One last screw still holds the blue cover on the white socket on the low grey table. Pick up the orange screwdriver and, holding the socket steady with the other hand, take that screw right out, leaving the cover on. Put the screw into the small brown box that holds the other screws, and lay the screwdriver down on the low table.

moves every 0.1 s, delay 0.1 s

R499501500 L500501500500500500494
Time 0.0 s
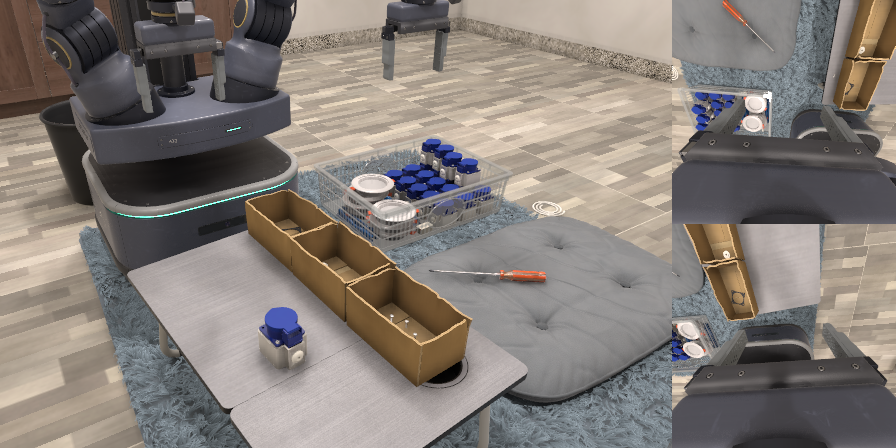C531 R439578468500600500415500448110e376489502 L538578515500600500415500448110e497493576

L508512499499497498500
L520529497497493496488
L528541497495490494500
L531544497495489493495
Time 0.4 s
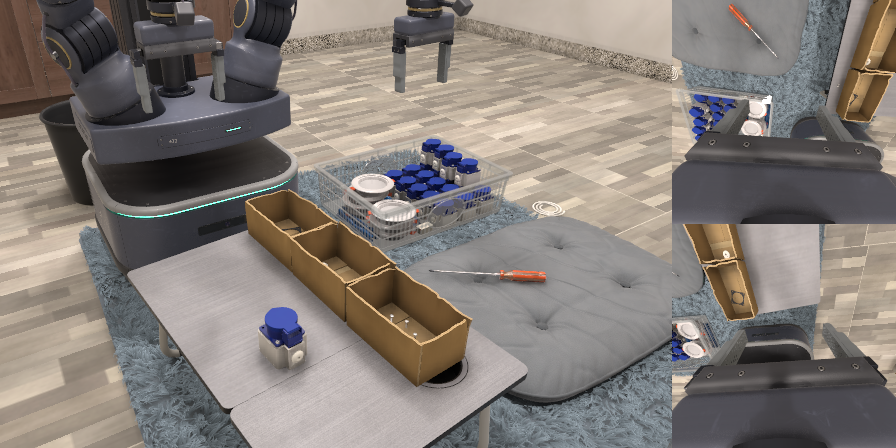C531 R439578468500600500415500448110e376489502 L544586514504600498419502442098e499495574

R500500501 L531544496495489493500
L531544496495489493494
L532543496494489493500
L532543496494489493494
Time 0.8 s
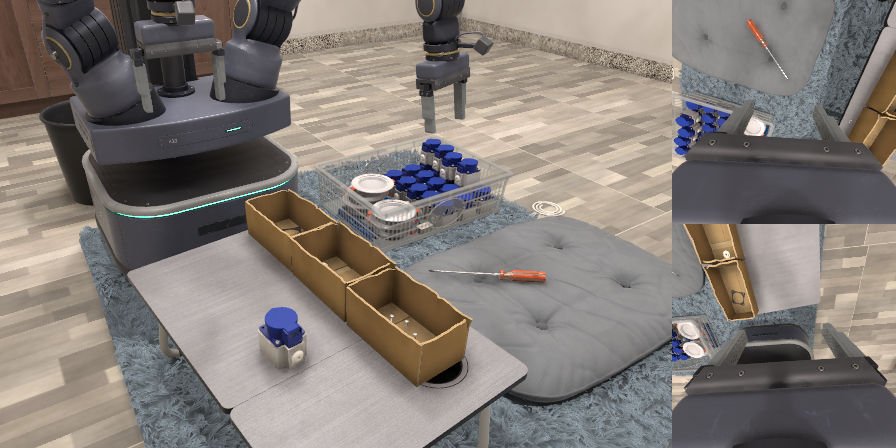C531 R439578468500600500415500448110e376489502 L557606513514599492430504429087e506502566

L531542496495489493500
L531542496495489493494
L531542496495489493500
L531543496495488493495
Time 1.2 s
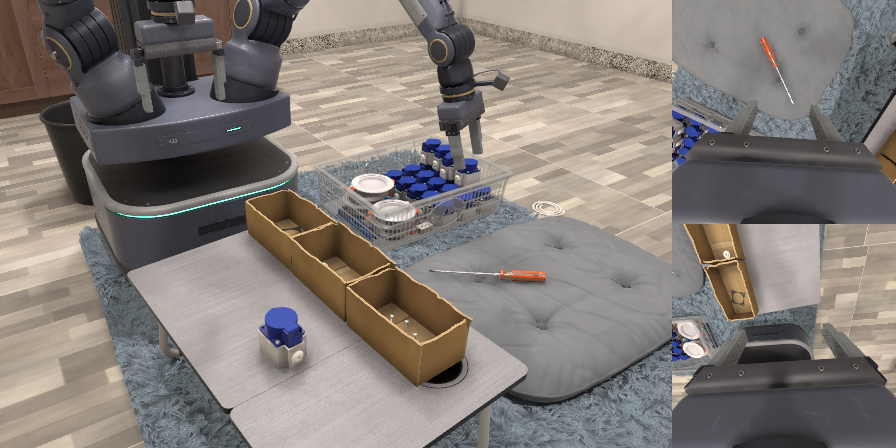C531 R439577468500600500415500448110e376489502 L571624511525596488443505418075e514512556

L531541496494489493500
L531541496494489492492
L531543497495488492500
L530543496494487492500
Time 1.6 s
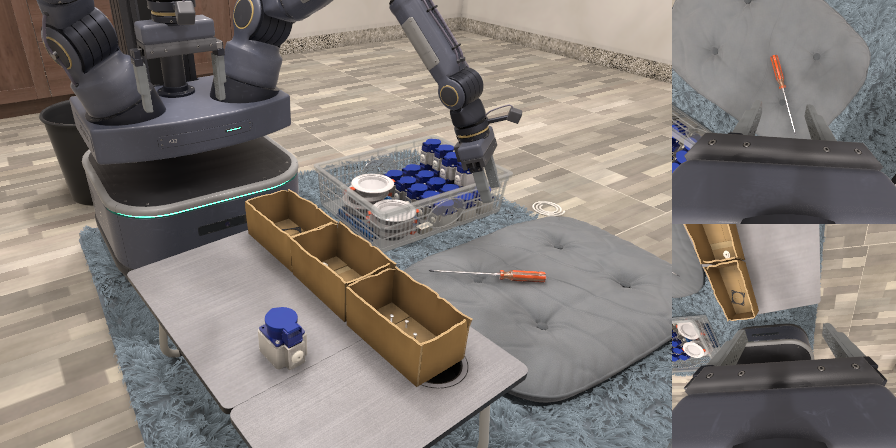C531 R439578468500600500415500448110e376489502 L585643509537592486458503409062e520528547

L528542497495489493500
L523541497496492494500
L517540497497495496500
L512541497499498498497
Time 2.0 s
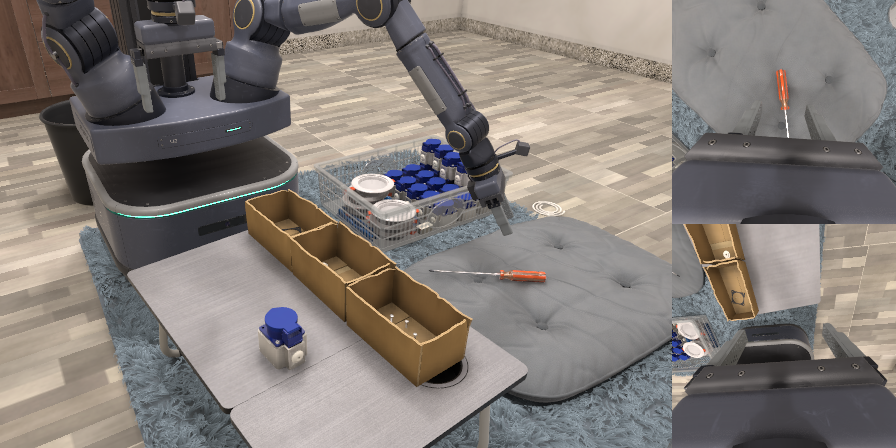C531 R439578468500600500415500448110e376489502 L596661508547587487472500404062e523548538

L509542498
L506543499
L503531499
L501514499
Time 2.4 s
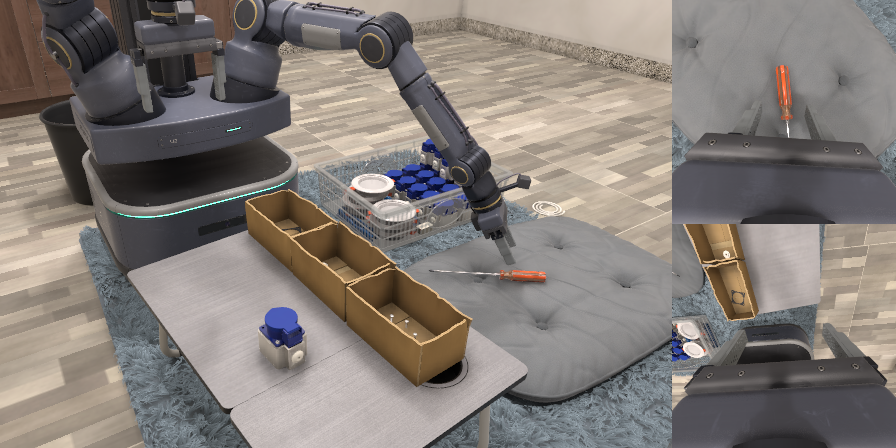C531 R439578468500600500415500448110e376489502 L599679507548587487473500404062e525568537

hold
hold
hold
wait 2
L504509499500500500491
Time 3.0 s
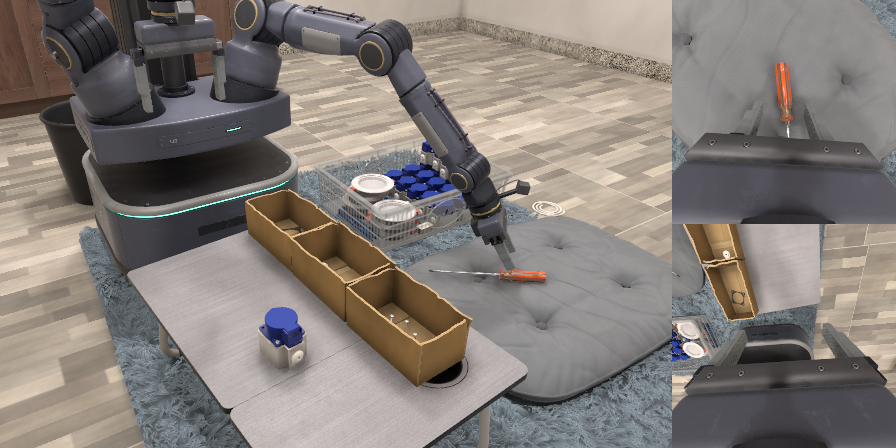C531 R439578468500600500415500448110e376489502 L599681507548587487473500404059e525572538

L508517497
L509519497
L509515497
L508515497
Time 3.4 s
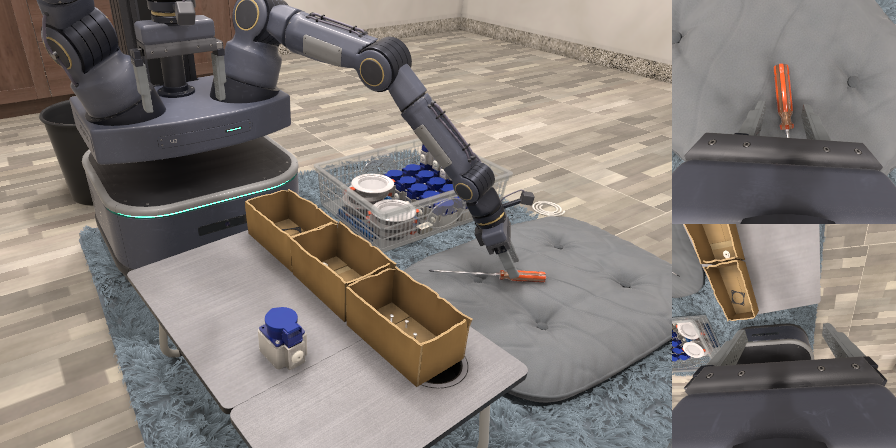C531 R439578468500600500415500448110e376489502 L603687506548587487473500404050e525581540

L507514497
L505508498
hold
L501500500
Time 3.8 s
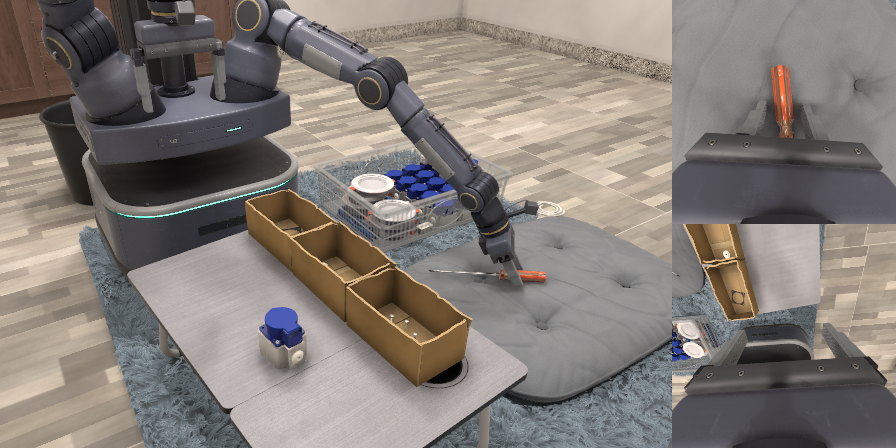C531 R439578468500600500415500448110e376489502 L605691505548587487473500404050e525592543

L500501500499500500460
L500500500499500500460
L500500500500500500460
L501500499500500500460
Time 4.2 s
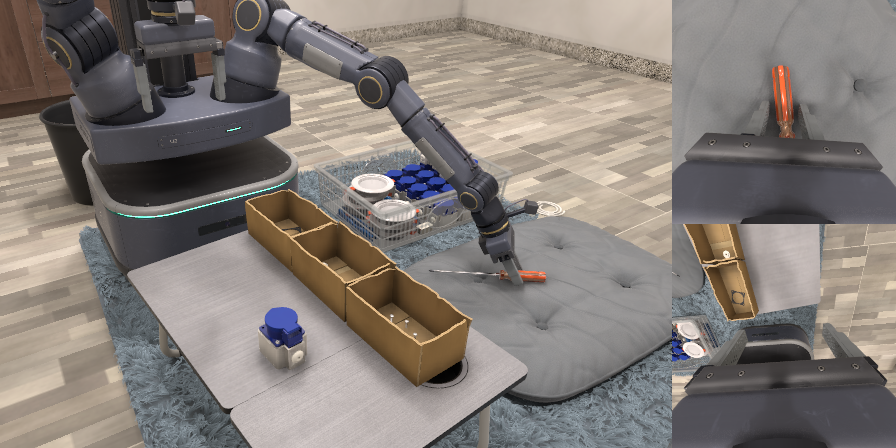C531 R439578468500600500415500448110e376489502 L605691505548587486473499404035e525591543

L501501500500500500471
hold
hold
L500500500
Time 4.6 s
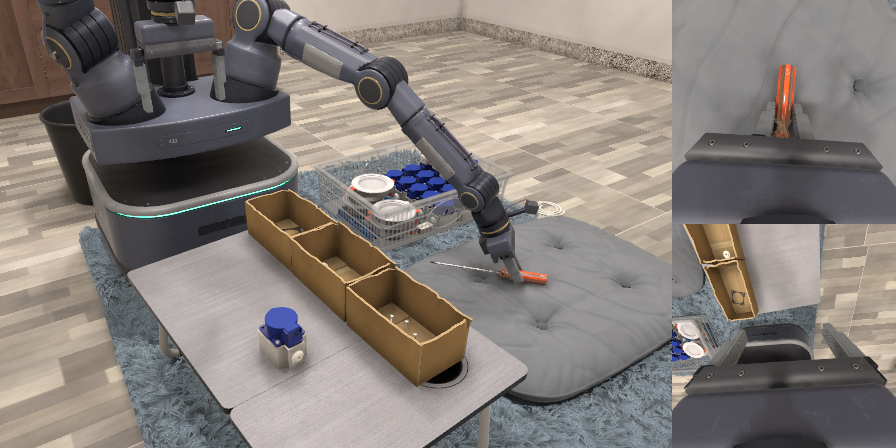C531 R439578468500600500415500448110e376489502 L605691505548587486473500404024e525592544

hold
hold
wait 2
R504498499502509500496 L499481499
R509495497505518501492 L498463498
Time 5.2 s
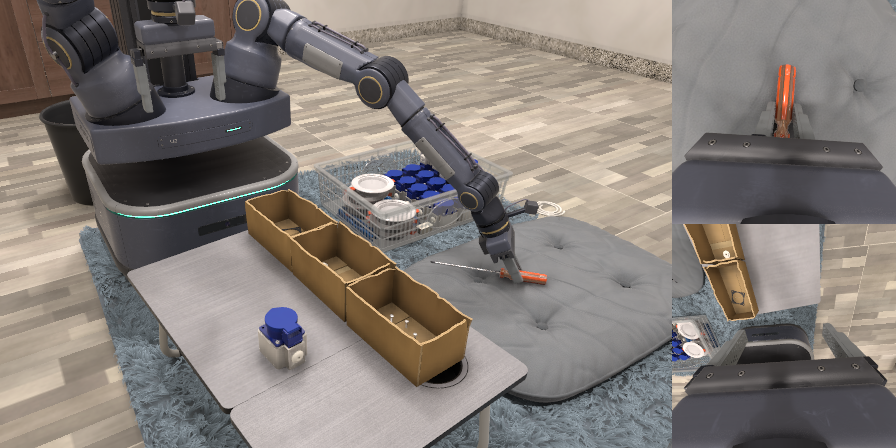C531 R439578468500600500415500448110e376489502 L605691505548587486473500404024e525591543

R511494496506522501500 L496455496498503498500
R511494497506522501487 L492460496496506497500
R510494497506522501500 L489457493494510495500
R511494497506522501496 L486453491492514493500
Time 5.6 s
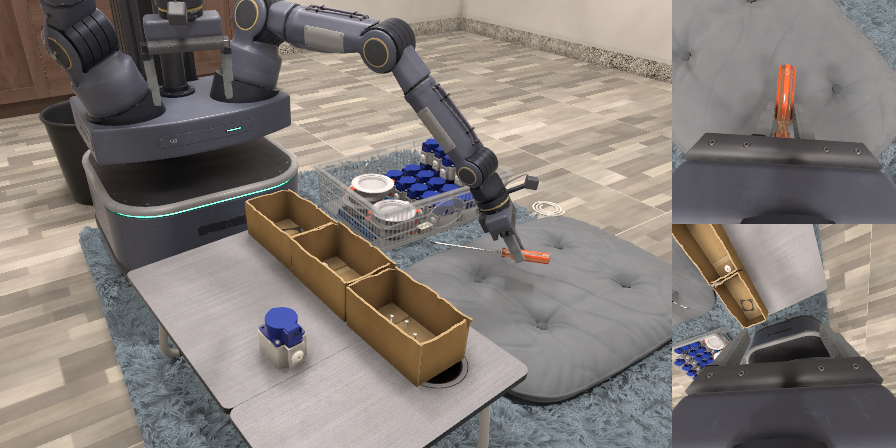C531 R444575467499600508403501475097e381491500 L603675504549585481469497405024e527568540

R511494497506522501500 L483450489490516492500
R511493497506521501496 L481449489490515492500
R512493497506521501500 L481447489491515492500
R512494496506521501496 L482448490491515492500e501459534
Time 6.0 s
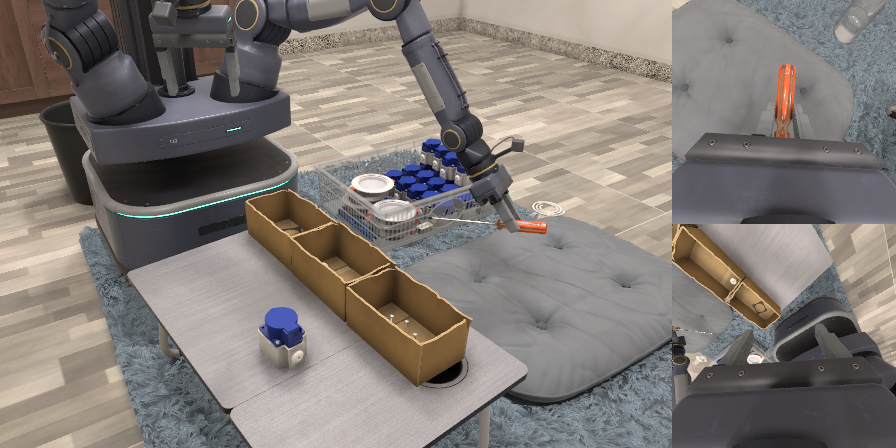C531 R449572465502598518400500509089e386493498 L596653500552575459448490415024e529545549

R512494496506522501500 L482448490490515492500
R511493497506522501496 L481450490490515492500
R511493497506521501500 L480449490491515492500
R512493496506521501496 L477448489490516492500
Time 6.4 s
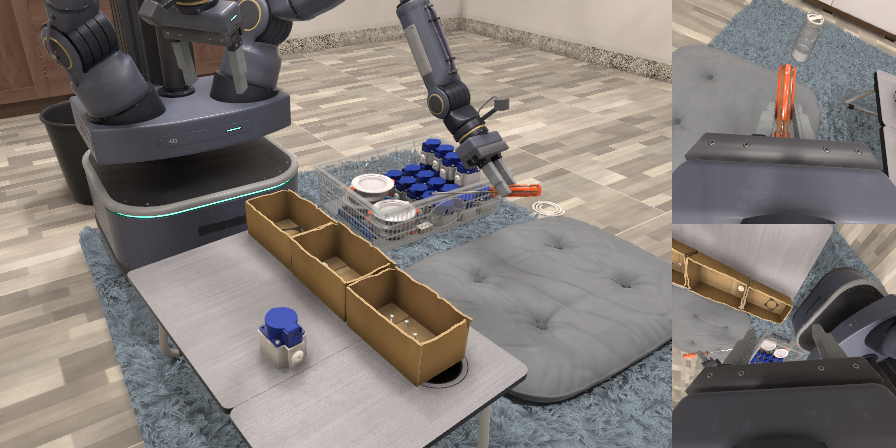C531 R454568464507597525409496541081e390495496 L588630495549561438429487430024e530530564

R512494496506522500500 L474451488489517491500
R512494496506522501495 L471453488489518491500
R511494496506521501500 L467456487489518491500
R512494496505521501496 L464459486488519490500
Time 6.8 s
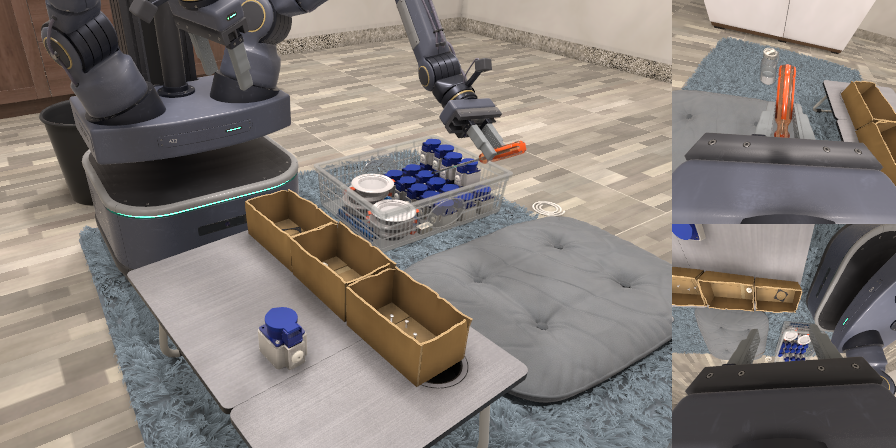C531 R460565462515594531427489568072e393496495 L576608490538544419413488453024e528521579

R512493495505522501500 L461462484488518490500
R513493495506522501496 L457466483489517491500
R512493495506522501500 L452471483490517491500
R511494495506521500496 L450478483490516492500
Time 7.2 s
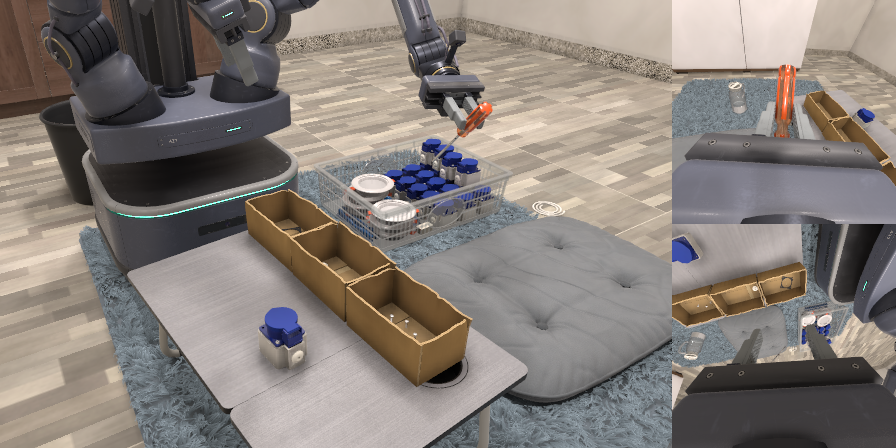C531 R466562460523592533453481586064e396498494 L559590483519525405402496479024e525517584

R511494496506522500500 L447483482490516492500
R510495496506522501496 L446489481490516491500
R510496497506521501500 L447495482490515492500
R509497497506522501495 L445498482490515492500
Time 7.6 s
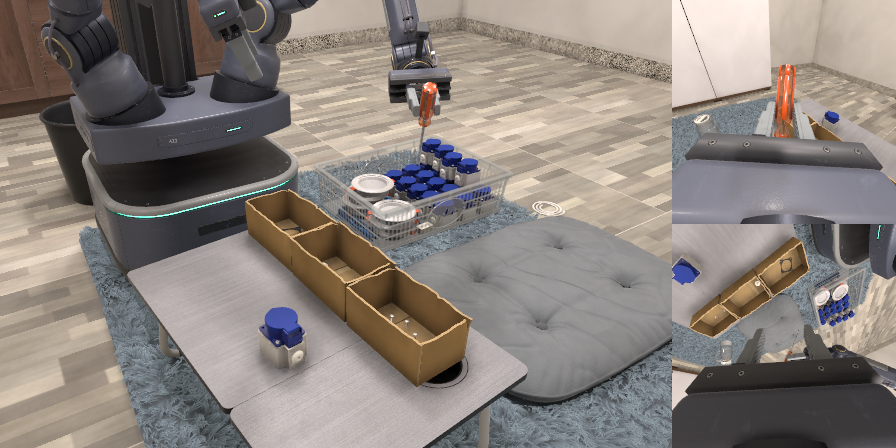C531 R471559458533589532484472595056e397498494 L537583475498510401400507503024e525517581

R507498497506522501500 L445498482491515492500
R507499498505520501500 L447498483491515492500
R512504498504515501500 L446499483491515492500
R518509499502509500500 L447499484491514493500
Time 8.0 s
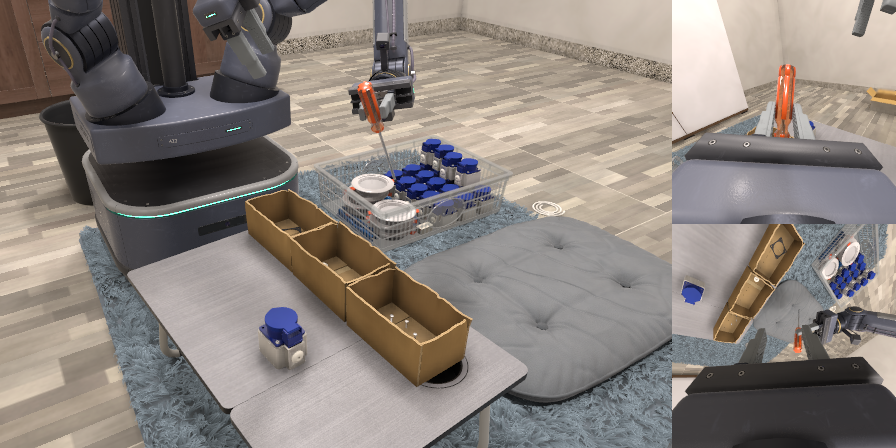C531 R475558456541587528515464592051e397497496 L513582467476497403405521523024e528523573

R519516503501504500500 L451499485493510495500
R516520506 L459500487496507496500
R509515504 L476501492
L492501498
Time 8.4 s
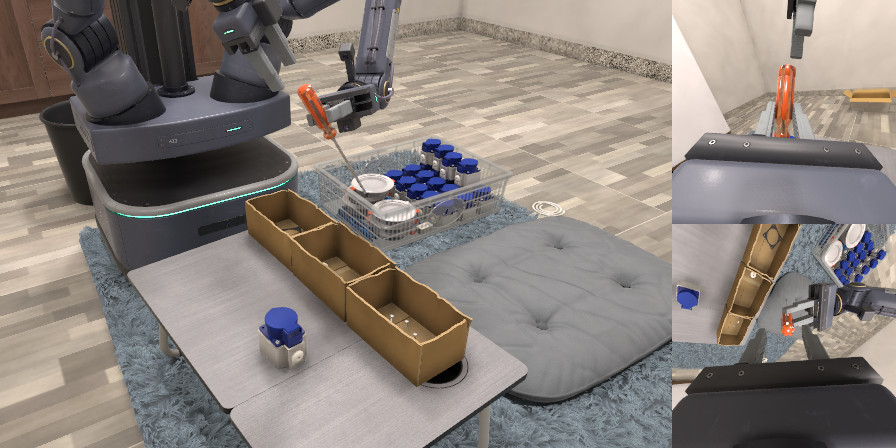C531 R482564457542587526523462589051e402499495 L492581461460490409412532535024e529528563

hold
R499500501
hold
hold
L500500500
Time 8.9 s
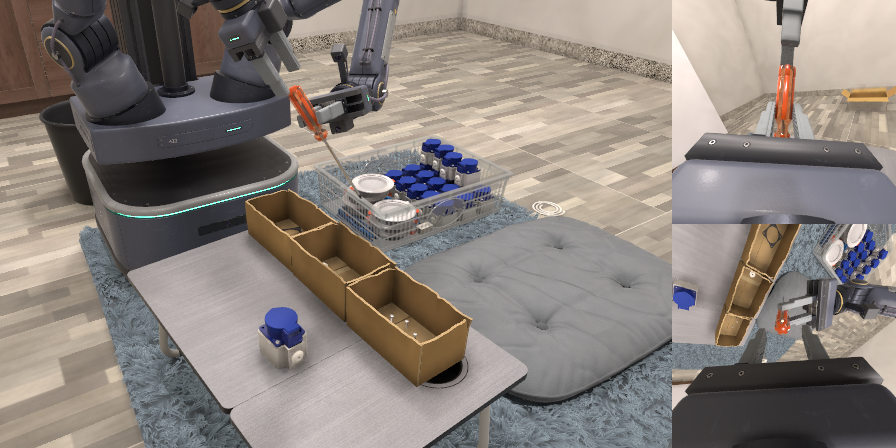C531 R483565457542587526523462589051e403500495 L490581460459490409412532536024e528529562

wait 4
R499501500
R498501501
hold
hold
R500501500
hold
R502505501500500500496
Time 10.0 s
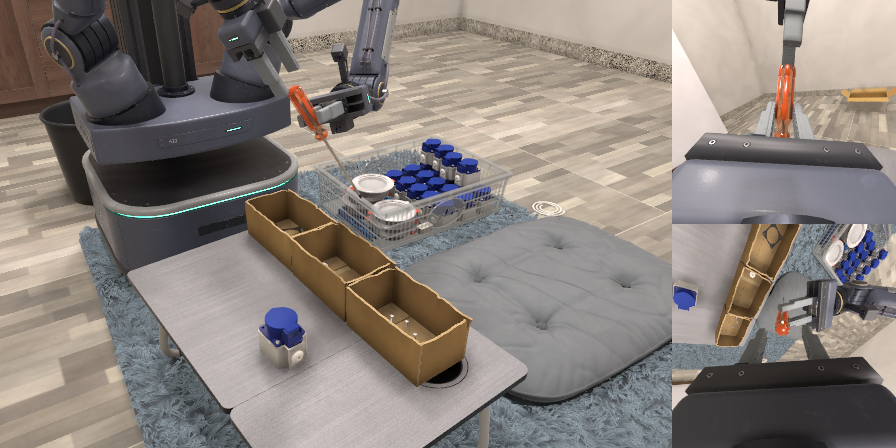C531 R483565457542587526523462589051e403499495 L490581460459490409412532536024e528529562

R506514503
R509519504500500500494
R509519505
R508517505500500499497
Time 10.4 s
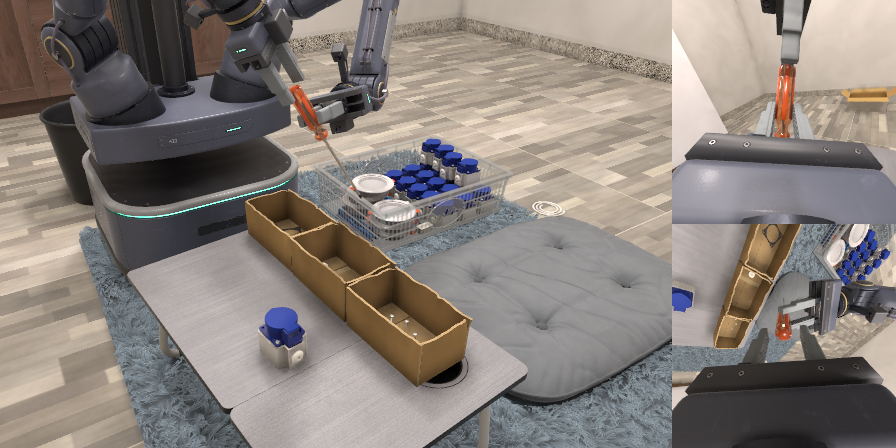C531 R485570458542587526523462589045e405501495 L490581460459491409412532536024e528529562

R507517505
R505514504
hold
hold
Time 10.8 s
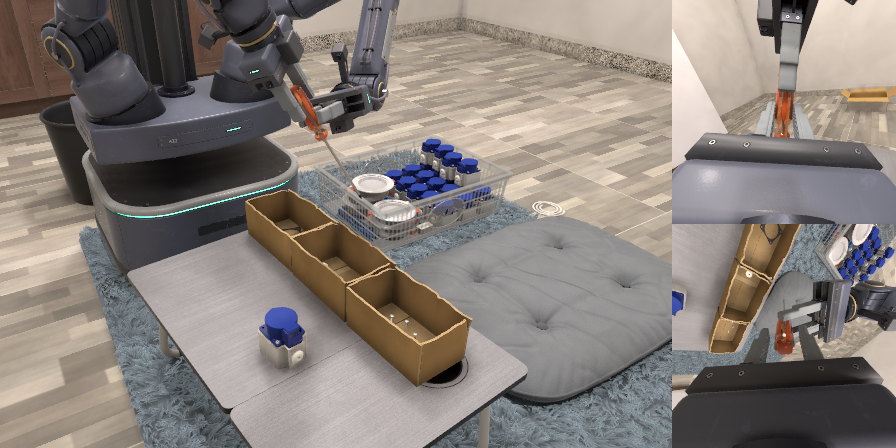C531 R489577460543586527523461589042e408503494 L490581460459490409412532536024e528529562

R499500500500500500460
R499501500500500500460
R499501500500500500472
hold
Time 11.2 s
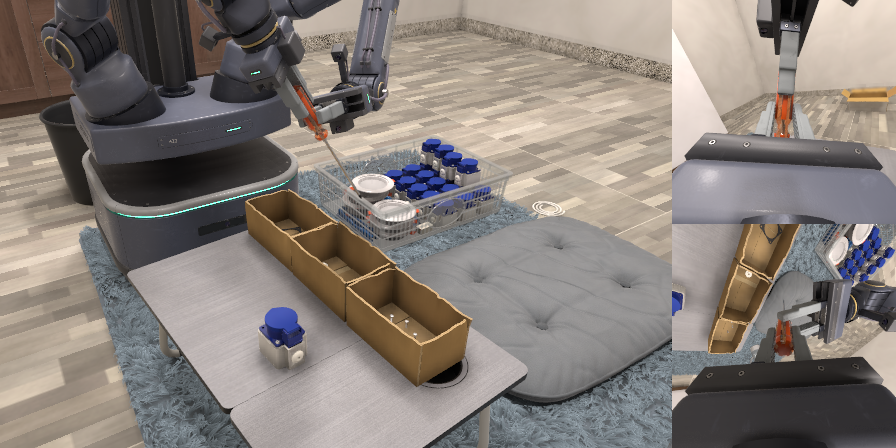C531 R489577460543586527522461589022e408503494 L490581460459491409412532536024e528529562

hold
hold
L500500500499500500536
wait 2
R499500500500500500500
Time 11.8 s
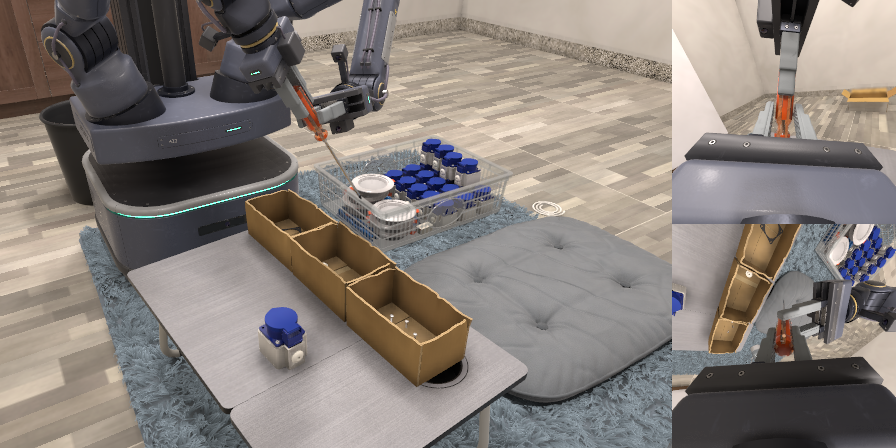C531 R489577460543586527523461589021e408503494 L490581460459490409412532536035e528529562

R500500500
hold
L502505508501499500504
L508511521502498501500
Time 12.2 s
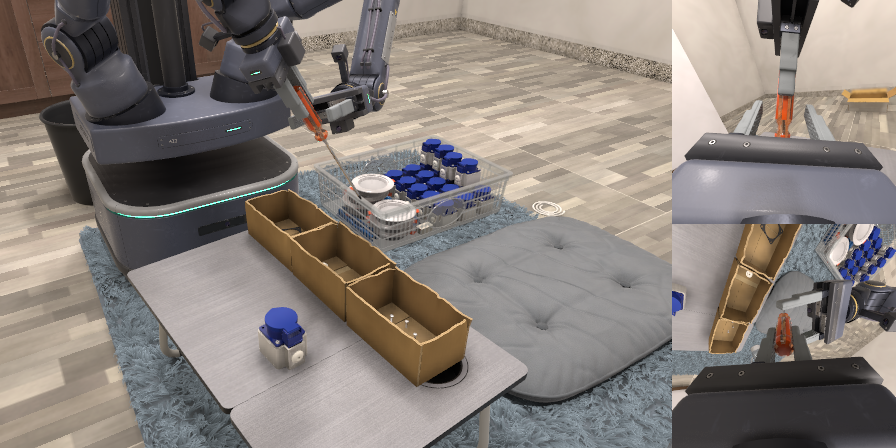C531 R489577460543587526523462589021e408503494 L490581460459490409412532536064e528529562

R497500494498499501500 L508515518505494503503
R492499481494496503500 L502516500511488505500
R489499471492493504500 L495518483515484506503
R488498468491493503500 L489521473516483507500
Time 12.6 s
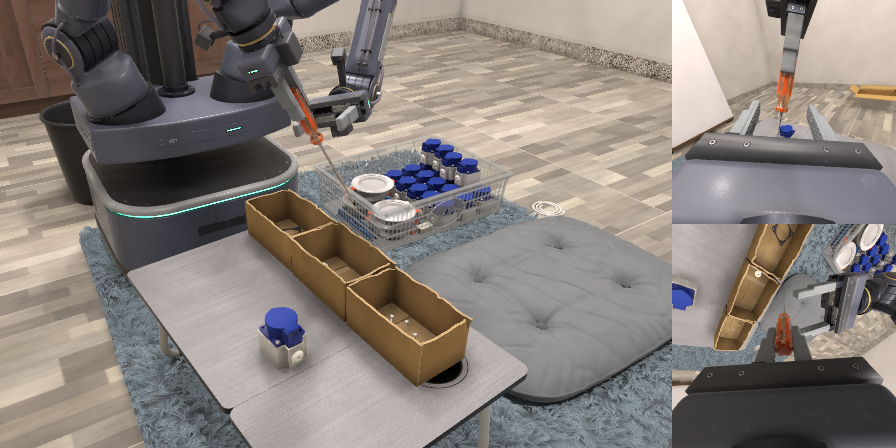C531 R487577454539589523520467592021e409504493 L493587464472499404407523527070e529528565

R489498469491493503500 L487523470516482507503
R488498468491493504500 L486524470517482507500
R488499468491493504500 L487525471517482507503
R488499468491493504500 L487525470517482508500
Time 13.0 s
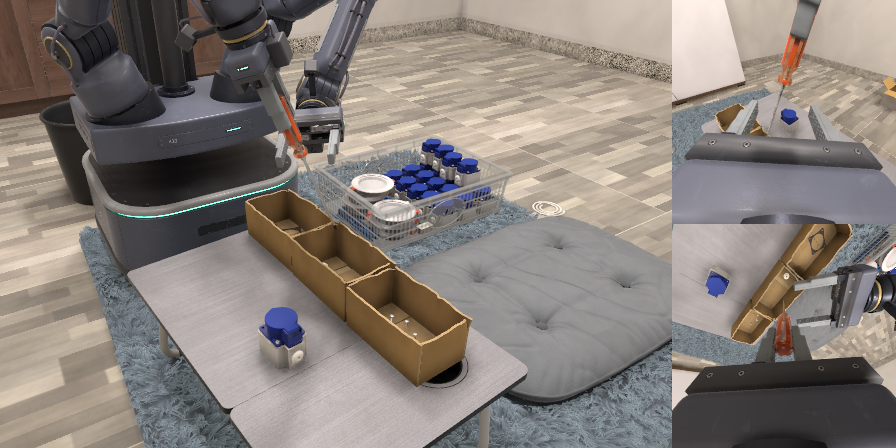C531 R482576440532594515511481598021e411508489 L487597451496521402401509506076e521526550

R489498470491493504500 L488524471516482507503
R489498469491493504500 L487524472516481507500
R489498468491493504500 L486524472517481507503
R489498468491493504500 L487523473517482507500
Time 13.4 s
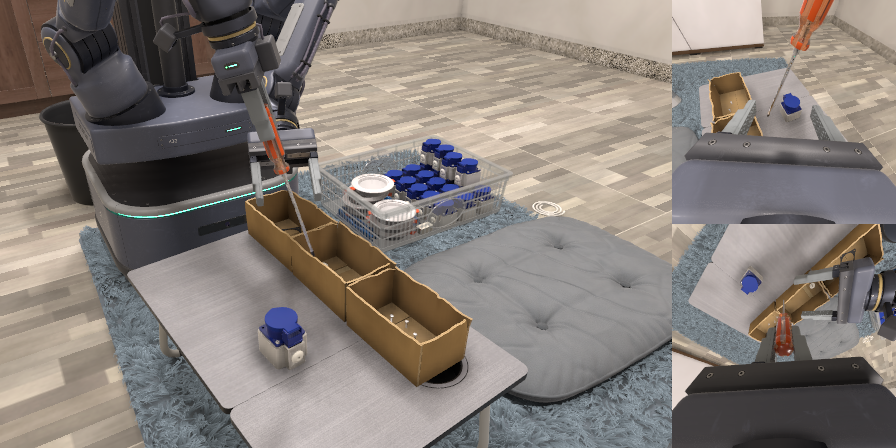C531 R477575426525597505501494600021e413514485 L482608438518545413402500480082e503523532

R490498469491493504500 L487521474516482508500e454503473
R490498470491493504500 L487521477515482508500e468514477
R490499472491493504500 L489521481515482507506e476521479
R490501474490493504500 L492520486516482507500
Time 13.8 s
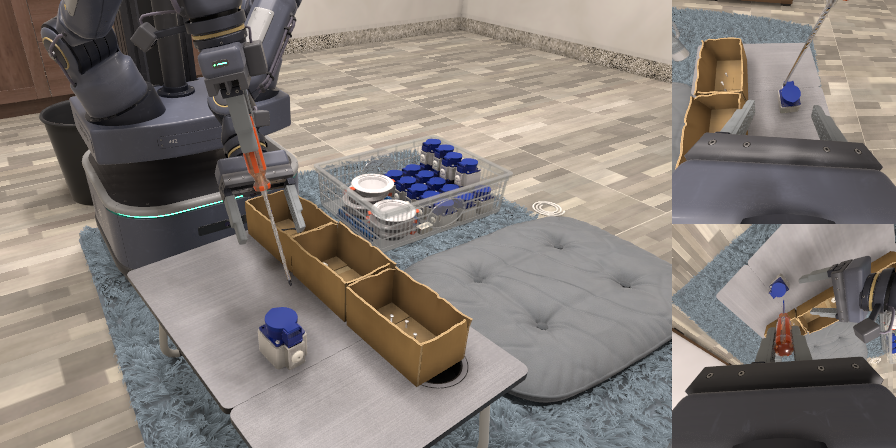C531 R473574412519598495490507599021e416521479 L476617426533566433411497454088e484526520

R493506478490493504500 L493522487514485507500
R494515484491494504500 L495527485508492504500
R496517491494495503500 L498532482
R498509497 L501534482
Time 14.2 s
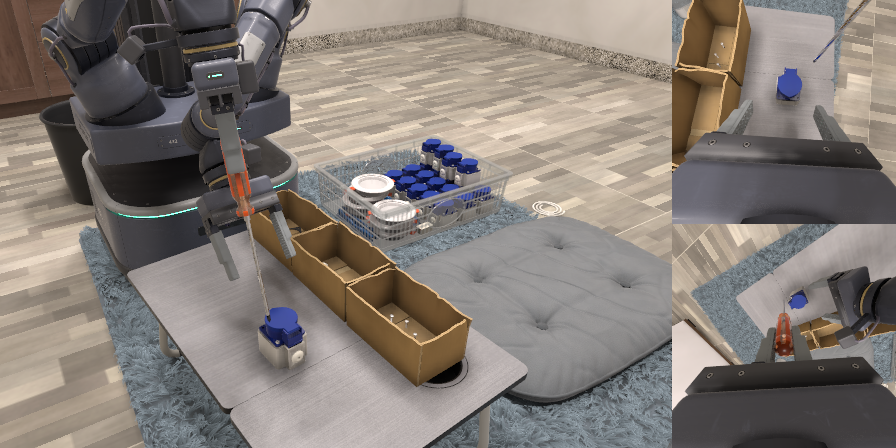C531 R470578403514598483480519596021e417526477 L473628419538579451421500439088e477539511

L505535484500500500500
L508536487
L508530491
L504514496
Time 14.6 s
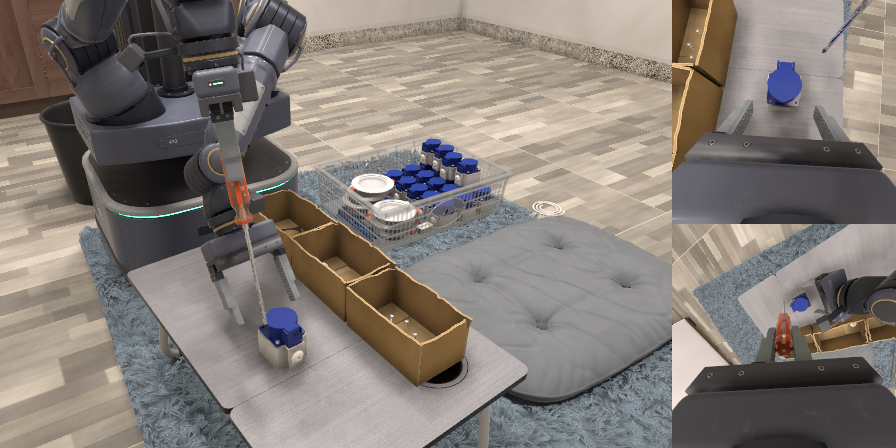C531 R470579403513598482478520596021e417525478 L476643413538579452421500439088e474556506

L501504499
hold
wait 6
R500500502
hold
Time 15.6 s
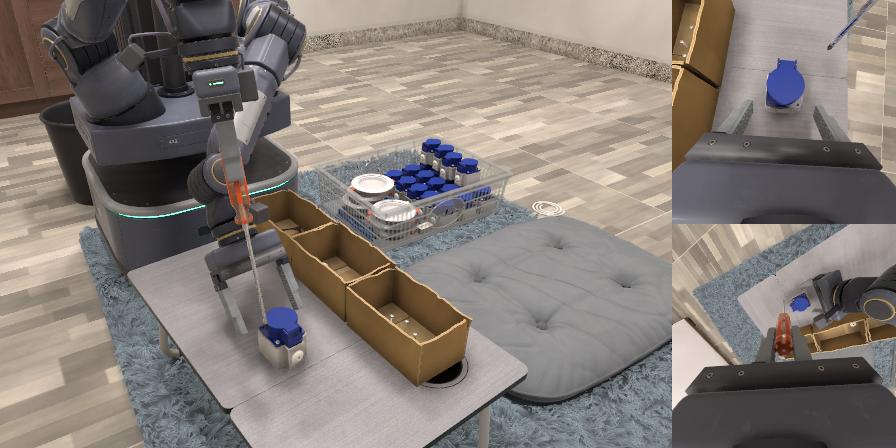C531 R470579403513598482479520596021e417525478 L476645412538579451421500439088e473560506

R500500501499500500500
hold
hold
L505509494500500500492
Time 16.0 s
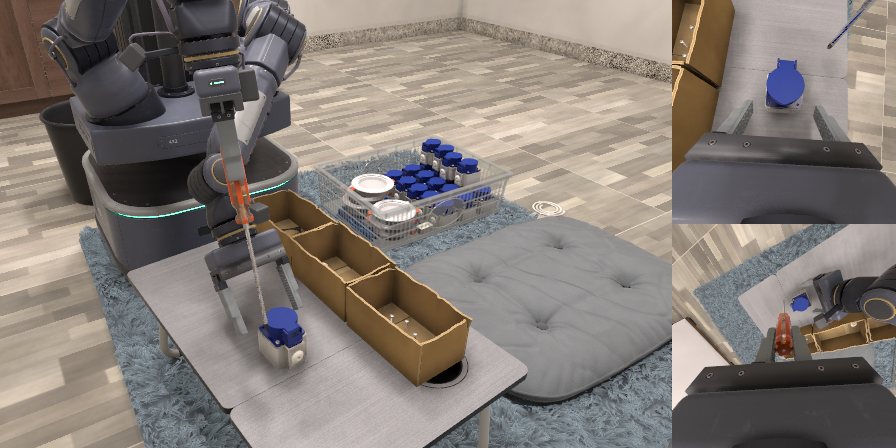C531 R470579403513597482478521595021e417525478 L476645412538579451421500439088e473560506

L510518489500500501486
L511522488
L509517489
L505511494
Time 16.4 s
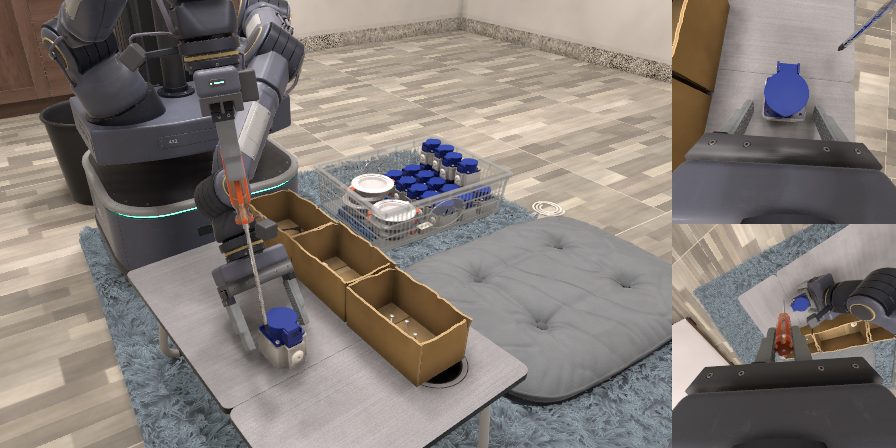C531 R470579403513597482479521595021e417525478 L479651408537579451421500439079e472570505

hold
hold
L500499500499500499460
L500500500499500500460
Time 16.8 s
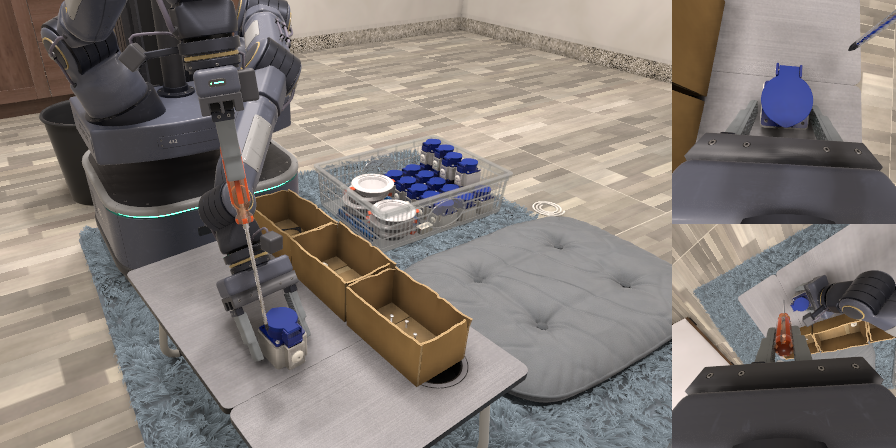C531 R470579403513597482479521595021e417525478 L481653407537579451421500439074e470574505

L500500500500500500460
L500501501500500500490
L499501501500501500490
L497500506500507500490
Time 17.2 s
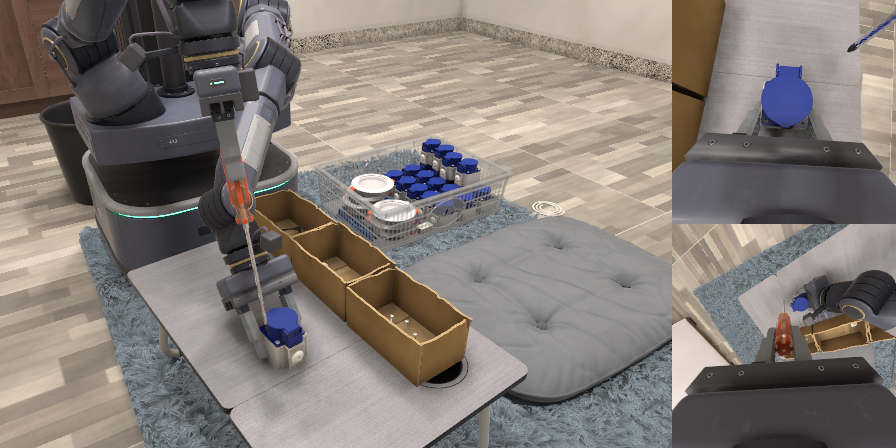C531 R470579403513597482479521595021e417525478 L481653407537579451421500439055e470574505

R500501503501500500500 L495501513500514500500
R500502512504500503500 L495501517500517500500
R501504521507499506500 L494501517500517500500
R501505523508499507500 L493501517500517500500
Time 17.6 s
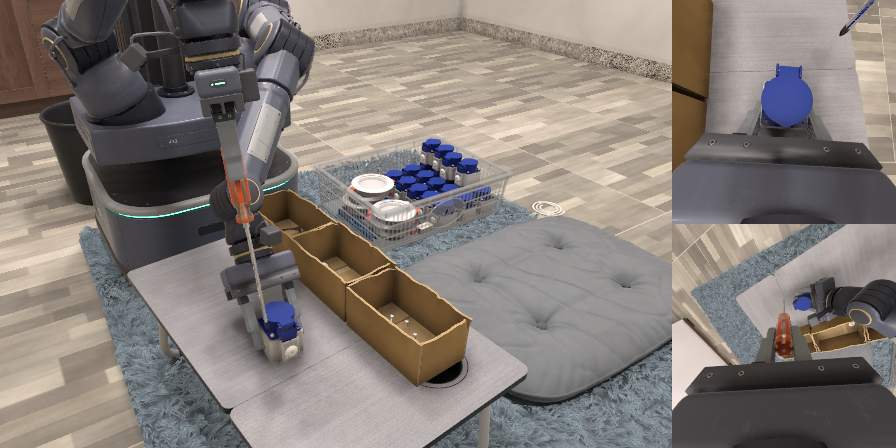C531 R470580405512598484478518596021e417526478 L479653411529578445412500453055e478565506

R500506520508500506500 L494501516501515500500
R500509513505500503500 L496502510500510500500
R500511507502500501500
R500507504
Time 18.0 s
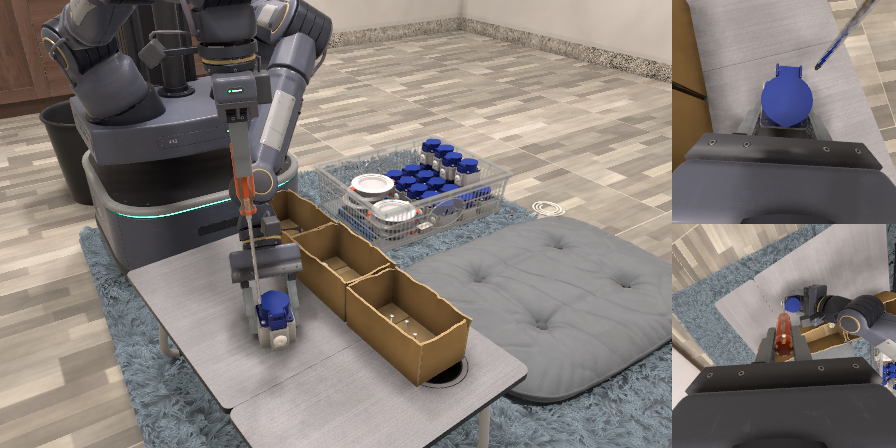C531 R470582412504600495476506597021e420530478 L477653417516578440404500473055e485558509

L500502501
hold
hold
R499500501
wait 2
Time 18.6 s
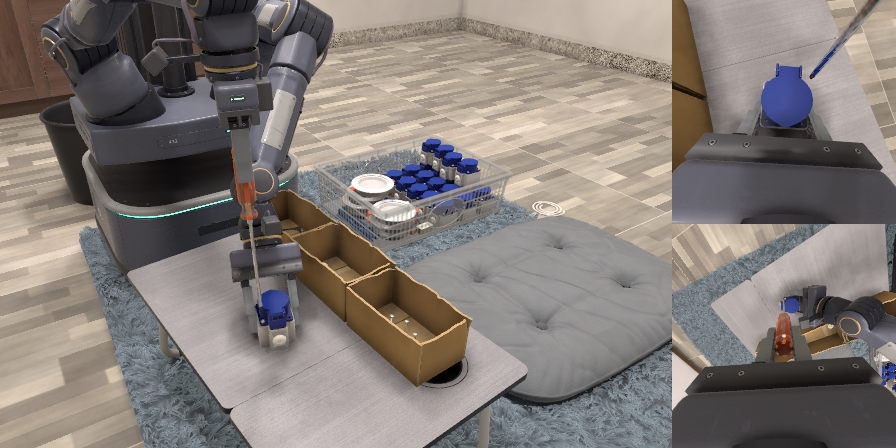C531 R471584413504600495477505597021e421529478 L477653417516578440404500474055e485558509

R499505503
R499509504
R499509503
R499507501
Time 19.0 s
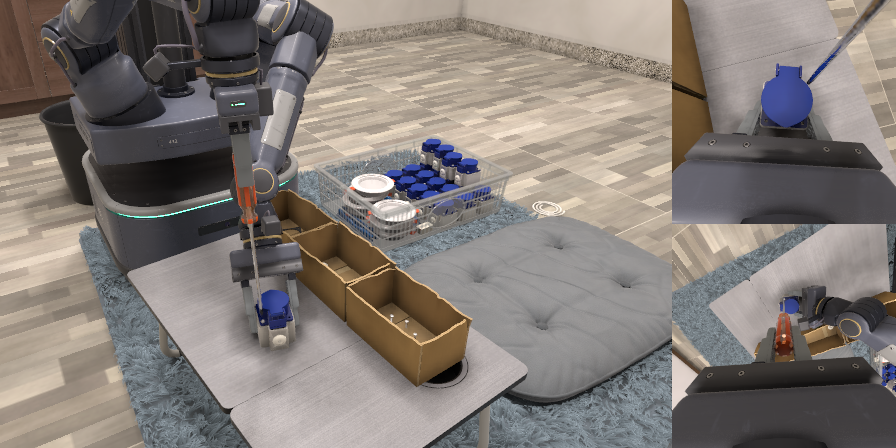C531 R471586414504600495476505597021e420528479 L477653417516578440404500474055e485558509

R499504501
hold
hold
hold
hold
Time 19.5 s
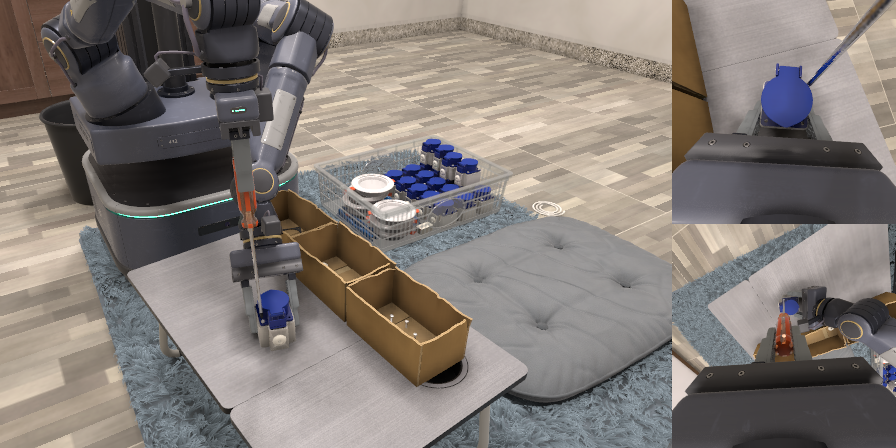C531 R470588414504600495476505597021e420528479 L477653417516578440404500474055e485558509

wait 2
R500504500
R500507500
R500509501
R500509501
R500510500
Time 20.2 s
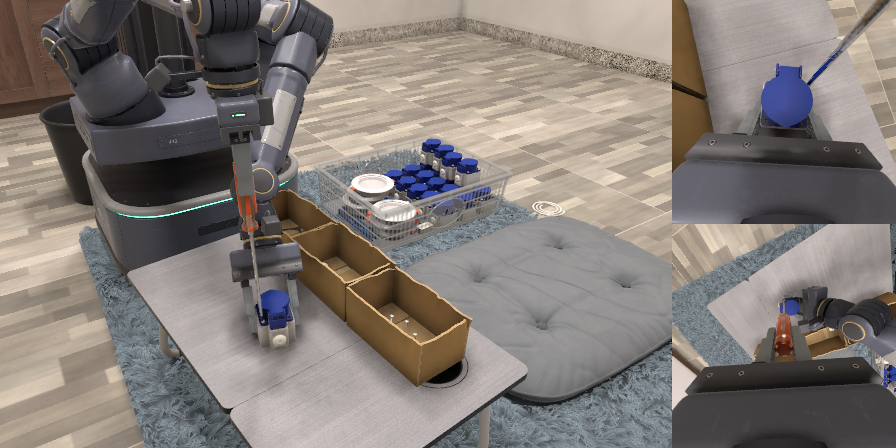C531 R470589414504600495477506597021e421528479 L477653417516579440404500474055e485558509

hold
hold
hold
R500504501
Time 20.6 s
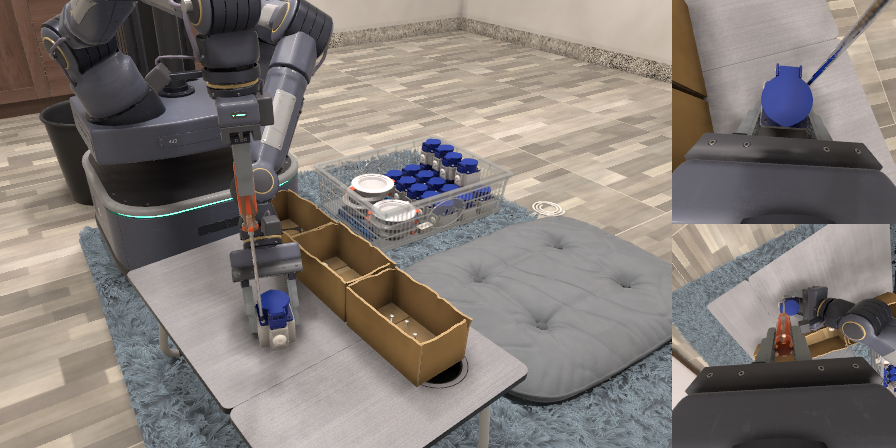C531 R471589414504600495476505597021e421529478 L477653417516578440404500473055e485558509

R500499502
R500498502
R500499502
R499503501
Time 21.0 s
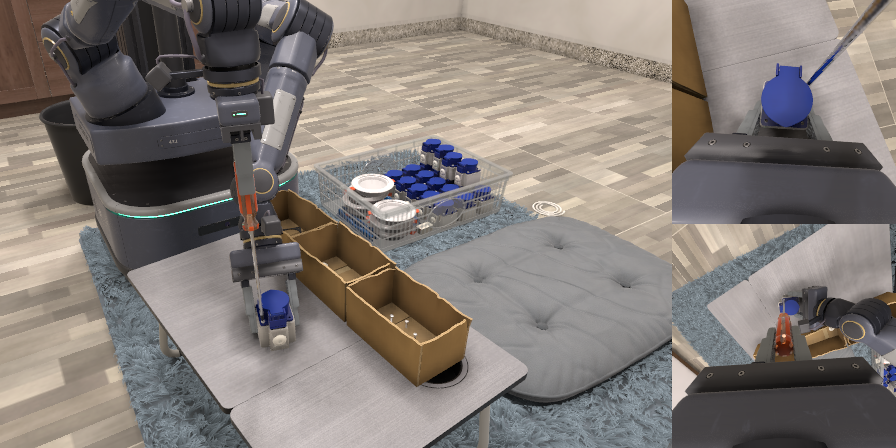C531 R471589414504600495476505597021e421528479 L477653417516578440404500474055e485558509

R499506500
R500506500
hold
hold
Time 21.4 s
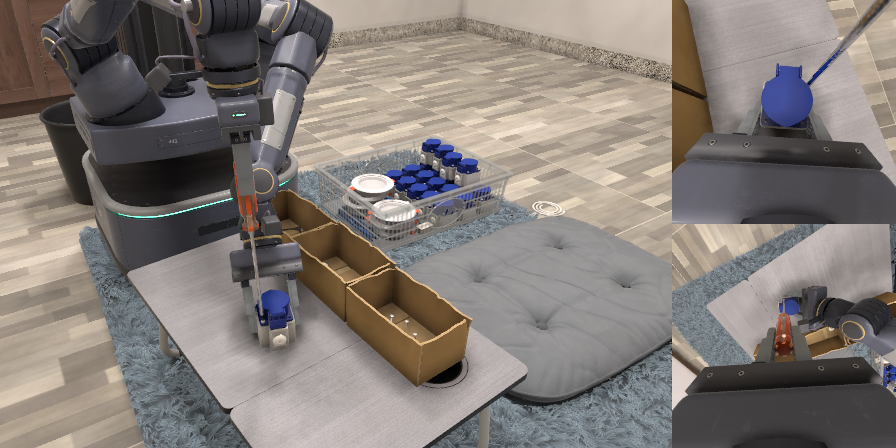C531 R471589414504600496476505597021e421528479 L477653417516578440404500473055e485558509

hold
R499506500499475501500
R499506501498450502500
R499506501497441503500
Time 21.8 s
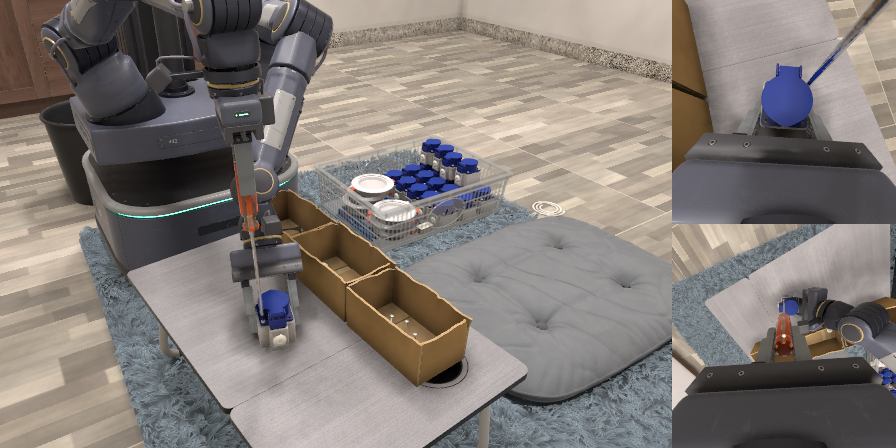C531 R471589414504600495463506593021e420528478 L477653417516578440404500473055e485558509

R500506501498439503500
R500506500498440503500
R499506501498440503500
R499506501498440503500
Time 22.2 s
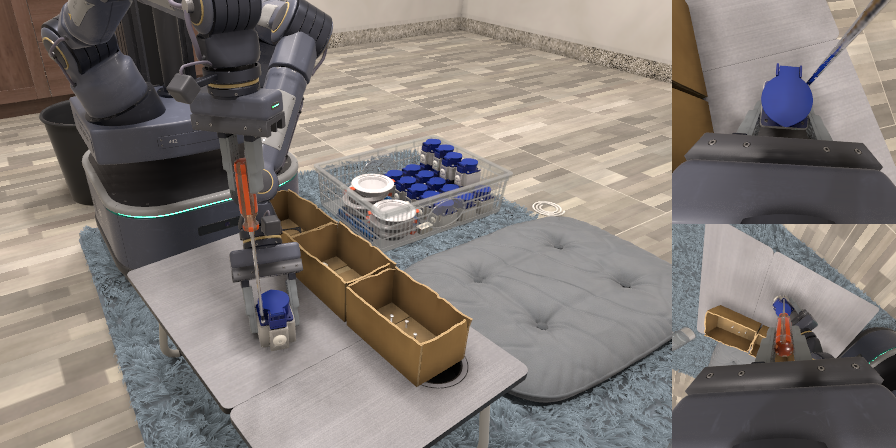C531 R471589414504600495404505529021e419528477 L477653417516578440404500473055e485558509

R499506501498440503500
R500506501498440503500
R500506501498440503500
R499506501498440503500
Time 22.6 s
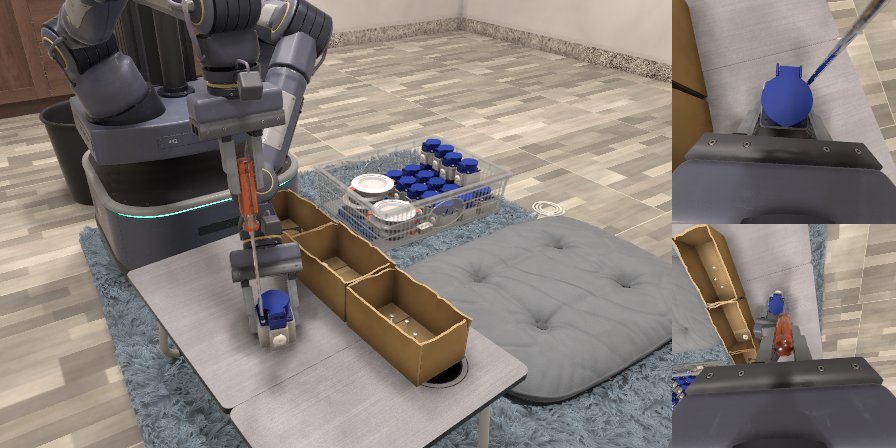C531 R471589414504600495417501444021e417528476 L477653417517578440404500473055e485558509

R499506501498440503500
R499506501498440504500
R499506501498440504500
R499506501498440503500
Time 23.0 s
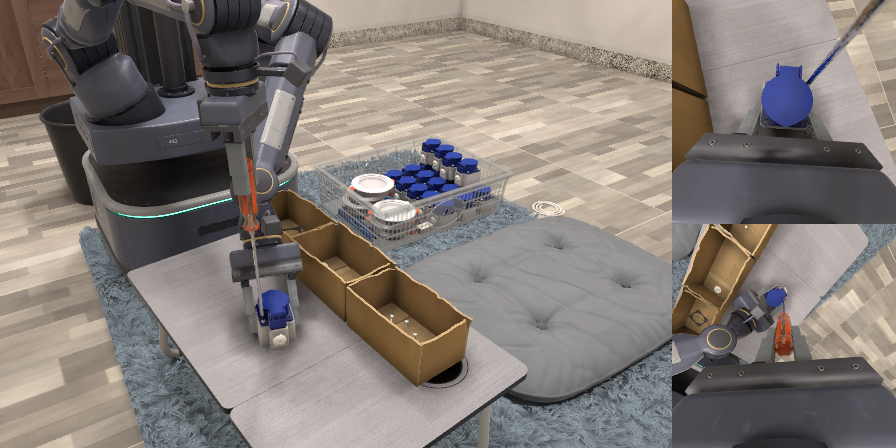C531 R471589414504600495492495400021e415528474 L477653417517578440404500473055e485558509

R499506501498440503500
R499506501498440504500
R499506501498439504500
R499506501498439503500
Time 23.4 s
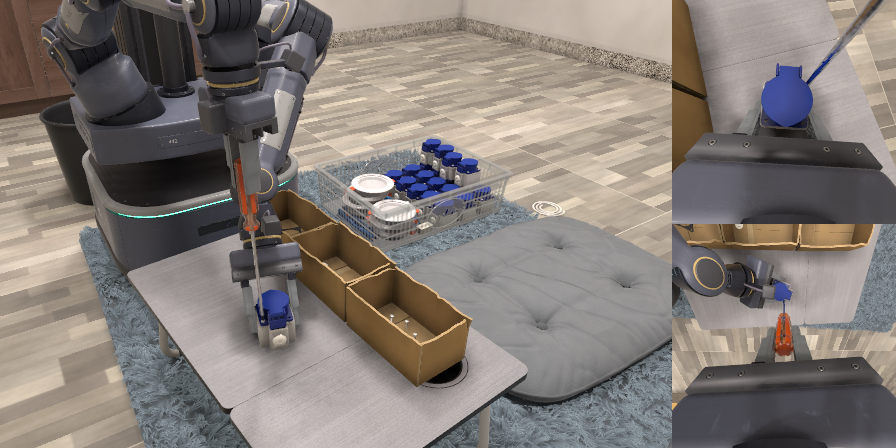C531 R471589414504600495573494432021e414529473 L477653417516578440404500473055e485558509

R499506501498443503500 L500502500501500500500
R499506501498464502500
hold
hold
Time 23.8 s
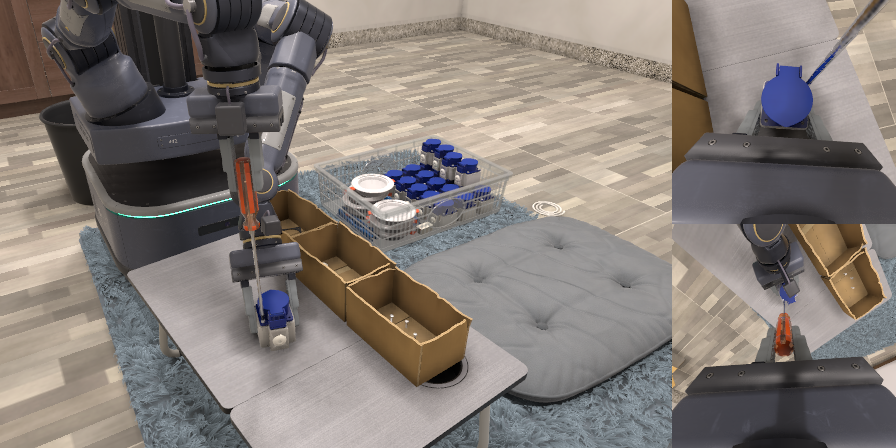C531 R471589414504600495600496499021e412530472 L477653417516578440404500473055e485558509

hold
R499500501501524499500
R499494501502549498500
R499493501502559498500
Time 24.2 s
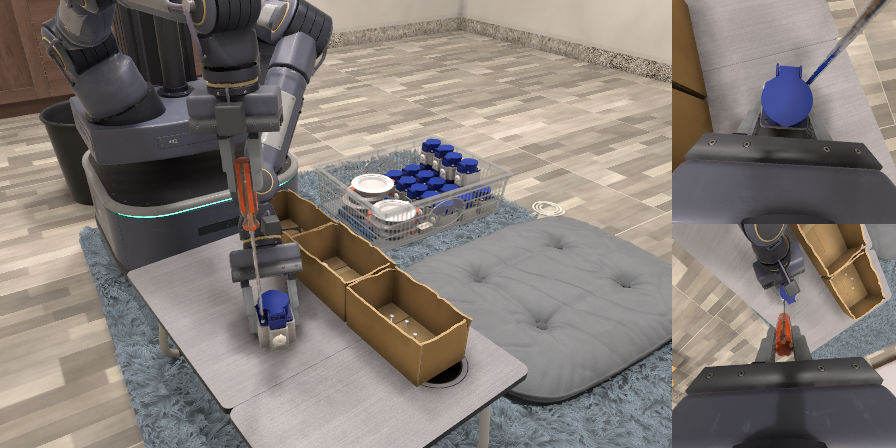C531 R471589414504600495599495487021e412529472 L477653417516578440404500473055e485558509

R500497501502558497500
R499500501502559497500
R499500501503559497500
R500500501502559497500
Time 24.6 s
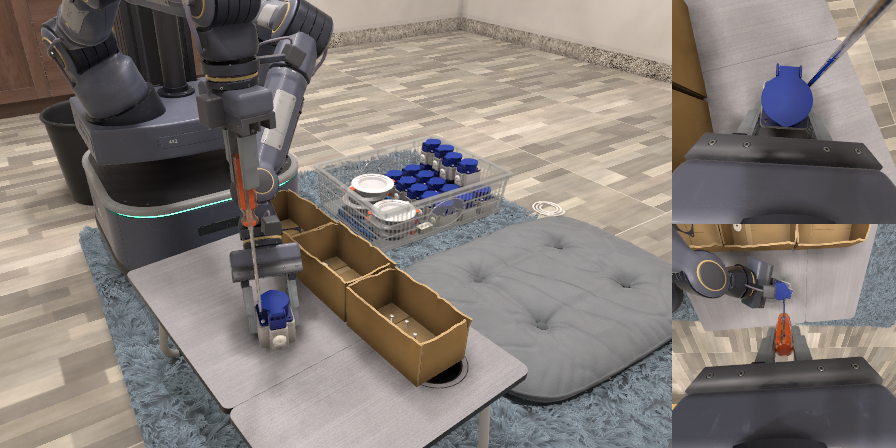C531 R470587414504600495552494415021e414528473 L477653417516578440404500473055e485558509

R500501501502559497500
R499500502502558497500
R499500501503559497500
R499500501502559497500
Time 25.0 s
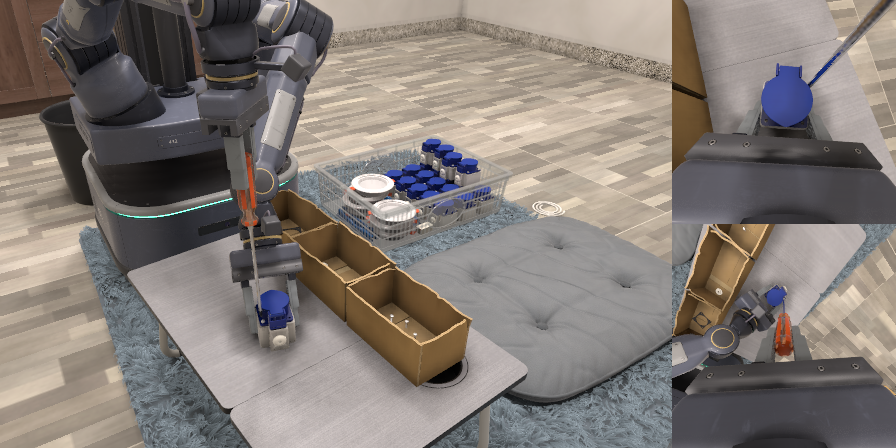C531 R470587414504600495466497406021e415528475 L477653417516578440404500473055e485558509

R499501501502559497500
R500500501502559497500
R499501501503559497500
R499501501502559497500
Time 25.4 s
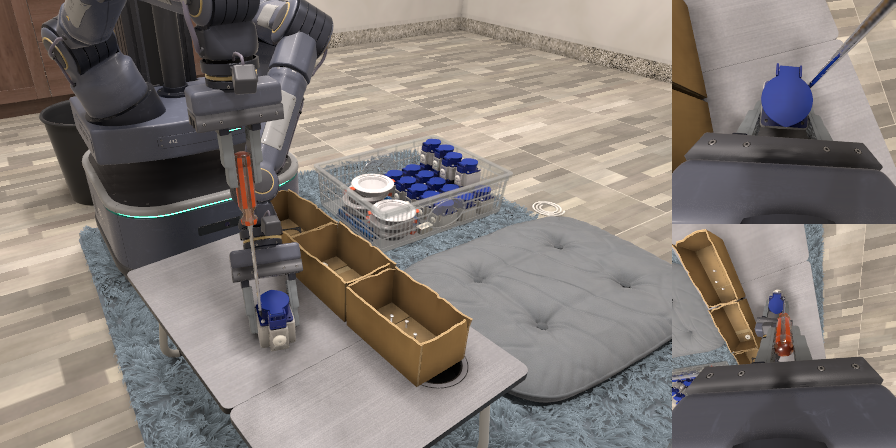C531 R470587414504600495405502468021e417527476 L477653417516578440404500473055e485558509

R499501501502560497500
R500500501502559497500
R499500501502560497500
R499500501502558497500
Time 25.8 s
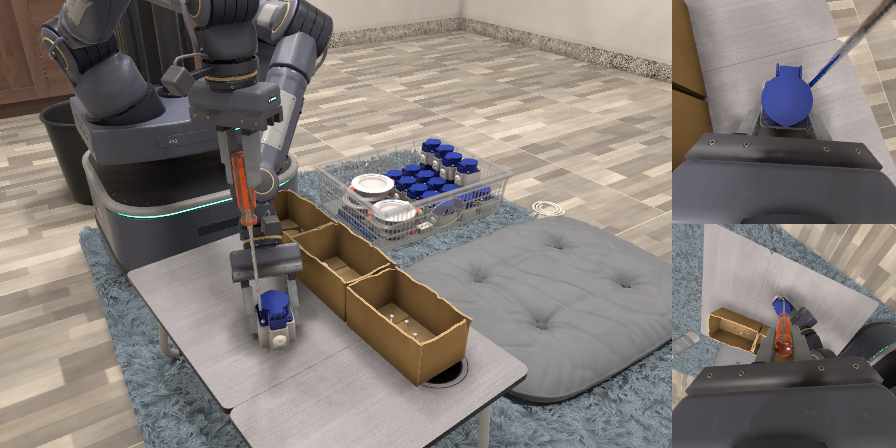C531 R470587414504600495416506554021e418527478 L477653417516578440404500473055e485558509

R499500500502559497500
R500501501502560497500
R500501501502556497500
R500500501501536498500
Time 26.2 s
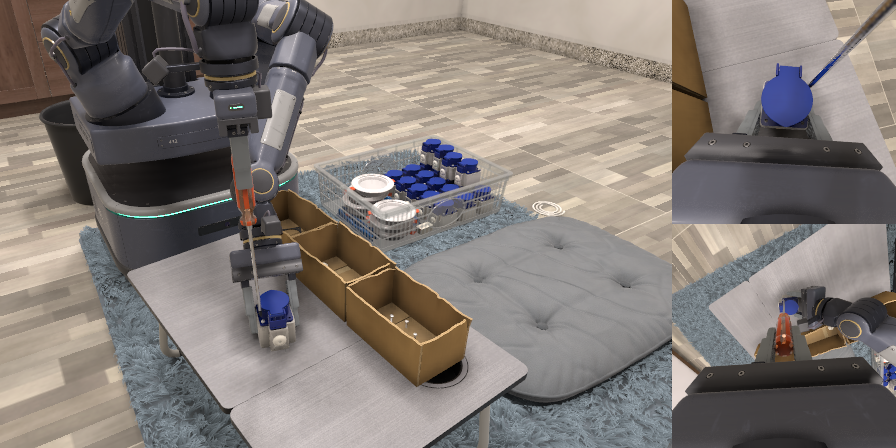C531 R470587414504600495489505599021e420527479 L477653417516578440404500473055e485558509

hold
hold
R499501501500500500500
hold
hold
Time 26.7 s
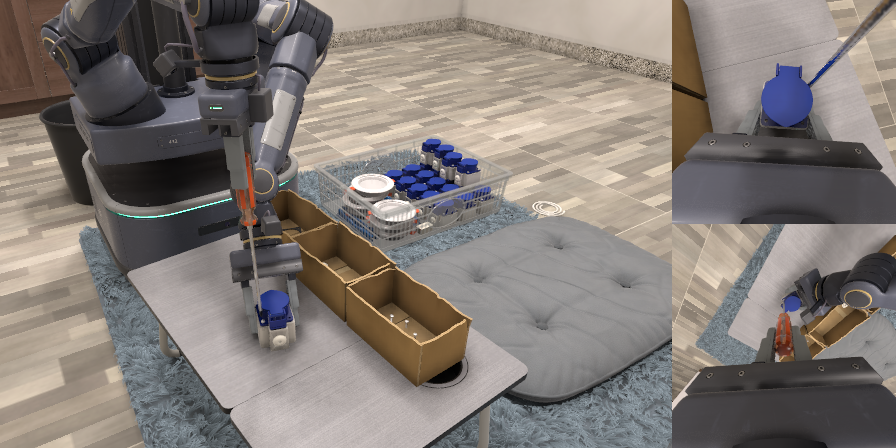C531 R470587414504600495520504598021e420527479 L477653417516578440404500473055e485558509

hold
R500502500
R501505500
R501508500500498500500
R500508500500492500500
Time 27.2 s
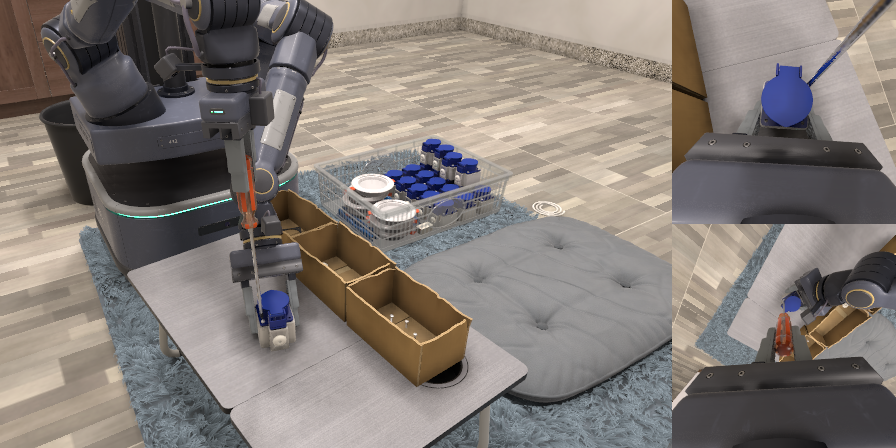C531 R471588414504600495520504598021e421528479 L477653417516578440404500473055e485558509

R500506501499472501500
R500506501498452502500
R500506501498442503500
R499506501498441503500
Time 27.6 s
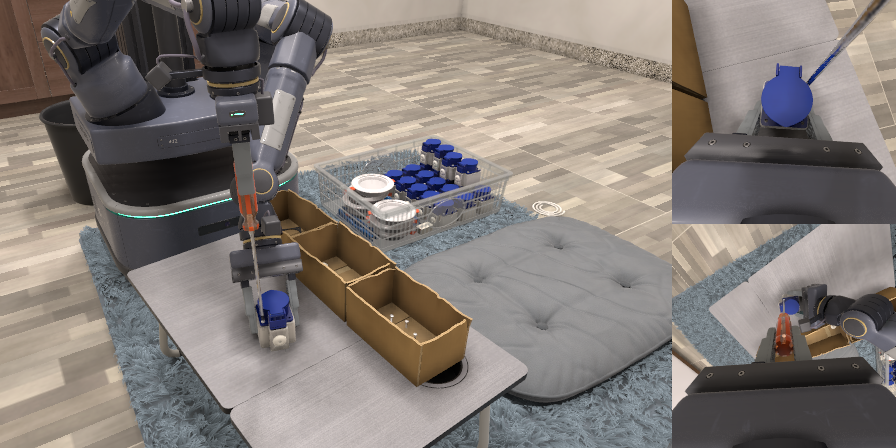C531 R471589414504600495471506596021e420528478 L477653417516578440404500473055e485558509

R499506501498439503500
R499506501498440503500
R500506501498441503500
R500506501498441503500
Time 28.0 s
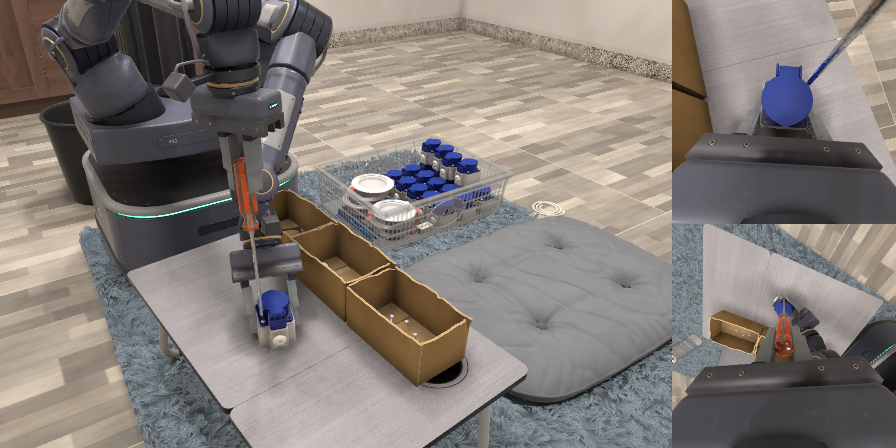C531 R471589414504600495407506537021e418528477 L477653417516578440404500473055e485558509

R499506501498440503500
R499506501498441503500
R500506501498441503500
R500506501498439503500
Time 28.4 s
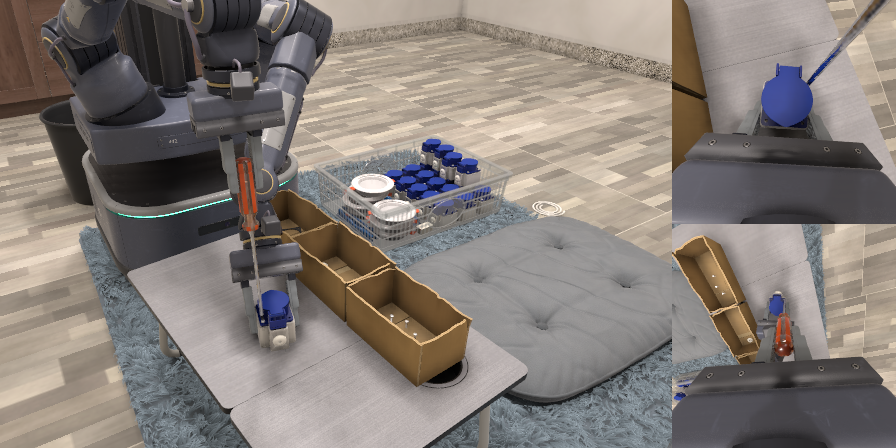C531 R471589414504600495413501452021e416528476 L477653417516578440404500473055e485558509

R499506501498440503500
R499506501498440503500
R500506501498441504500
R500506502498439504500
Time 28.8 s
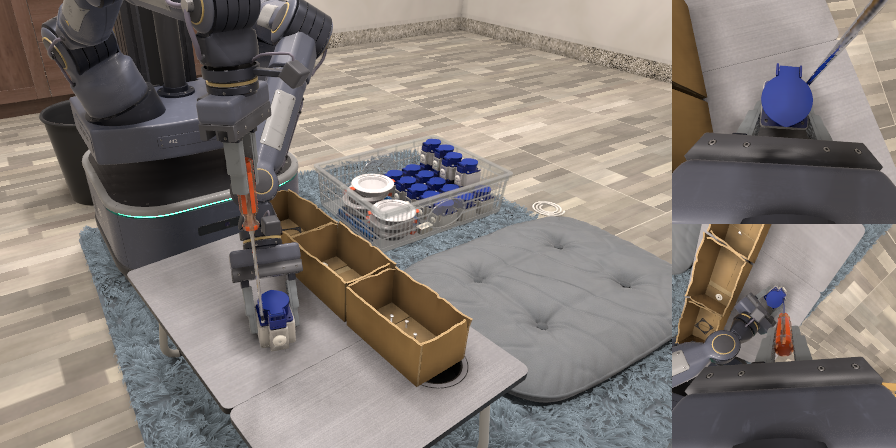C531 R471589414504600495482496402021e415528474 L477653417516578440404500473055e485558509

R499506502498441503500
R499506501498440503500
R499506501498440504500
R499506501498440504500
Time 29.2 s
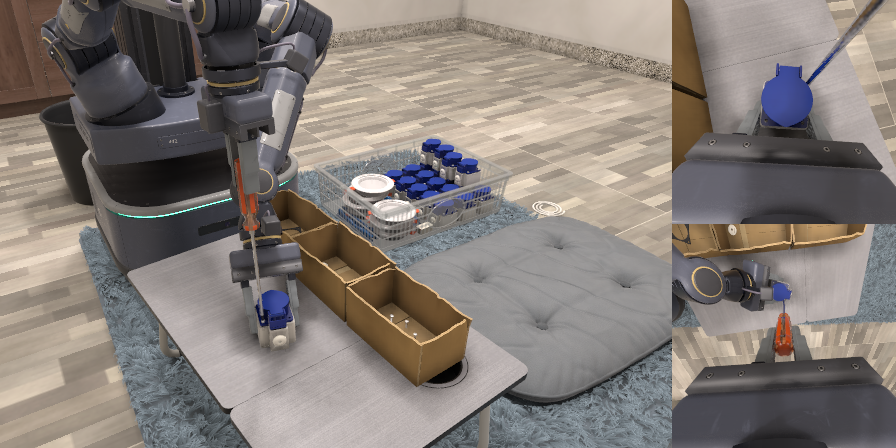C531 R471588414504600495565493424021e413529473 L477653417516578440404500473055e485558509

R499506501498439503500
R499506501498444503500
R499506501499465502500
R499506501500486501500
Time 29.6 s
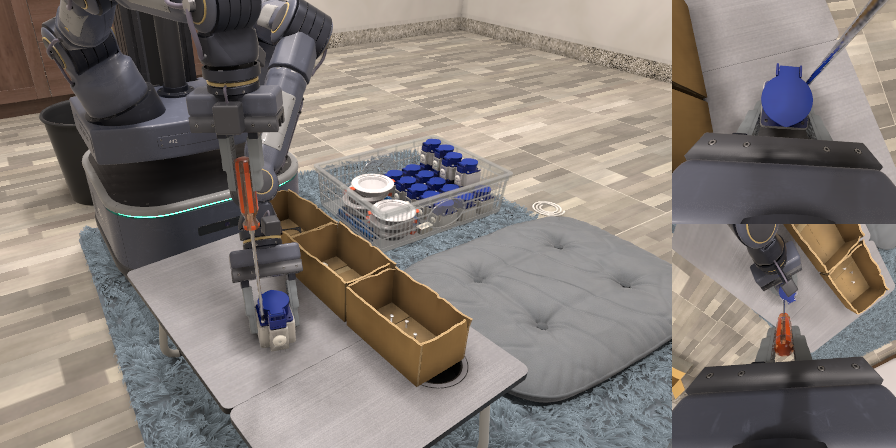C531 R471588414504600495600495496021e412530471 L477653417516578440404500473055e485558509

hold
hold
R499500502501524499500
R499495502502549498500
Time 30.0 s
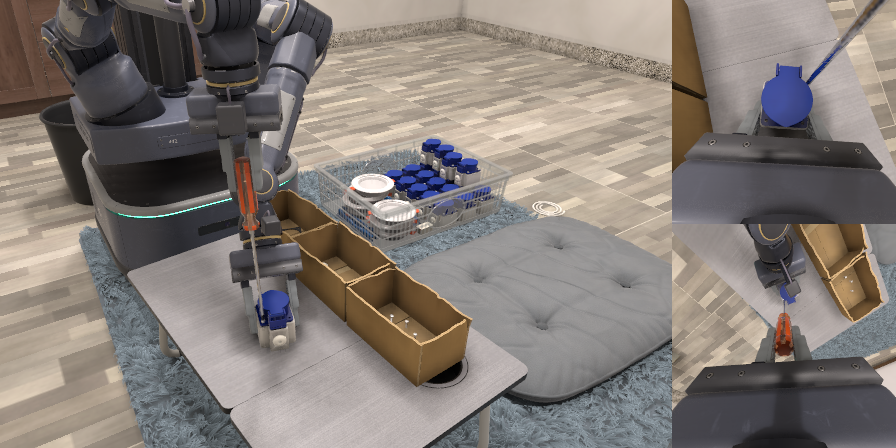C531 R471588414504600495600495497021e412530471 L477653417516578440404500473055e485558509

R500494501502559498500
R500496501502560497500
R499500502502560497500
R499500501503560497500
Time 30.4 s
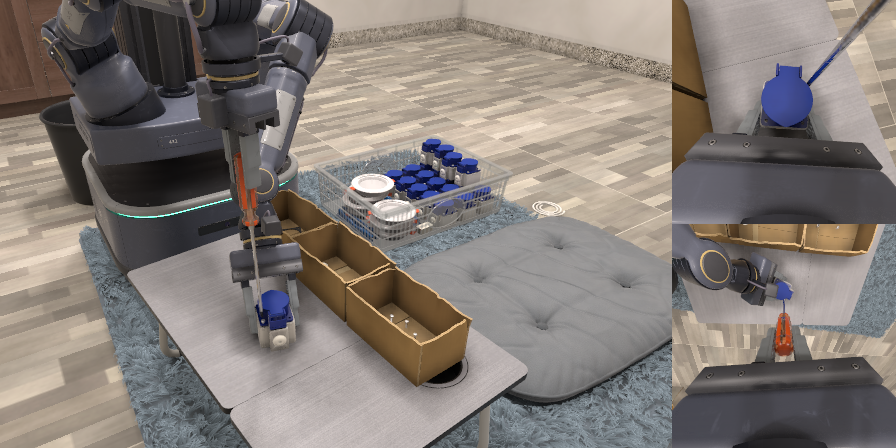C531 R471587414504600495562493422021e413529473 L477653417516578440404500473055e485558509

R500500501503560497500
R500501501502558497500
R499501501502559497500
R499501501502560497500
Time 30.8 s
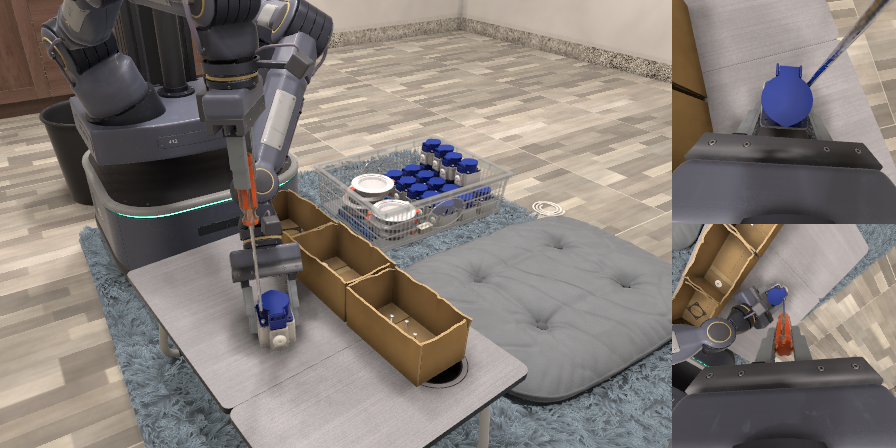C531 R471587414504600495477496403021e415528474 L477653417516578440404500473055e485558509

R499500501502560497500
R500500501503560497500
R500500501503559497500
R500501501502559497500
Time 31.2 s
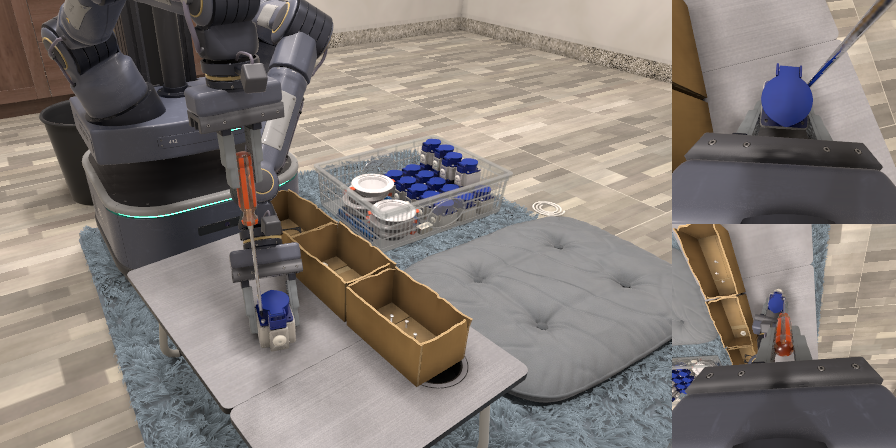C531 R471587414504600496409502458021e416528475 L477653417516578440404500473055e485558509

R499501501502558497500
R499501501502559497500
R500501501502560497500
R500500501502559497500
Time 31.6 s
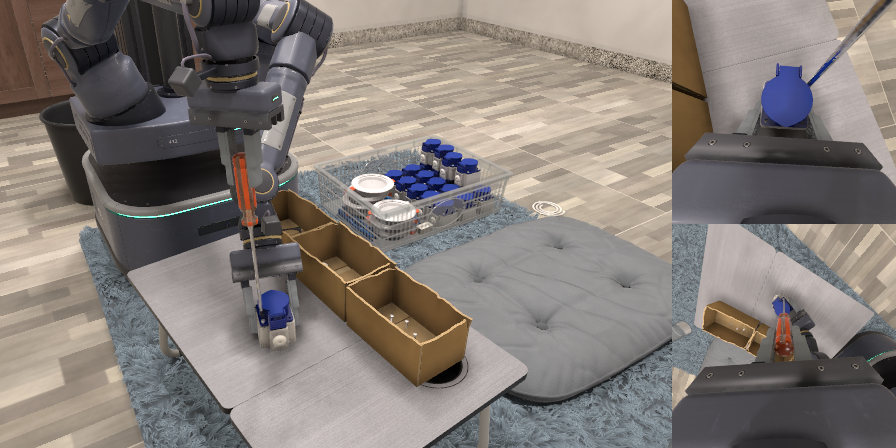C531 R471587414504600495410506544021e417527477 L477653417516578440404500473055e485558509

R499500501502560497500
R499500501502558497500
R500501501502559497500
R500501501502555497500
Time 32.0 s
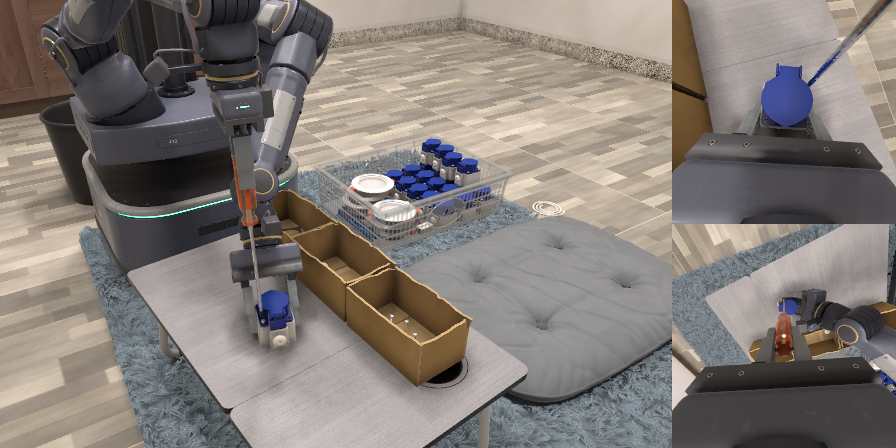C531 R470587414504600495479506598021e419527478 L477653417516578440404500473055e485558509

R499500501501534498500
R499500500500513499500
R500500500500503500500
hold
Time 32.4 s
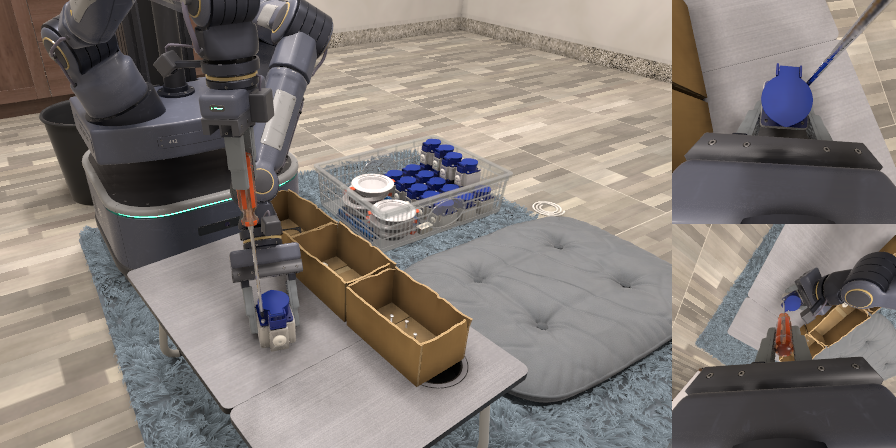C531 R471587414504600495520504598021e420527479 L477653417516578440404500473055e485558509

hold
hold
hold
R499504501
R500507501
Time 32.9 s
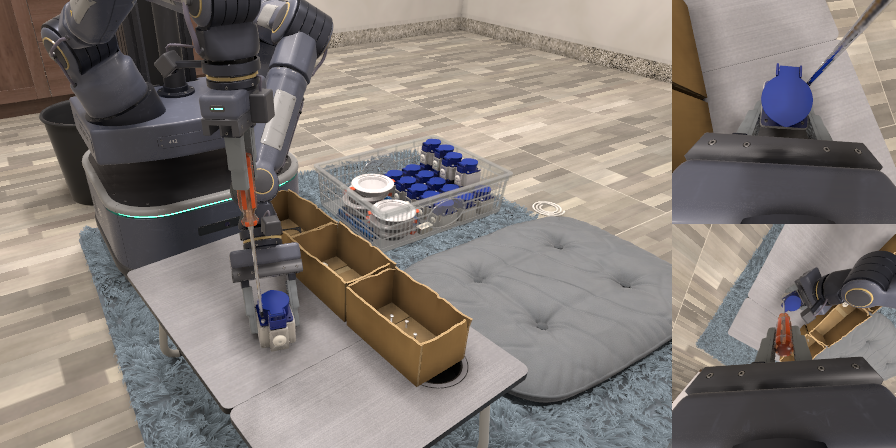C531 R471587414504600495521504598021e420528479 L477653417516578440404500473055e485558509

R500507501500497500500
R500506501500491500500
R500506501499472501500
R500506501498453502500
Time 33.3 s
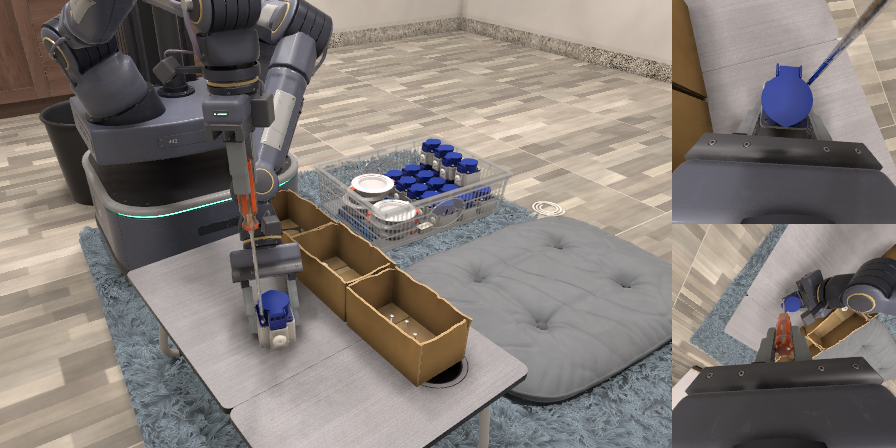C531 R471589414504600495510505599021e420528478 L477653417516578440404500473055e485558509

R499506501498443503500
R499506501498440503500
R499506501498440503500
R500506500498441503500
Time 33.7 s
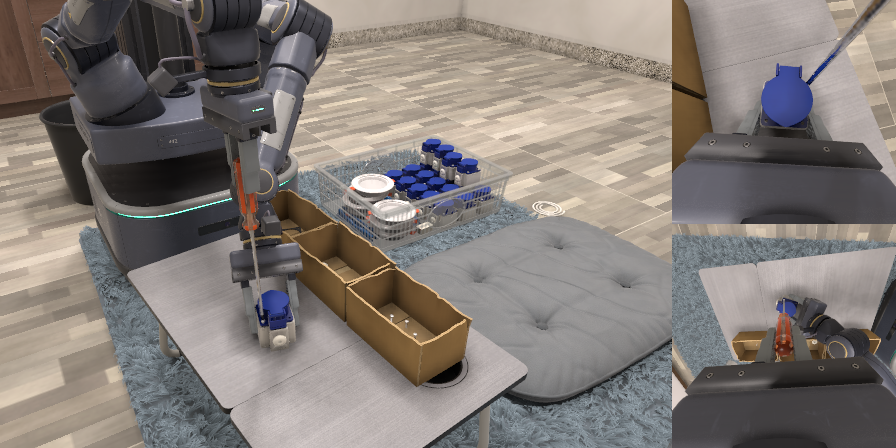C531 R471588414504600494433507574021e419527478 L477653417516578440404500473055e485558509

R500506500498439503500
R499506501498440503500
R499506501498440503500
R499506501498440503500
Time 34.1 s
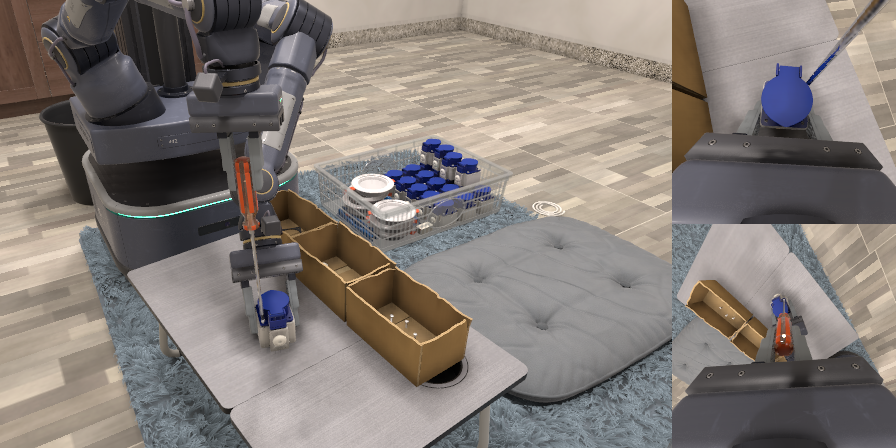C531 R471588414504600494400504494021e417528476 L477653417516578440404500473055e485558509

R500506501498440503500
R500506501498440504500
R500506501498439504500
R499506501498439503500
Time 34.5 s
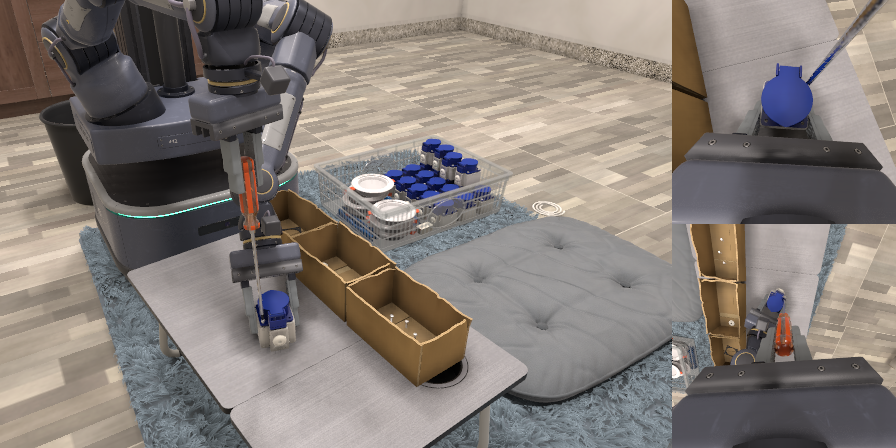C531 R471588414504600495442498419021e416528475 L477653417516578440404500473055e485558509

R499506501498440503500
R499506501498439503500
R499506501498439503500
R499506501498441503500
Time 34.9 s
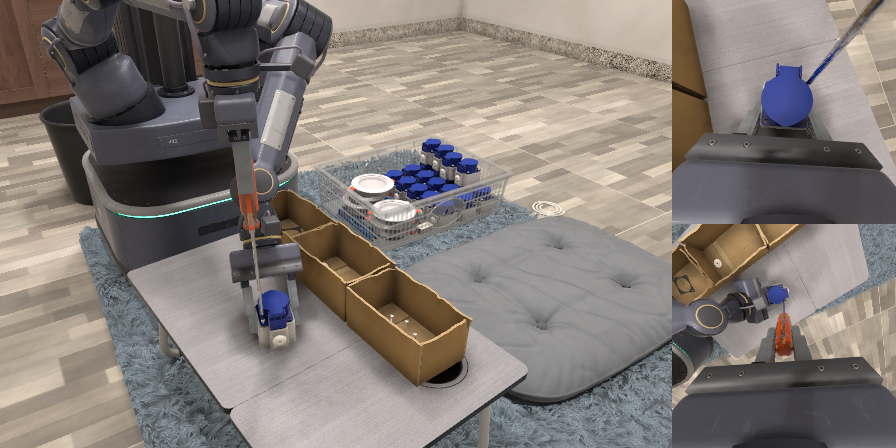C531 R471588414504600495527494404021e414529473 L477653417517578440404500473055e485558509

R499506501498441504500
R499506501498441503500
R499506501498439503500
R500506501498443503500
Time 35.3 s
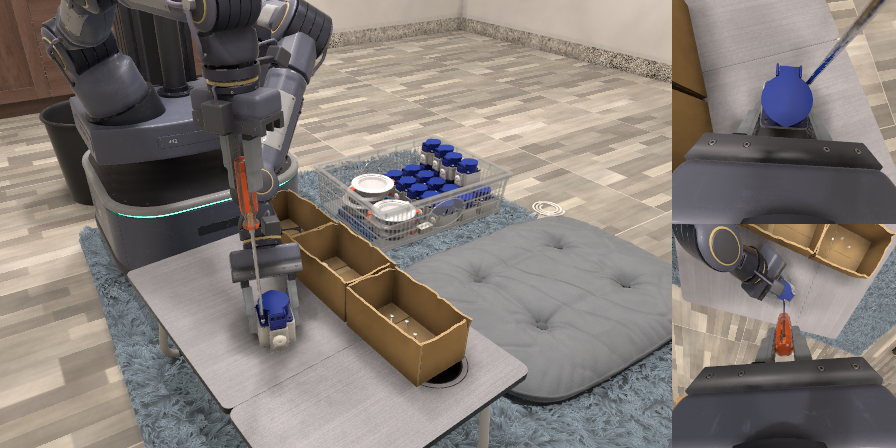C531 R471588414505600495591494459021e413530472 L477653417517578440404500473055e485558509

R500506501499464502500
R499506501500487501500
hold
R499506501500499500500
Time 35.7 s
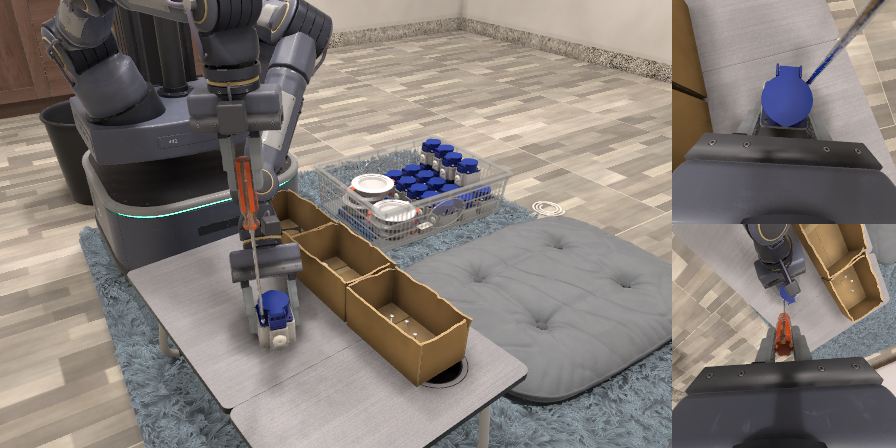C531 R471588414504600495600496501021e412530471 L477653417517578440404500473055e485558509

hold
hold
R499500501501524499500
R499495502502549498500
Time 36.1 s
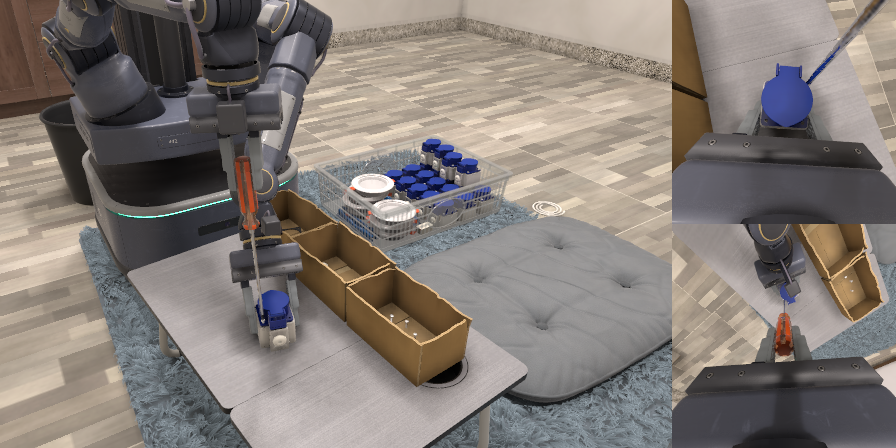C531 R471588414504600495600496497021e412530471 L477653417517578440404500473055e485558509

R499494502502558497500
R500496501502560497500
R500499501503559497500
R499500501503558497500
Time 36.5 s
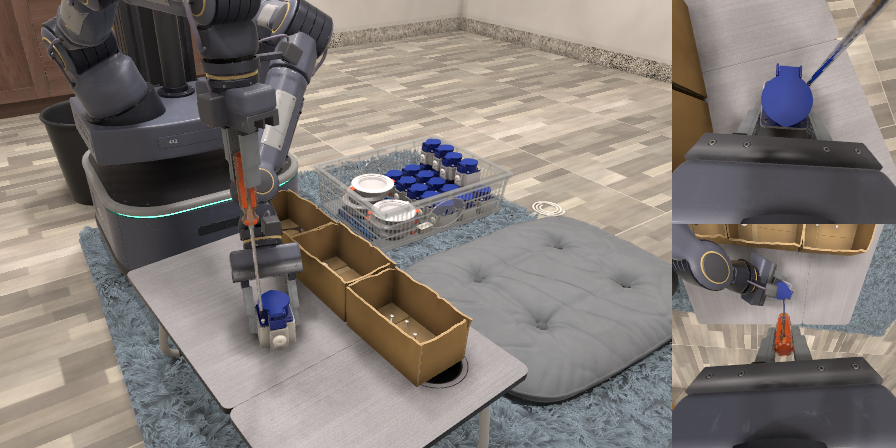C531 R471586414504600495561493421021e413529473 L477653417516578440404500473055e485558509

R499501501502559497500
R500501501502559498500
R500501501503559497500
R499501501502559497500
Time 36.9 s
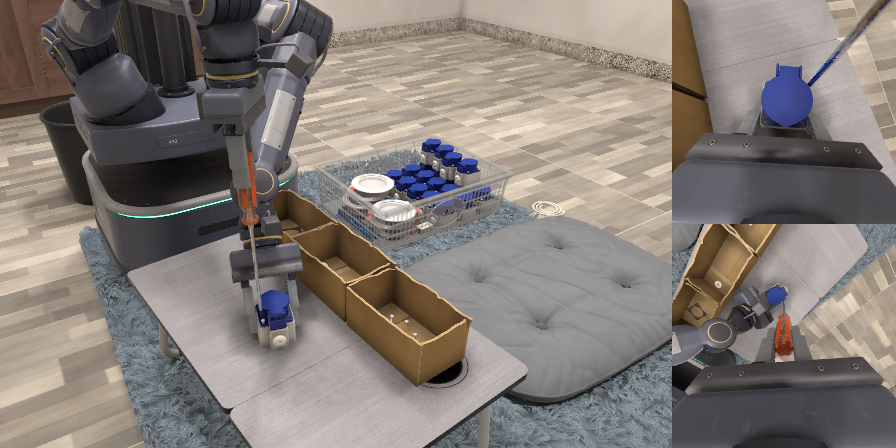C531 R471586414504600495476496403021e415529474 L477653417516578440404500473055e485558509

R499500501502559497500
R500500501502559497500
R499501501502559497500
R500501501502559497500
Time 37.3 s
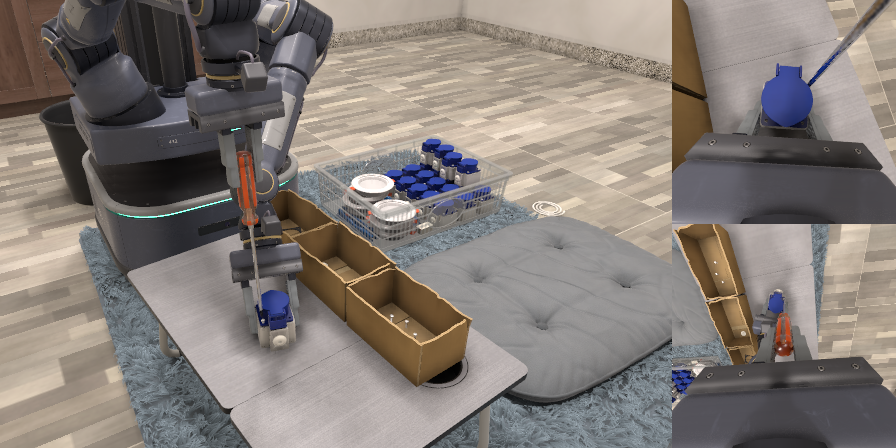C531 R471586414504600495410501457021e416528475 L477653417516578440404500473055e485558509

R500500501503560497500
R499501501503559497500
R499501501502559497500
R499500501501559497500
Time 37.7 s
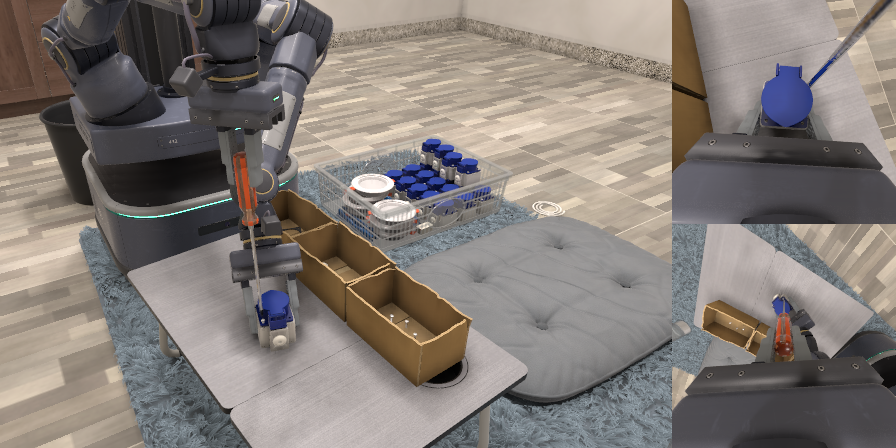C531 R470587414504600496410505544021e418528476 L477653417516578440404500473055e485558509

R500500501502559497500
R500500501502560497500
R499501501502558497500
R499500501502555497500
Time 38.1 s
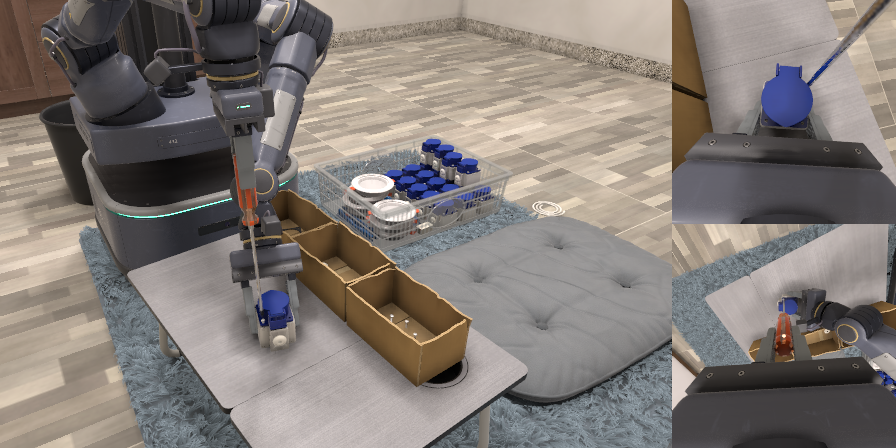C531 R471587414504600495479505598021e419528478 L477653417516578440404500473055e485558509

R500500501501534498500
hold
R499501501500502500500
hold
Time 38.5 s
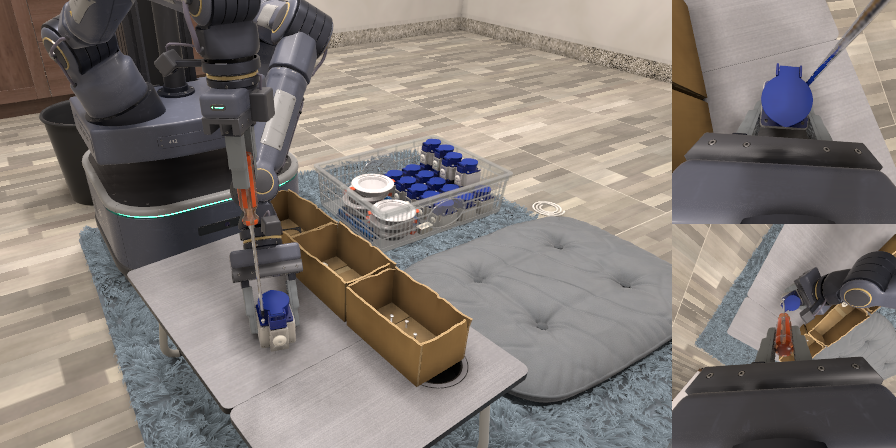C531 R471587414504600495520504598021e420527479 L477653417516578440404500473055e485558509

hold
R500500501
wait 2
R500503500
R500506500
R500508500500498500500
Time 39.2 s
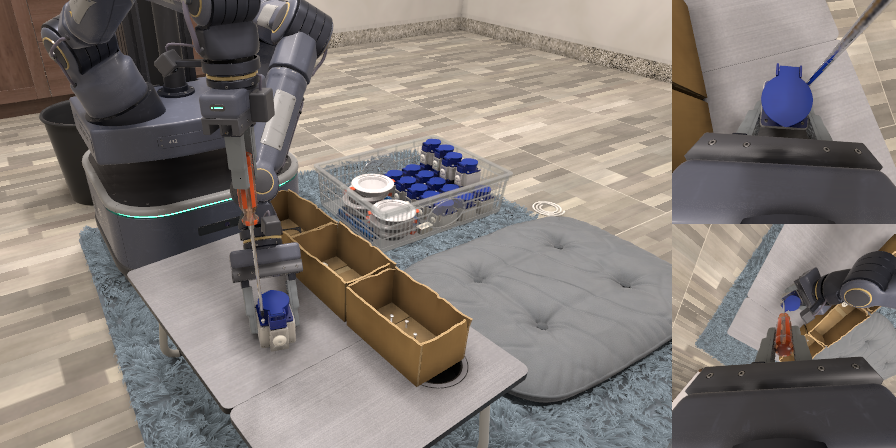C531 R471587414504600495520504598021e420528478 L477653417516578440404500473055e485558509

R500507500499492500500
R499506500499472501500
R500506500498452502500
R500506501498442503500
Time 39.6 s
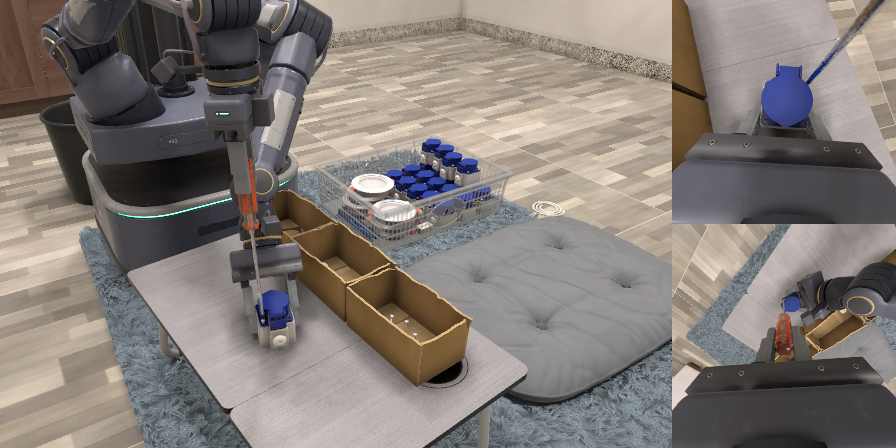C531 R471588414504600495502505600021e420528478 L477653417516578440404500473055e485558509

R500506501497440503500
R499506501498440503500
R499506500498439503500
R499506501498440503500
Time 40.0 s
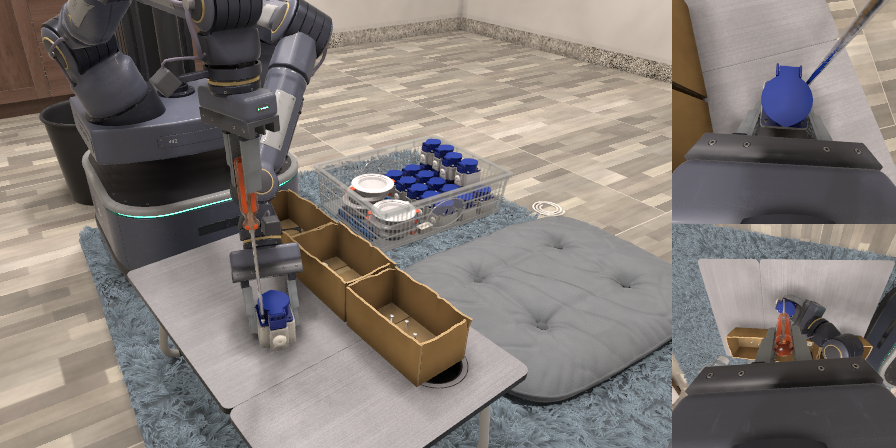C531 R471588414504600495425506565021e418529477 L477653417516578440404500473055e485558509

R499506501498440503500
R499506501498441503500
R499506501498441503500
R499506501498441503500
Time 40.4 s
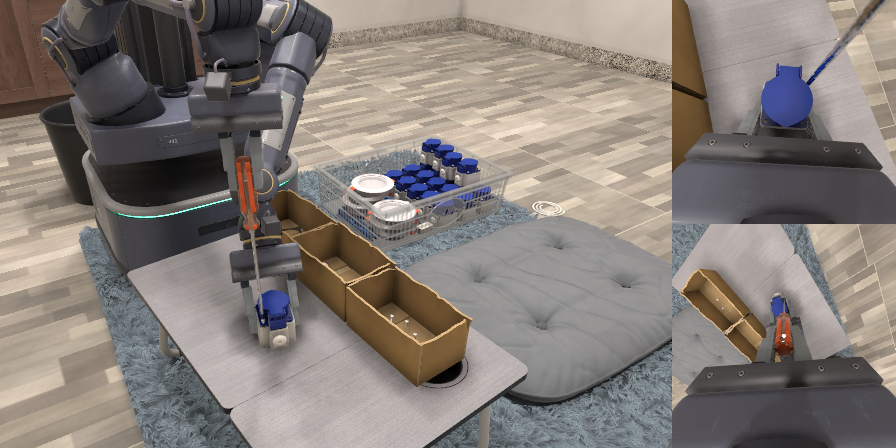C531 R471588414504600495402503482021e417529475 L477653417517578440404500473055e485558509

R499506501498439503500
R499506501498439503500
R500506501498440503500
R500506501498440503500
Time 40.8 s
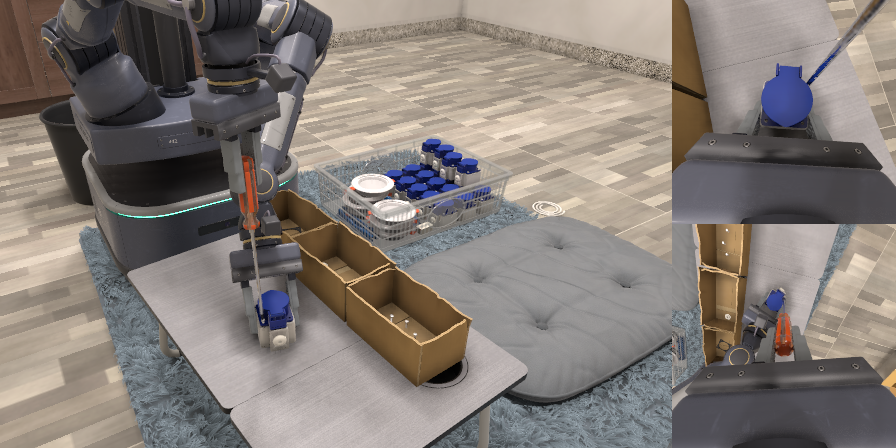C531 R471588414504600495451498413021e415529474 L477653417517578440404500473055e485558509

R499506501498439503500
R499506501498439503500
R499506501498441503500
R500506501498440503500
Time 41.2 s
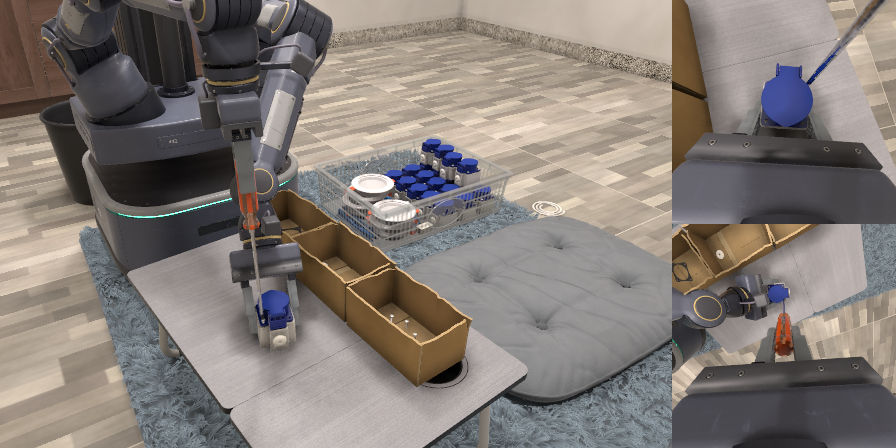C531 R471588414504600495537494407021e414530473 L477653417517578440404500473055e485558509

R499506501498441503500
R499506501498440503500
R499506501498443503500
R500506501499464502500
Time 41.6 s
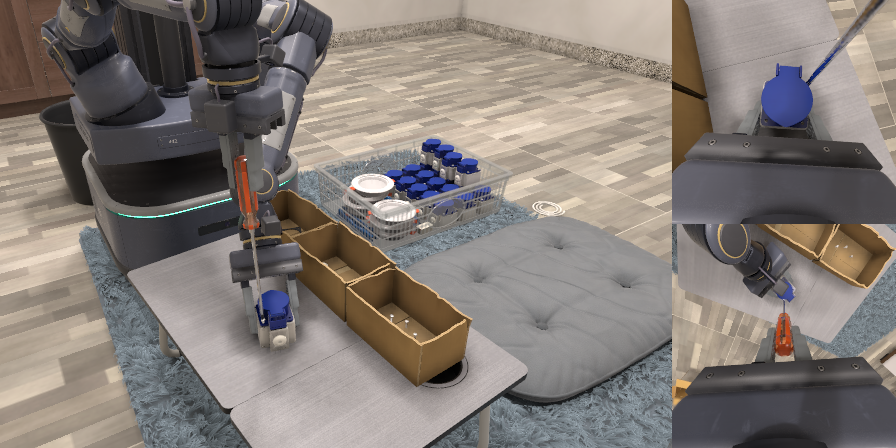C531 R471588414504600495595494469021e412530471 L477653417517578440404500473055e485558509

R499506501500487501500
R499506501500497500500
hold
hold
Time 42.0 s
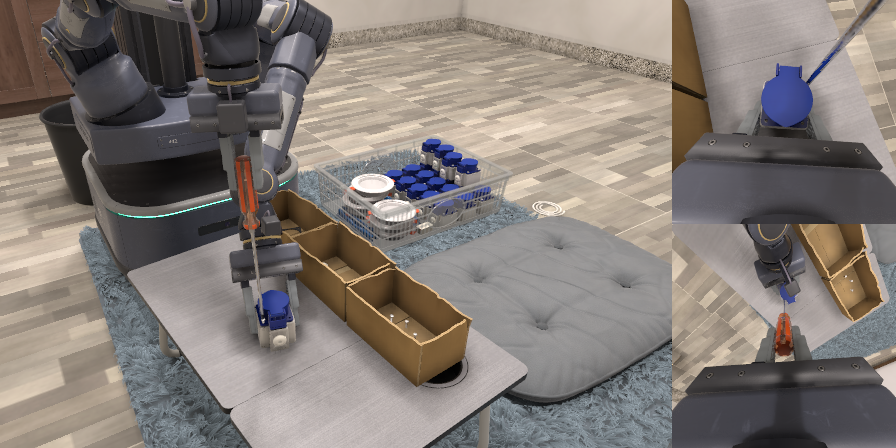C531 R471588414504600495600496501021e412531471 L477653417517578440404500473055e485558509

R499500501501524499500
R499495502502549498500
R499494502502558497500
R500496501502558497500
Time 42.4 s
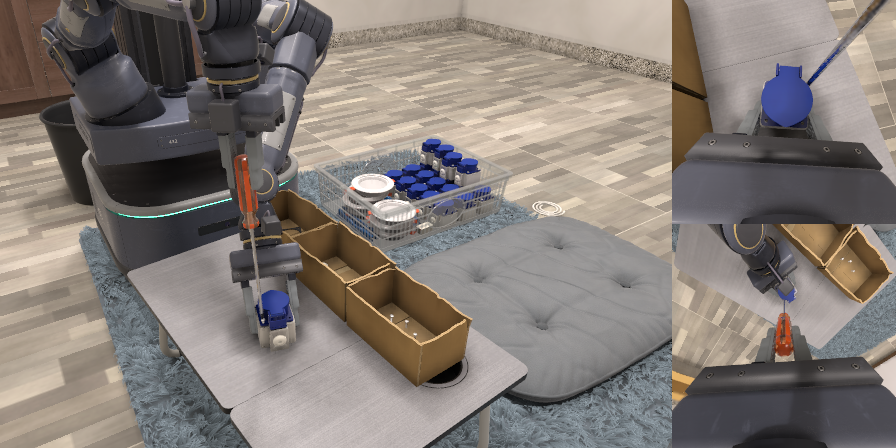C531 R471587414504600495594495465021e413530472 L477653417516578440404500473055e485558509

R500499501502560497500
R499501501503560497500
R499501501503559497500
R499501501502558497500
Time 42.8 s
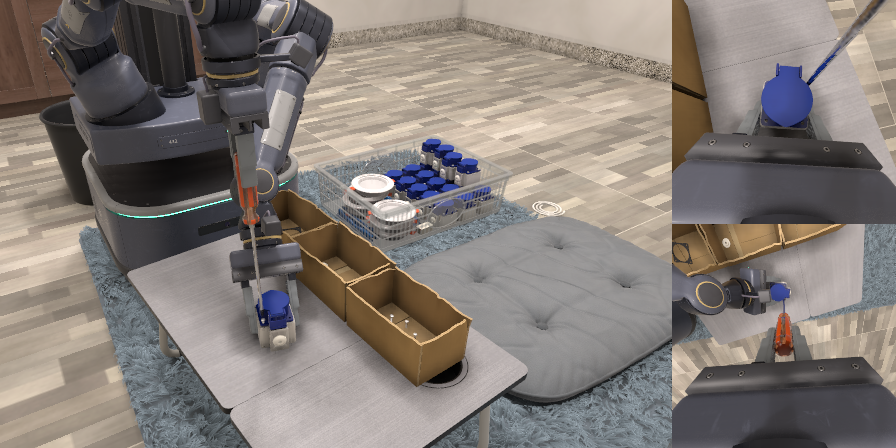C531 R471586414504600495531494405021e414529473 L477653417516578440404500473055e485558509

R500500501502560498500
R500500501503559497500
R499501501502560497500
R499500501502560497500
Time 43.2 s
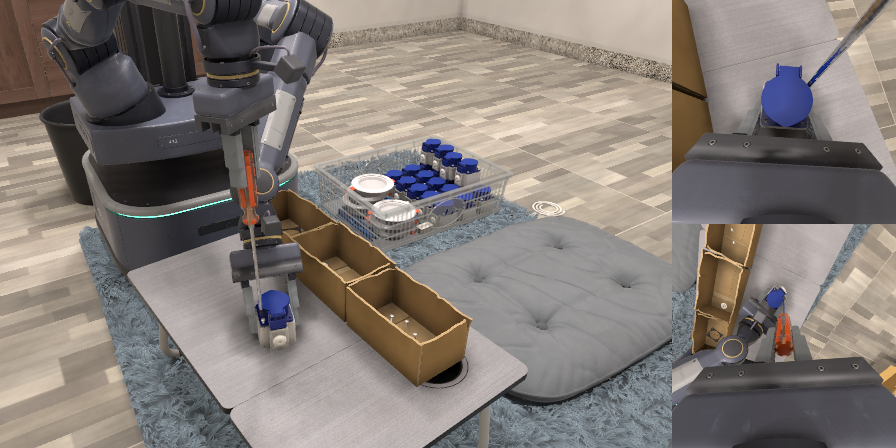C531 R471586414504600496447498415021e415529474 L477653417516578440404500473055e485558509

R500500502502560497500
R500501501502559497500
R499501501502560497500
R499501501503560497500
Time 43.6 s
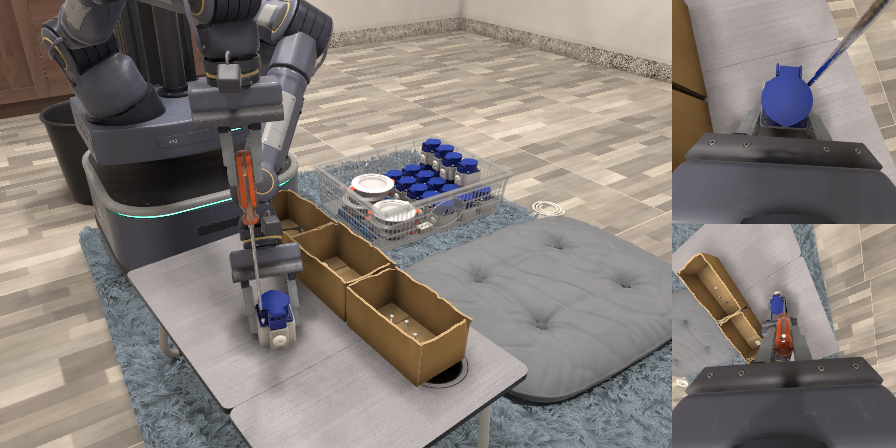C531 R471586414504600495401503489021e417528476 L477653417516578440404500473055e485558509

R499500501502558497500
R499501501502559497500
R500500501502561497500
R500500501502559497500
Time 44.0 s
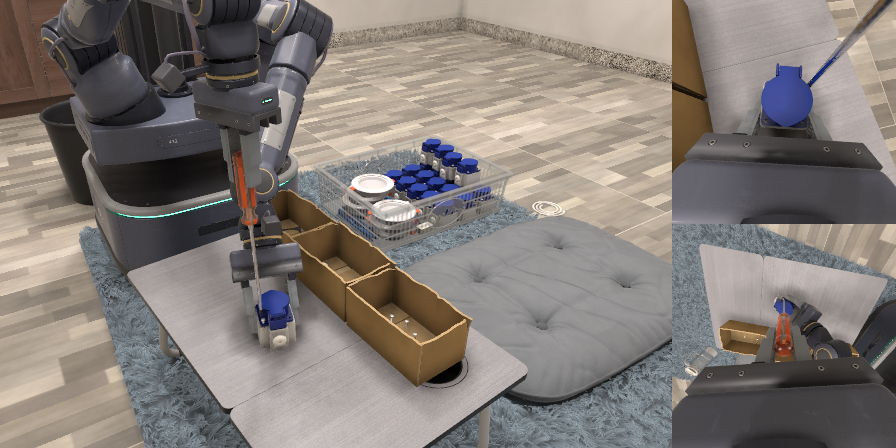C531 R471586414504600495430506571021e418528477 L477653417516578440404500473055e485558509

R499500501502559497500
R499501501502555497500
R500501501501534498500
R500500501500513499500
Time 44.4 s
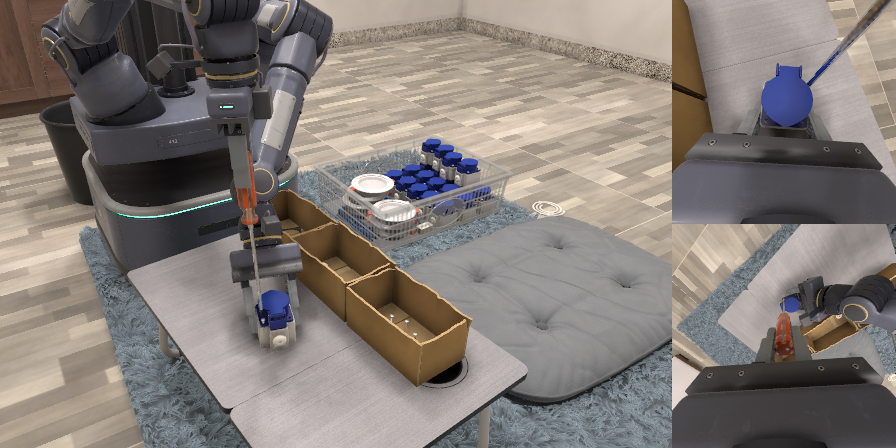C531 R471586414504600496509504600021e419528478 L477653417516578440404500473055e485558509

hold
hold
R499501501
hold
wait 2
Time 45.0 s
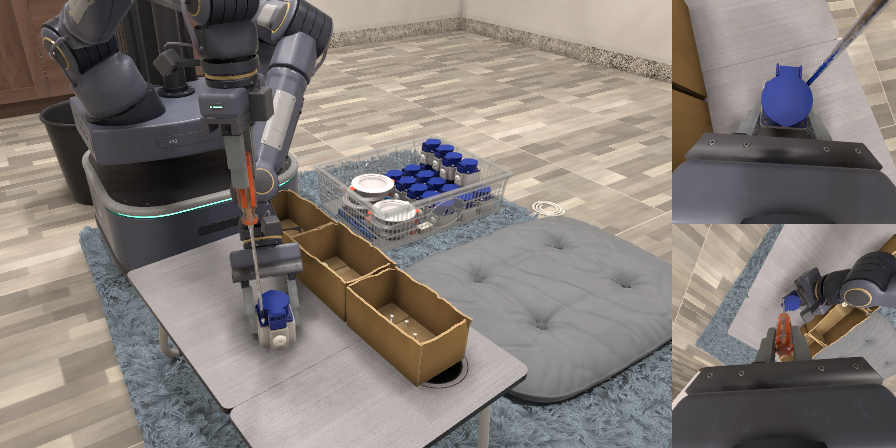C531 R471586414504600495520504598021e419527478 L477653417516578440404500473055e485558509

R500503500
R500507500
R500508500500498500500
R499506501500492501500
R499506501499472502500
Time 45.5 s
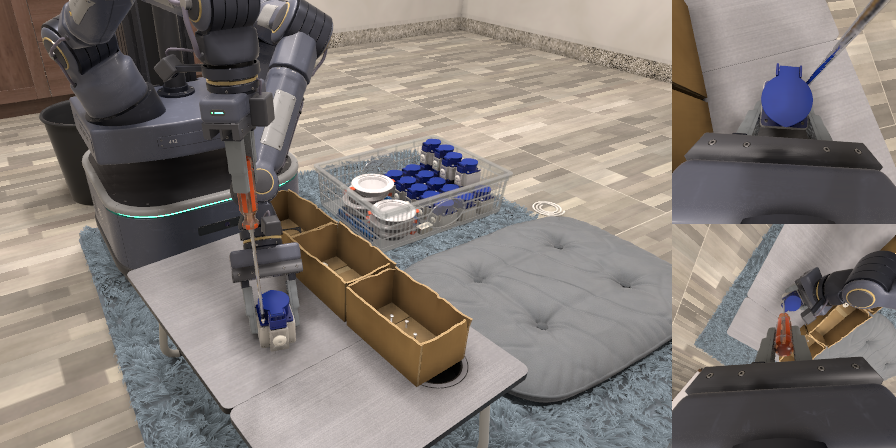C531 R471588414504600495519504598021e420528478 L477653417516578440404500473055e485558509

R499506501498452502500
R499506501498442503500
R499506501498441503500
R499506501498439503500
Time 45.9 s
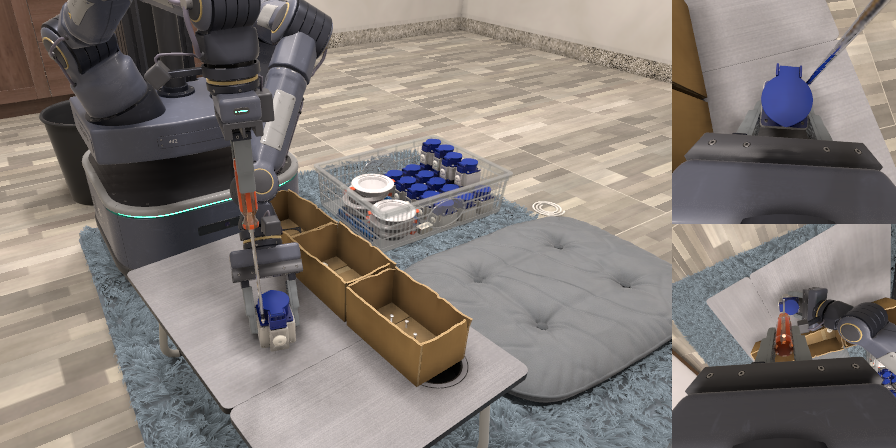C531 R471588414504600495461506592021e419528477 L477653417516578440404500473055e485558509

R499506501498440503500
R500506501498441503500
R499506501498440503500
R499506501498439503500
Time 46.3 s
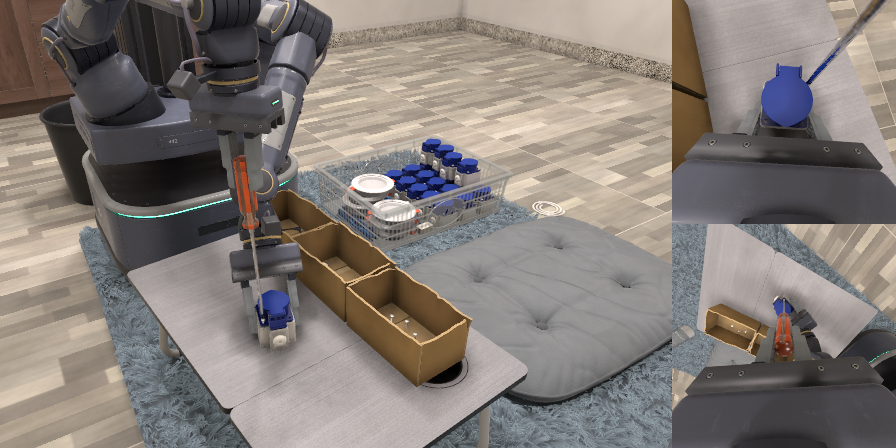C531 R471588414504600495404505527021e417528476 L477653417517578440404500473055e485558509

R499506501498440503500
R500506501498440504500
R500506501498440504500
R499506501498441503500
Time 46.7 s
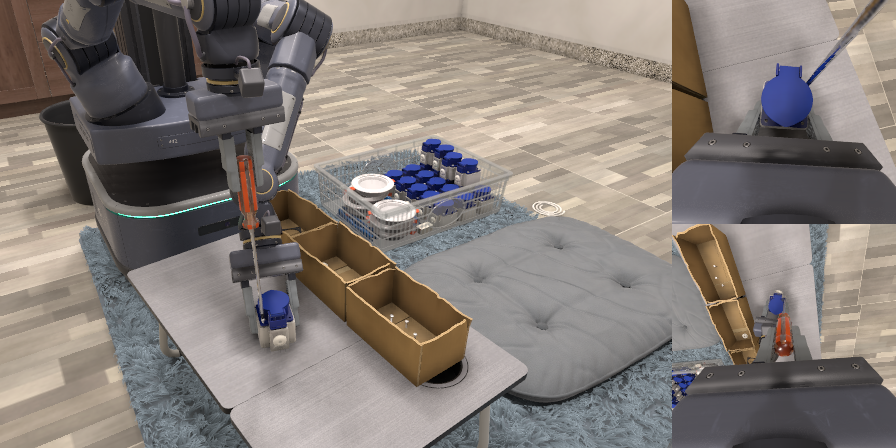C531 R471588414504600495419500442021e415528474 L477653417517578440404500473055e485558509

R498506501498440503500
R499506501498441503500
R499506501498439504500
R499506501498440504500
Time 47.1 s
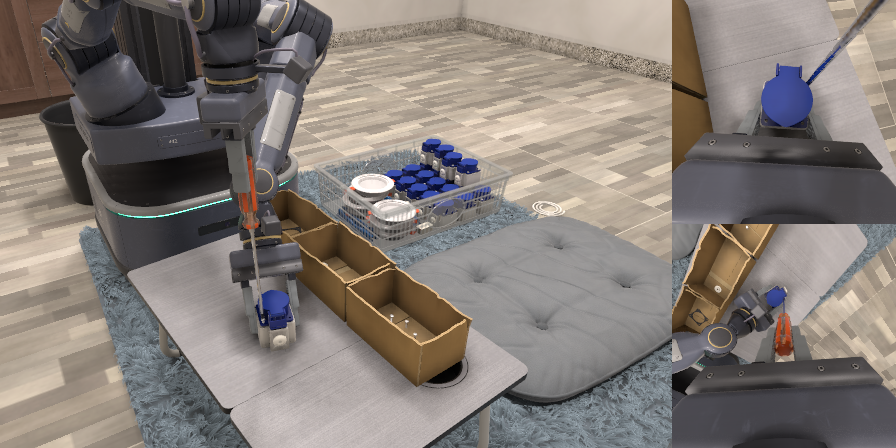C531 R471588414504600495493495400021e414529473 L477653417517578440404500473055e485558509

R499506501498440503500
R499506501498440503500
R499506501498440503500
R499506501498441503500
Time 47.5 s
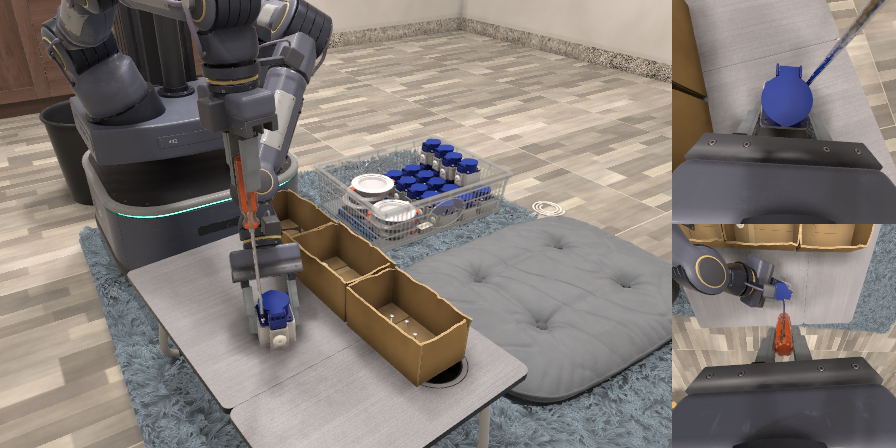C531 R471588414504600495574493433021e413530472 L477653417517578440404500473055e485558509

R499506501498444503500
R499506501498464502500
R499506501499487501500
hold
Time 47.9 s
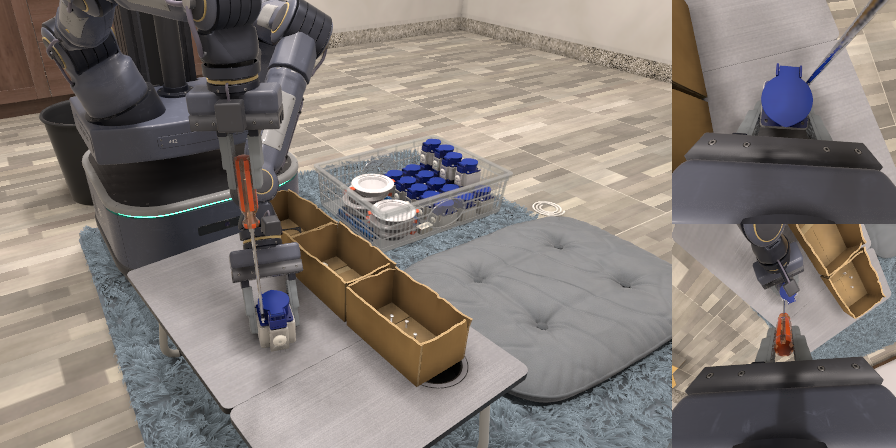C531 R471588414504600495600496499021e412530471 L477653417517578440404500473055e485558509

hold
R499500501501524499500
R499495501502549498500
R499494501502559497500
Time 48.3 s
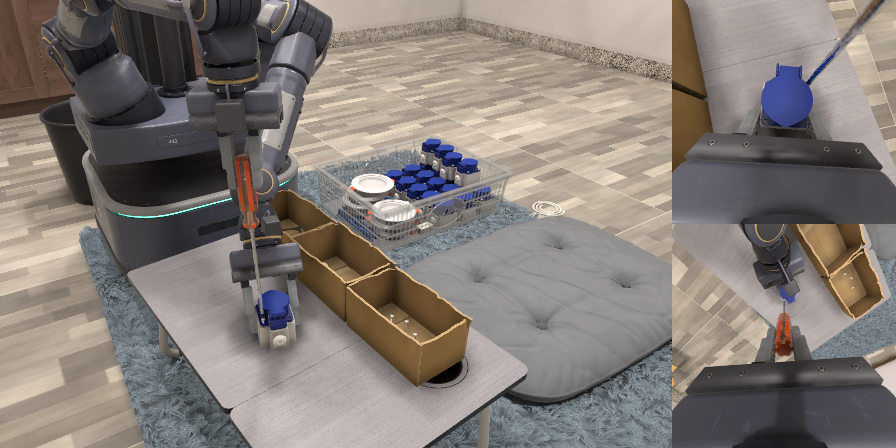C531 R471588414504600495599495487021e412530471 L477653417517578440404500473055e485558509

R499497501502560497500
R500499501503559497500
R500500501503560497500
R499501501502560497500
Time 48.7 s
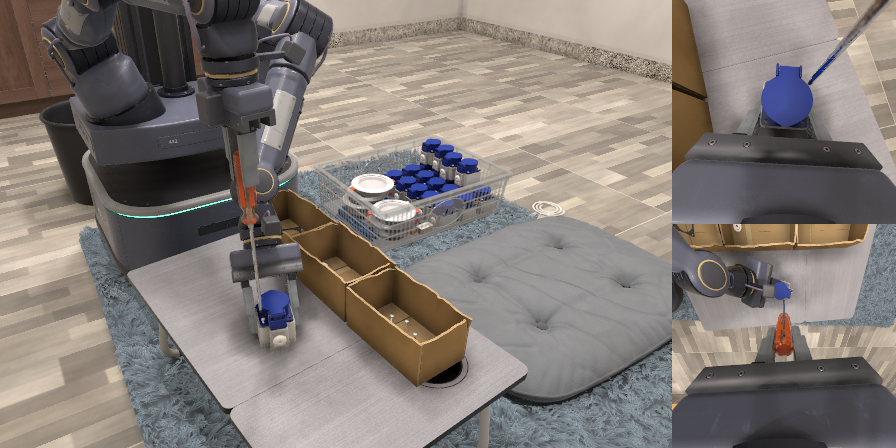C531 R471586414504600495552494415021e413529473 L477653417516578440404500473055e485558509

R499501501502560497500
R500500501503559497500
R500500502503559497500
R499501501502559497500
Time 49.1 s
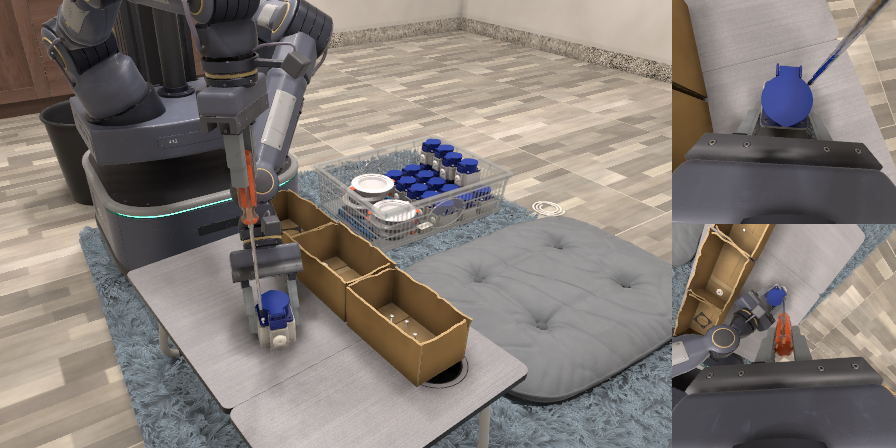C531 R471586414504600495466497406021e415529474 L477653417516578440404500473055e485558509

R499501501502559497500
R499501501503561497500
R500500501502560497500
R500500501502560497500
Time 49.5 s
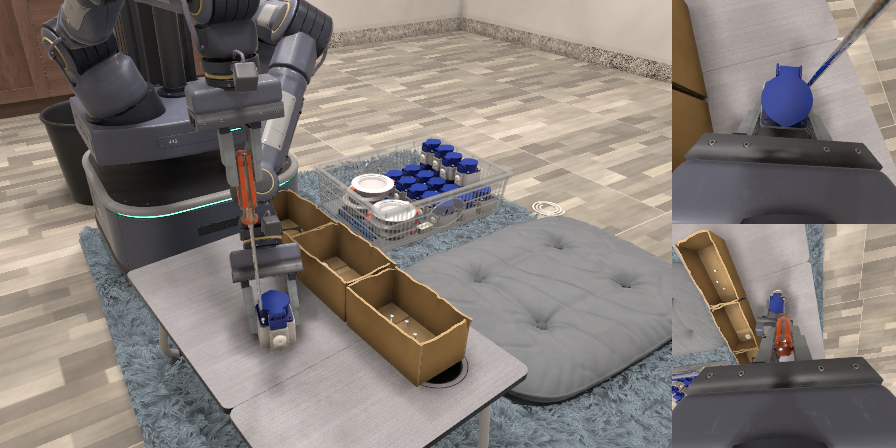C531 R470586414504600495406503467021e416528475 L477653417516578440404500473055e485558509

R499500501502560497500
R499501501503560497500
R500501501503560497500
R500501501502560497500
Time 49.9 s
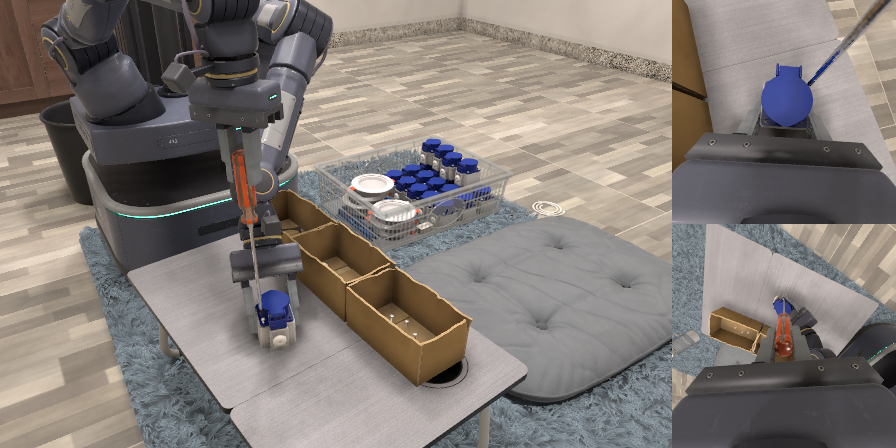C531 R470586414504600495416506553021e417528476 L477653417516578440404500473055e485558509

R499500501502558497500
R499500501502559497500
R499500500502555497500
R500501501501533498500
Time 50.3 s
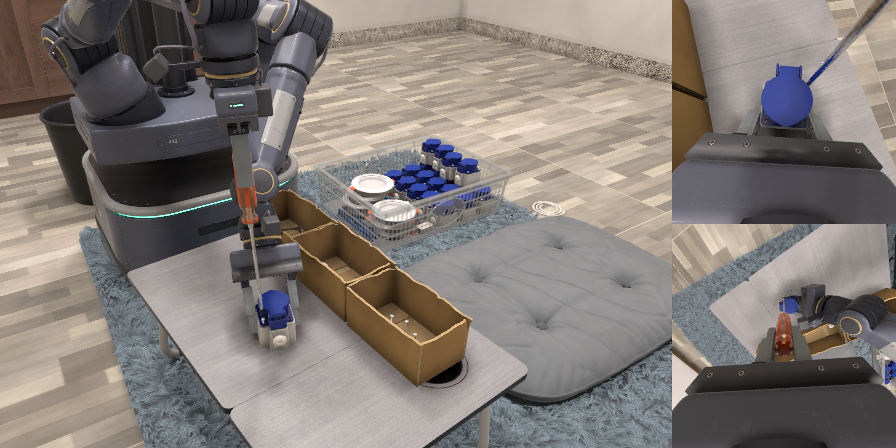C531 R470586414504600495491505599021e419528478 L477653417516578440404500473055e485558509

R500500501500512500500
hold
hold
R499501501
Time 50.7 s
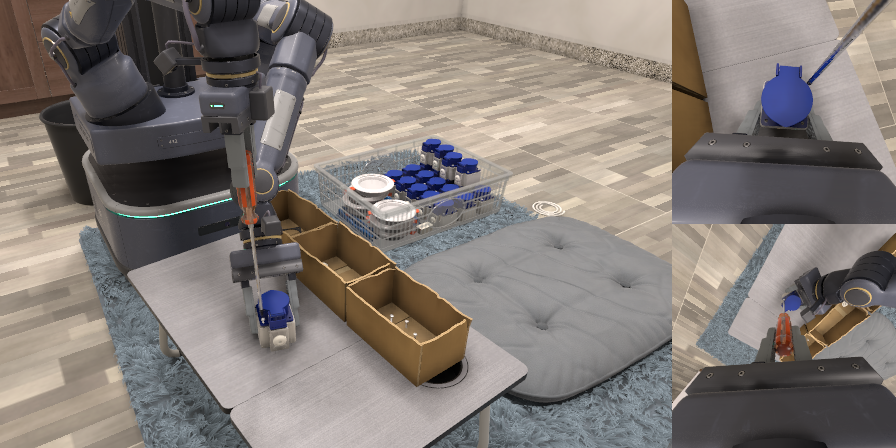C531 R471586414504600495521504598021e420528478 L477653417516578440404500473055e485558509

hold
hold
hold
R500503501
R501505500
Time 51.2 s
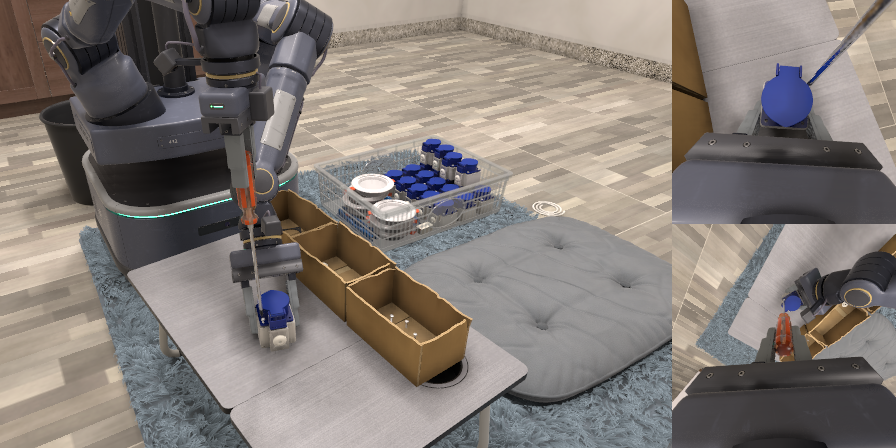C531 R471586414504600495520504598021e420528478 L477653417516578440404500473055e485558509

R501507500500498500500
R500507501500492500500
R499505501499472501500
R499506501498452502500
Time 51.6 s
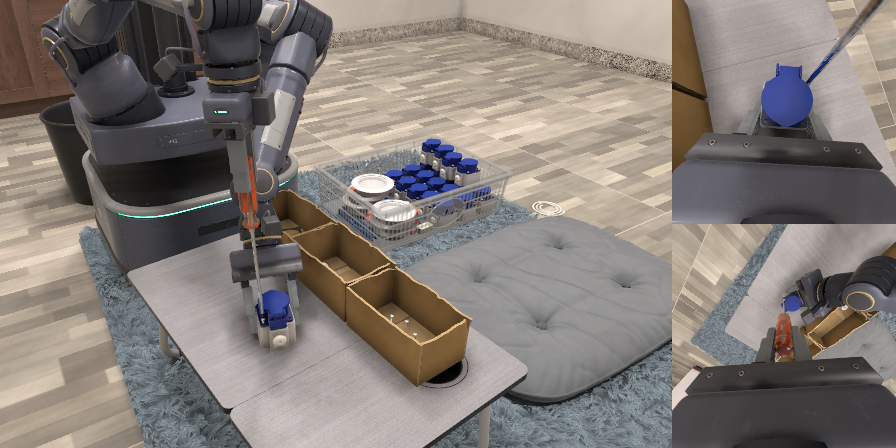C531 R471588414504600495510505599021e420528478 L477653417516578440404500473055e485558509

R499506501498443503500
R500506501498441503500
R499506500498440503500
R499506501498440503500
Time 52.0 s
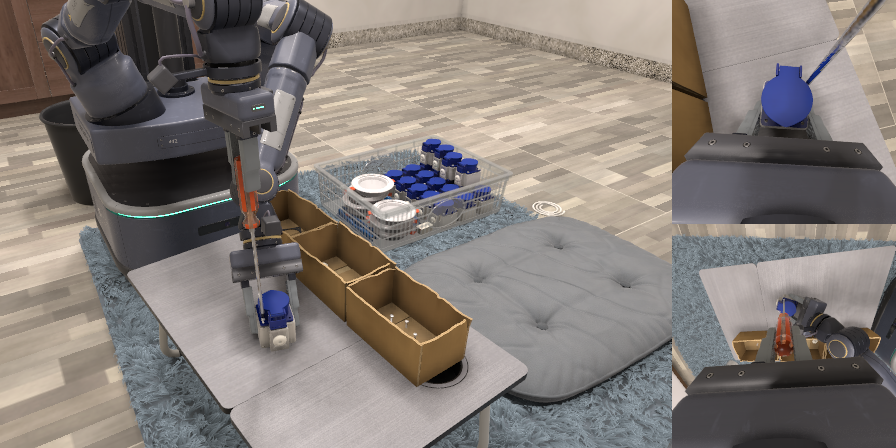C531 R471588414504600495433506574021e418528477 L477653417517578440404500473055e485558509

R499506501498440503500
R500506501498440503500
R499506501498440503500
R499506501498439503500
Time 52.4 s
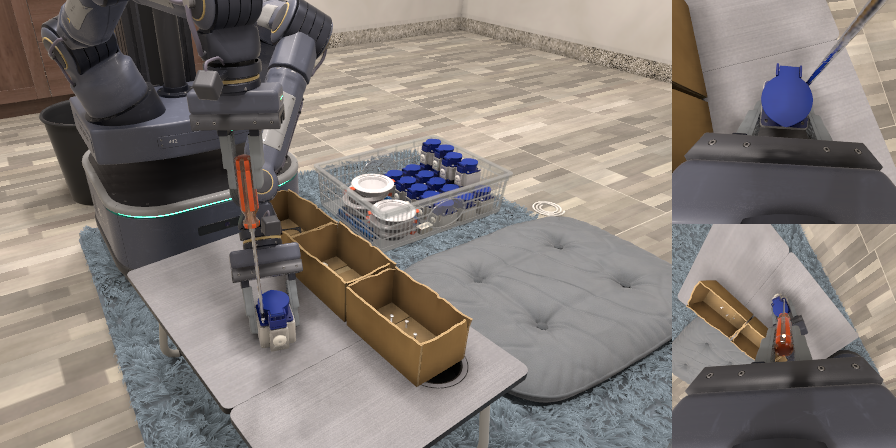C531 R471588414504600495400504495021e417529475 L477653417517578440404500473055e485558509

R499506501498439503500
R500506501498439503500
R500506501498441503500
R499506501498441503500
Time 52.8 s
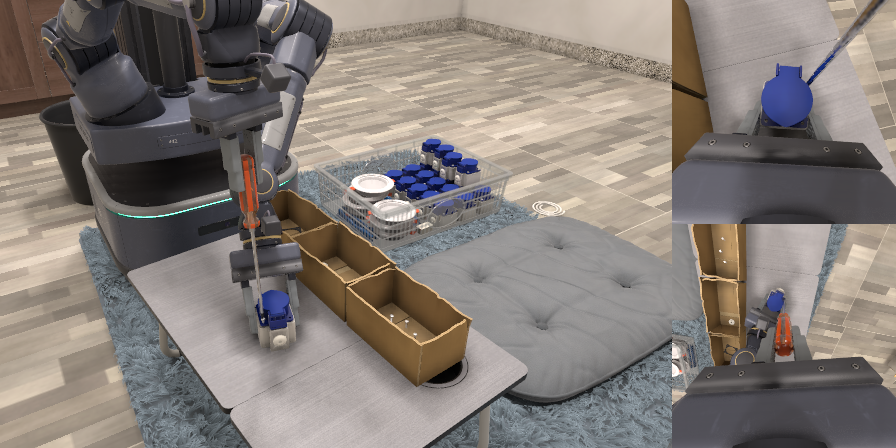C531 R471588414504600495442498418021e415529474 L477653417517578440404500473055e485558509

R499506501498440503500
R499506501498439503500
R500506501498441503500
R500506501498441503500
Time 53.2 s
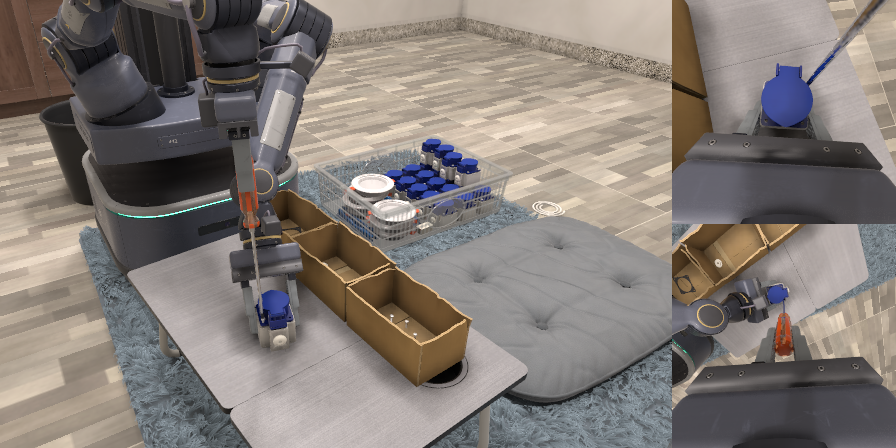C531 R471588414504600495527494404021e414529473 L477653417517578440404500473055e485558509

R499506501498440503500
R499506501498439503500
R499506501498440503500
R500506501498444503500
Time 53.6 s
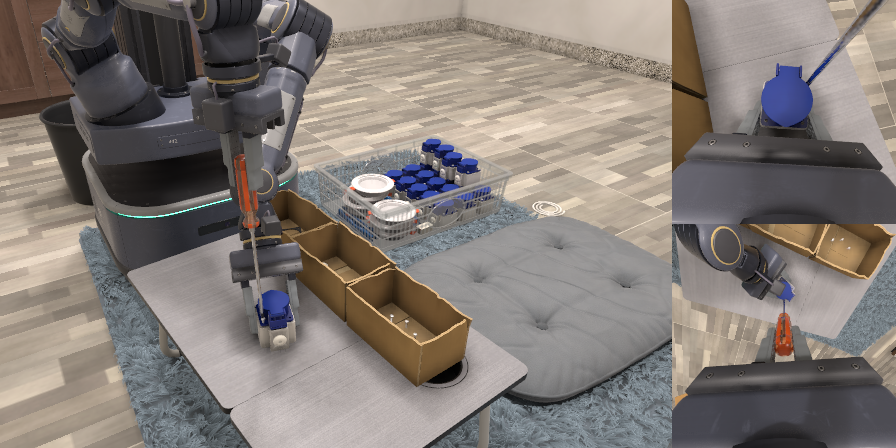C531 R471587414504600495591494460021e413530472 L477653417517578440404500473055e485558509

R500506501499465502500
R499506501500487501500
hold
R499506501500499500500
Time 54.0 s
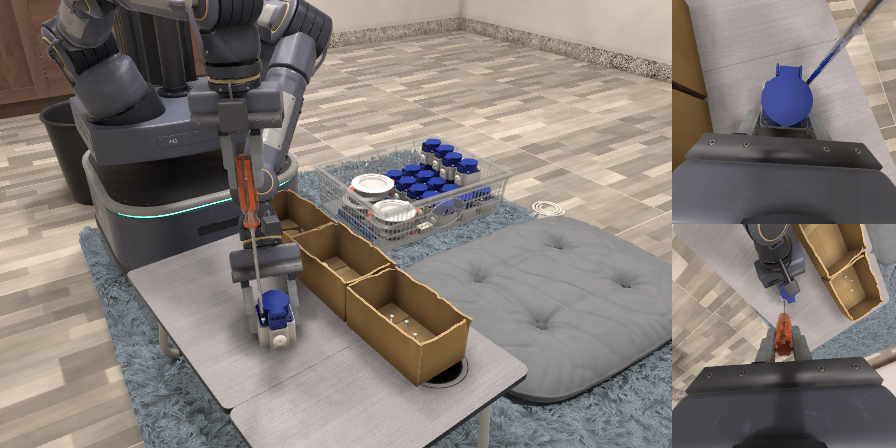C531 R471587414504600495600496501021e413531471 L477653417517578440404500473055e485558509

hold
hold
R499500501501524499500
R499495501502549497500
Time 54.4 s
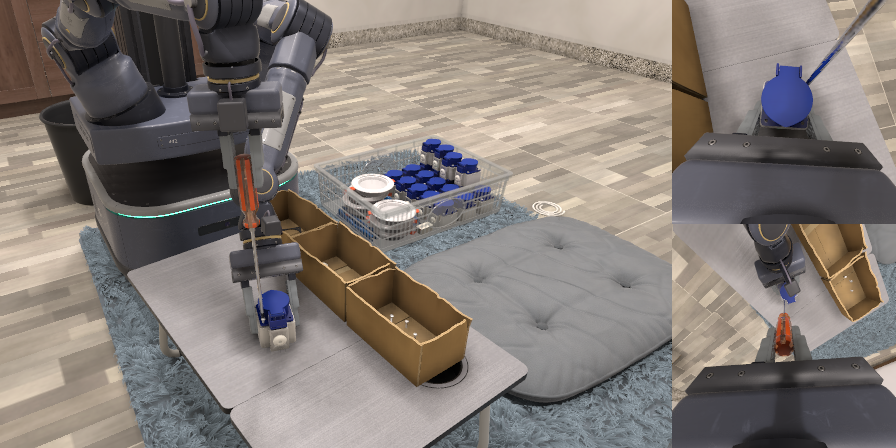C531 R471587414504600495600496496021e412531471 L477653417517578440404500473055e485558509

R499494501502559497500
R499496501502559497500
R500500502502558497500
R499500501503559497500
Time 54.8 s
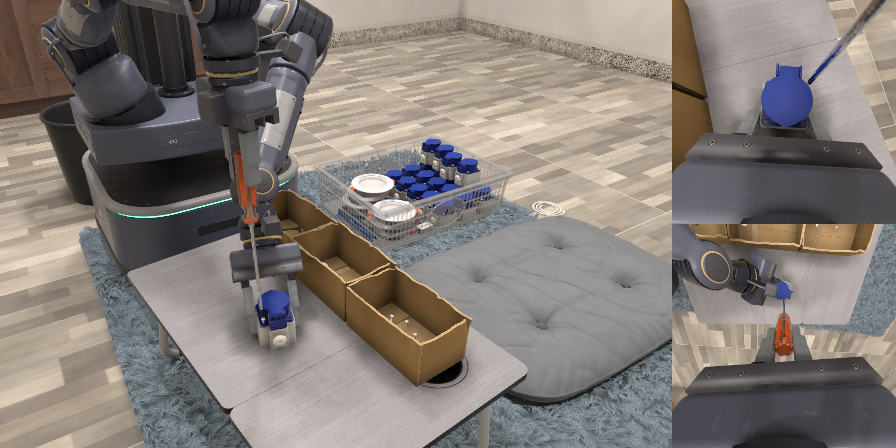C531 R471586414504600495561493421021e413529472 L477653417516578440404500473055e485558509

R499501501503558497500
R499501501502558497500
R500500501502558498500
R500500501503560497500
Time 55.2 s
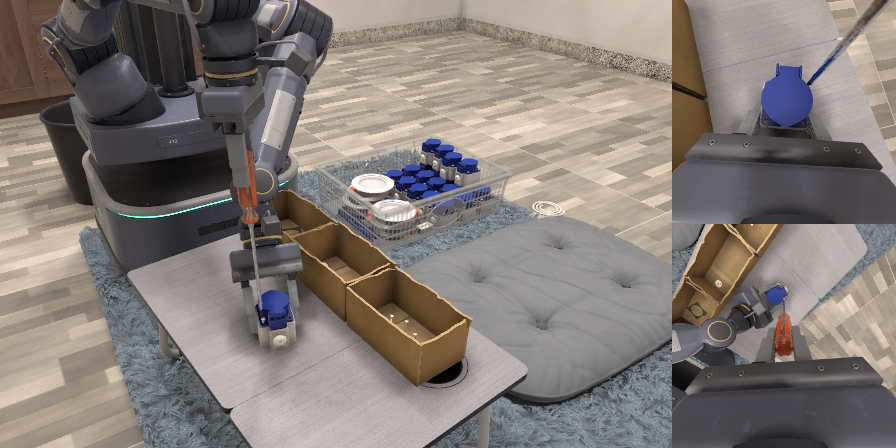C531 R471586414504600495478496403021e414529474 L477653417516578440404500473055e485558509

R499501501502561497500
R499501501502560497500
R500501501502559497500
R499501501502559497500
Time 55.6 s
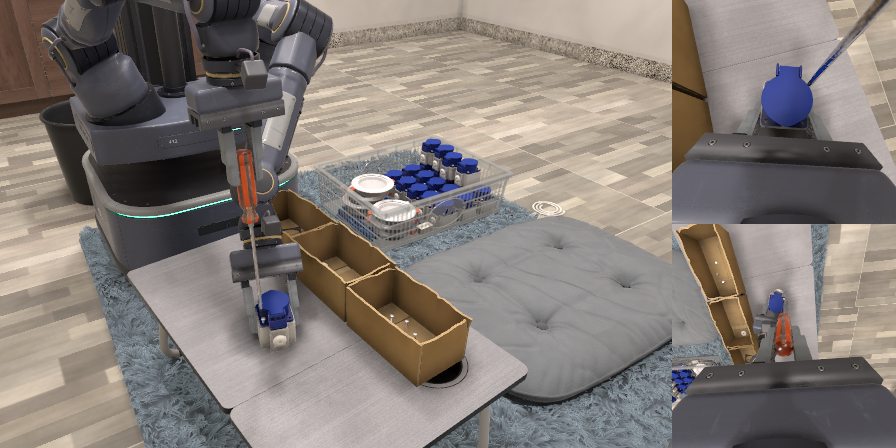C531 R471586414504600495410501457021e416528475 L477653417516578440404500473055e485558509

R499500501502560497500
R499500501502559497500
R499501501503558497500
R499501501502560497500
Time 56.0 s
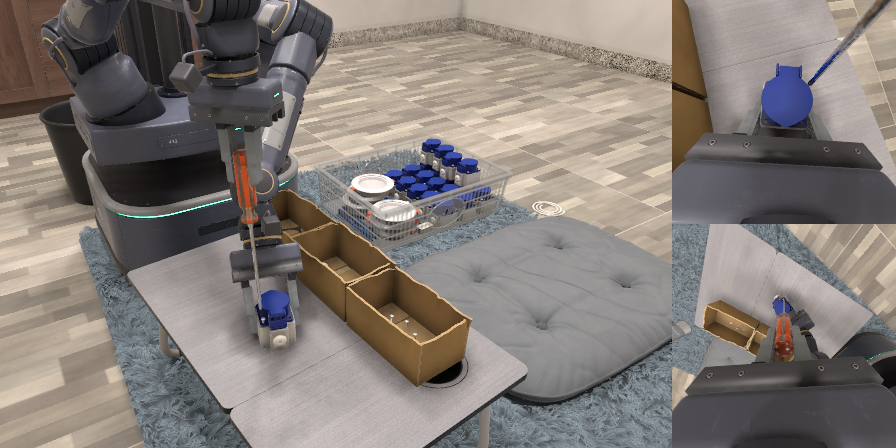C531 R471586414504600495410505544021e417528476 L477653417516578440404500473055e485558509

R500500501502560497500
R500500501502558497500
R499501501502558497500
R499501501502555497500
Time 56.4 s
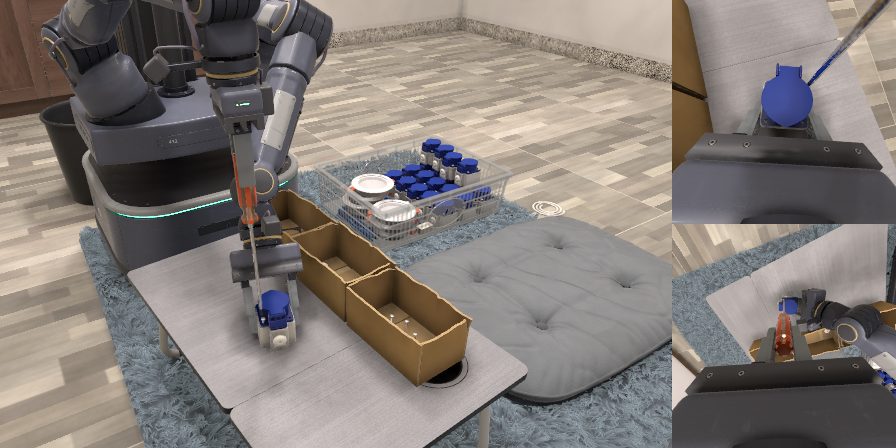C531 R471586414504600496478505597021e419528477 L477653417516578440404500473055e485558509

R499500501501536498500
hold
hold
R500500500500500500500
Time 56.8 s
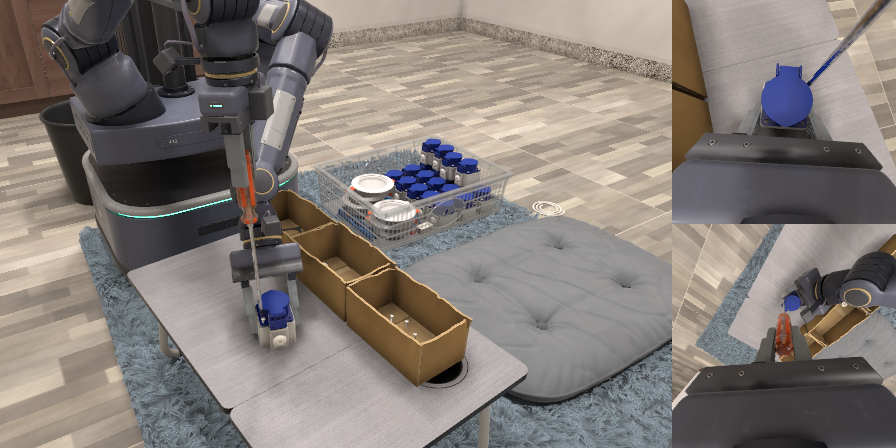C531 R470586414504600495520504598021e419528478 L477653417516578440404500473055e485558509

hold
R499501501
hold
hold
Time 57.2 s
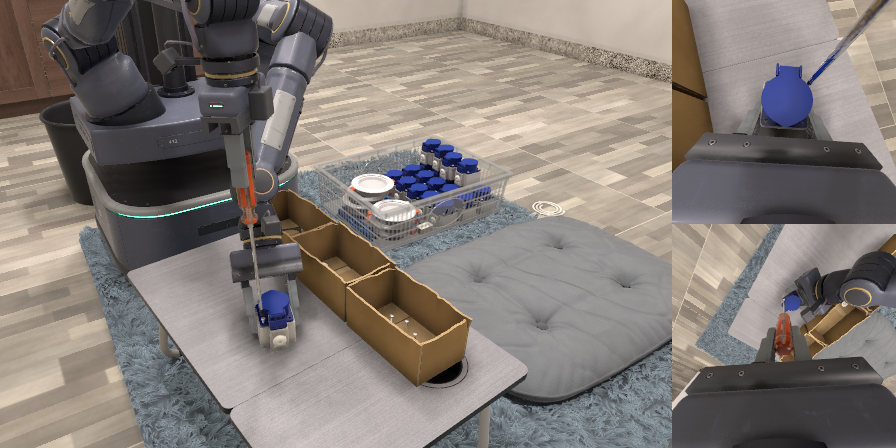C531 R470586414504600495521504598021e419528478 L477653417516578440404500473055e485558509

hold
R500503501
R500506501
R500507501500498500500
R500506500499492500500
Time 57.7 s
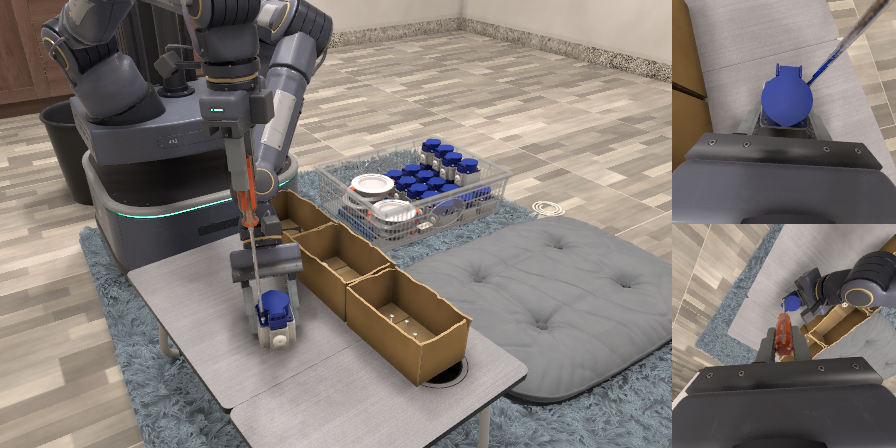C531 R471587414504600495520504598021e419528478 L477653417516578440404500473055e485558509

R500505500499472501500
R500505500498452502500
R500505501497442503500
R500505501498441503500
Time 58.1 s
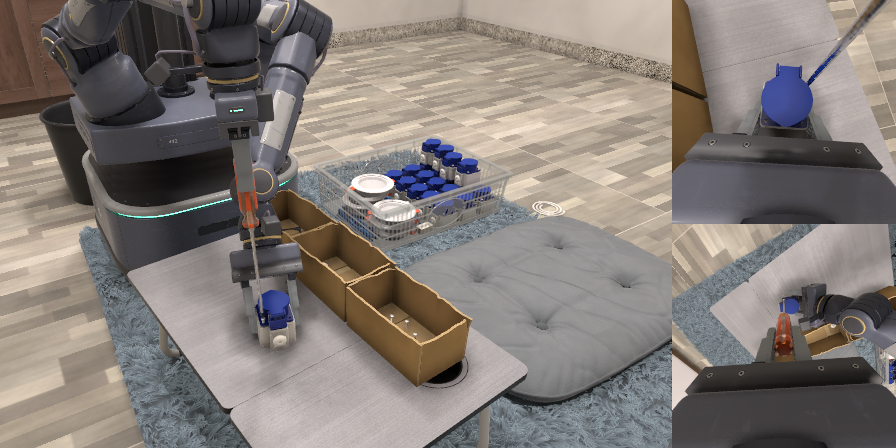C531 R471587414504600495471506595021e419528477 L477653417517578440404500473055e485558509

R499505500498440503500
R499505501498439503500
R499506501498441503500
R499506501498440503500
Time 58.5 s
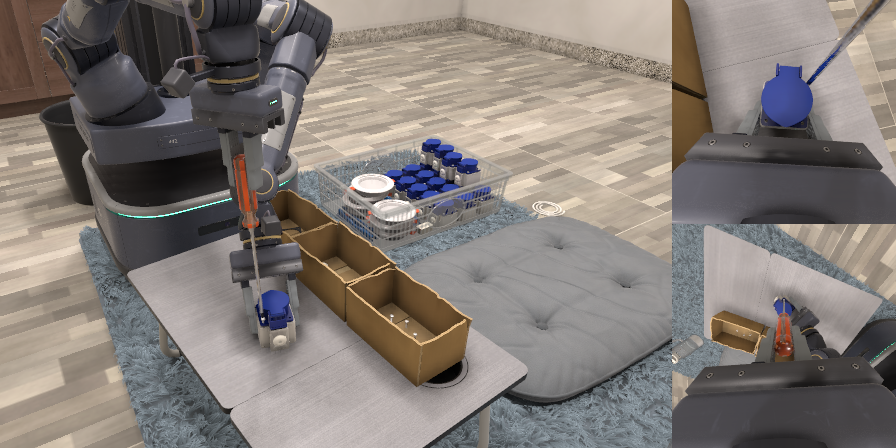C531 R471587414504600495407505537021e417528476 L477653417517578440404500473055e485558509

R499506501498441503500
R499506501498439503500
R500506501498440503500
R500506501498441503500
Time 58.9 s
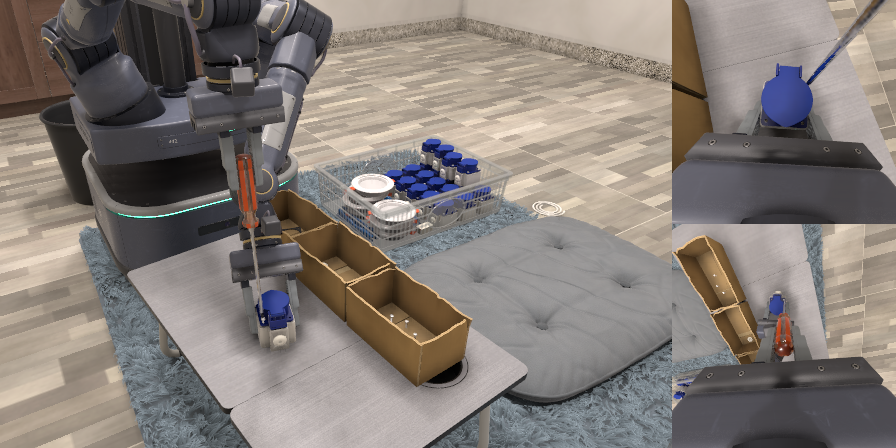C531 R471587414504600495412501452021e416528475 L477653417517578440404500473055e485558509

R500506501498439503500
R499506501498439503500
R499506501498439503500
R499506501498441504500
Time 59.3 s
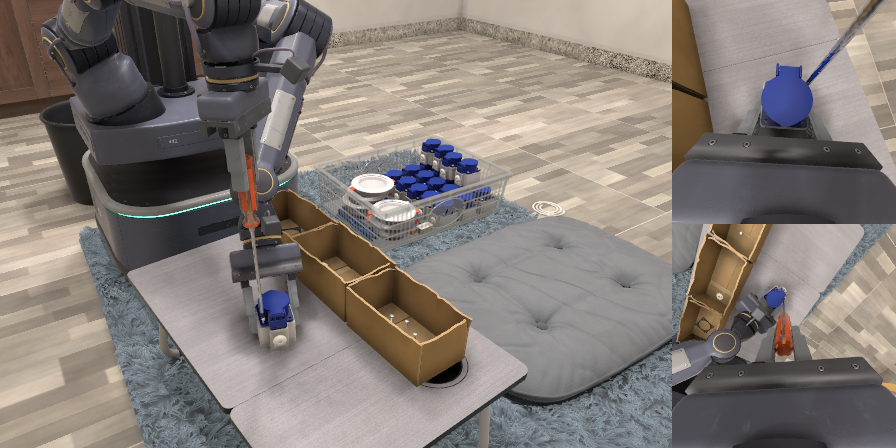C531 R471587413505600495482496402021e414529473 L477653417517578440404500473055e485558509

R499506501498440504500
R499506501498439503500
R499506501498440503500
R499506502497441504500
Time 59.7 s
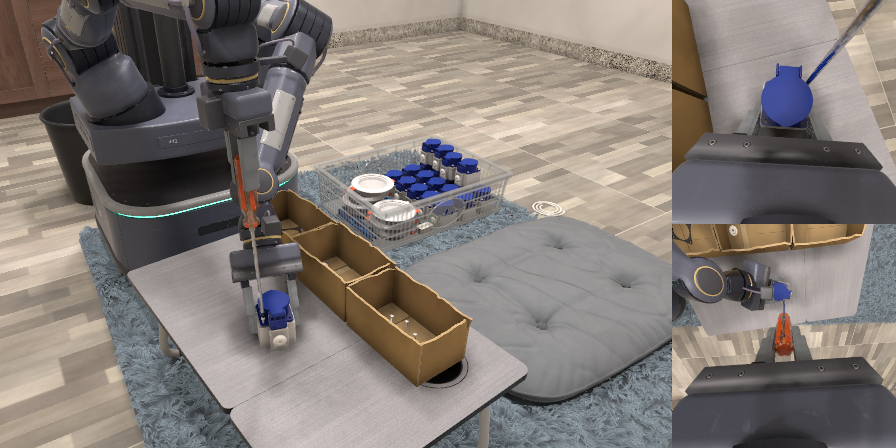C531 R471587413505600495565493424021e413530472 L477653417517578440404500473055e485558509

R499506501497440503500
R499506500498444503500
R499506501499464502500
R499506501
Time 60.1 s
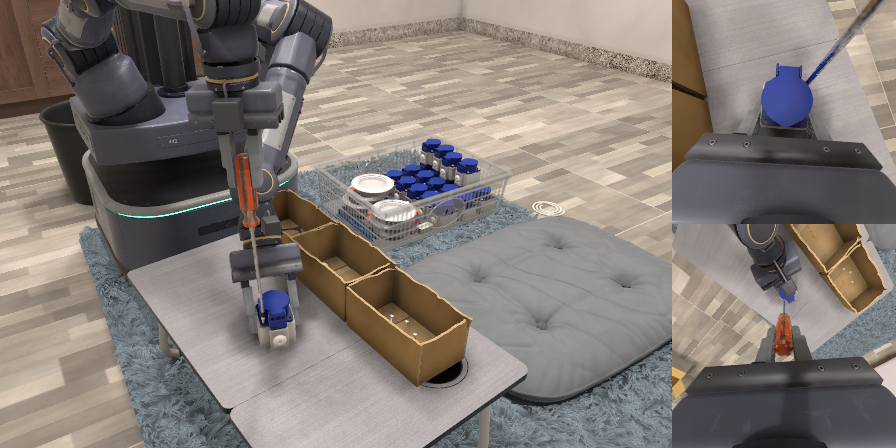C531 R471587414504600495600495496021e412531471 L477653417517578440404500473055e485558509

R499506501500497501500
hold
R499505501500503500500
R499500501501523499500
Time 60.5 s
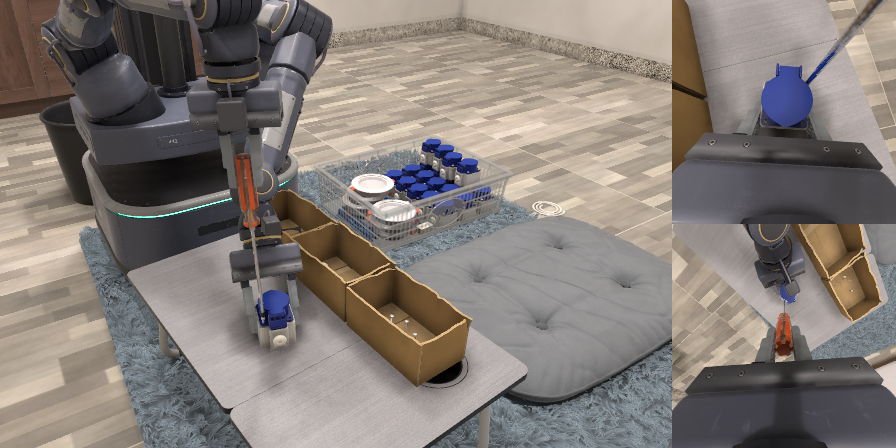C531 R471587414504600495600496500021e412531471 L477653417517578440404500473055e485558509

R499494501502544498500
R499493501502553498500
R499496501502555498500
R500501501502555497500
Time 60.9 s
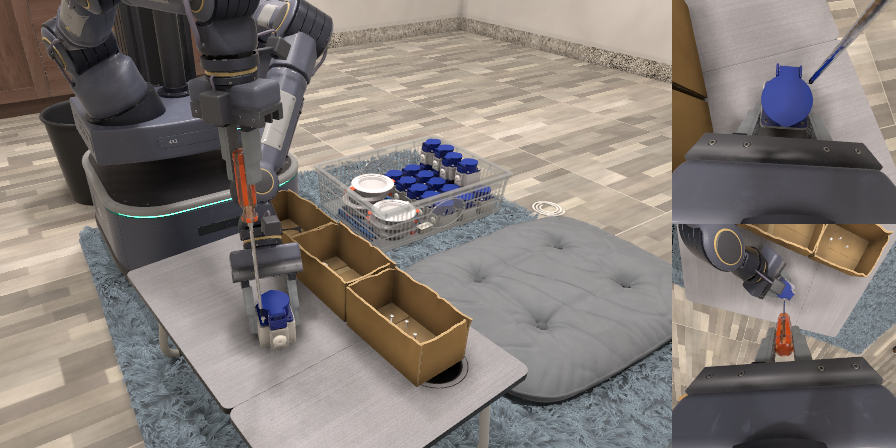C531 R471585414504600495580494440021e413530472 L477653417516578440404500473055e485558509

R499501501502555497500
R499500501502555498500
R500500501502555498500
R500501501502556497500
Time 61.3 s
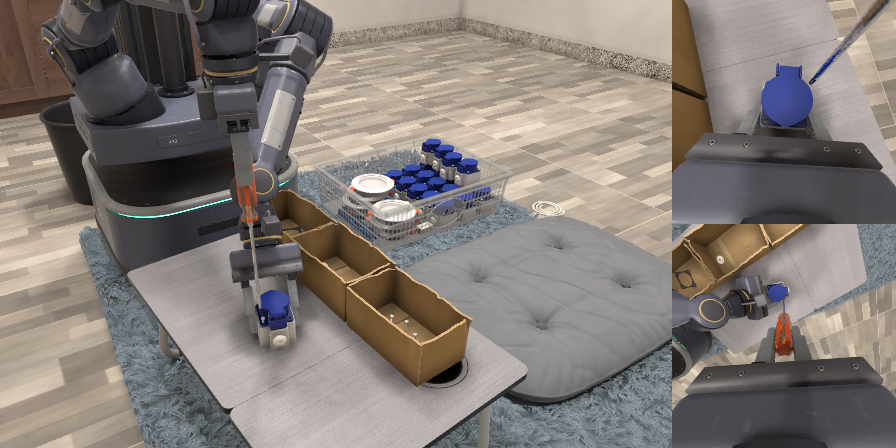C531 R471585413504600495509495401021e414529473 L477653417516578440404500473055e485558509

R499500501502556497500
R499500501502555497500
R500501501502556497500
R499500500502556497500
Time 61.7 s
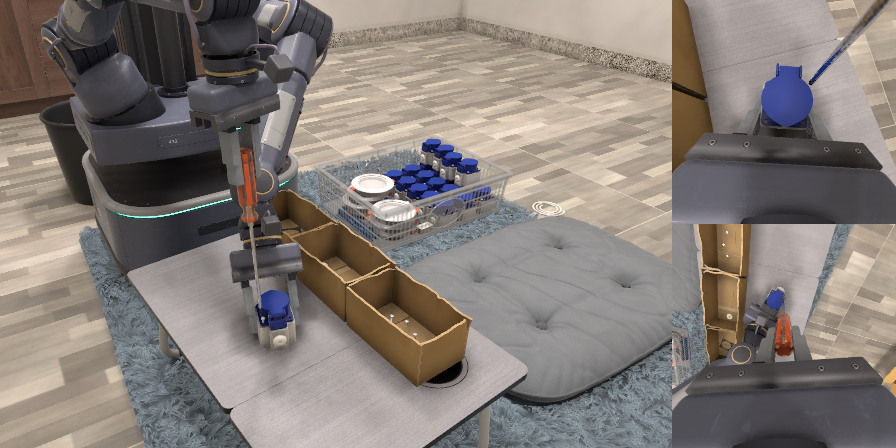C531 R471585414504600495432499427021e415529474 L477653417516578440404500473055e485558509

R499500500502555497500
R499500501502556497500
R500501501502551497500
R500500501501533498500
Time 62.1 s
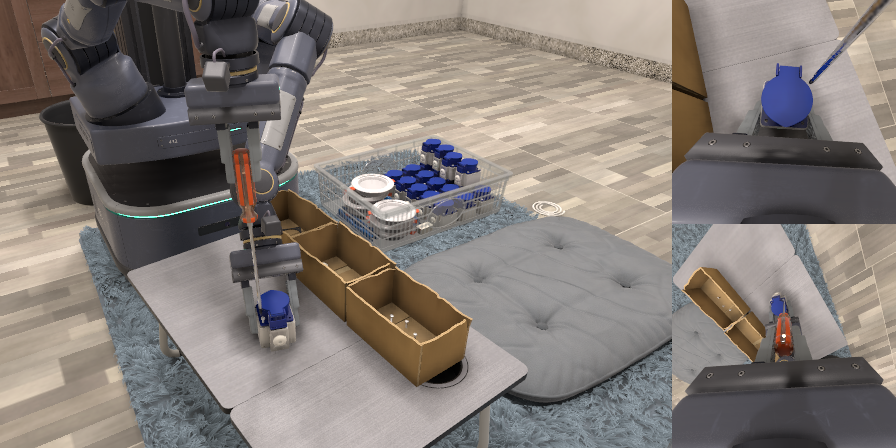C531 R471585413504600495400504501021e416528475 L477653417516578440404500473055e485558509

hold
R499500501500502500500
hold
hold
hold
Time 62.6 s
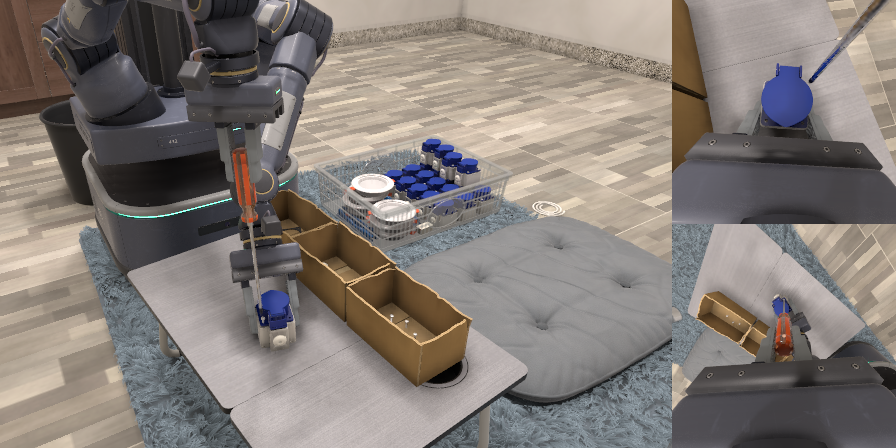C531 R470585413504600495402505520021e417528476 L477653417516578440404500473055e485558509

hold
R500504501
R501508501
R501509501500498500500
R500508501500492500500
R499506501499473501500
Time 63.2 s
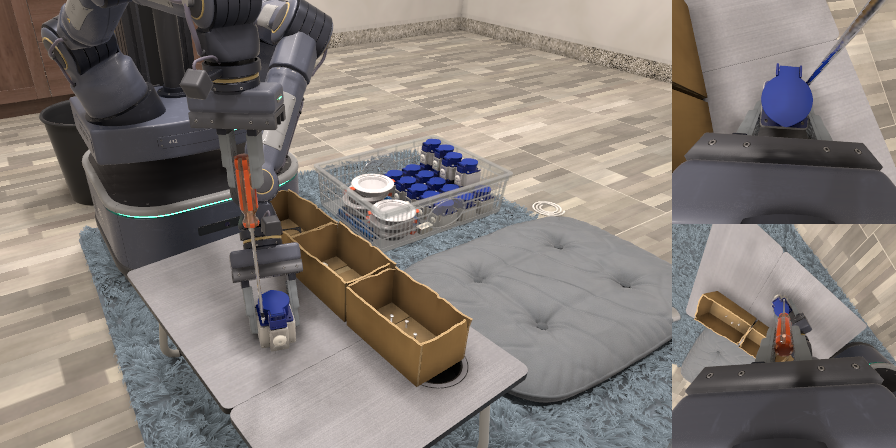C531 R471587413504600495402505519021e417529475 L477653417516578440404500473055e485558509

R500506501498454502500
R500506501498445503500
R500506501498443503500
R499506501498441503500
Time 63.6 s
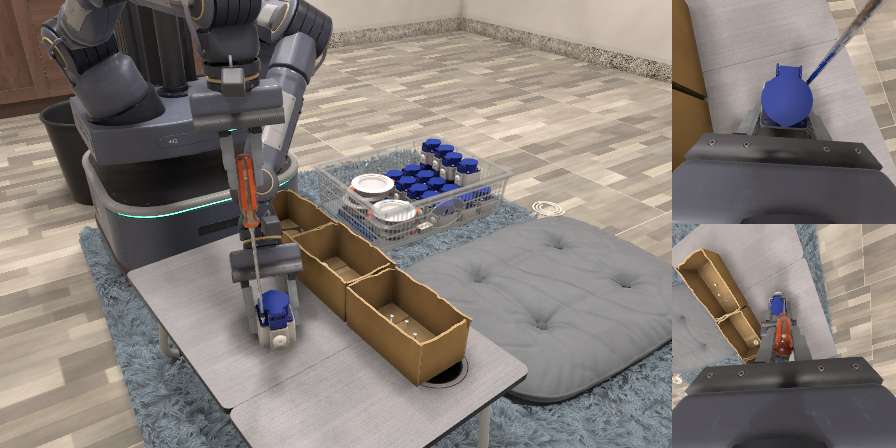C531 R471587413504600495407502463021e416529475 L477653417517578440404500473055e485558509

R499506501498442503500
R499506500498442503500
R499506500498442503500
R499506501497443503500
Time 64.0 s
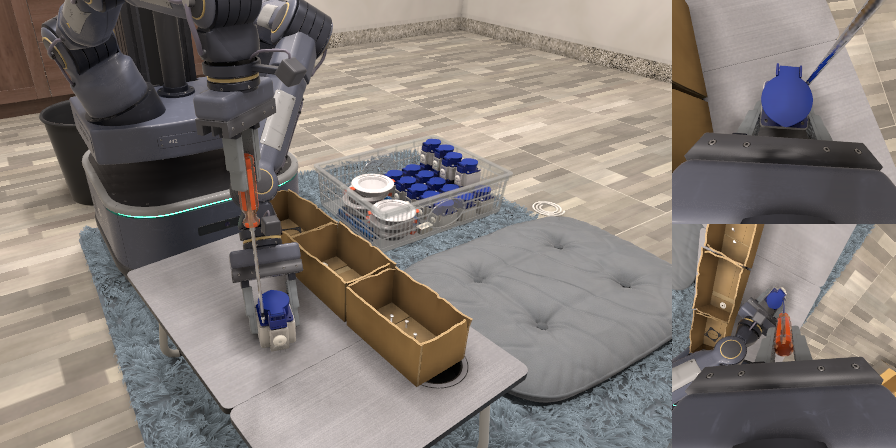C531 R471587413504600495469497405021e415530473 L477653417517578440404500473055e485558509

R499506501497442503500
R499506500497442503500
R499506500497442503500
R500506500497443503500
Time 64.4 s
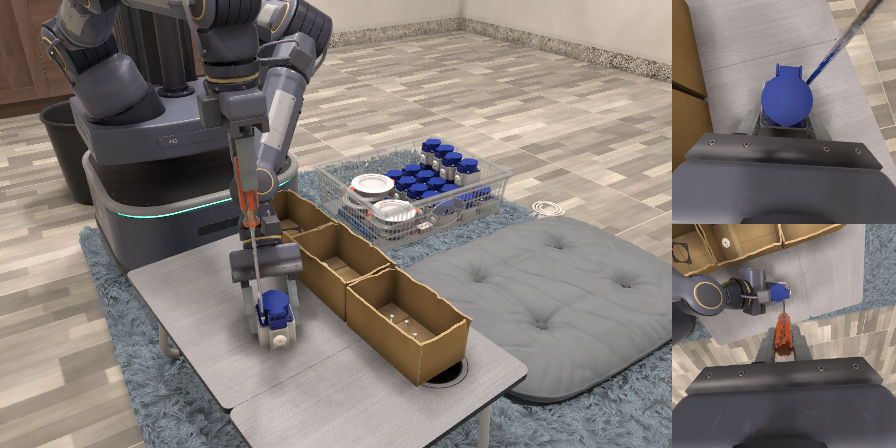C531 R471587413504600495552494415021e414530472 L477653417517578440404500473055e485558509

R500506500497441503500
R500506500497443503500
R500506500497443503500
R499506500497442503500
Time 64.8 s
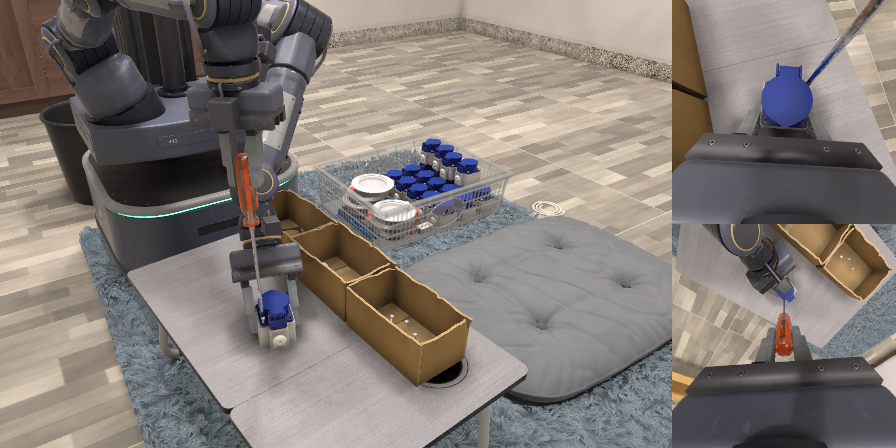C531 R471587414504600495598495483021e413531471 L477653417517578440404500473055e485558509

R499506500498446502500
R499506500499467501500
R500506500499488501500
hold
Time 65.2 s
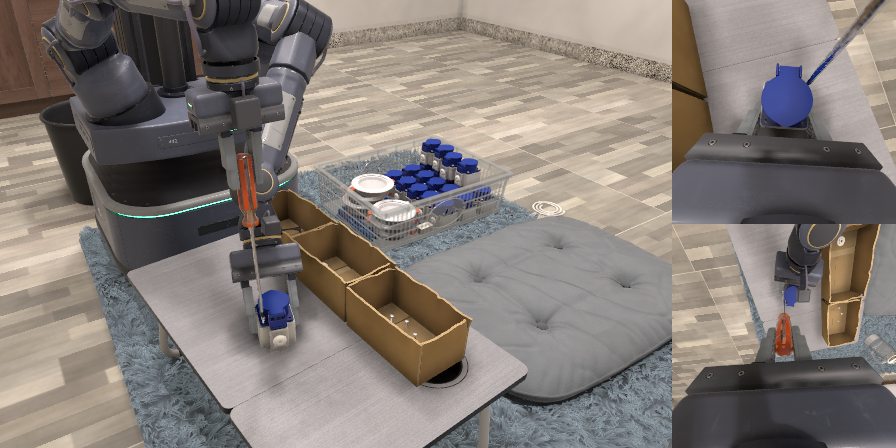C531 R471587413504600496586499551021e412532470 L477653417517578440404500473055e485558509

hold
R499500501500522499500
R499494501501546498500
R500493501502555497500
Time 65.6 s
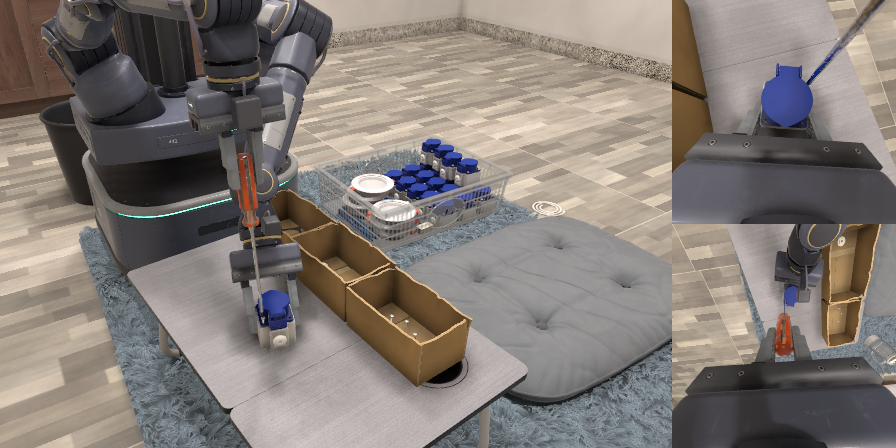C531 R471587413504600495591498541021e412531470 L477653417517578440404500473055e485558509

R500496501502554497500
R499499501502555498500
R499500501502555497500e501500499
R500501501502555497500
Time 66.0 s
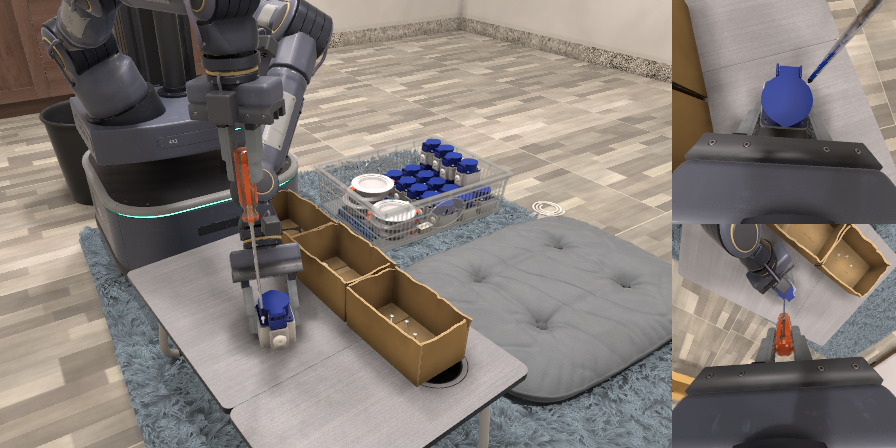C531 R471585413504600495591495459021e413531472 L477653417516578440404500473055e485558509

R499500500502556497500
R500500501502555498500
R500500501502555498500
R499501501502555497500
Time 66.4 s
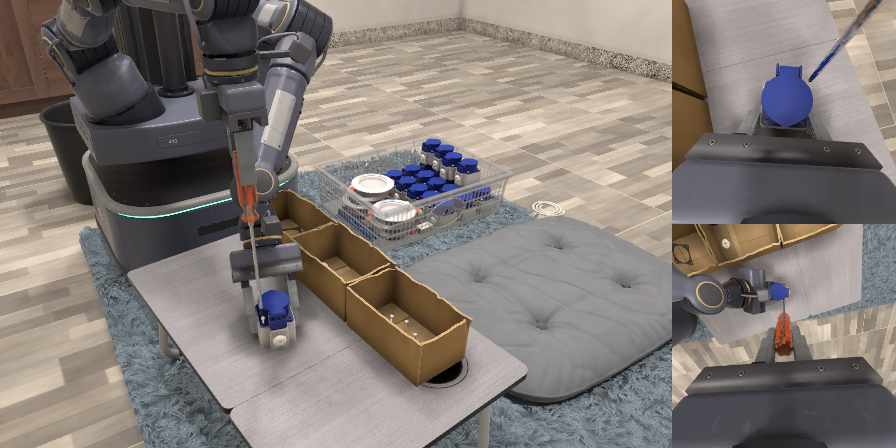C531 R471585413504600495531494405021e414530472 L477653417516578440404500473055e485558509

R499501501502555497500
R499500501502556497500
R500500501502556497500
R500500501502556497500
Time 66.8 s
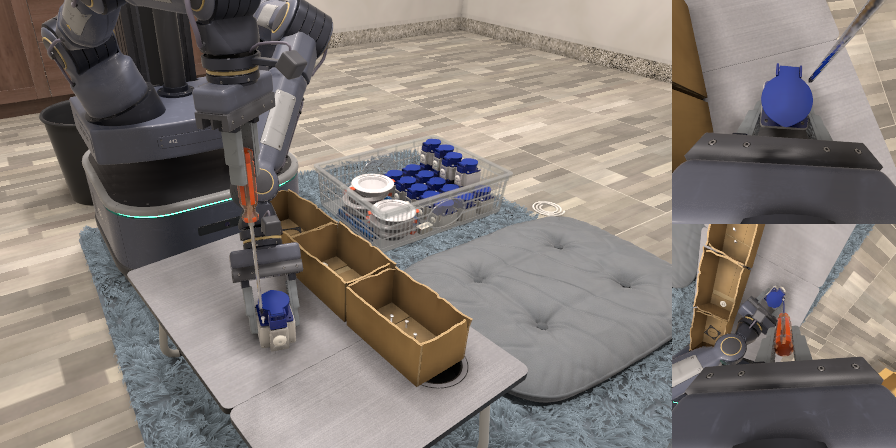C531 R471585413504600495451498413021e415530473 L477653417516578440404500473055e485558509

R500500501502552497500
R499501501501532498500
R499501501501511499500
R499500501500502500500
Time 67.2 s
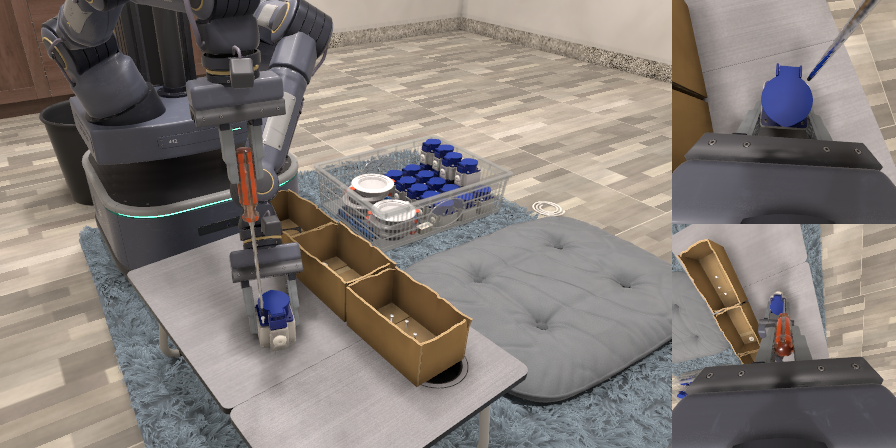C531 R471585413504600495406502465021e416529474 L477653417516578440404500473055e485558509

hold
hold
hold
hold
R499504501
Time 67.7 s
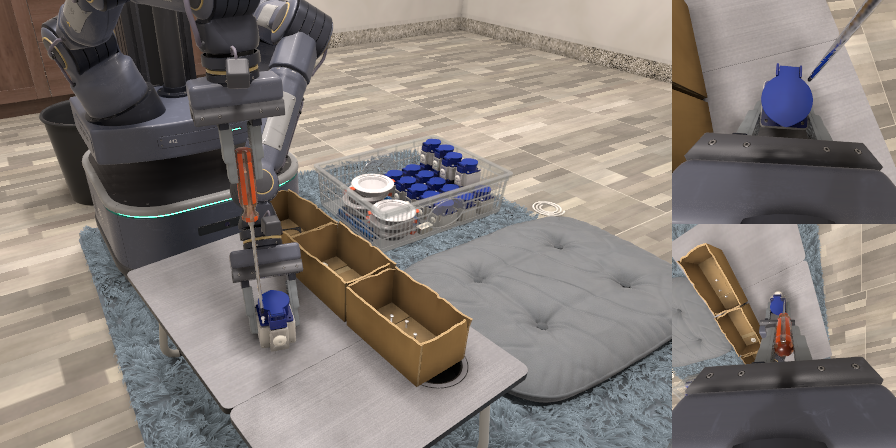C531 R471585413504600495406502467021e416529474 L477653417516578440404500473055e485558509

R499508502
R499509502500498500500
R499508501500492500500
R500506500499474501500
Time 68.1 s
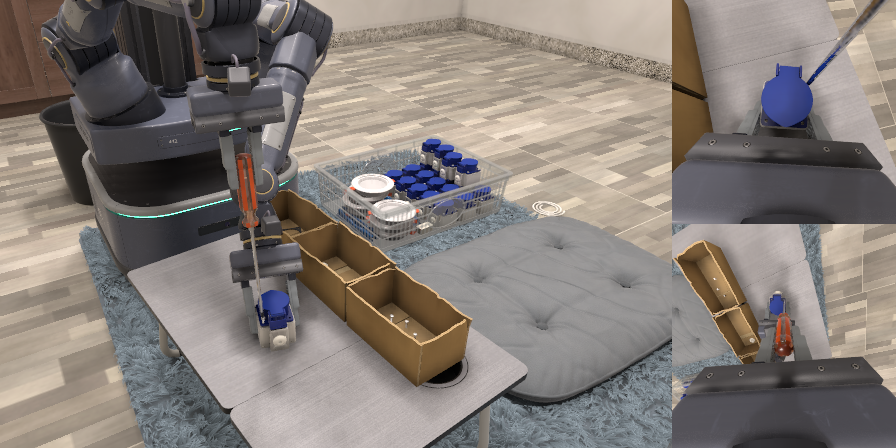C531 R471587413504600495407502464021e415529474 L477653417516578440404500473055e485558509

R500506501498455503500
R500506501498445503500
R499506501498444503500
R499506501498443503500
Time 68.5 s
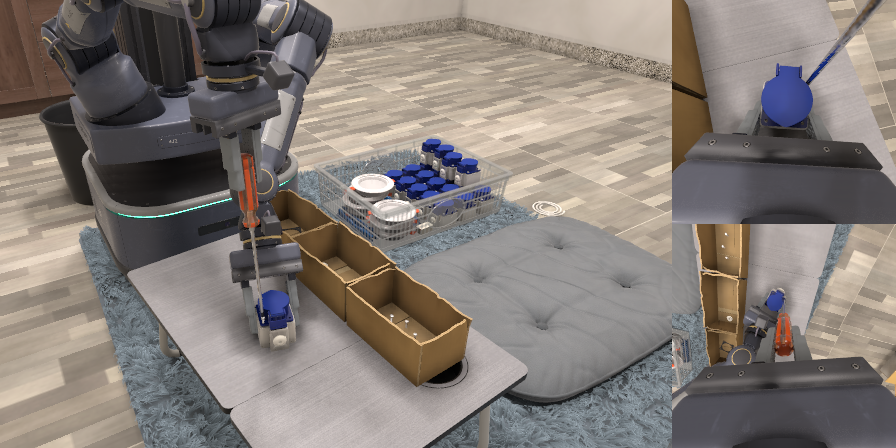C531 R471587413504600495448498415021e414530473 L477653417517578440404500473055e485558509

R499506501498444503500
R499506501498442503500
R499506501497443503500
R500506501497445503500
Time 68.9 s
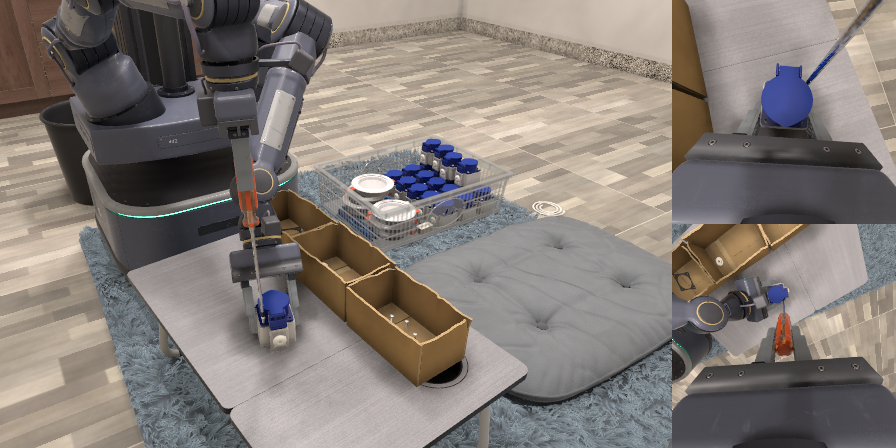C531 R471587413505600495529494404021e413530472 L477653417517578440404500473055e485558509

R500506501497444504500
R500506501497444503500
R499506500498443503500
R499506500498444503500
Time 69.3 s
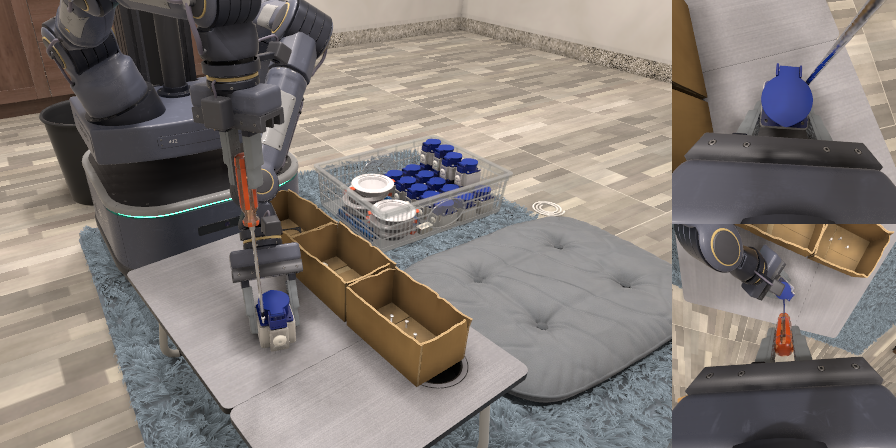C531 R471587413505600495590494457021e412530471 L477653417517578440404500473055e485558509

R499506500497444503500
R500506501497443503500
R500506500498448503500
R500506500498468502500
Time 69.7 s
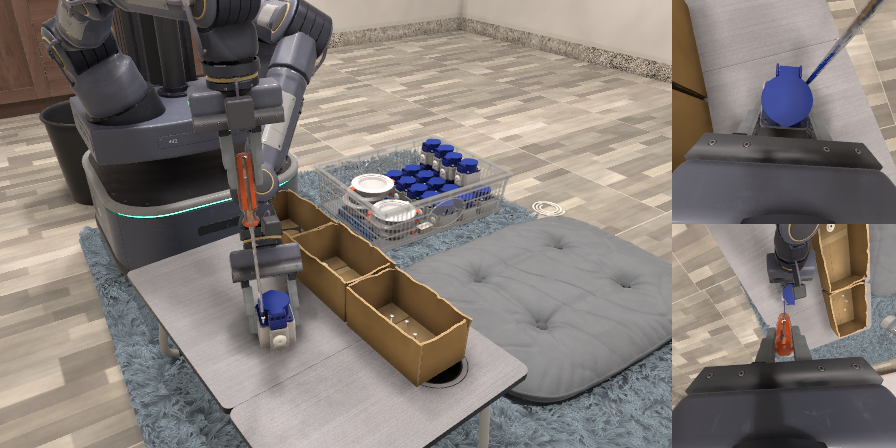C531 R471587413504600495592498538021e411531470 L477653417516578440404500473055e485558509

R499506501499488501500
hold
hold
R499498501 L499501501501500500520
R497489500
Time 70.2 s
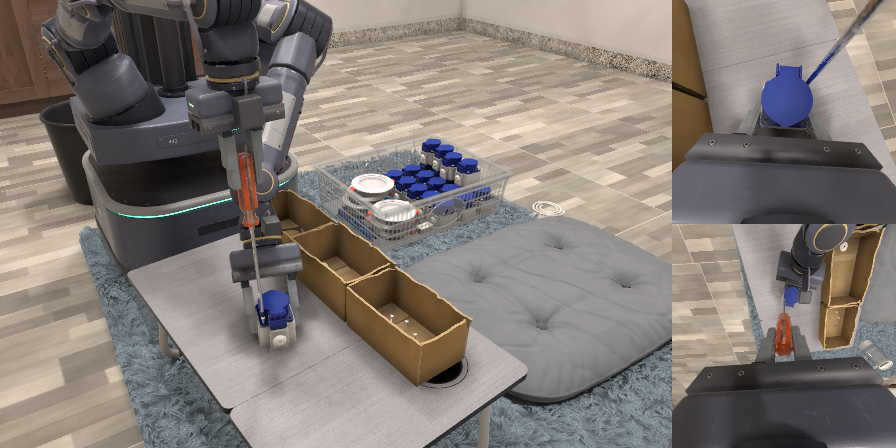C531 R471587413504600495584499555021e411532470 L477653417516578440404500473055e485558509

R489474498500501500500
R480467496501505499500
R476476496504516497500
R475488498508527495500 L500497502
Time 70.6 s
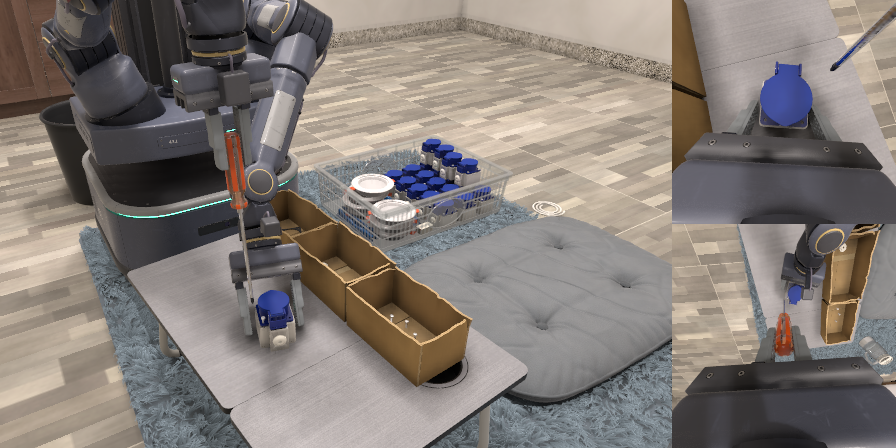C531 R466578412504600496585499552021e409529470 L477653417516579441404500473075e485558509

R471494499509532494500 L498480508
R470495499509532494500 L496462513500499501496e503458509
R468495498509533494500 L493459511499496502500e501459510
R468496497509533494500 L492469506499491505489
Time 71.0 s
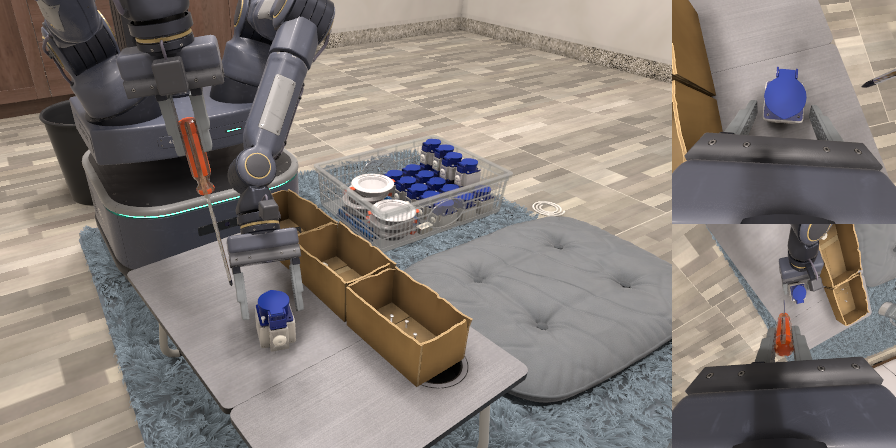C531 R454573411513599505599487510021e397523468 L476645420516579441404499473075e486549511

R469497498509532494500 L492481501498485508500
R470498498509532495500e466490501 L493488498498481510492
R469499497509533495500e466490503 L494491497498479510500
R471500498509532494500e470488507 L494492496497479510493
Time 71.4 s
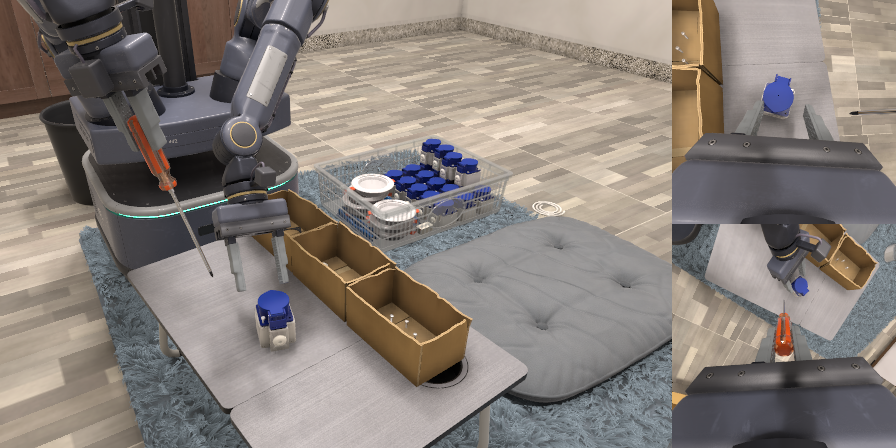C531 R441572409525596509589481459021e380517468 L472635421520579442412488454057e484542512

R468501498509533494500 L492493496497479511500
R467502498509532494500 L493494496497480511492
R466503498509533494500 L493494495497479511500
R468503498509532495500 L493494495497479511493
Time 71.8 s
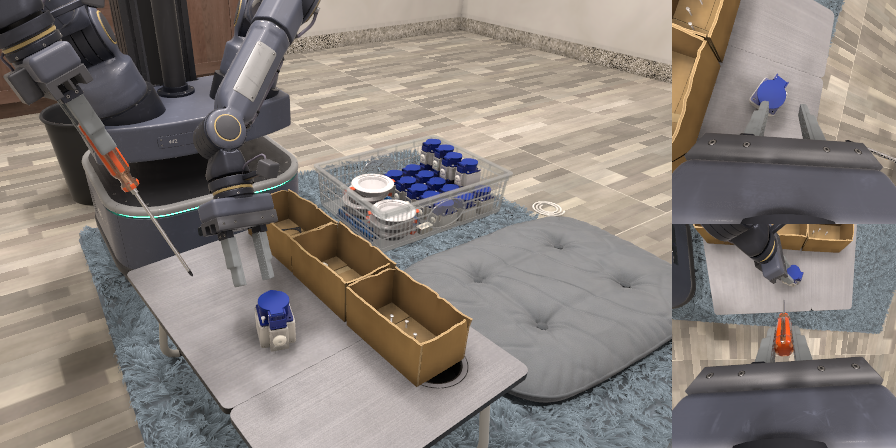C531 R427572408538592506557482419021e367511473 L469631419525581446434474430042e480542511

R467504497509532495500 L495495495498479511500
R466505497509532494500 L496497495498479511494
R467506498509532494500 L496499495497480510500
R469506498508530495500 L498499494497479510496
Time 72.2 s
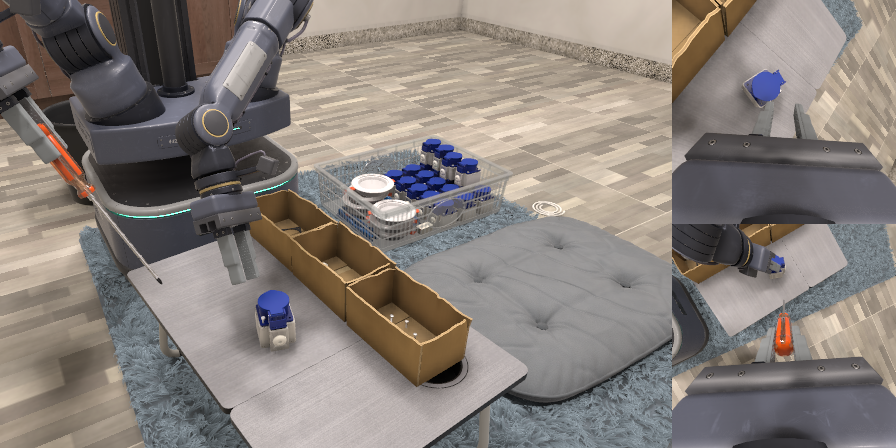C531 R413574407547588498511492401021e357506479 L467629416527584452465462414029e477545509

R481504499505518497500 L499501493497479511500
L500503493497479511496
R500500501500501500500 L502506493497479511500
L504507493497480511496
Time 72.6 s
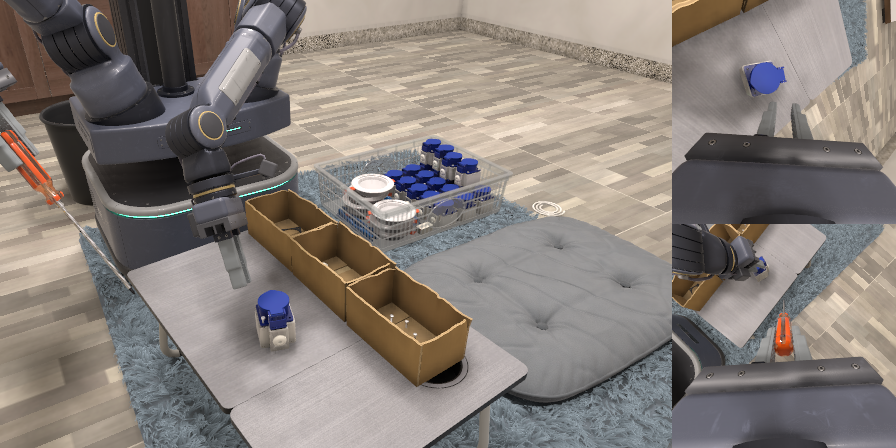C531 R404576406550586491482500402021e353504483 L466629413528586458500456410021e473550507

L505508493497480511500
L506509494497480510496
L504509495498480510500
L503509496498482509500
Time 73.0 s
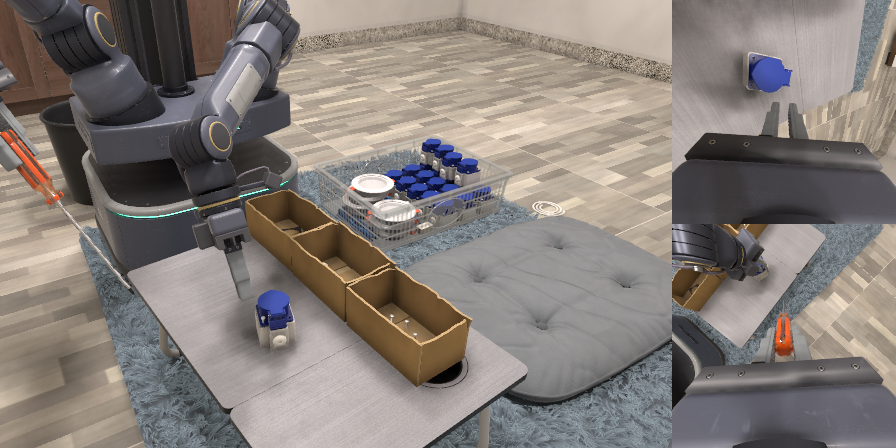C531 R404575406550586491481500402021e353503483 L468633410526589463535455418013e470559505

L503512496498489506500
L503515496499496502500
L502516498
L500515500
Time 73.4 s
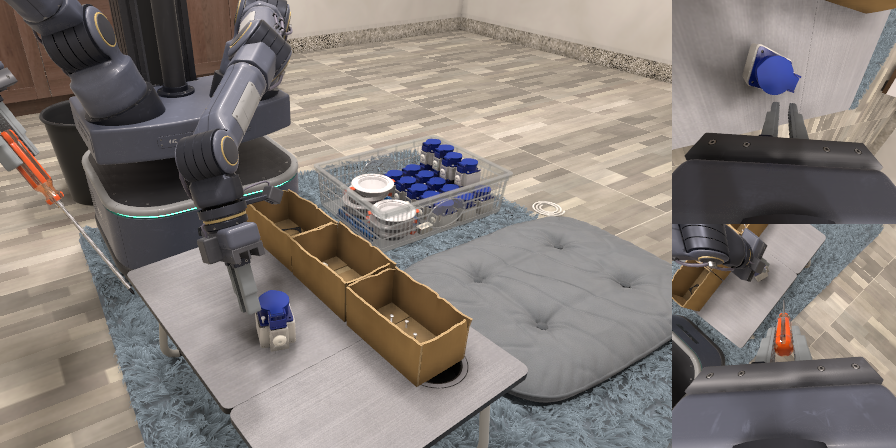C531 R404575406550586491481500402021e353503483 L470638408524591466553458426013e465568504

L500509500
L500503500
hold
hold
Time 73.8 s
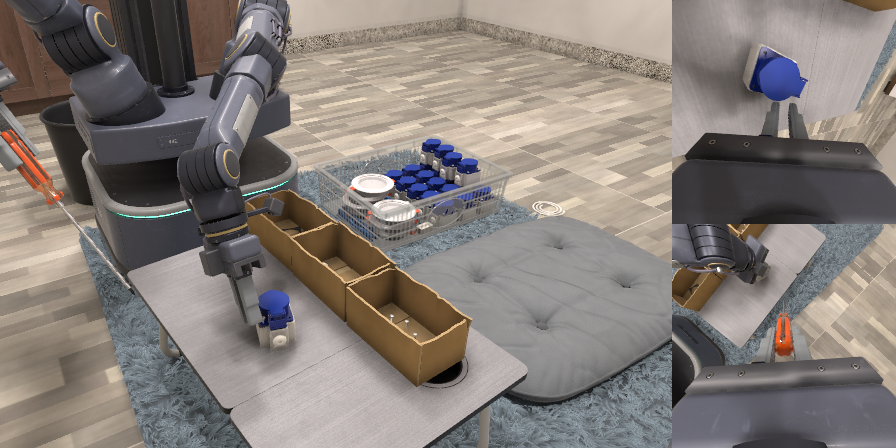C531 R404575406550586491481500402021e353503483 L470642408524591466553458426013e464572504

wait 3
L504500503
L508500505
L508501504
L504502502
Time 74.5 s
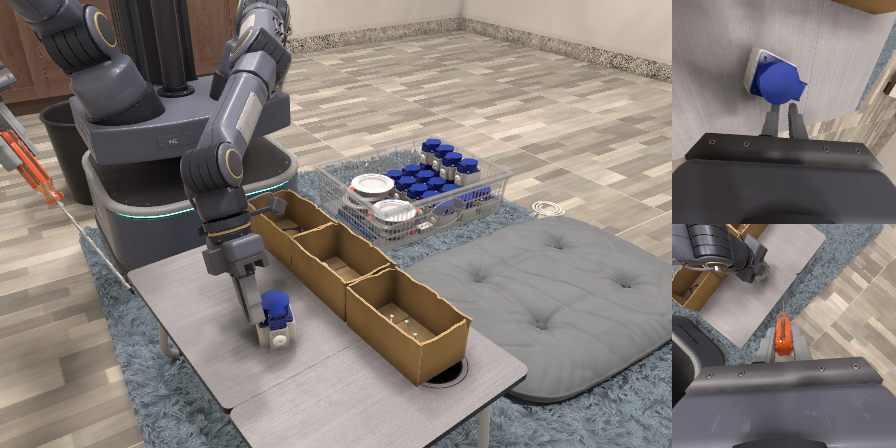C531 R404575406550586491481500402021e353503483 L471642409524591466553458426013e467569504

hold
hold
L500500501500500500497
hold
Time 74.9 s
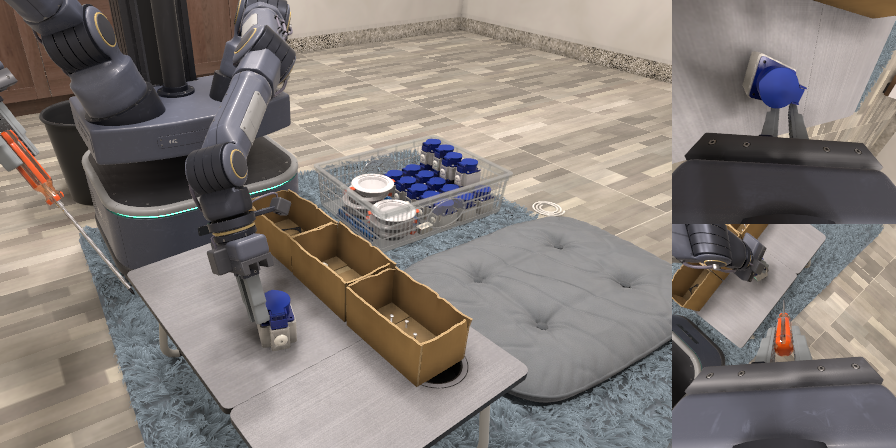C531 R404575406550586491481500402021e353503483 L472642409524591465553458426013e468569505

hold
hold
L500500500500500500497
hold
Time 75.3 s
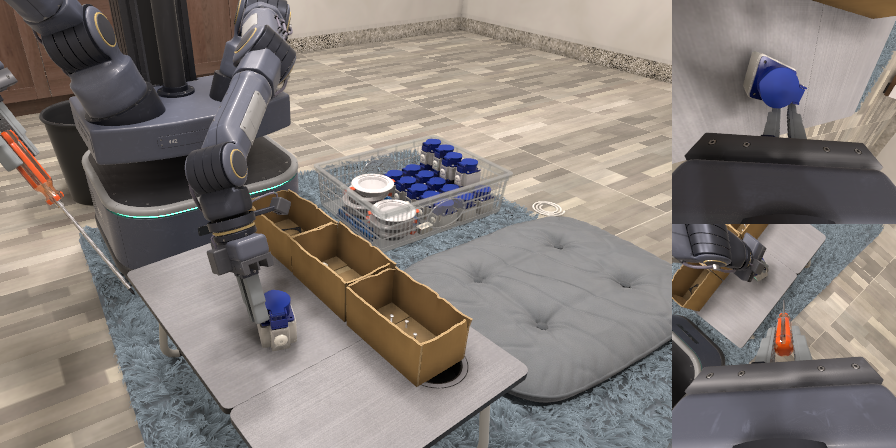C531 R404575406550586491481500402021e353503483 L472642410524591466553458426006e468569505

hold
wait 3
L500499501
L500497501
L501495500
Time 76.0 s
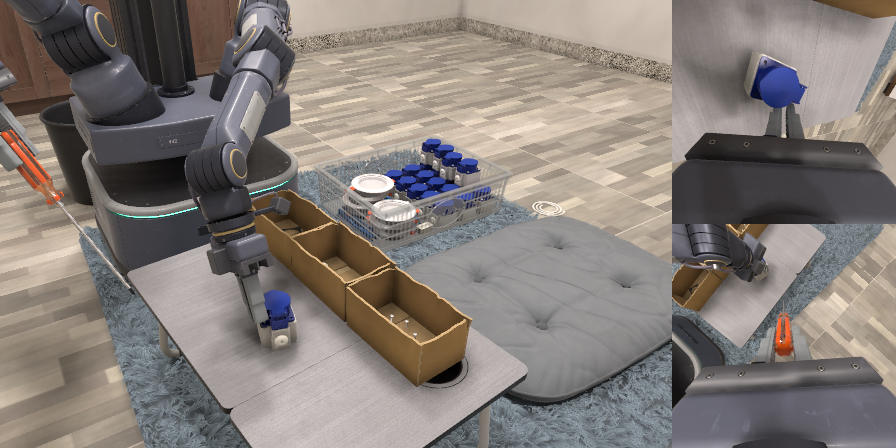C531 R404575406550586491481500402021e353503483 L472642410524591466552458426006e468569505

L501493500
L500486501
L500479501
L500473501
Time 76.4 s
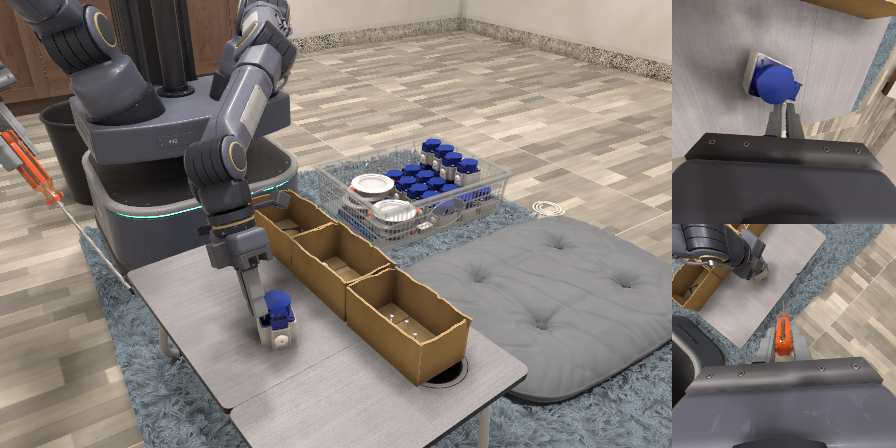C531 R404576406550586491481500402021e353503483 L472638409524591466552458426006e469566505

L500472501
L500481501
hold
hold
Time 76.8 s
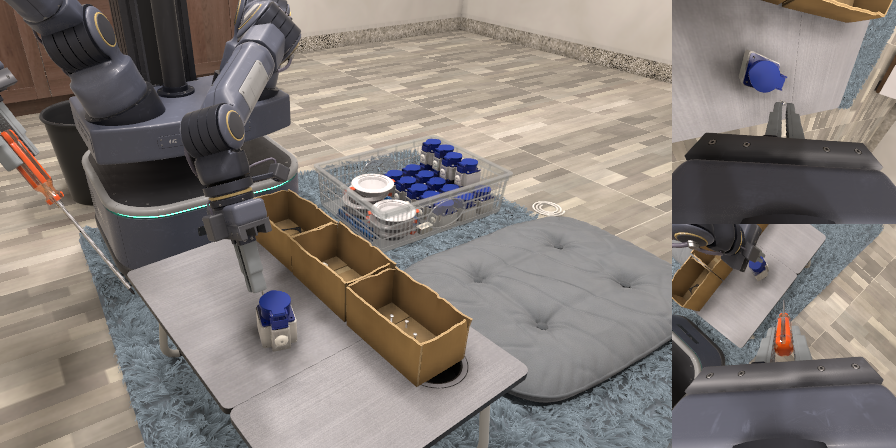C531 R404575406550586491481500402021e353503483 L472628410524591466553458426006e471559505

hold
hold
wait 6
R502515515499500494500 L508498503498493504500
R504530529497500488500 L517496505497486507500
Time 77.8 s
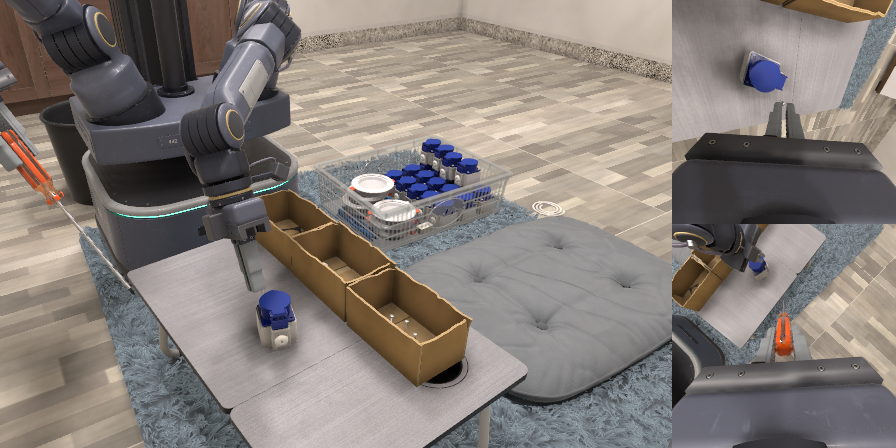C531 R404576406551586490481500402021e353503483 L472628410524591466554458427006e471559505

R504536535497500485500 L524495506497484508500
R504534534497500485500 L524497506497485508500e516491505
R504535535497500485500 L523497505497484509500
R504535535497500485500 L519498505497484509500
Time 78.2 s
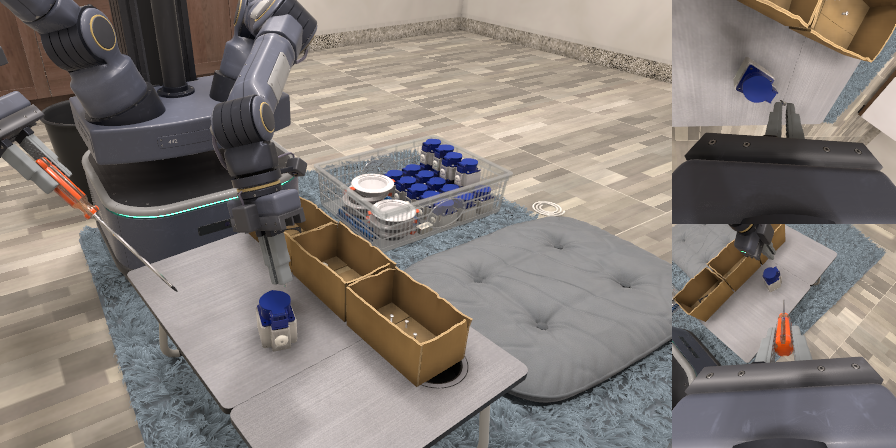C531 R406591421568572487481500402021e344504487 L482626412521592467574463444006e478556507

R504536535497500485500 L517498504497484508500
R504535534497499485500 L514499504497484508500
R504534535497499485500 L515500504497484508500
R504533534497500485500 L516500504497485508500
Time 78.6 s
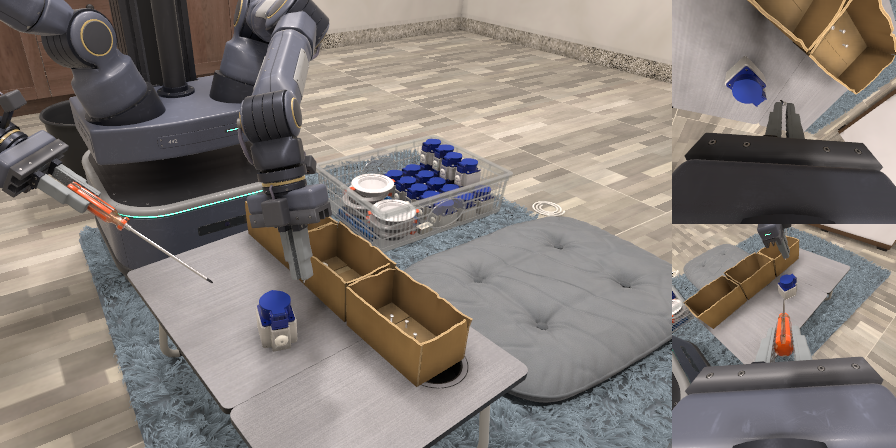C531 R408607436583554484481500402021e329515485 L489625414517593468590472466006e483555509

R504534534497500484500 L518499504497484509500
R506533531496499482500e457576503 L518499504497484509500
R509533526496499483500e460584511 L519500505497484508500
R511532522497500484500e471586516 L519500505497484508500
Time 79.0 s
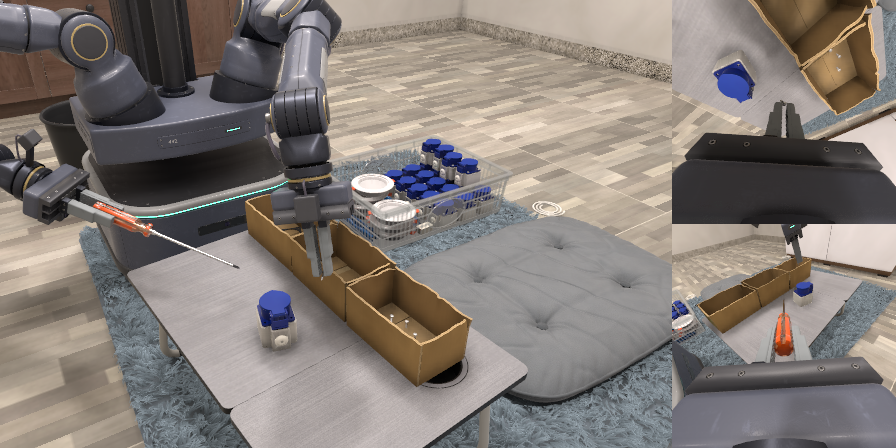C531 R410621450594530482481500402021e309543484 L497625415513594467598483490006e489555511

R515532515497500487500e485580516 L519500504497485508500
R519533511498500489500e496573514 L519499504497485508500
R522532505498500489500e507569511 L519500504497484508500
R522529501498500490500e513561510 L518499504497484509500
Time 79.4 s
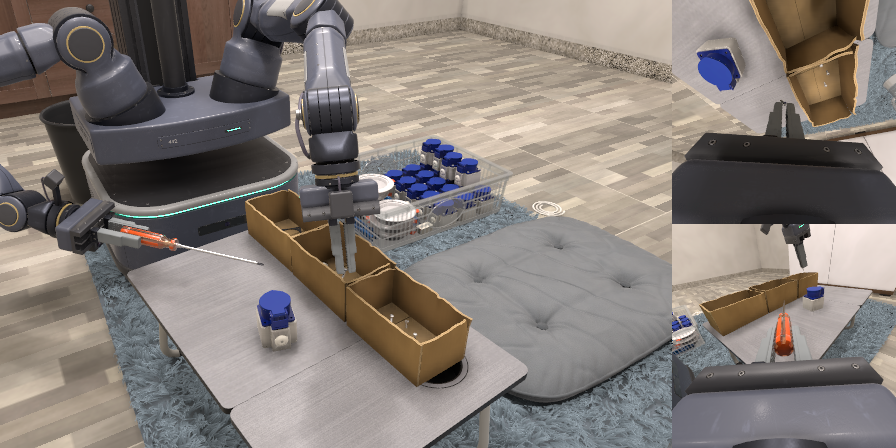C531 R417635455598511481481500402021e301581491 L506624417510593466599495514006e494555513

R515518500499500494500e510536506 L517502504497485509500
Re503510502 L515503503497485508500
L514509503497486507500
L514516504498488506500
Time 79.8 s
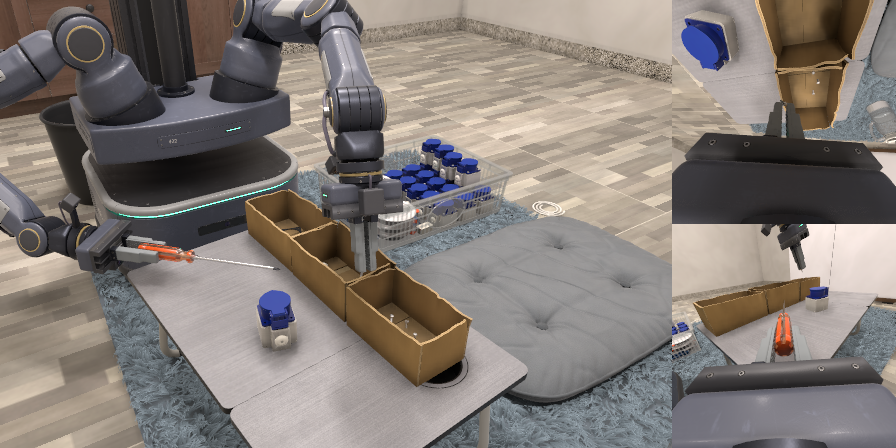C531 R422642455598503481481500402021e305598494 L513625418506593463593509537006e499556515

L511529503499494503500
L506538501
L502538501
L500526500
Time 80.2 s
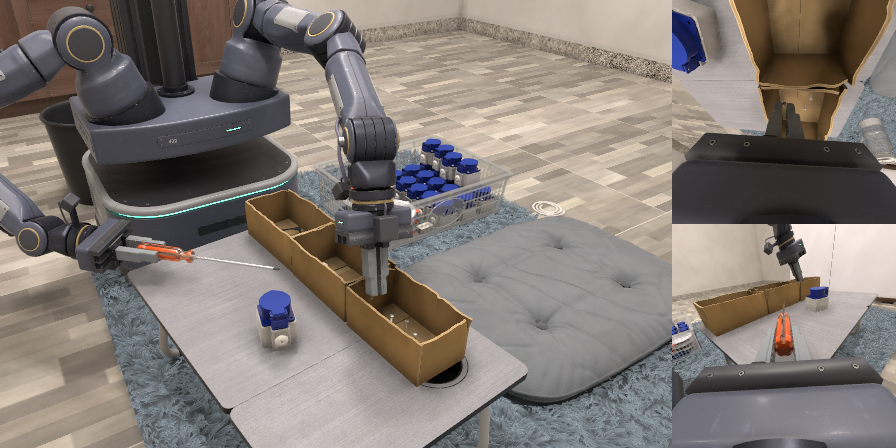C531 R422642455598503481481500402021e305598494 L517639419505593463589513544006e500564515

L500518500
R500501500 L500513500
L500509500
L499509500
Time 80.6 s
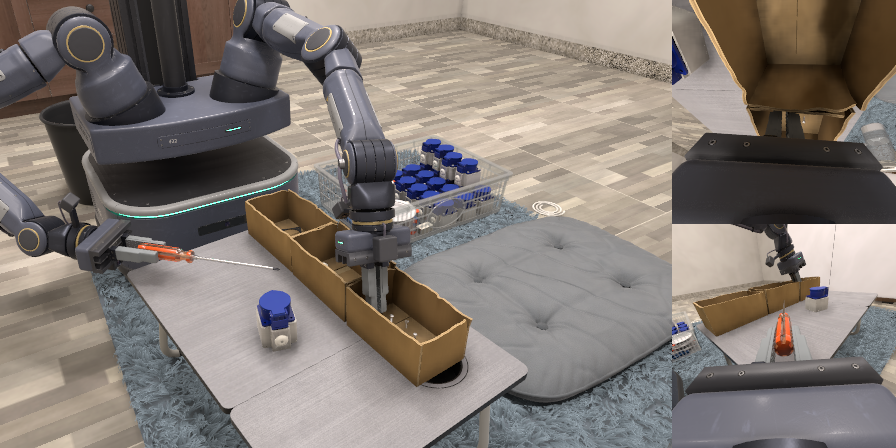C531 R422642455598503481481500402021e305598494 L517646419505593463589513544006e499571515

L500505500
L500502500500500500510
hold
hold
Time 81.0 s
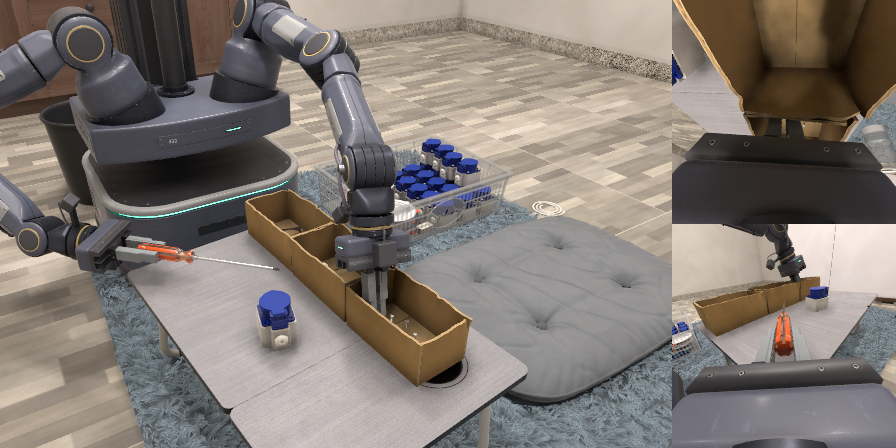C531 R422642455598503481481500402021e305598494 L517648419505593463589513544006e498573514

hold
hold
hold
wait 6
R501506500e501506503 L500495501
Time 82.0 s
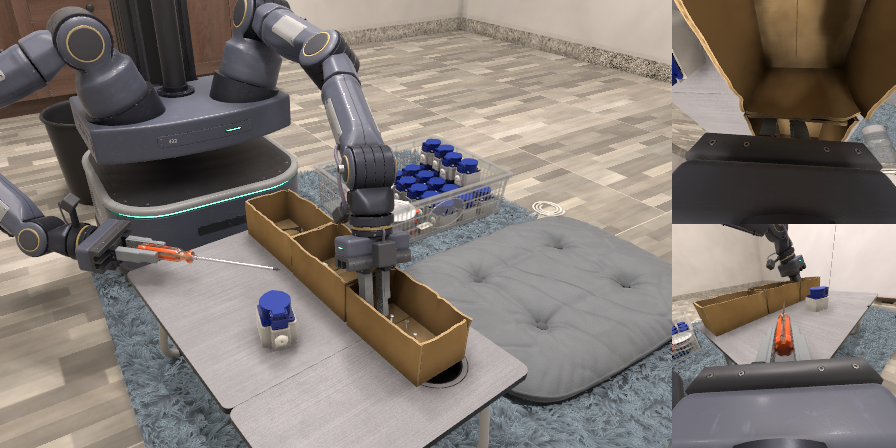C531 R422642455598503481481500402021e305598494 L517648419505593463589513544016e498573514

R501512500500499499500e502512506 L500488501
R500515500e503513506 L501479500
R500515500e502510505 L500472500
R500512501e502508505 L499461502
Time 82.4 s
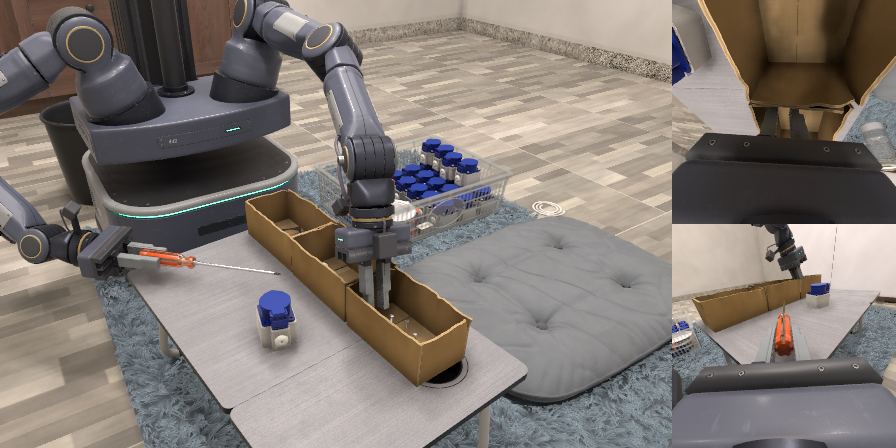C531 R422646455598502482482500402021e307603496 L517643419505593463589513544016e499569515

R500509500e501506504 L498453506500500500519
R500507500 L495451515e515450517
R500506500 L491458526500500501540e517445525
R500505500 L489461535500500501536
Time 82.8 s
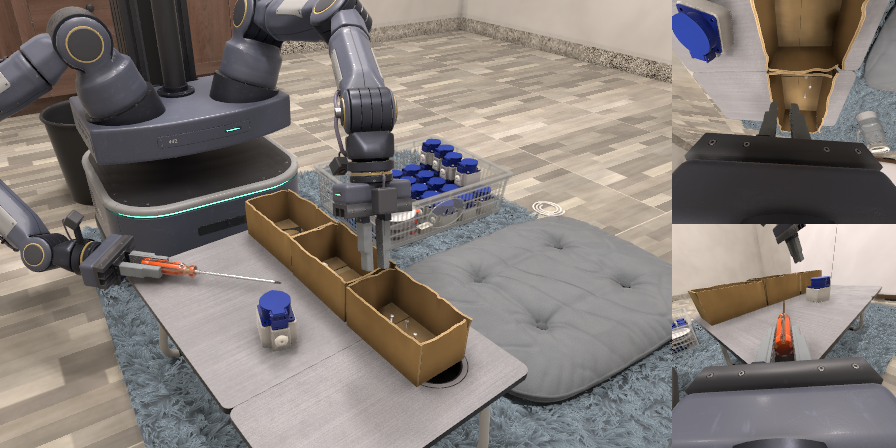C531 R422650455598502482482500402021e308607497 L515624422506593462589512544024e504552519

R500504500 L488470539
L491483527
R501501501
hold
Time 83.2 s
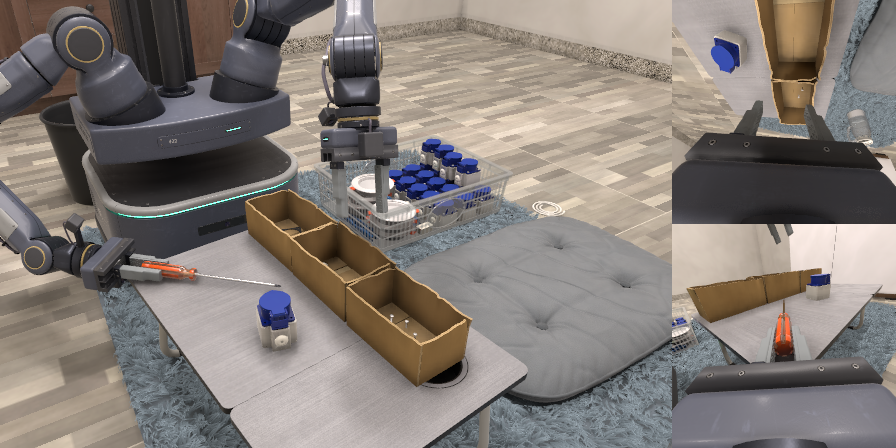C531 R422651455598502482482500402021e308607497 L511610435505592462589513544060e510532532

L500500500
hold
hold
hold
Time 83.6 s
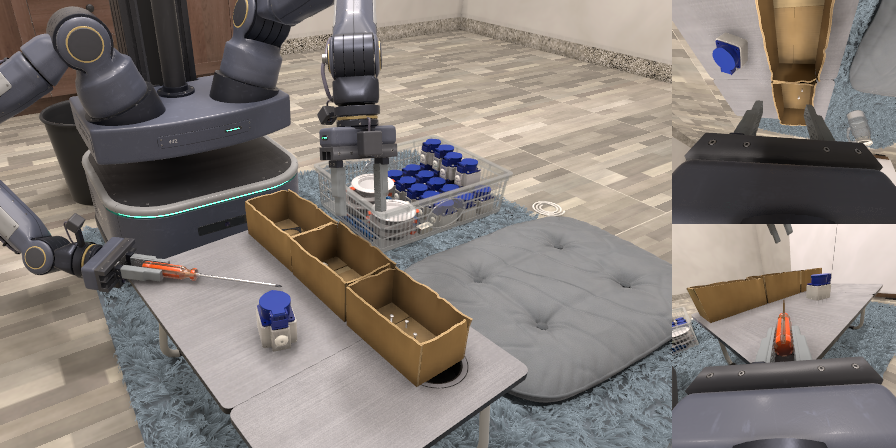C531 R423651455598502482482500402021e308608497 L511610435505593463589513544060e510532532

L500500500
hold
hold
hold
R500501500499500500529
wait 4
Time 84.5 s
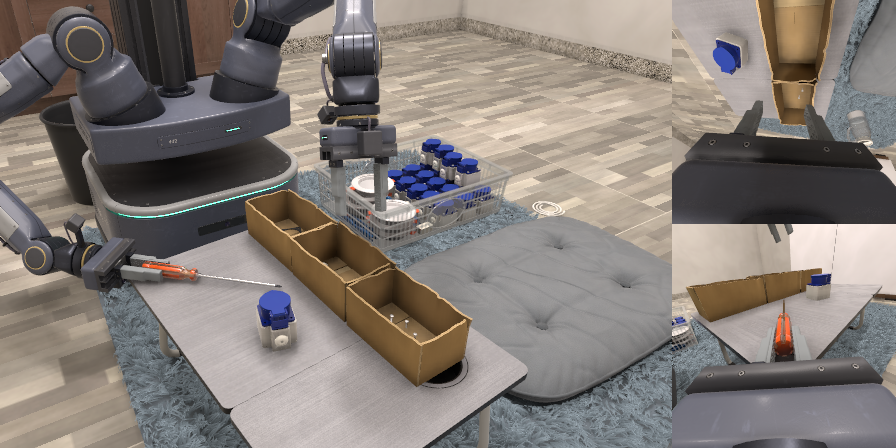C531 R422652455598502482482500402024e308608497 L511610435505593463589513544060e510533532

hold
hold
hold
R498494500
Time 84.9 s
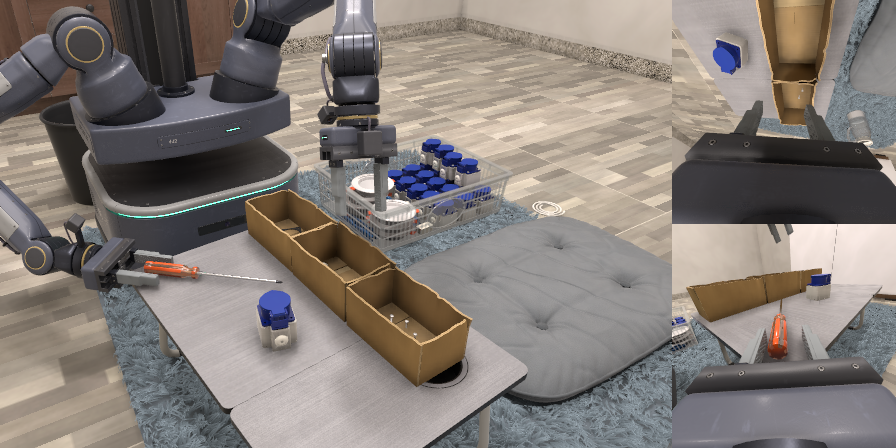C531 R422652455598502482482500402050e308608497 L511610435505593463589513544060e510533532

R496483501
R494476502 L500500500
R492474502
R489472502
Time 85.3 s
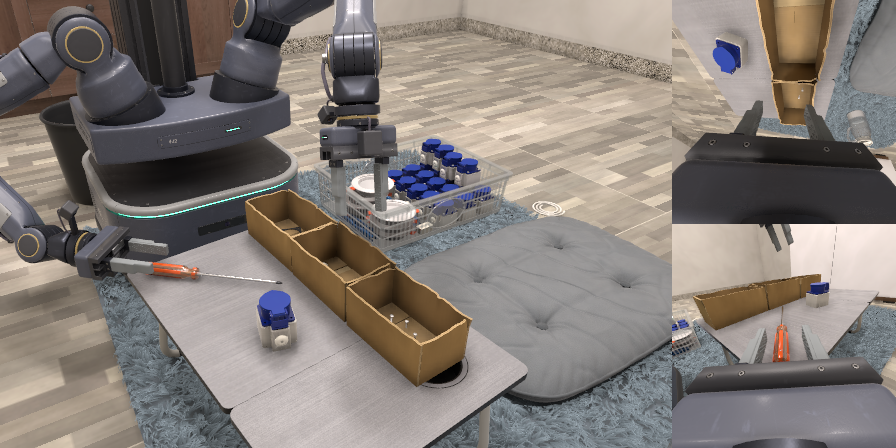C531 R421644456598502482482500402050e305604498 L511610435505593463589513544060e510533532

R485469503
R481466504
R479464504
R483472503
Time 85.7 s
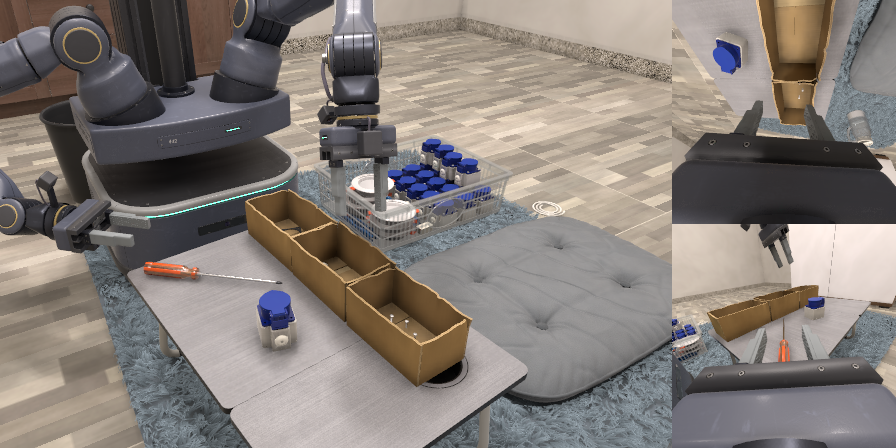C531 R413630457598503482482500402050e299592501 L511610435505593463589513544060e510533532

R492486502
hold
hold
R500501500500500500500
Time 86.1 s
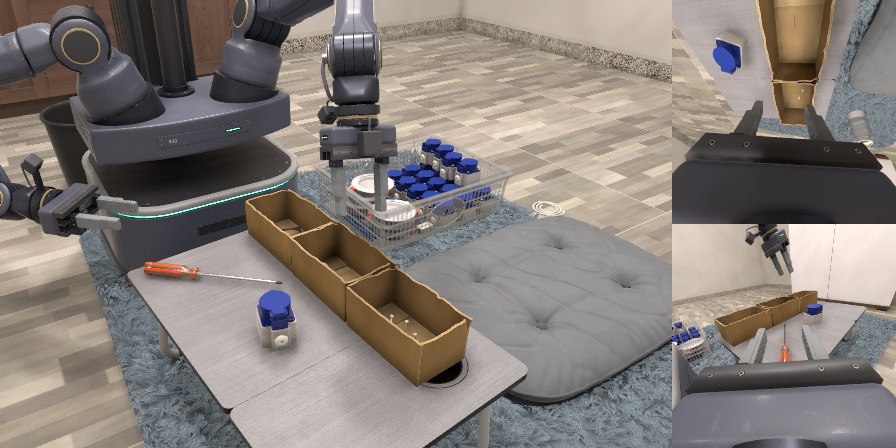C531 R410624458598503482482500402050e295584504 L511610435505593463589513544060e510533532

hold
hold
hold
hold
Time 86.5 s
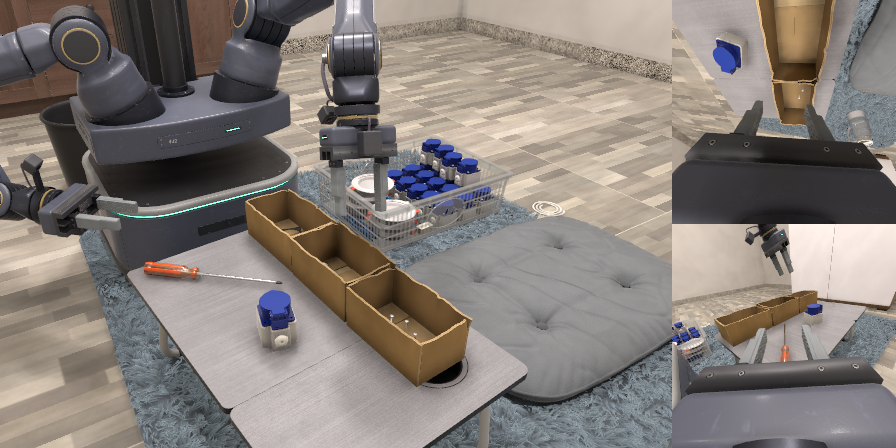C531 R410624457598503482482500402050e295584504 L511610435505593463589513544060e510533532

hold
hold
hold
hold
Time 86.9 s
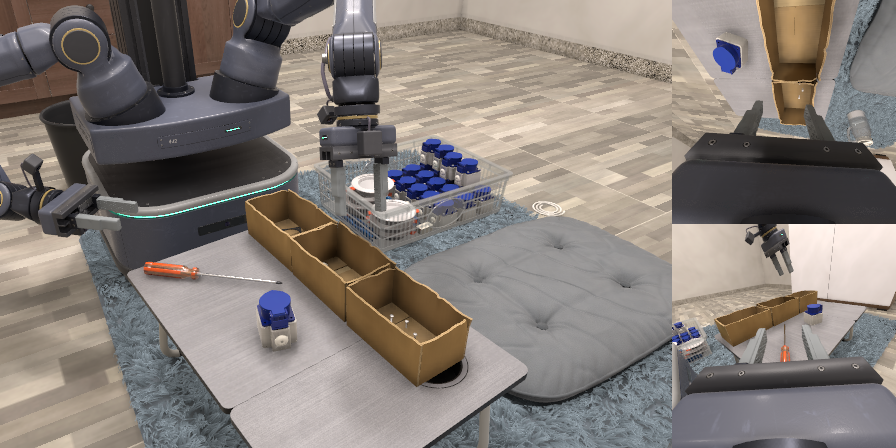C531 R410624457598503482482500402050e295584504 L511610435505593463589513544060e510533532

done
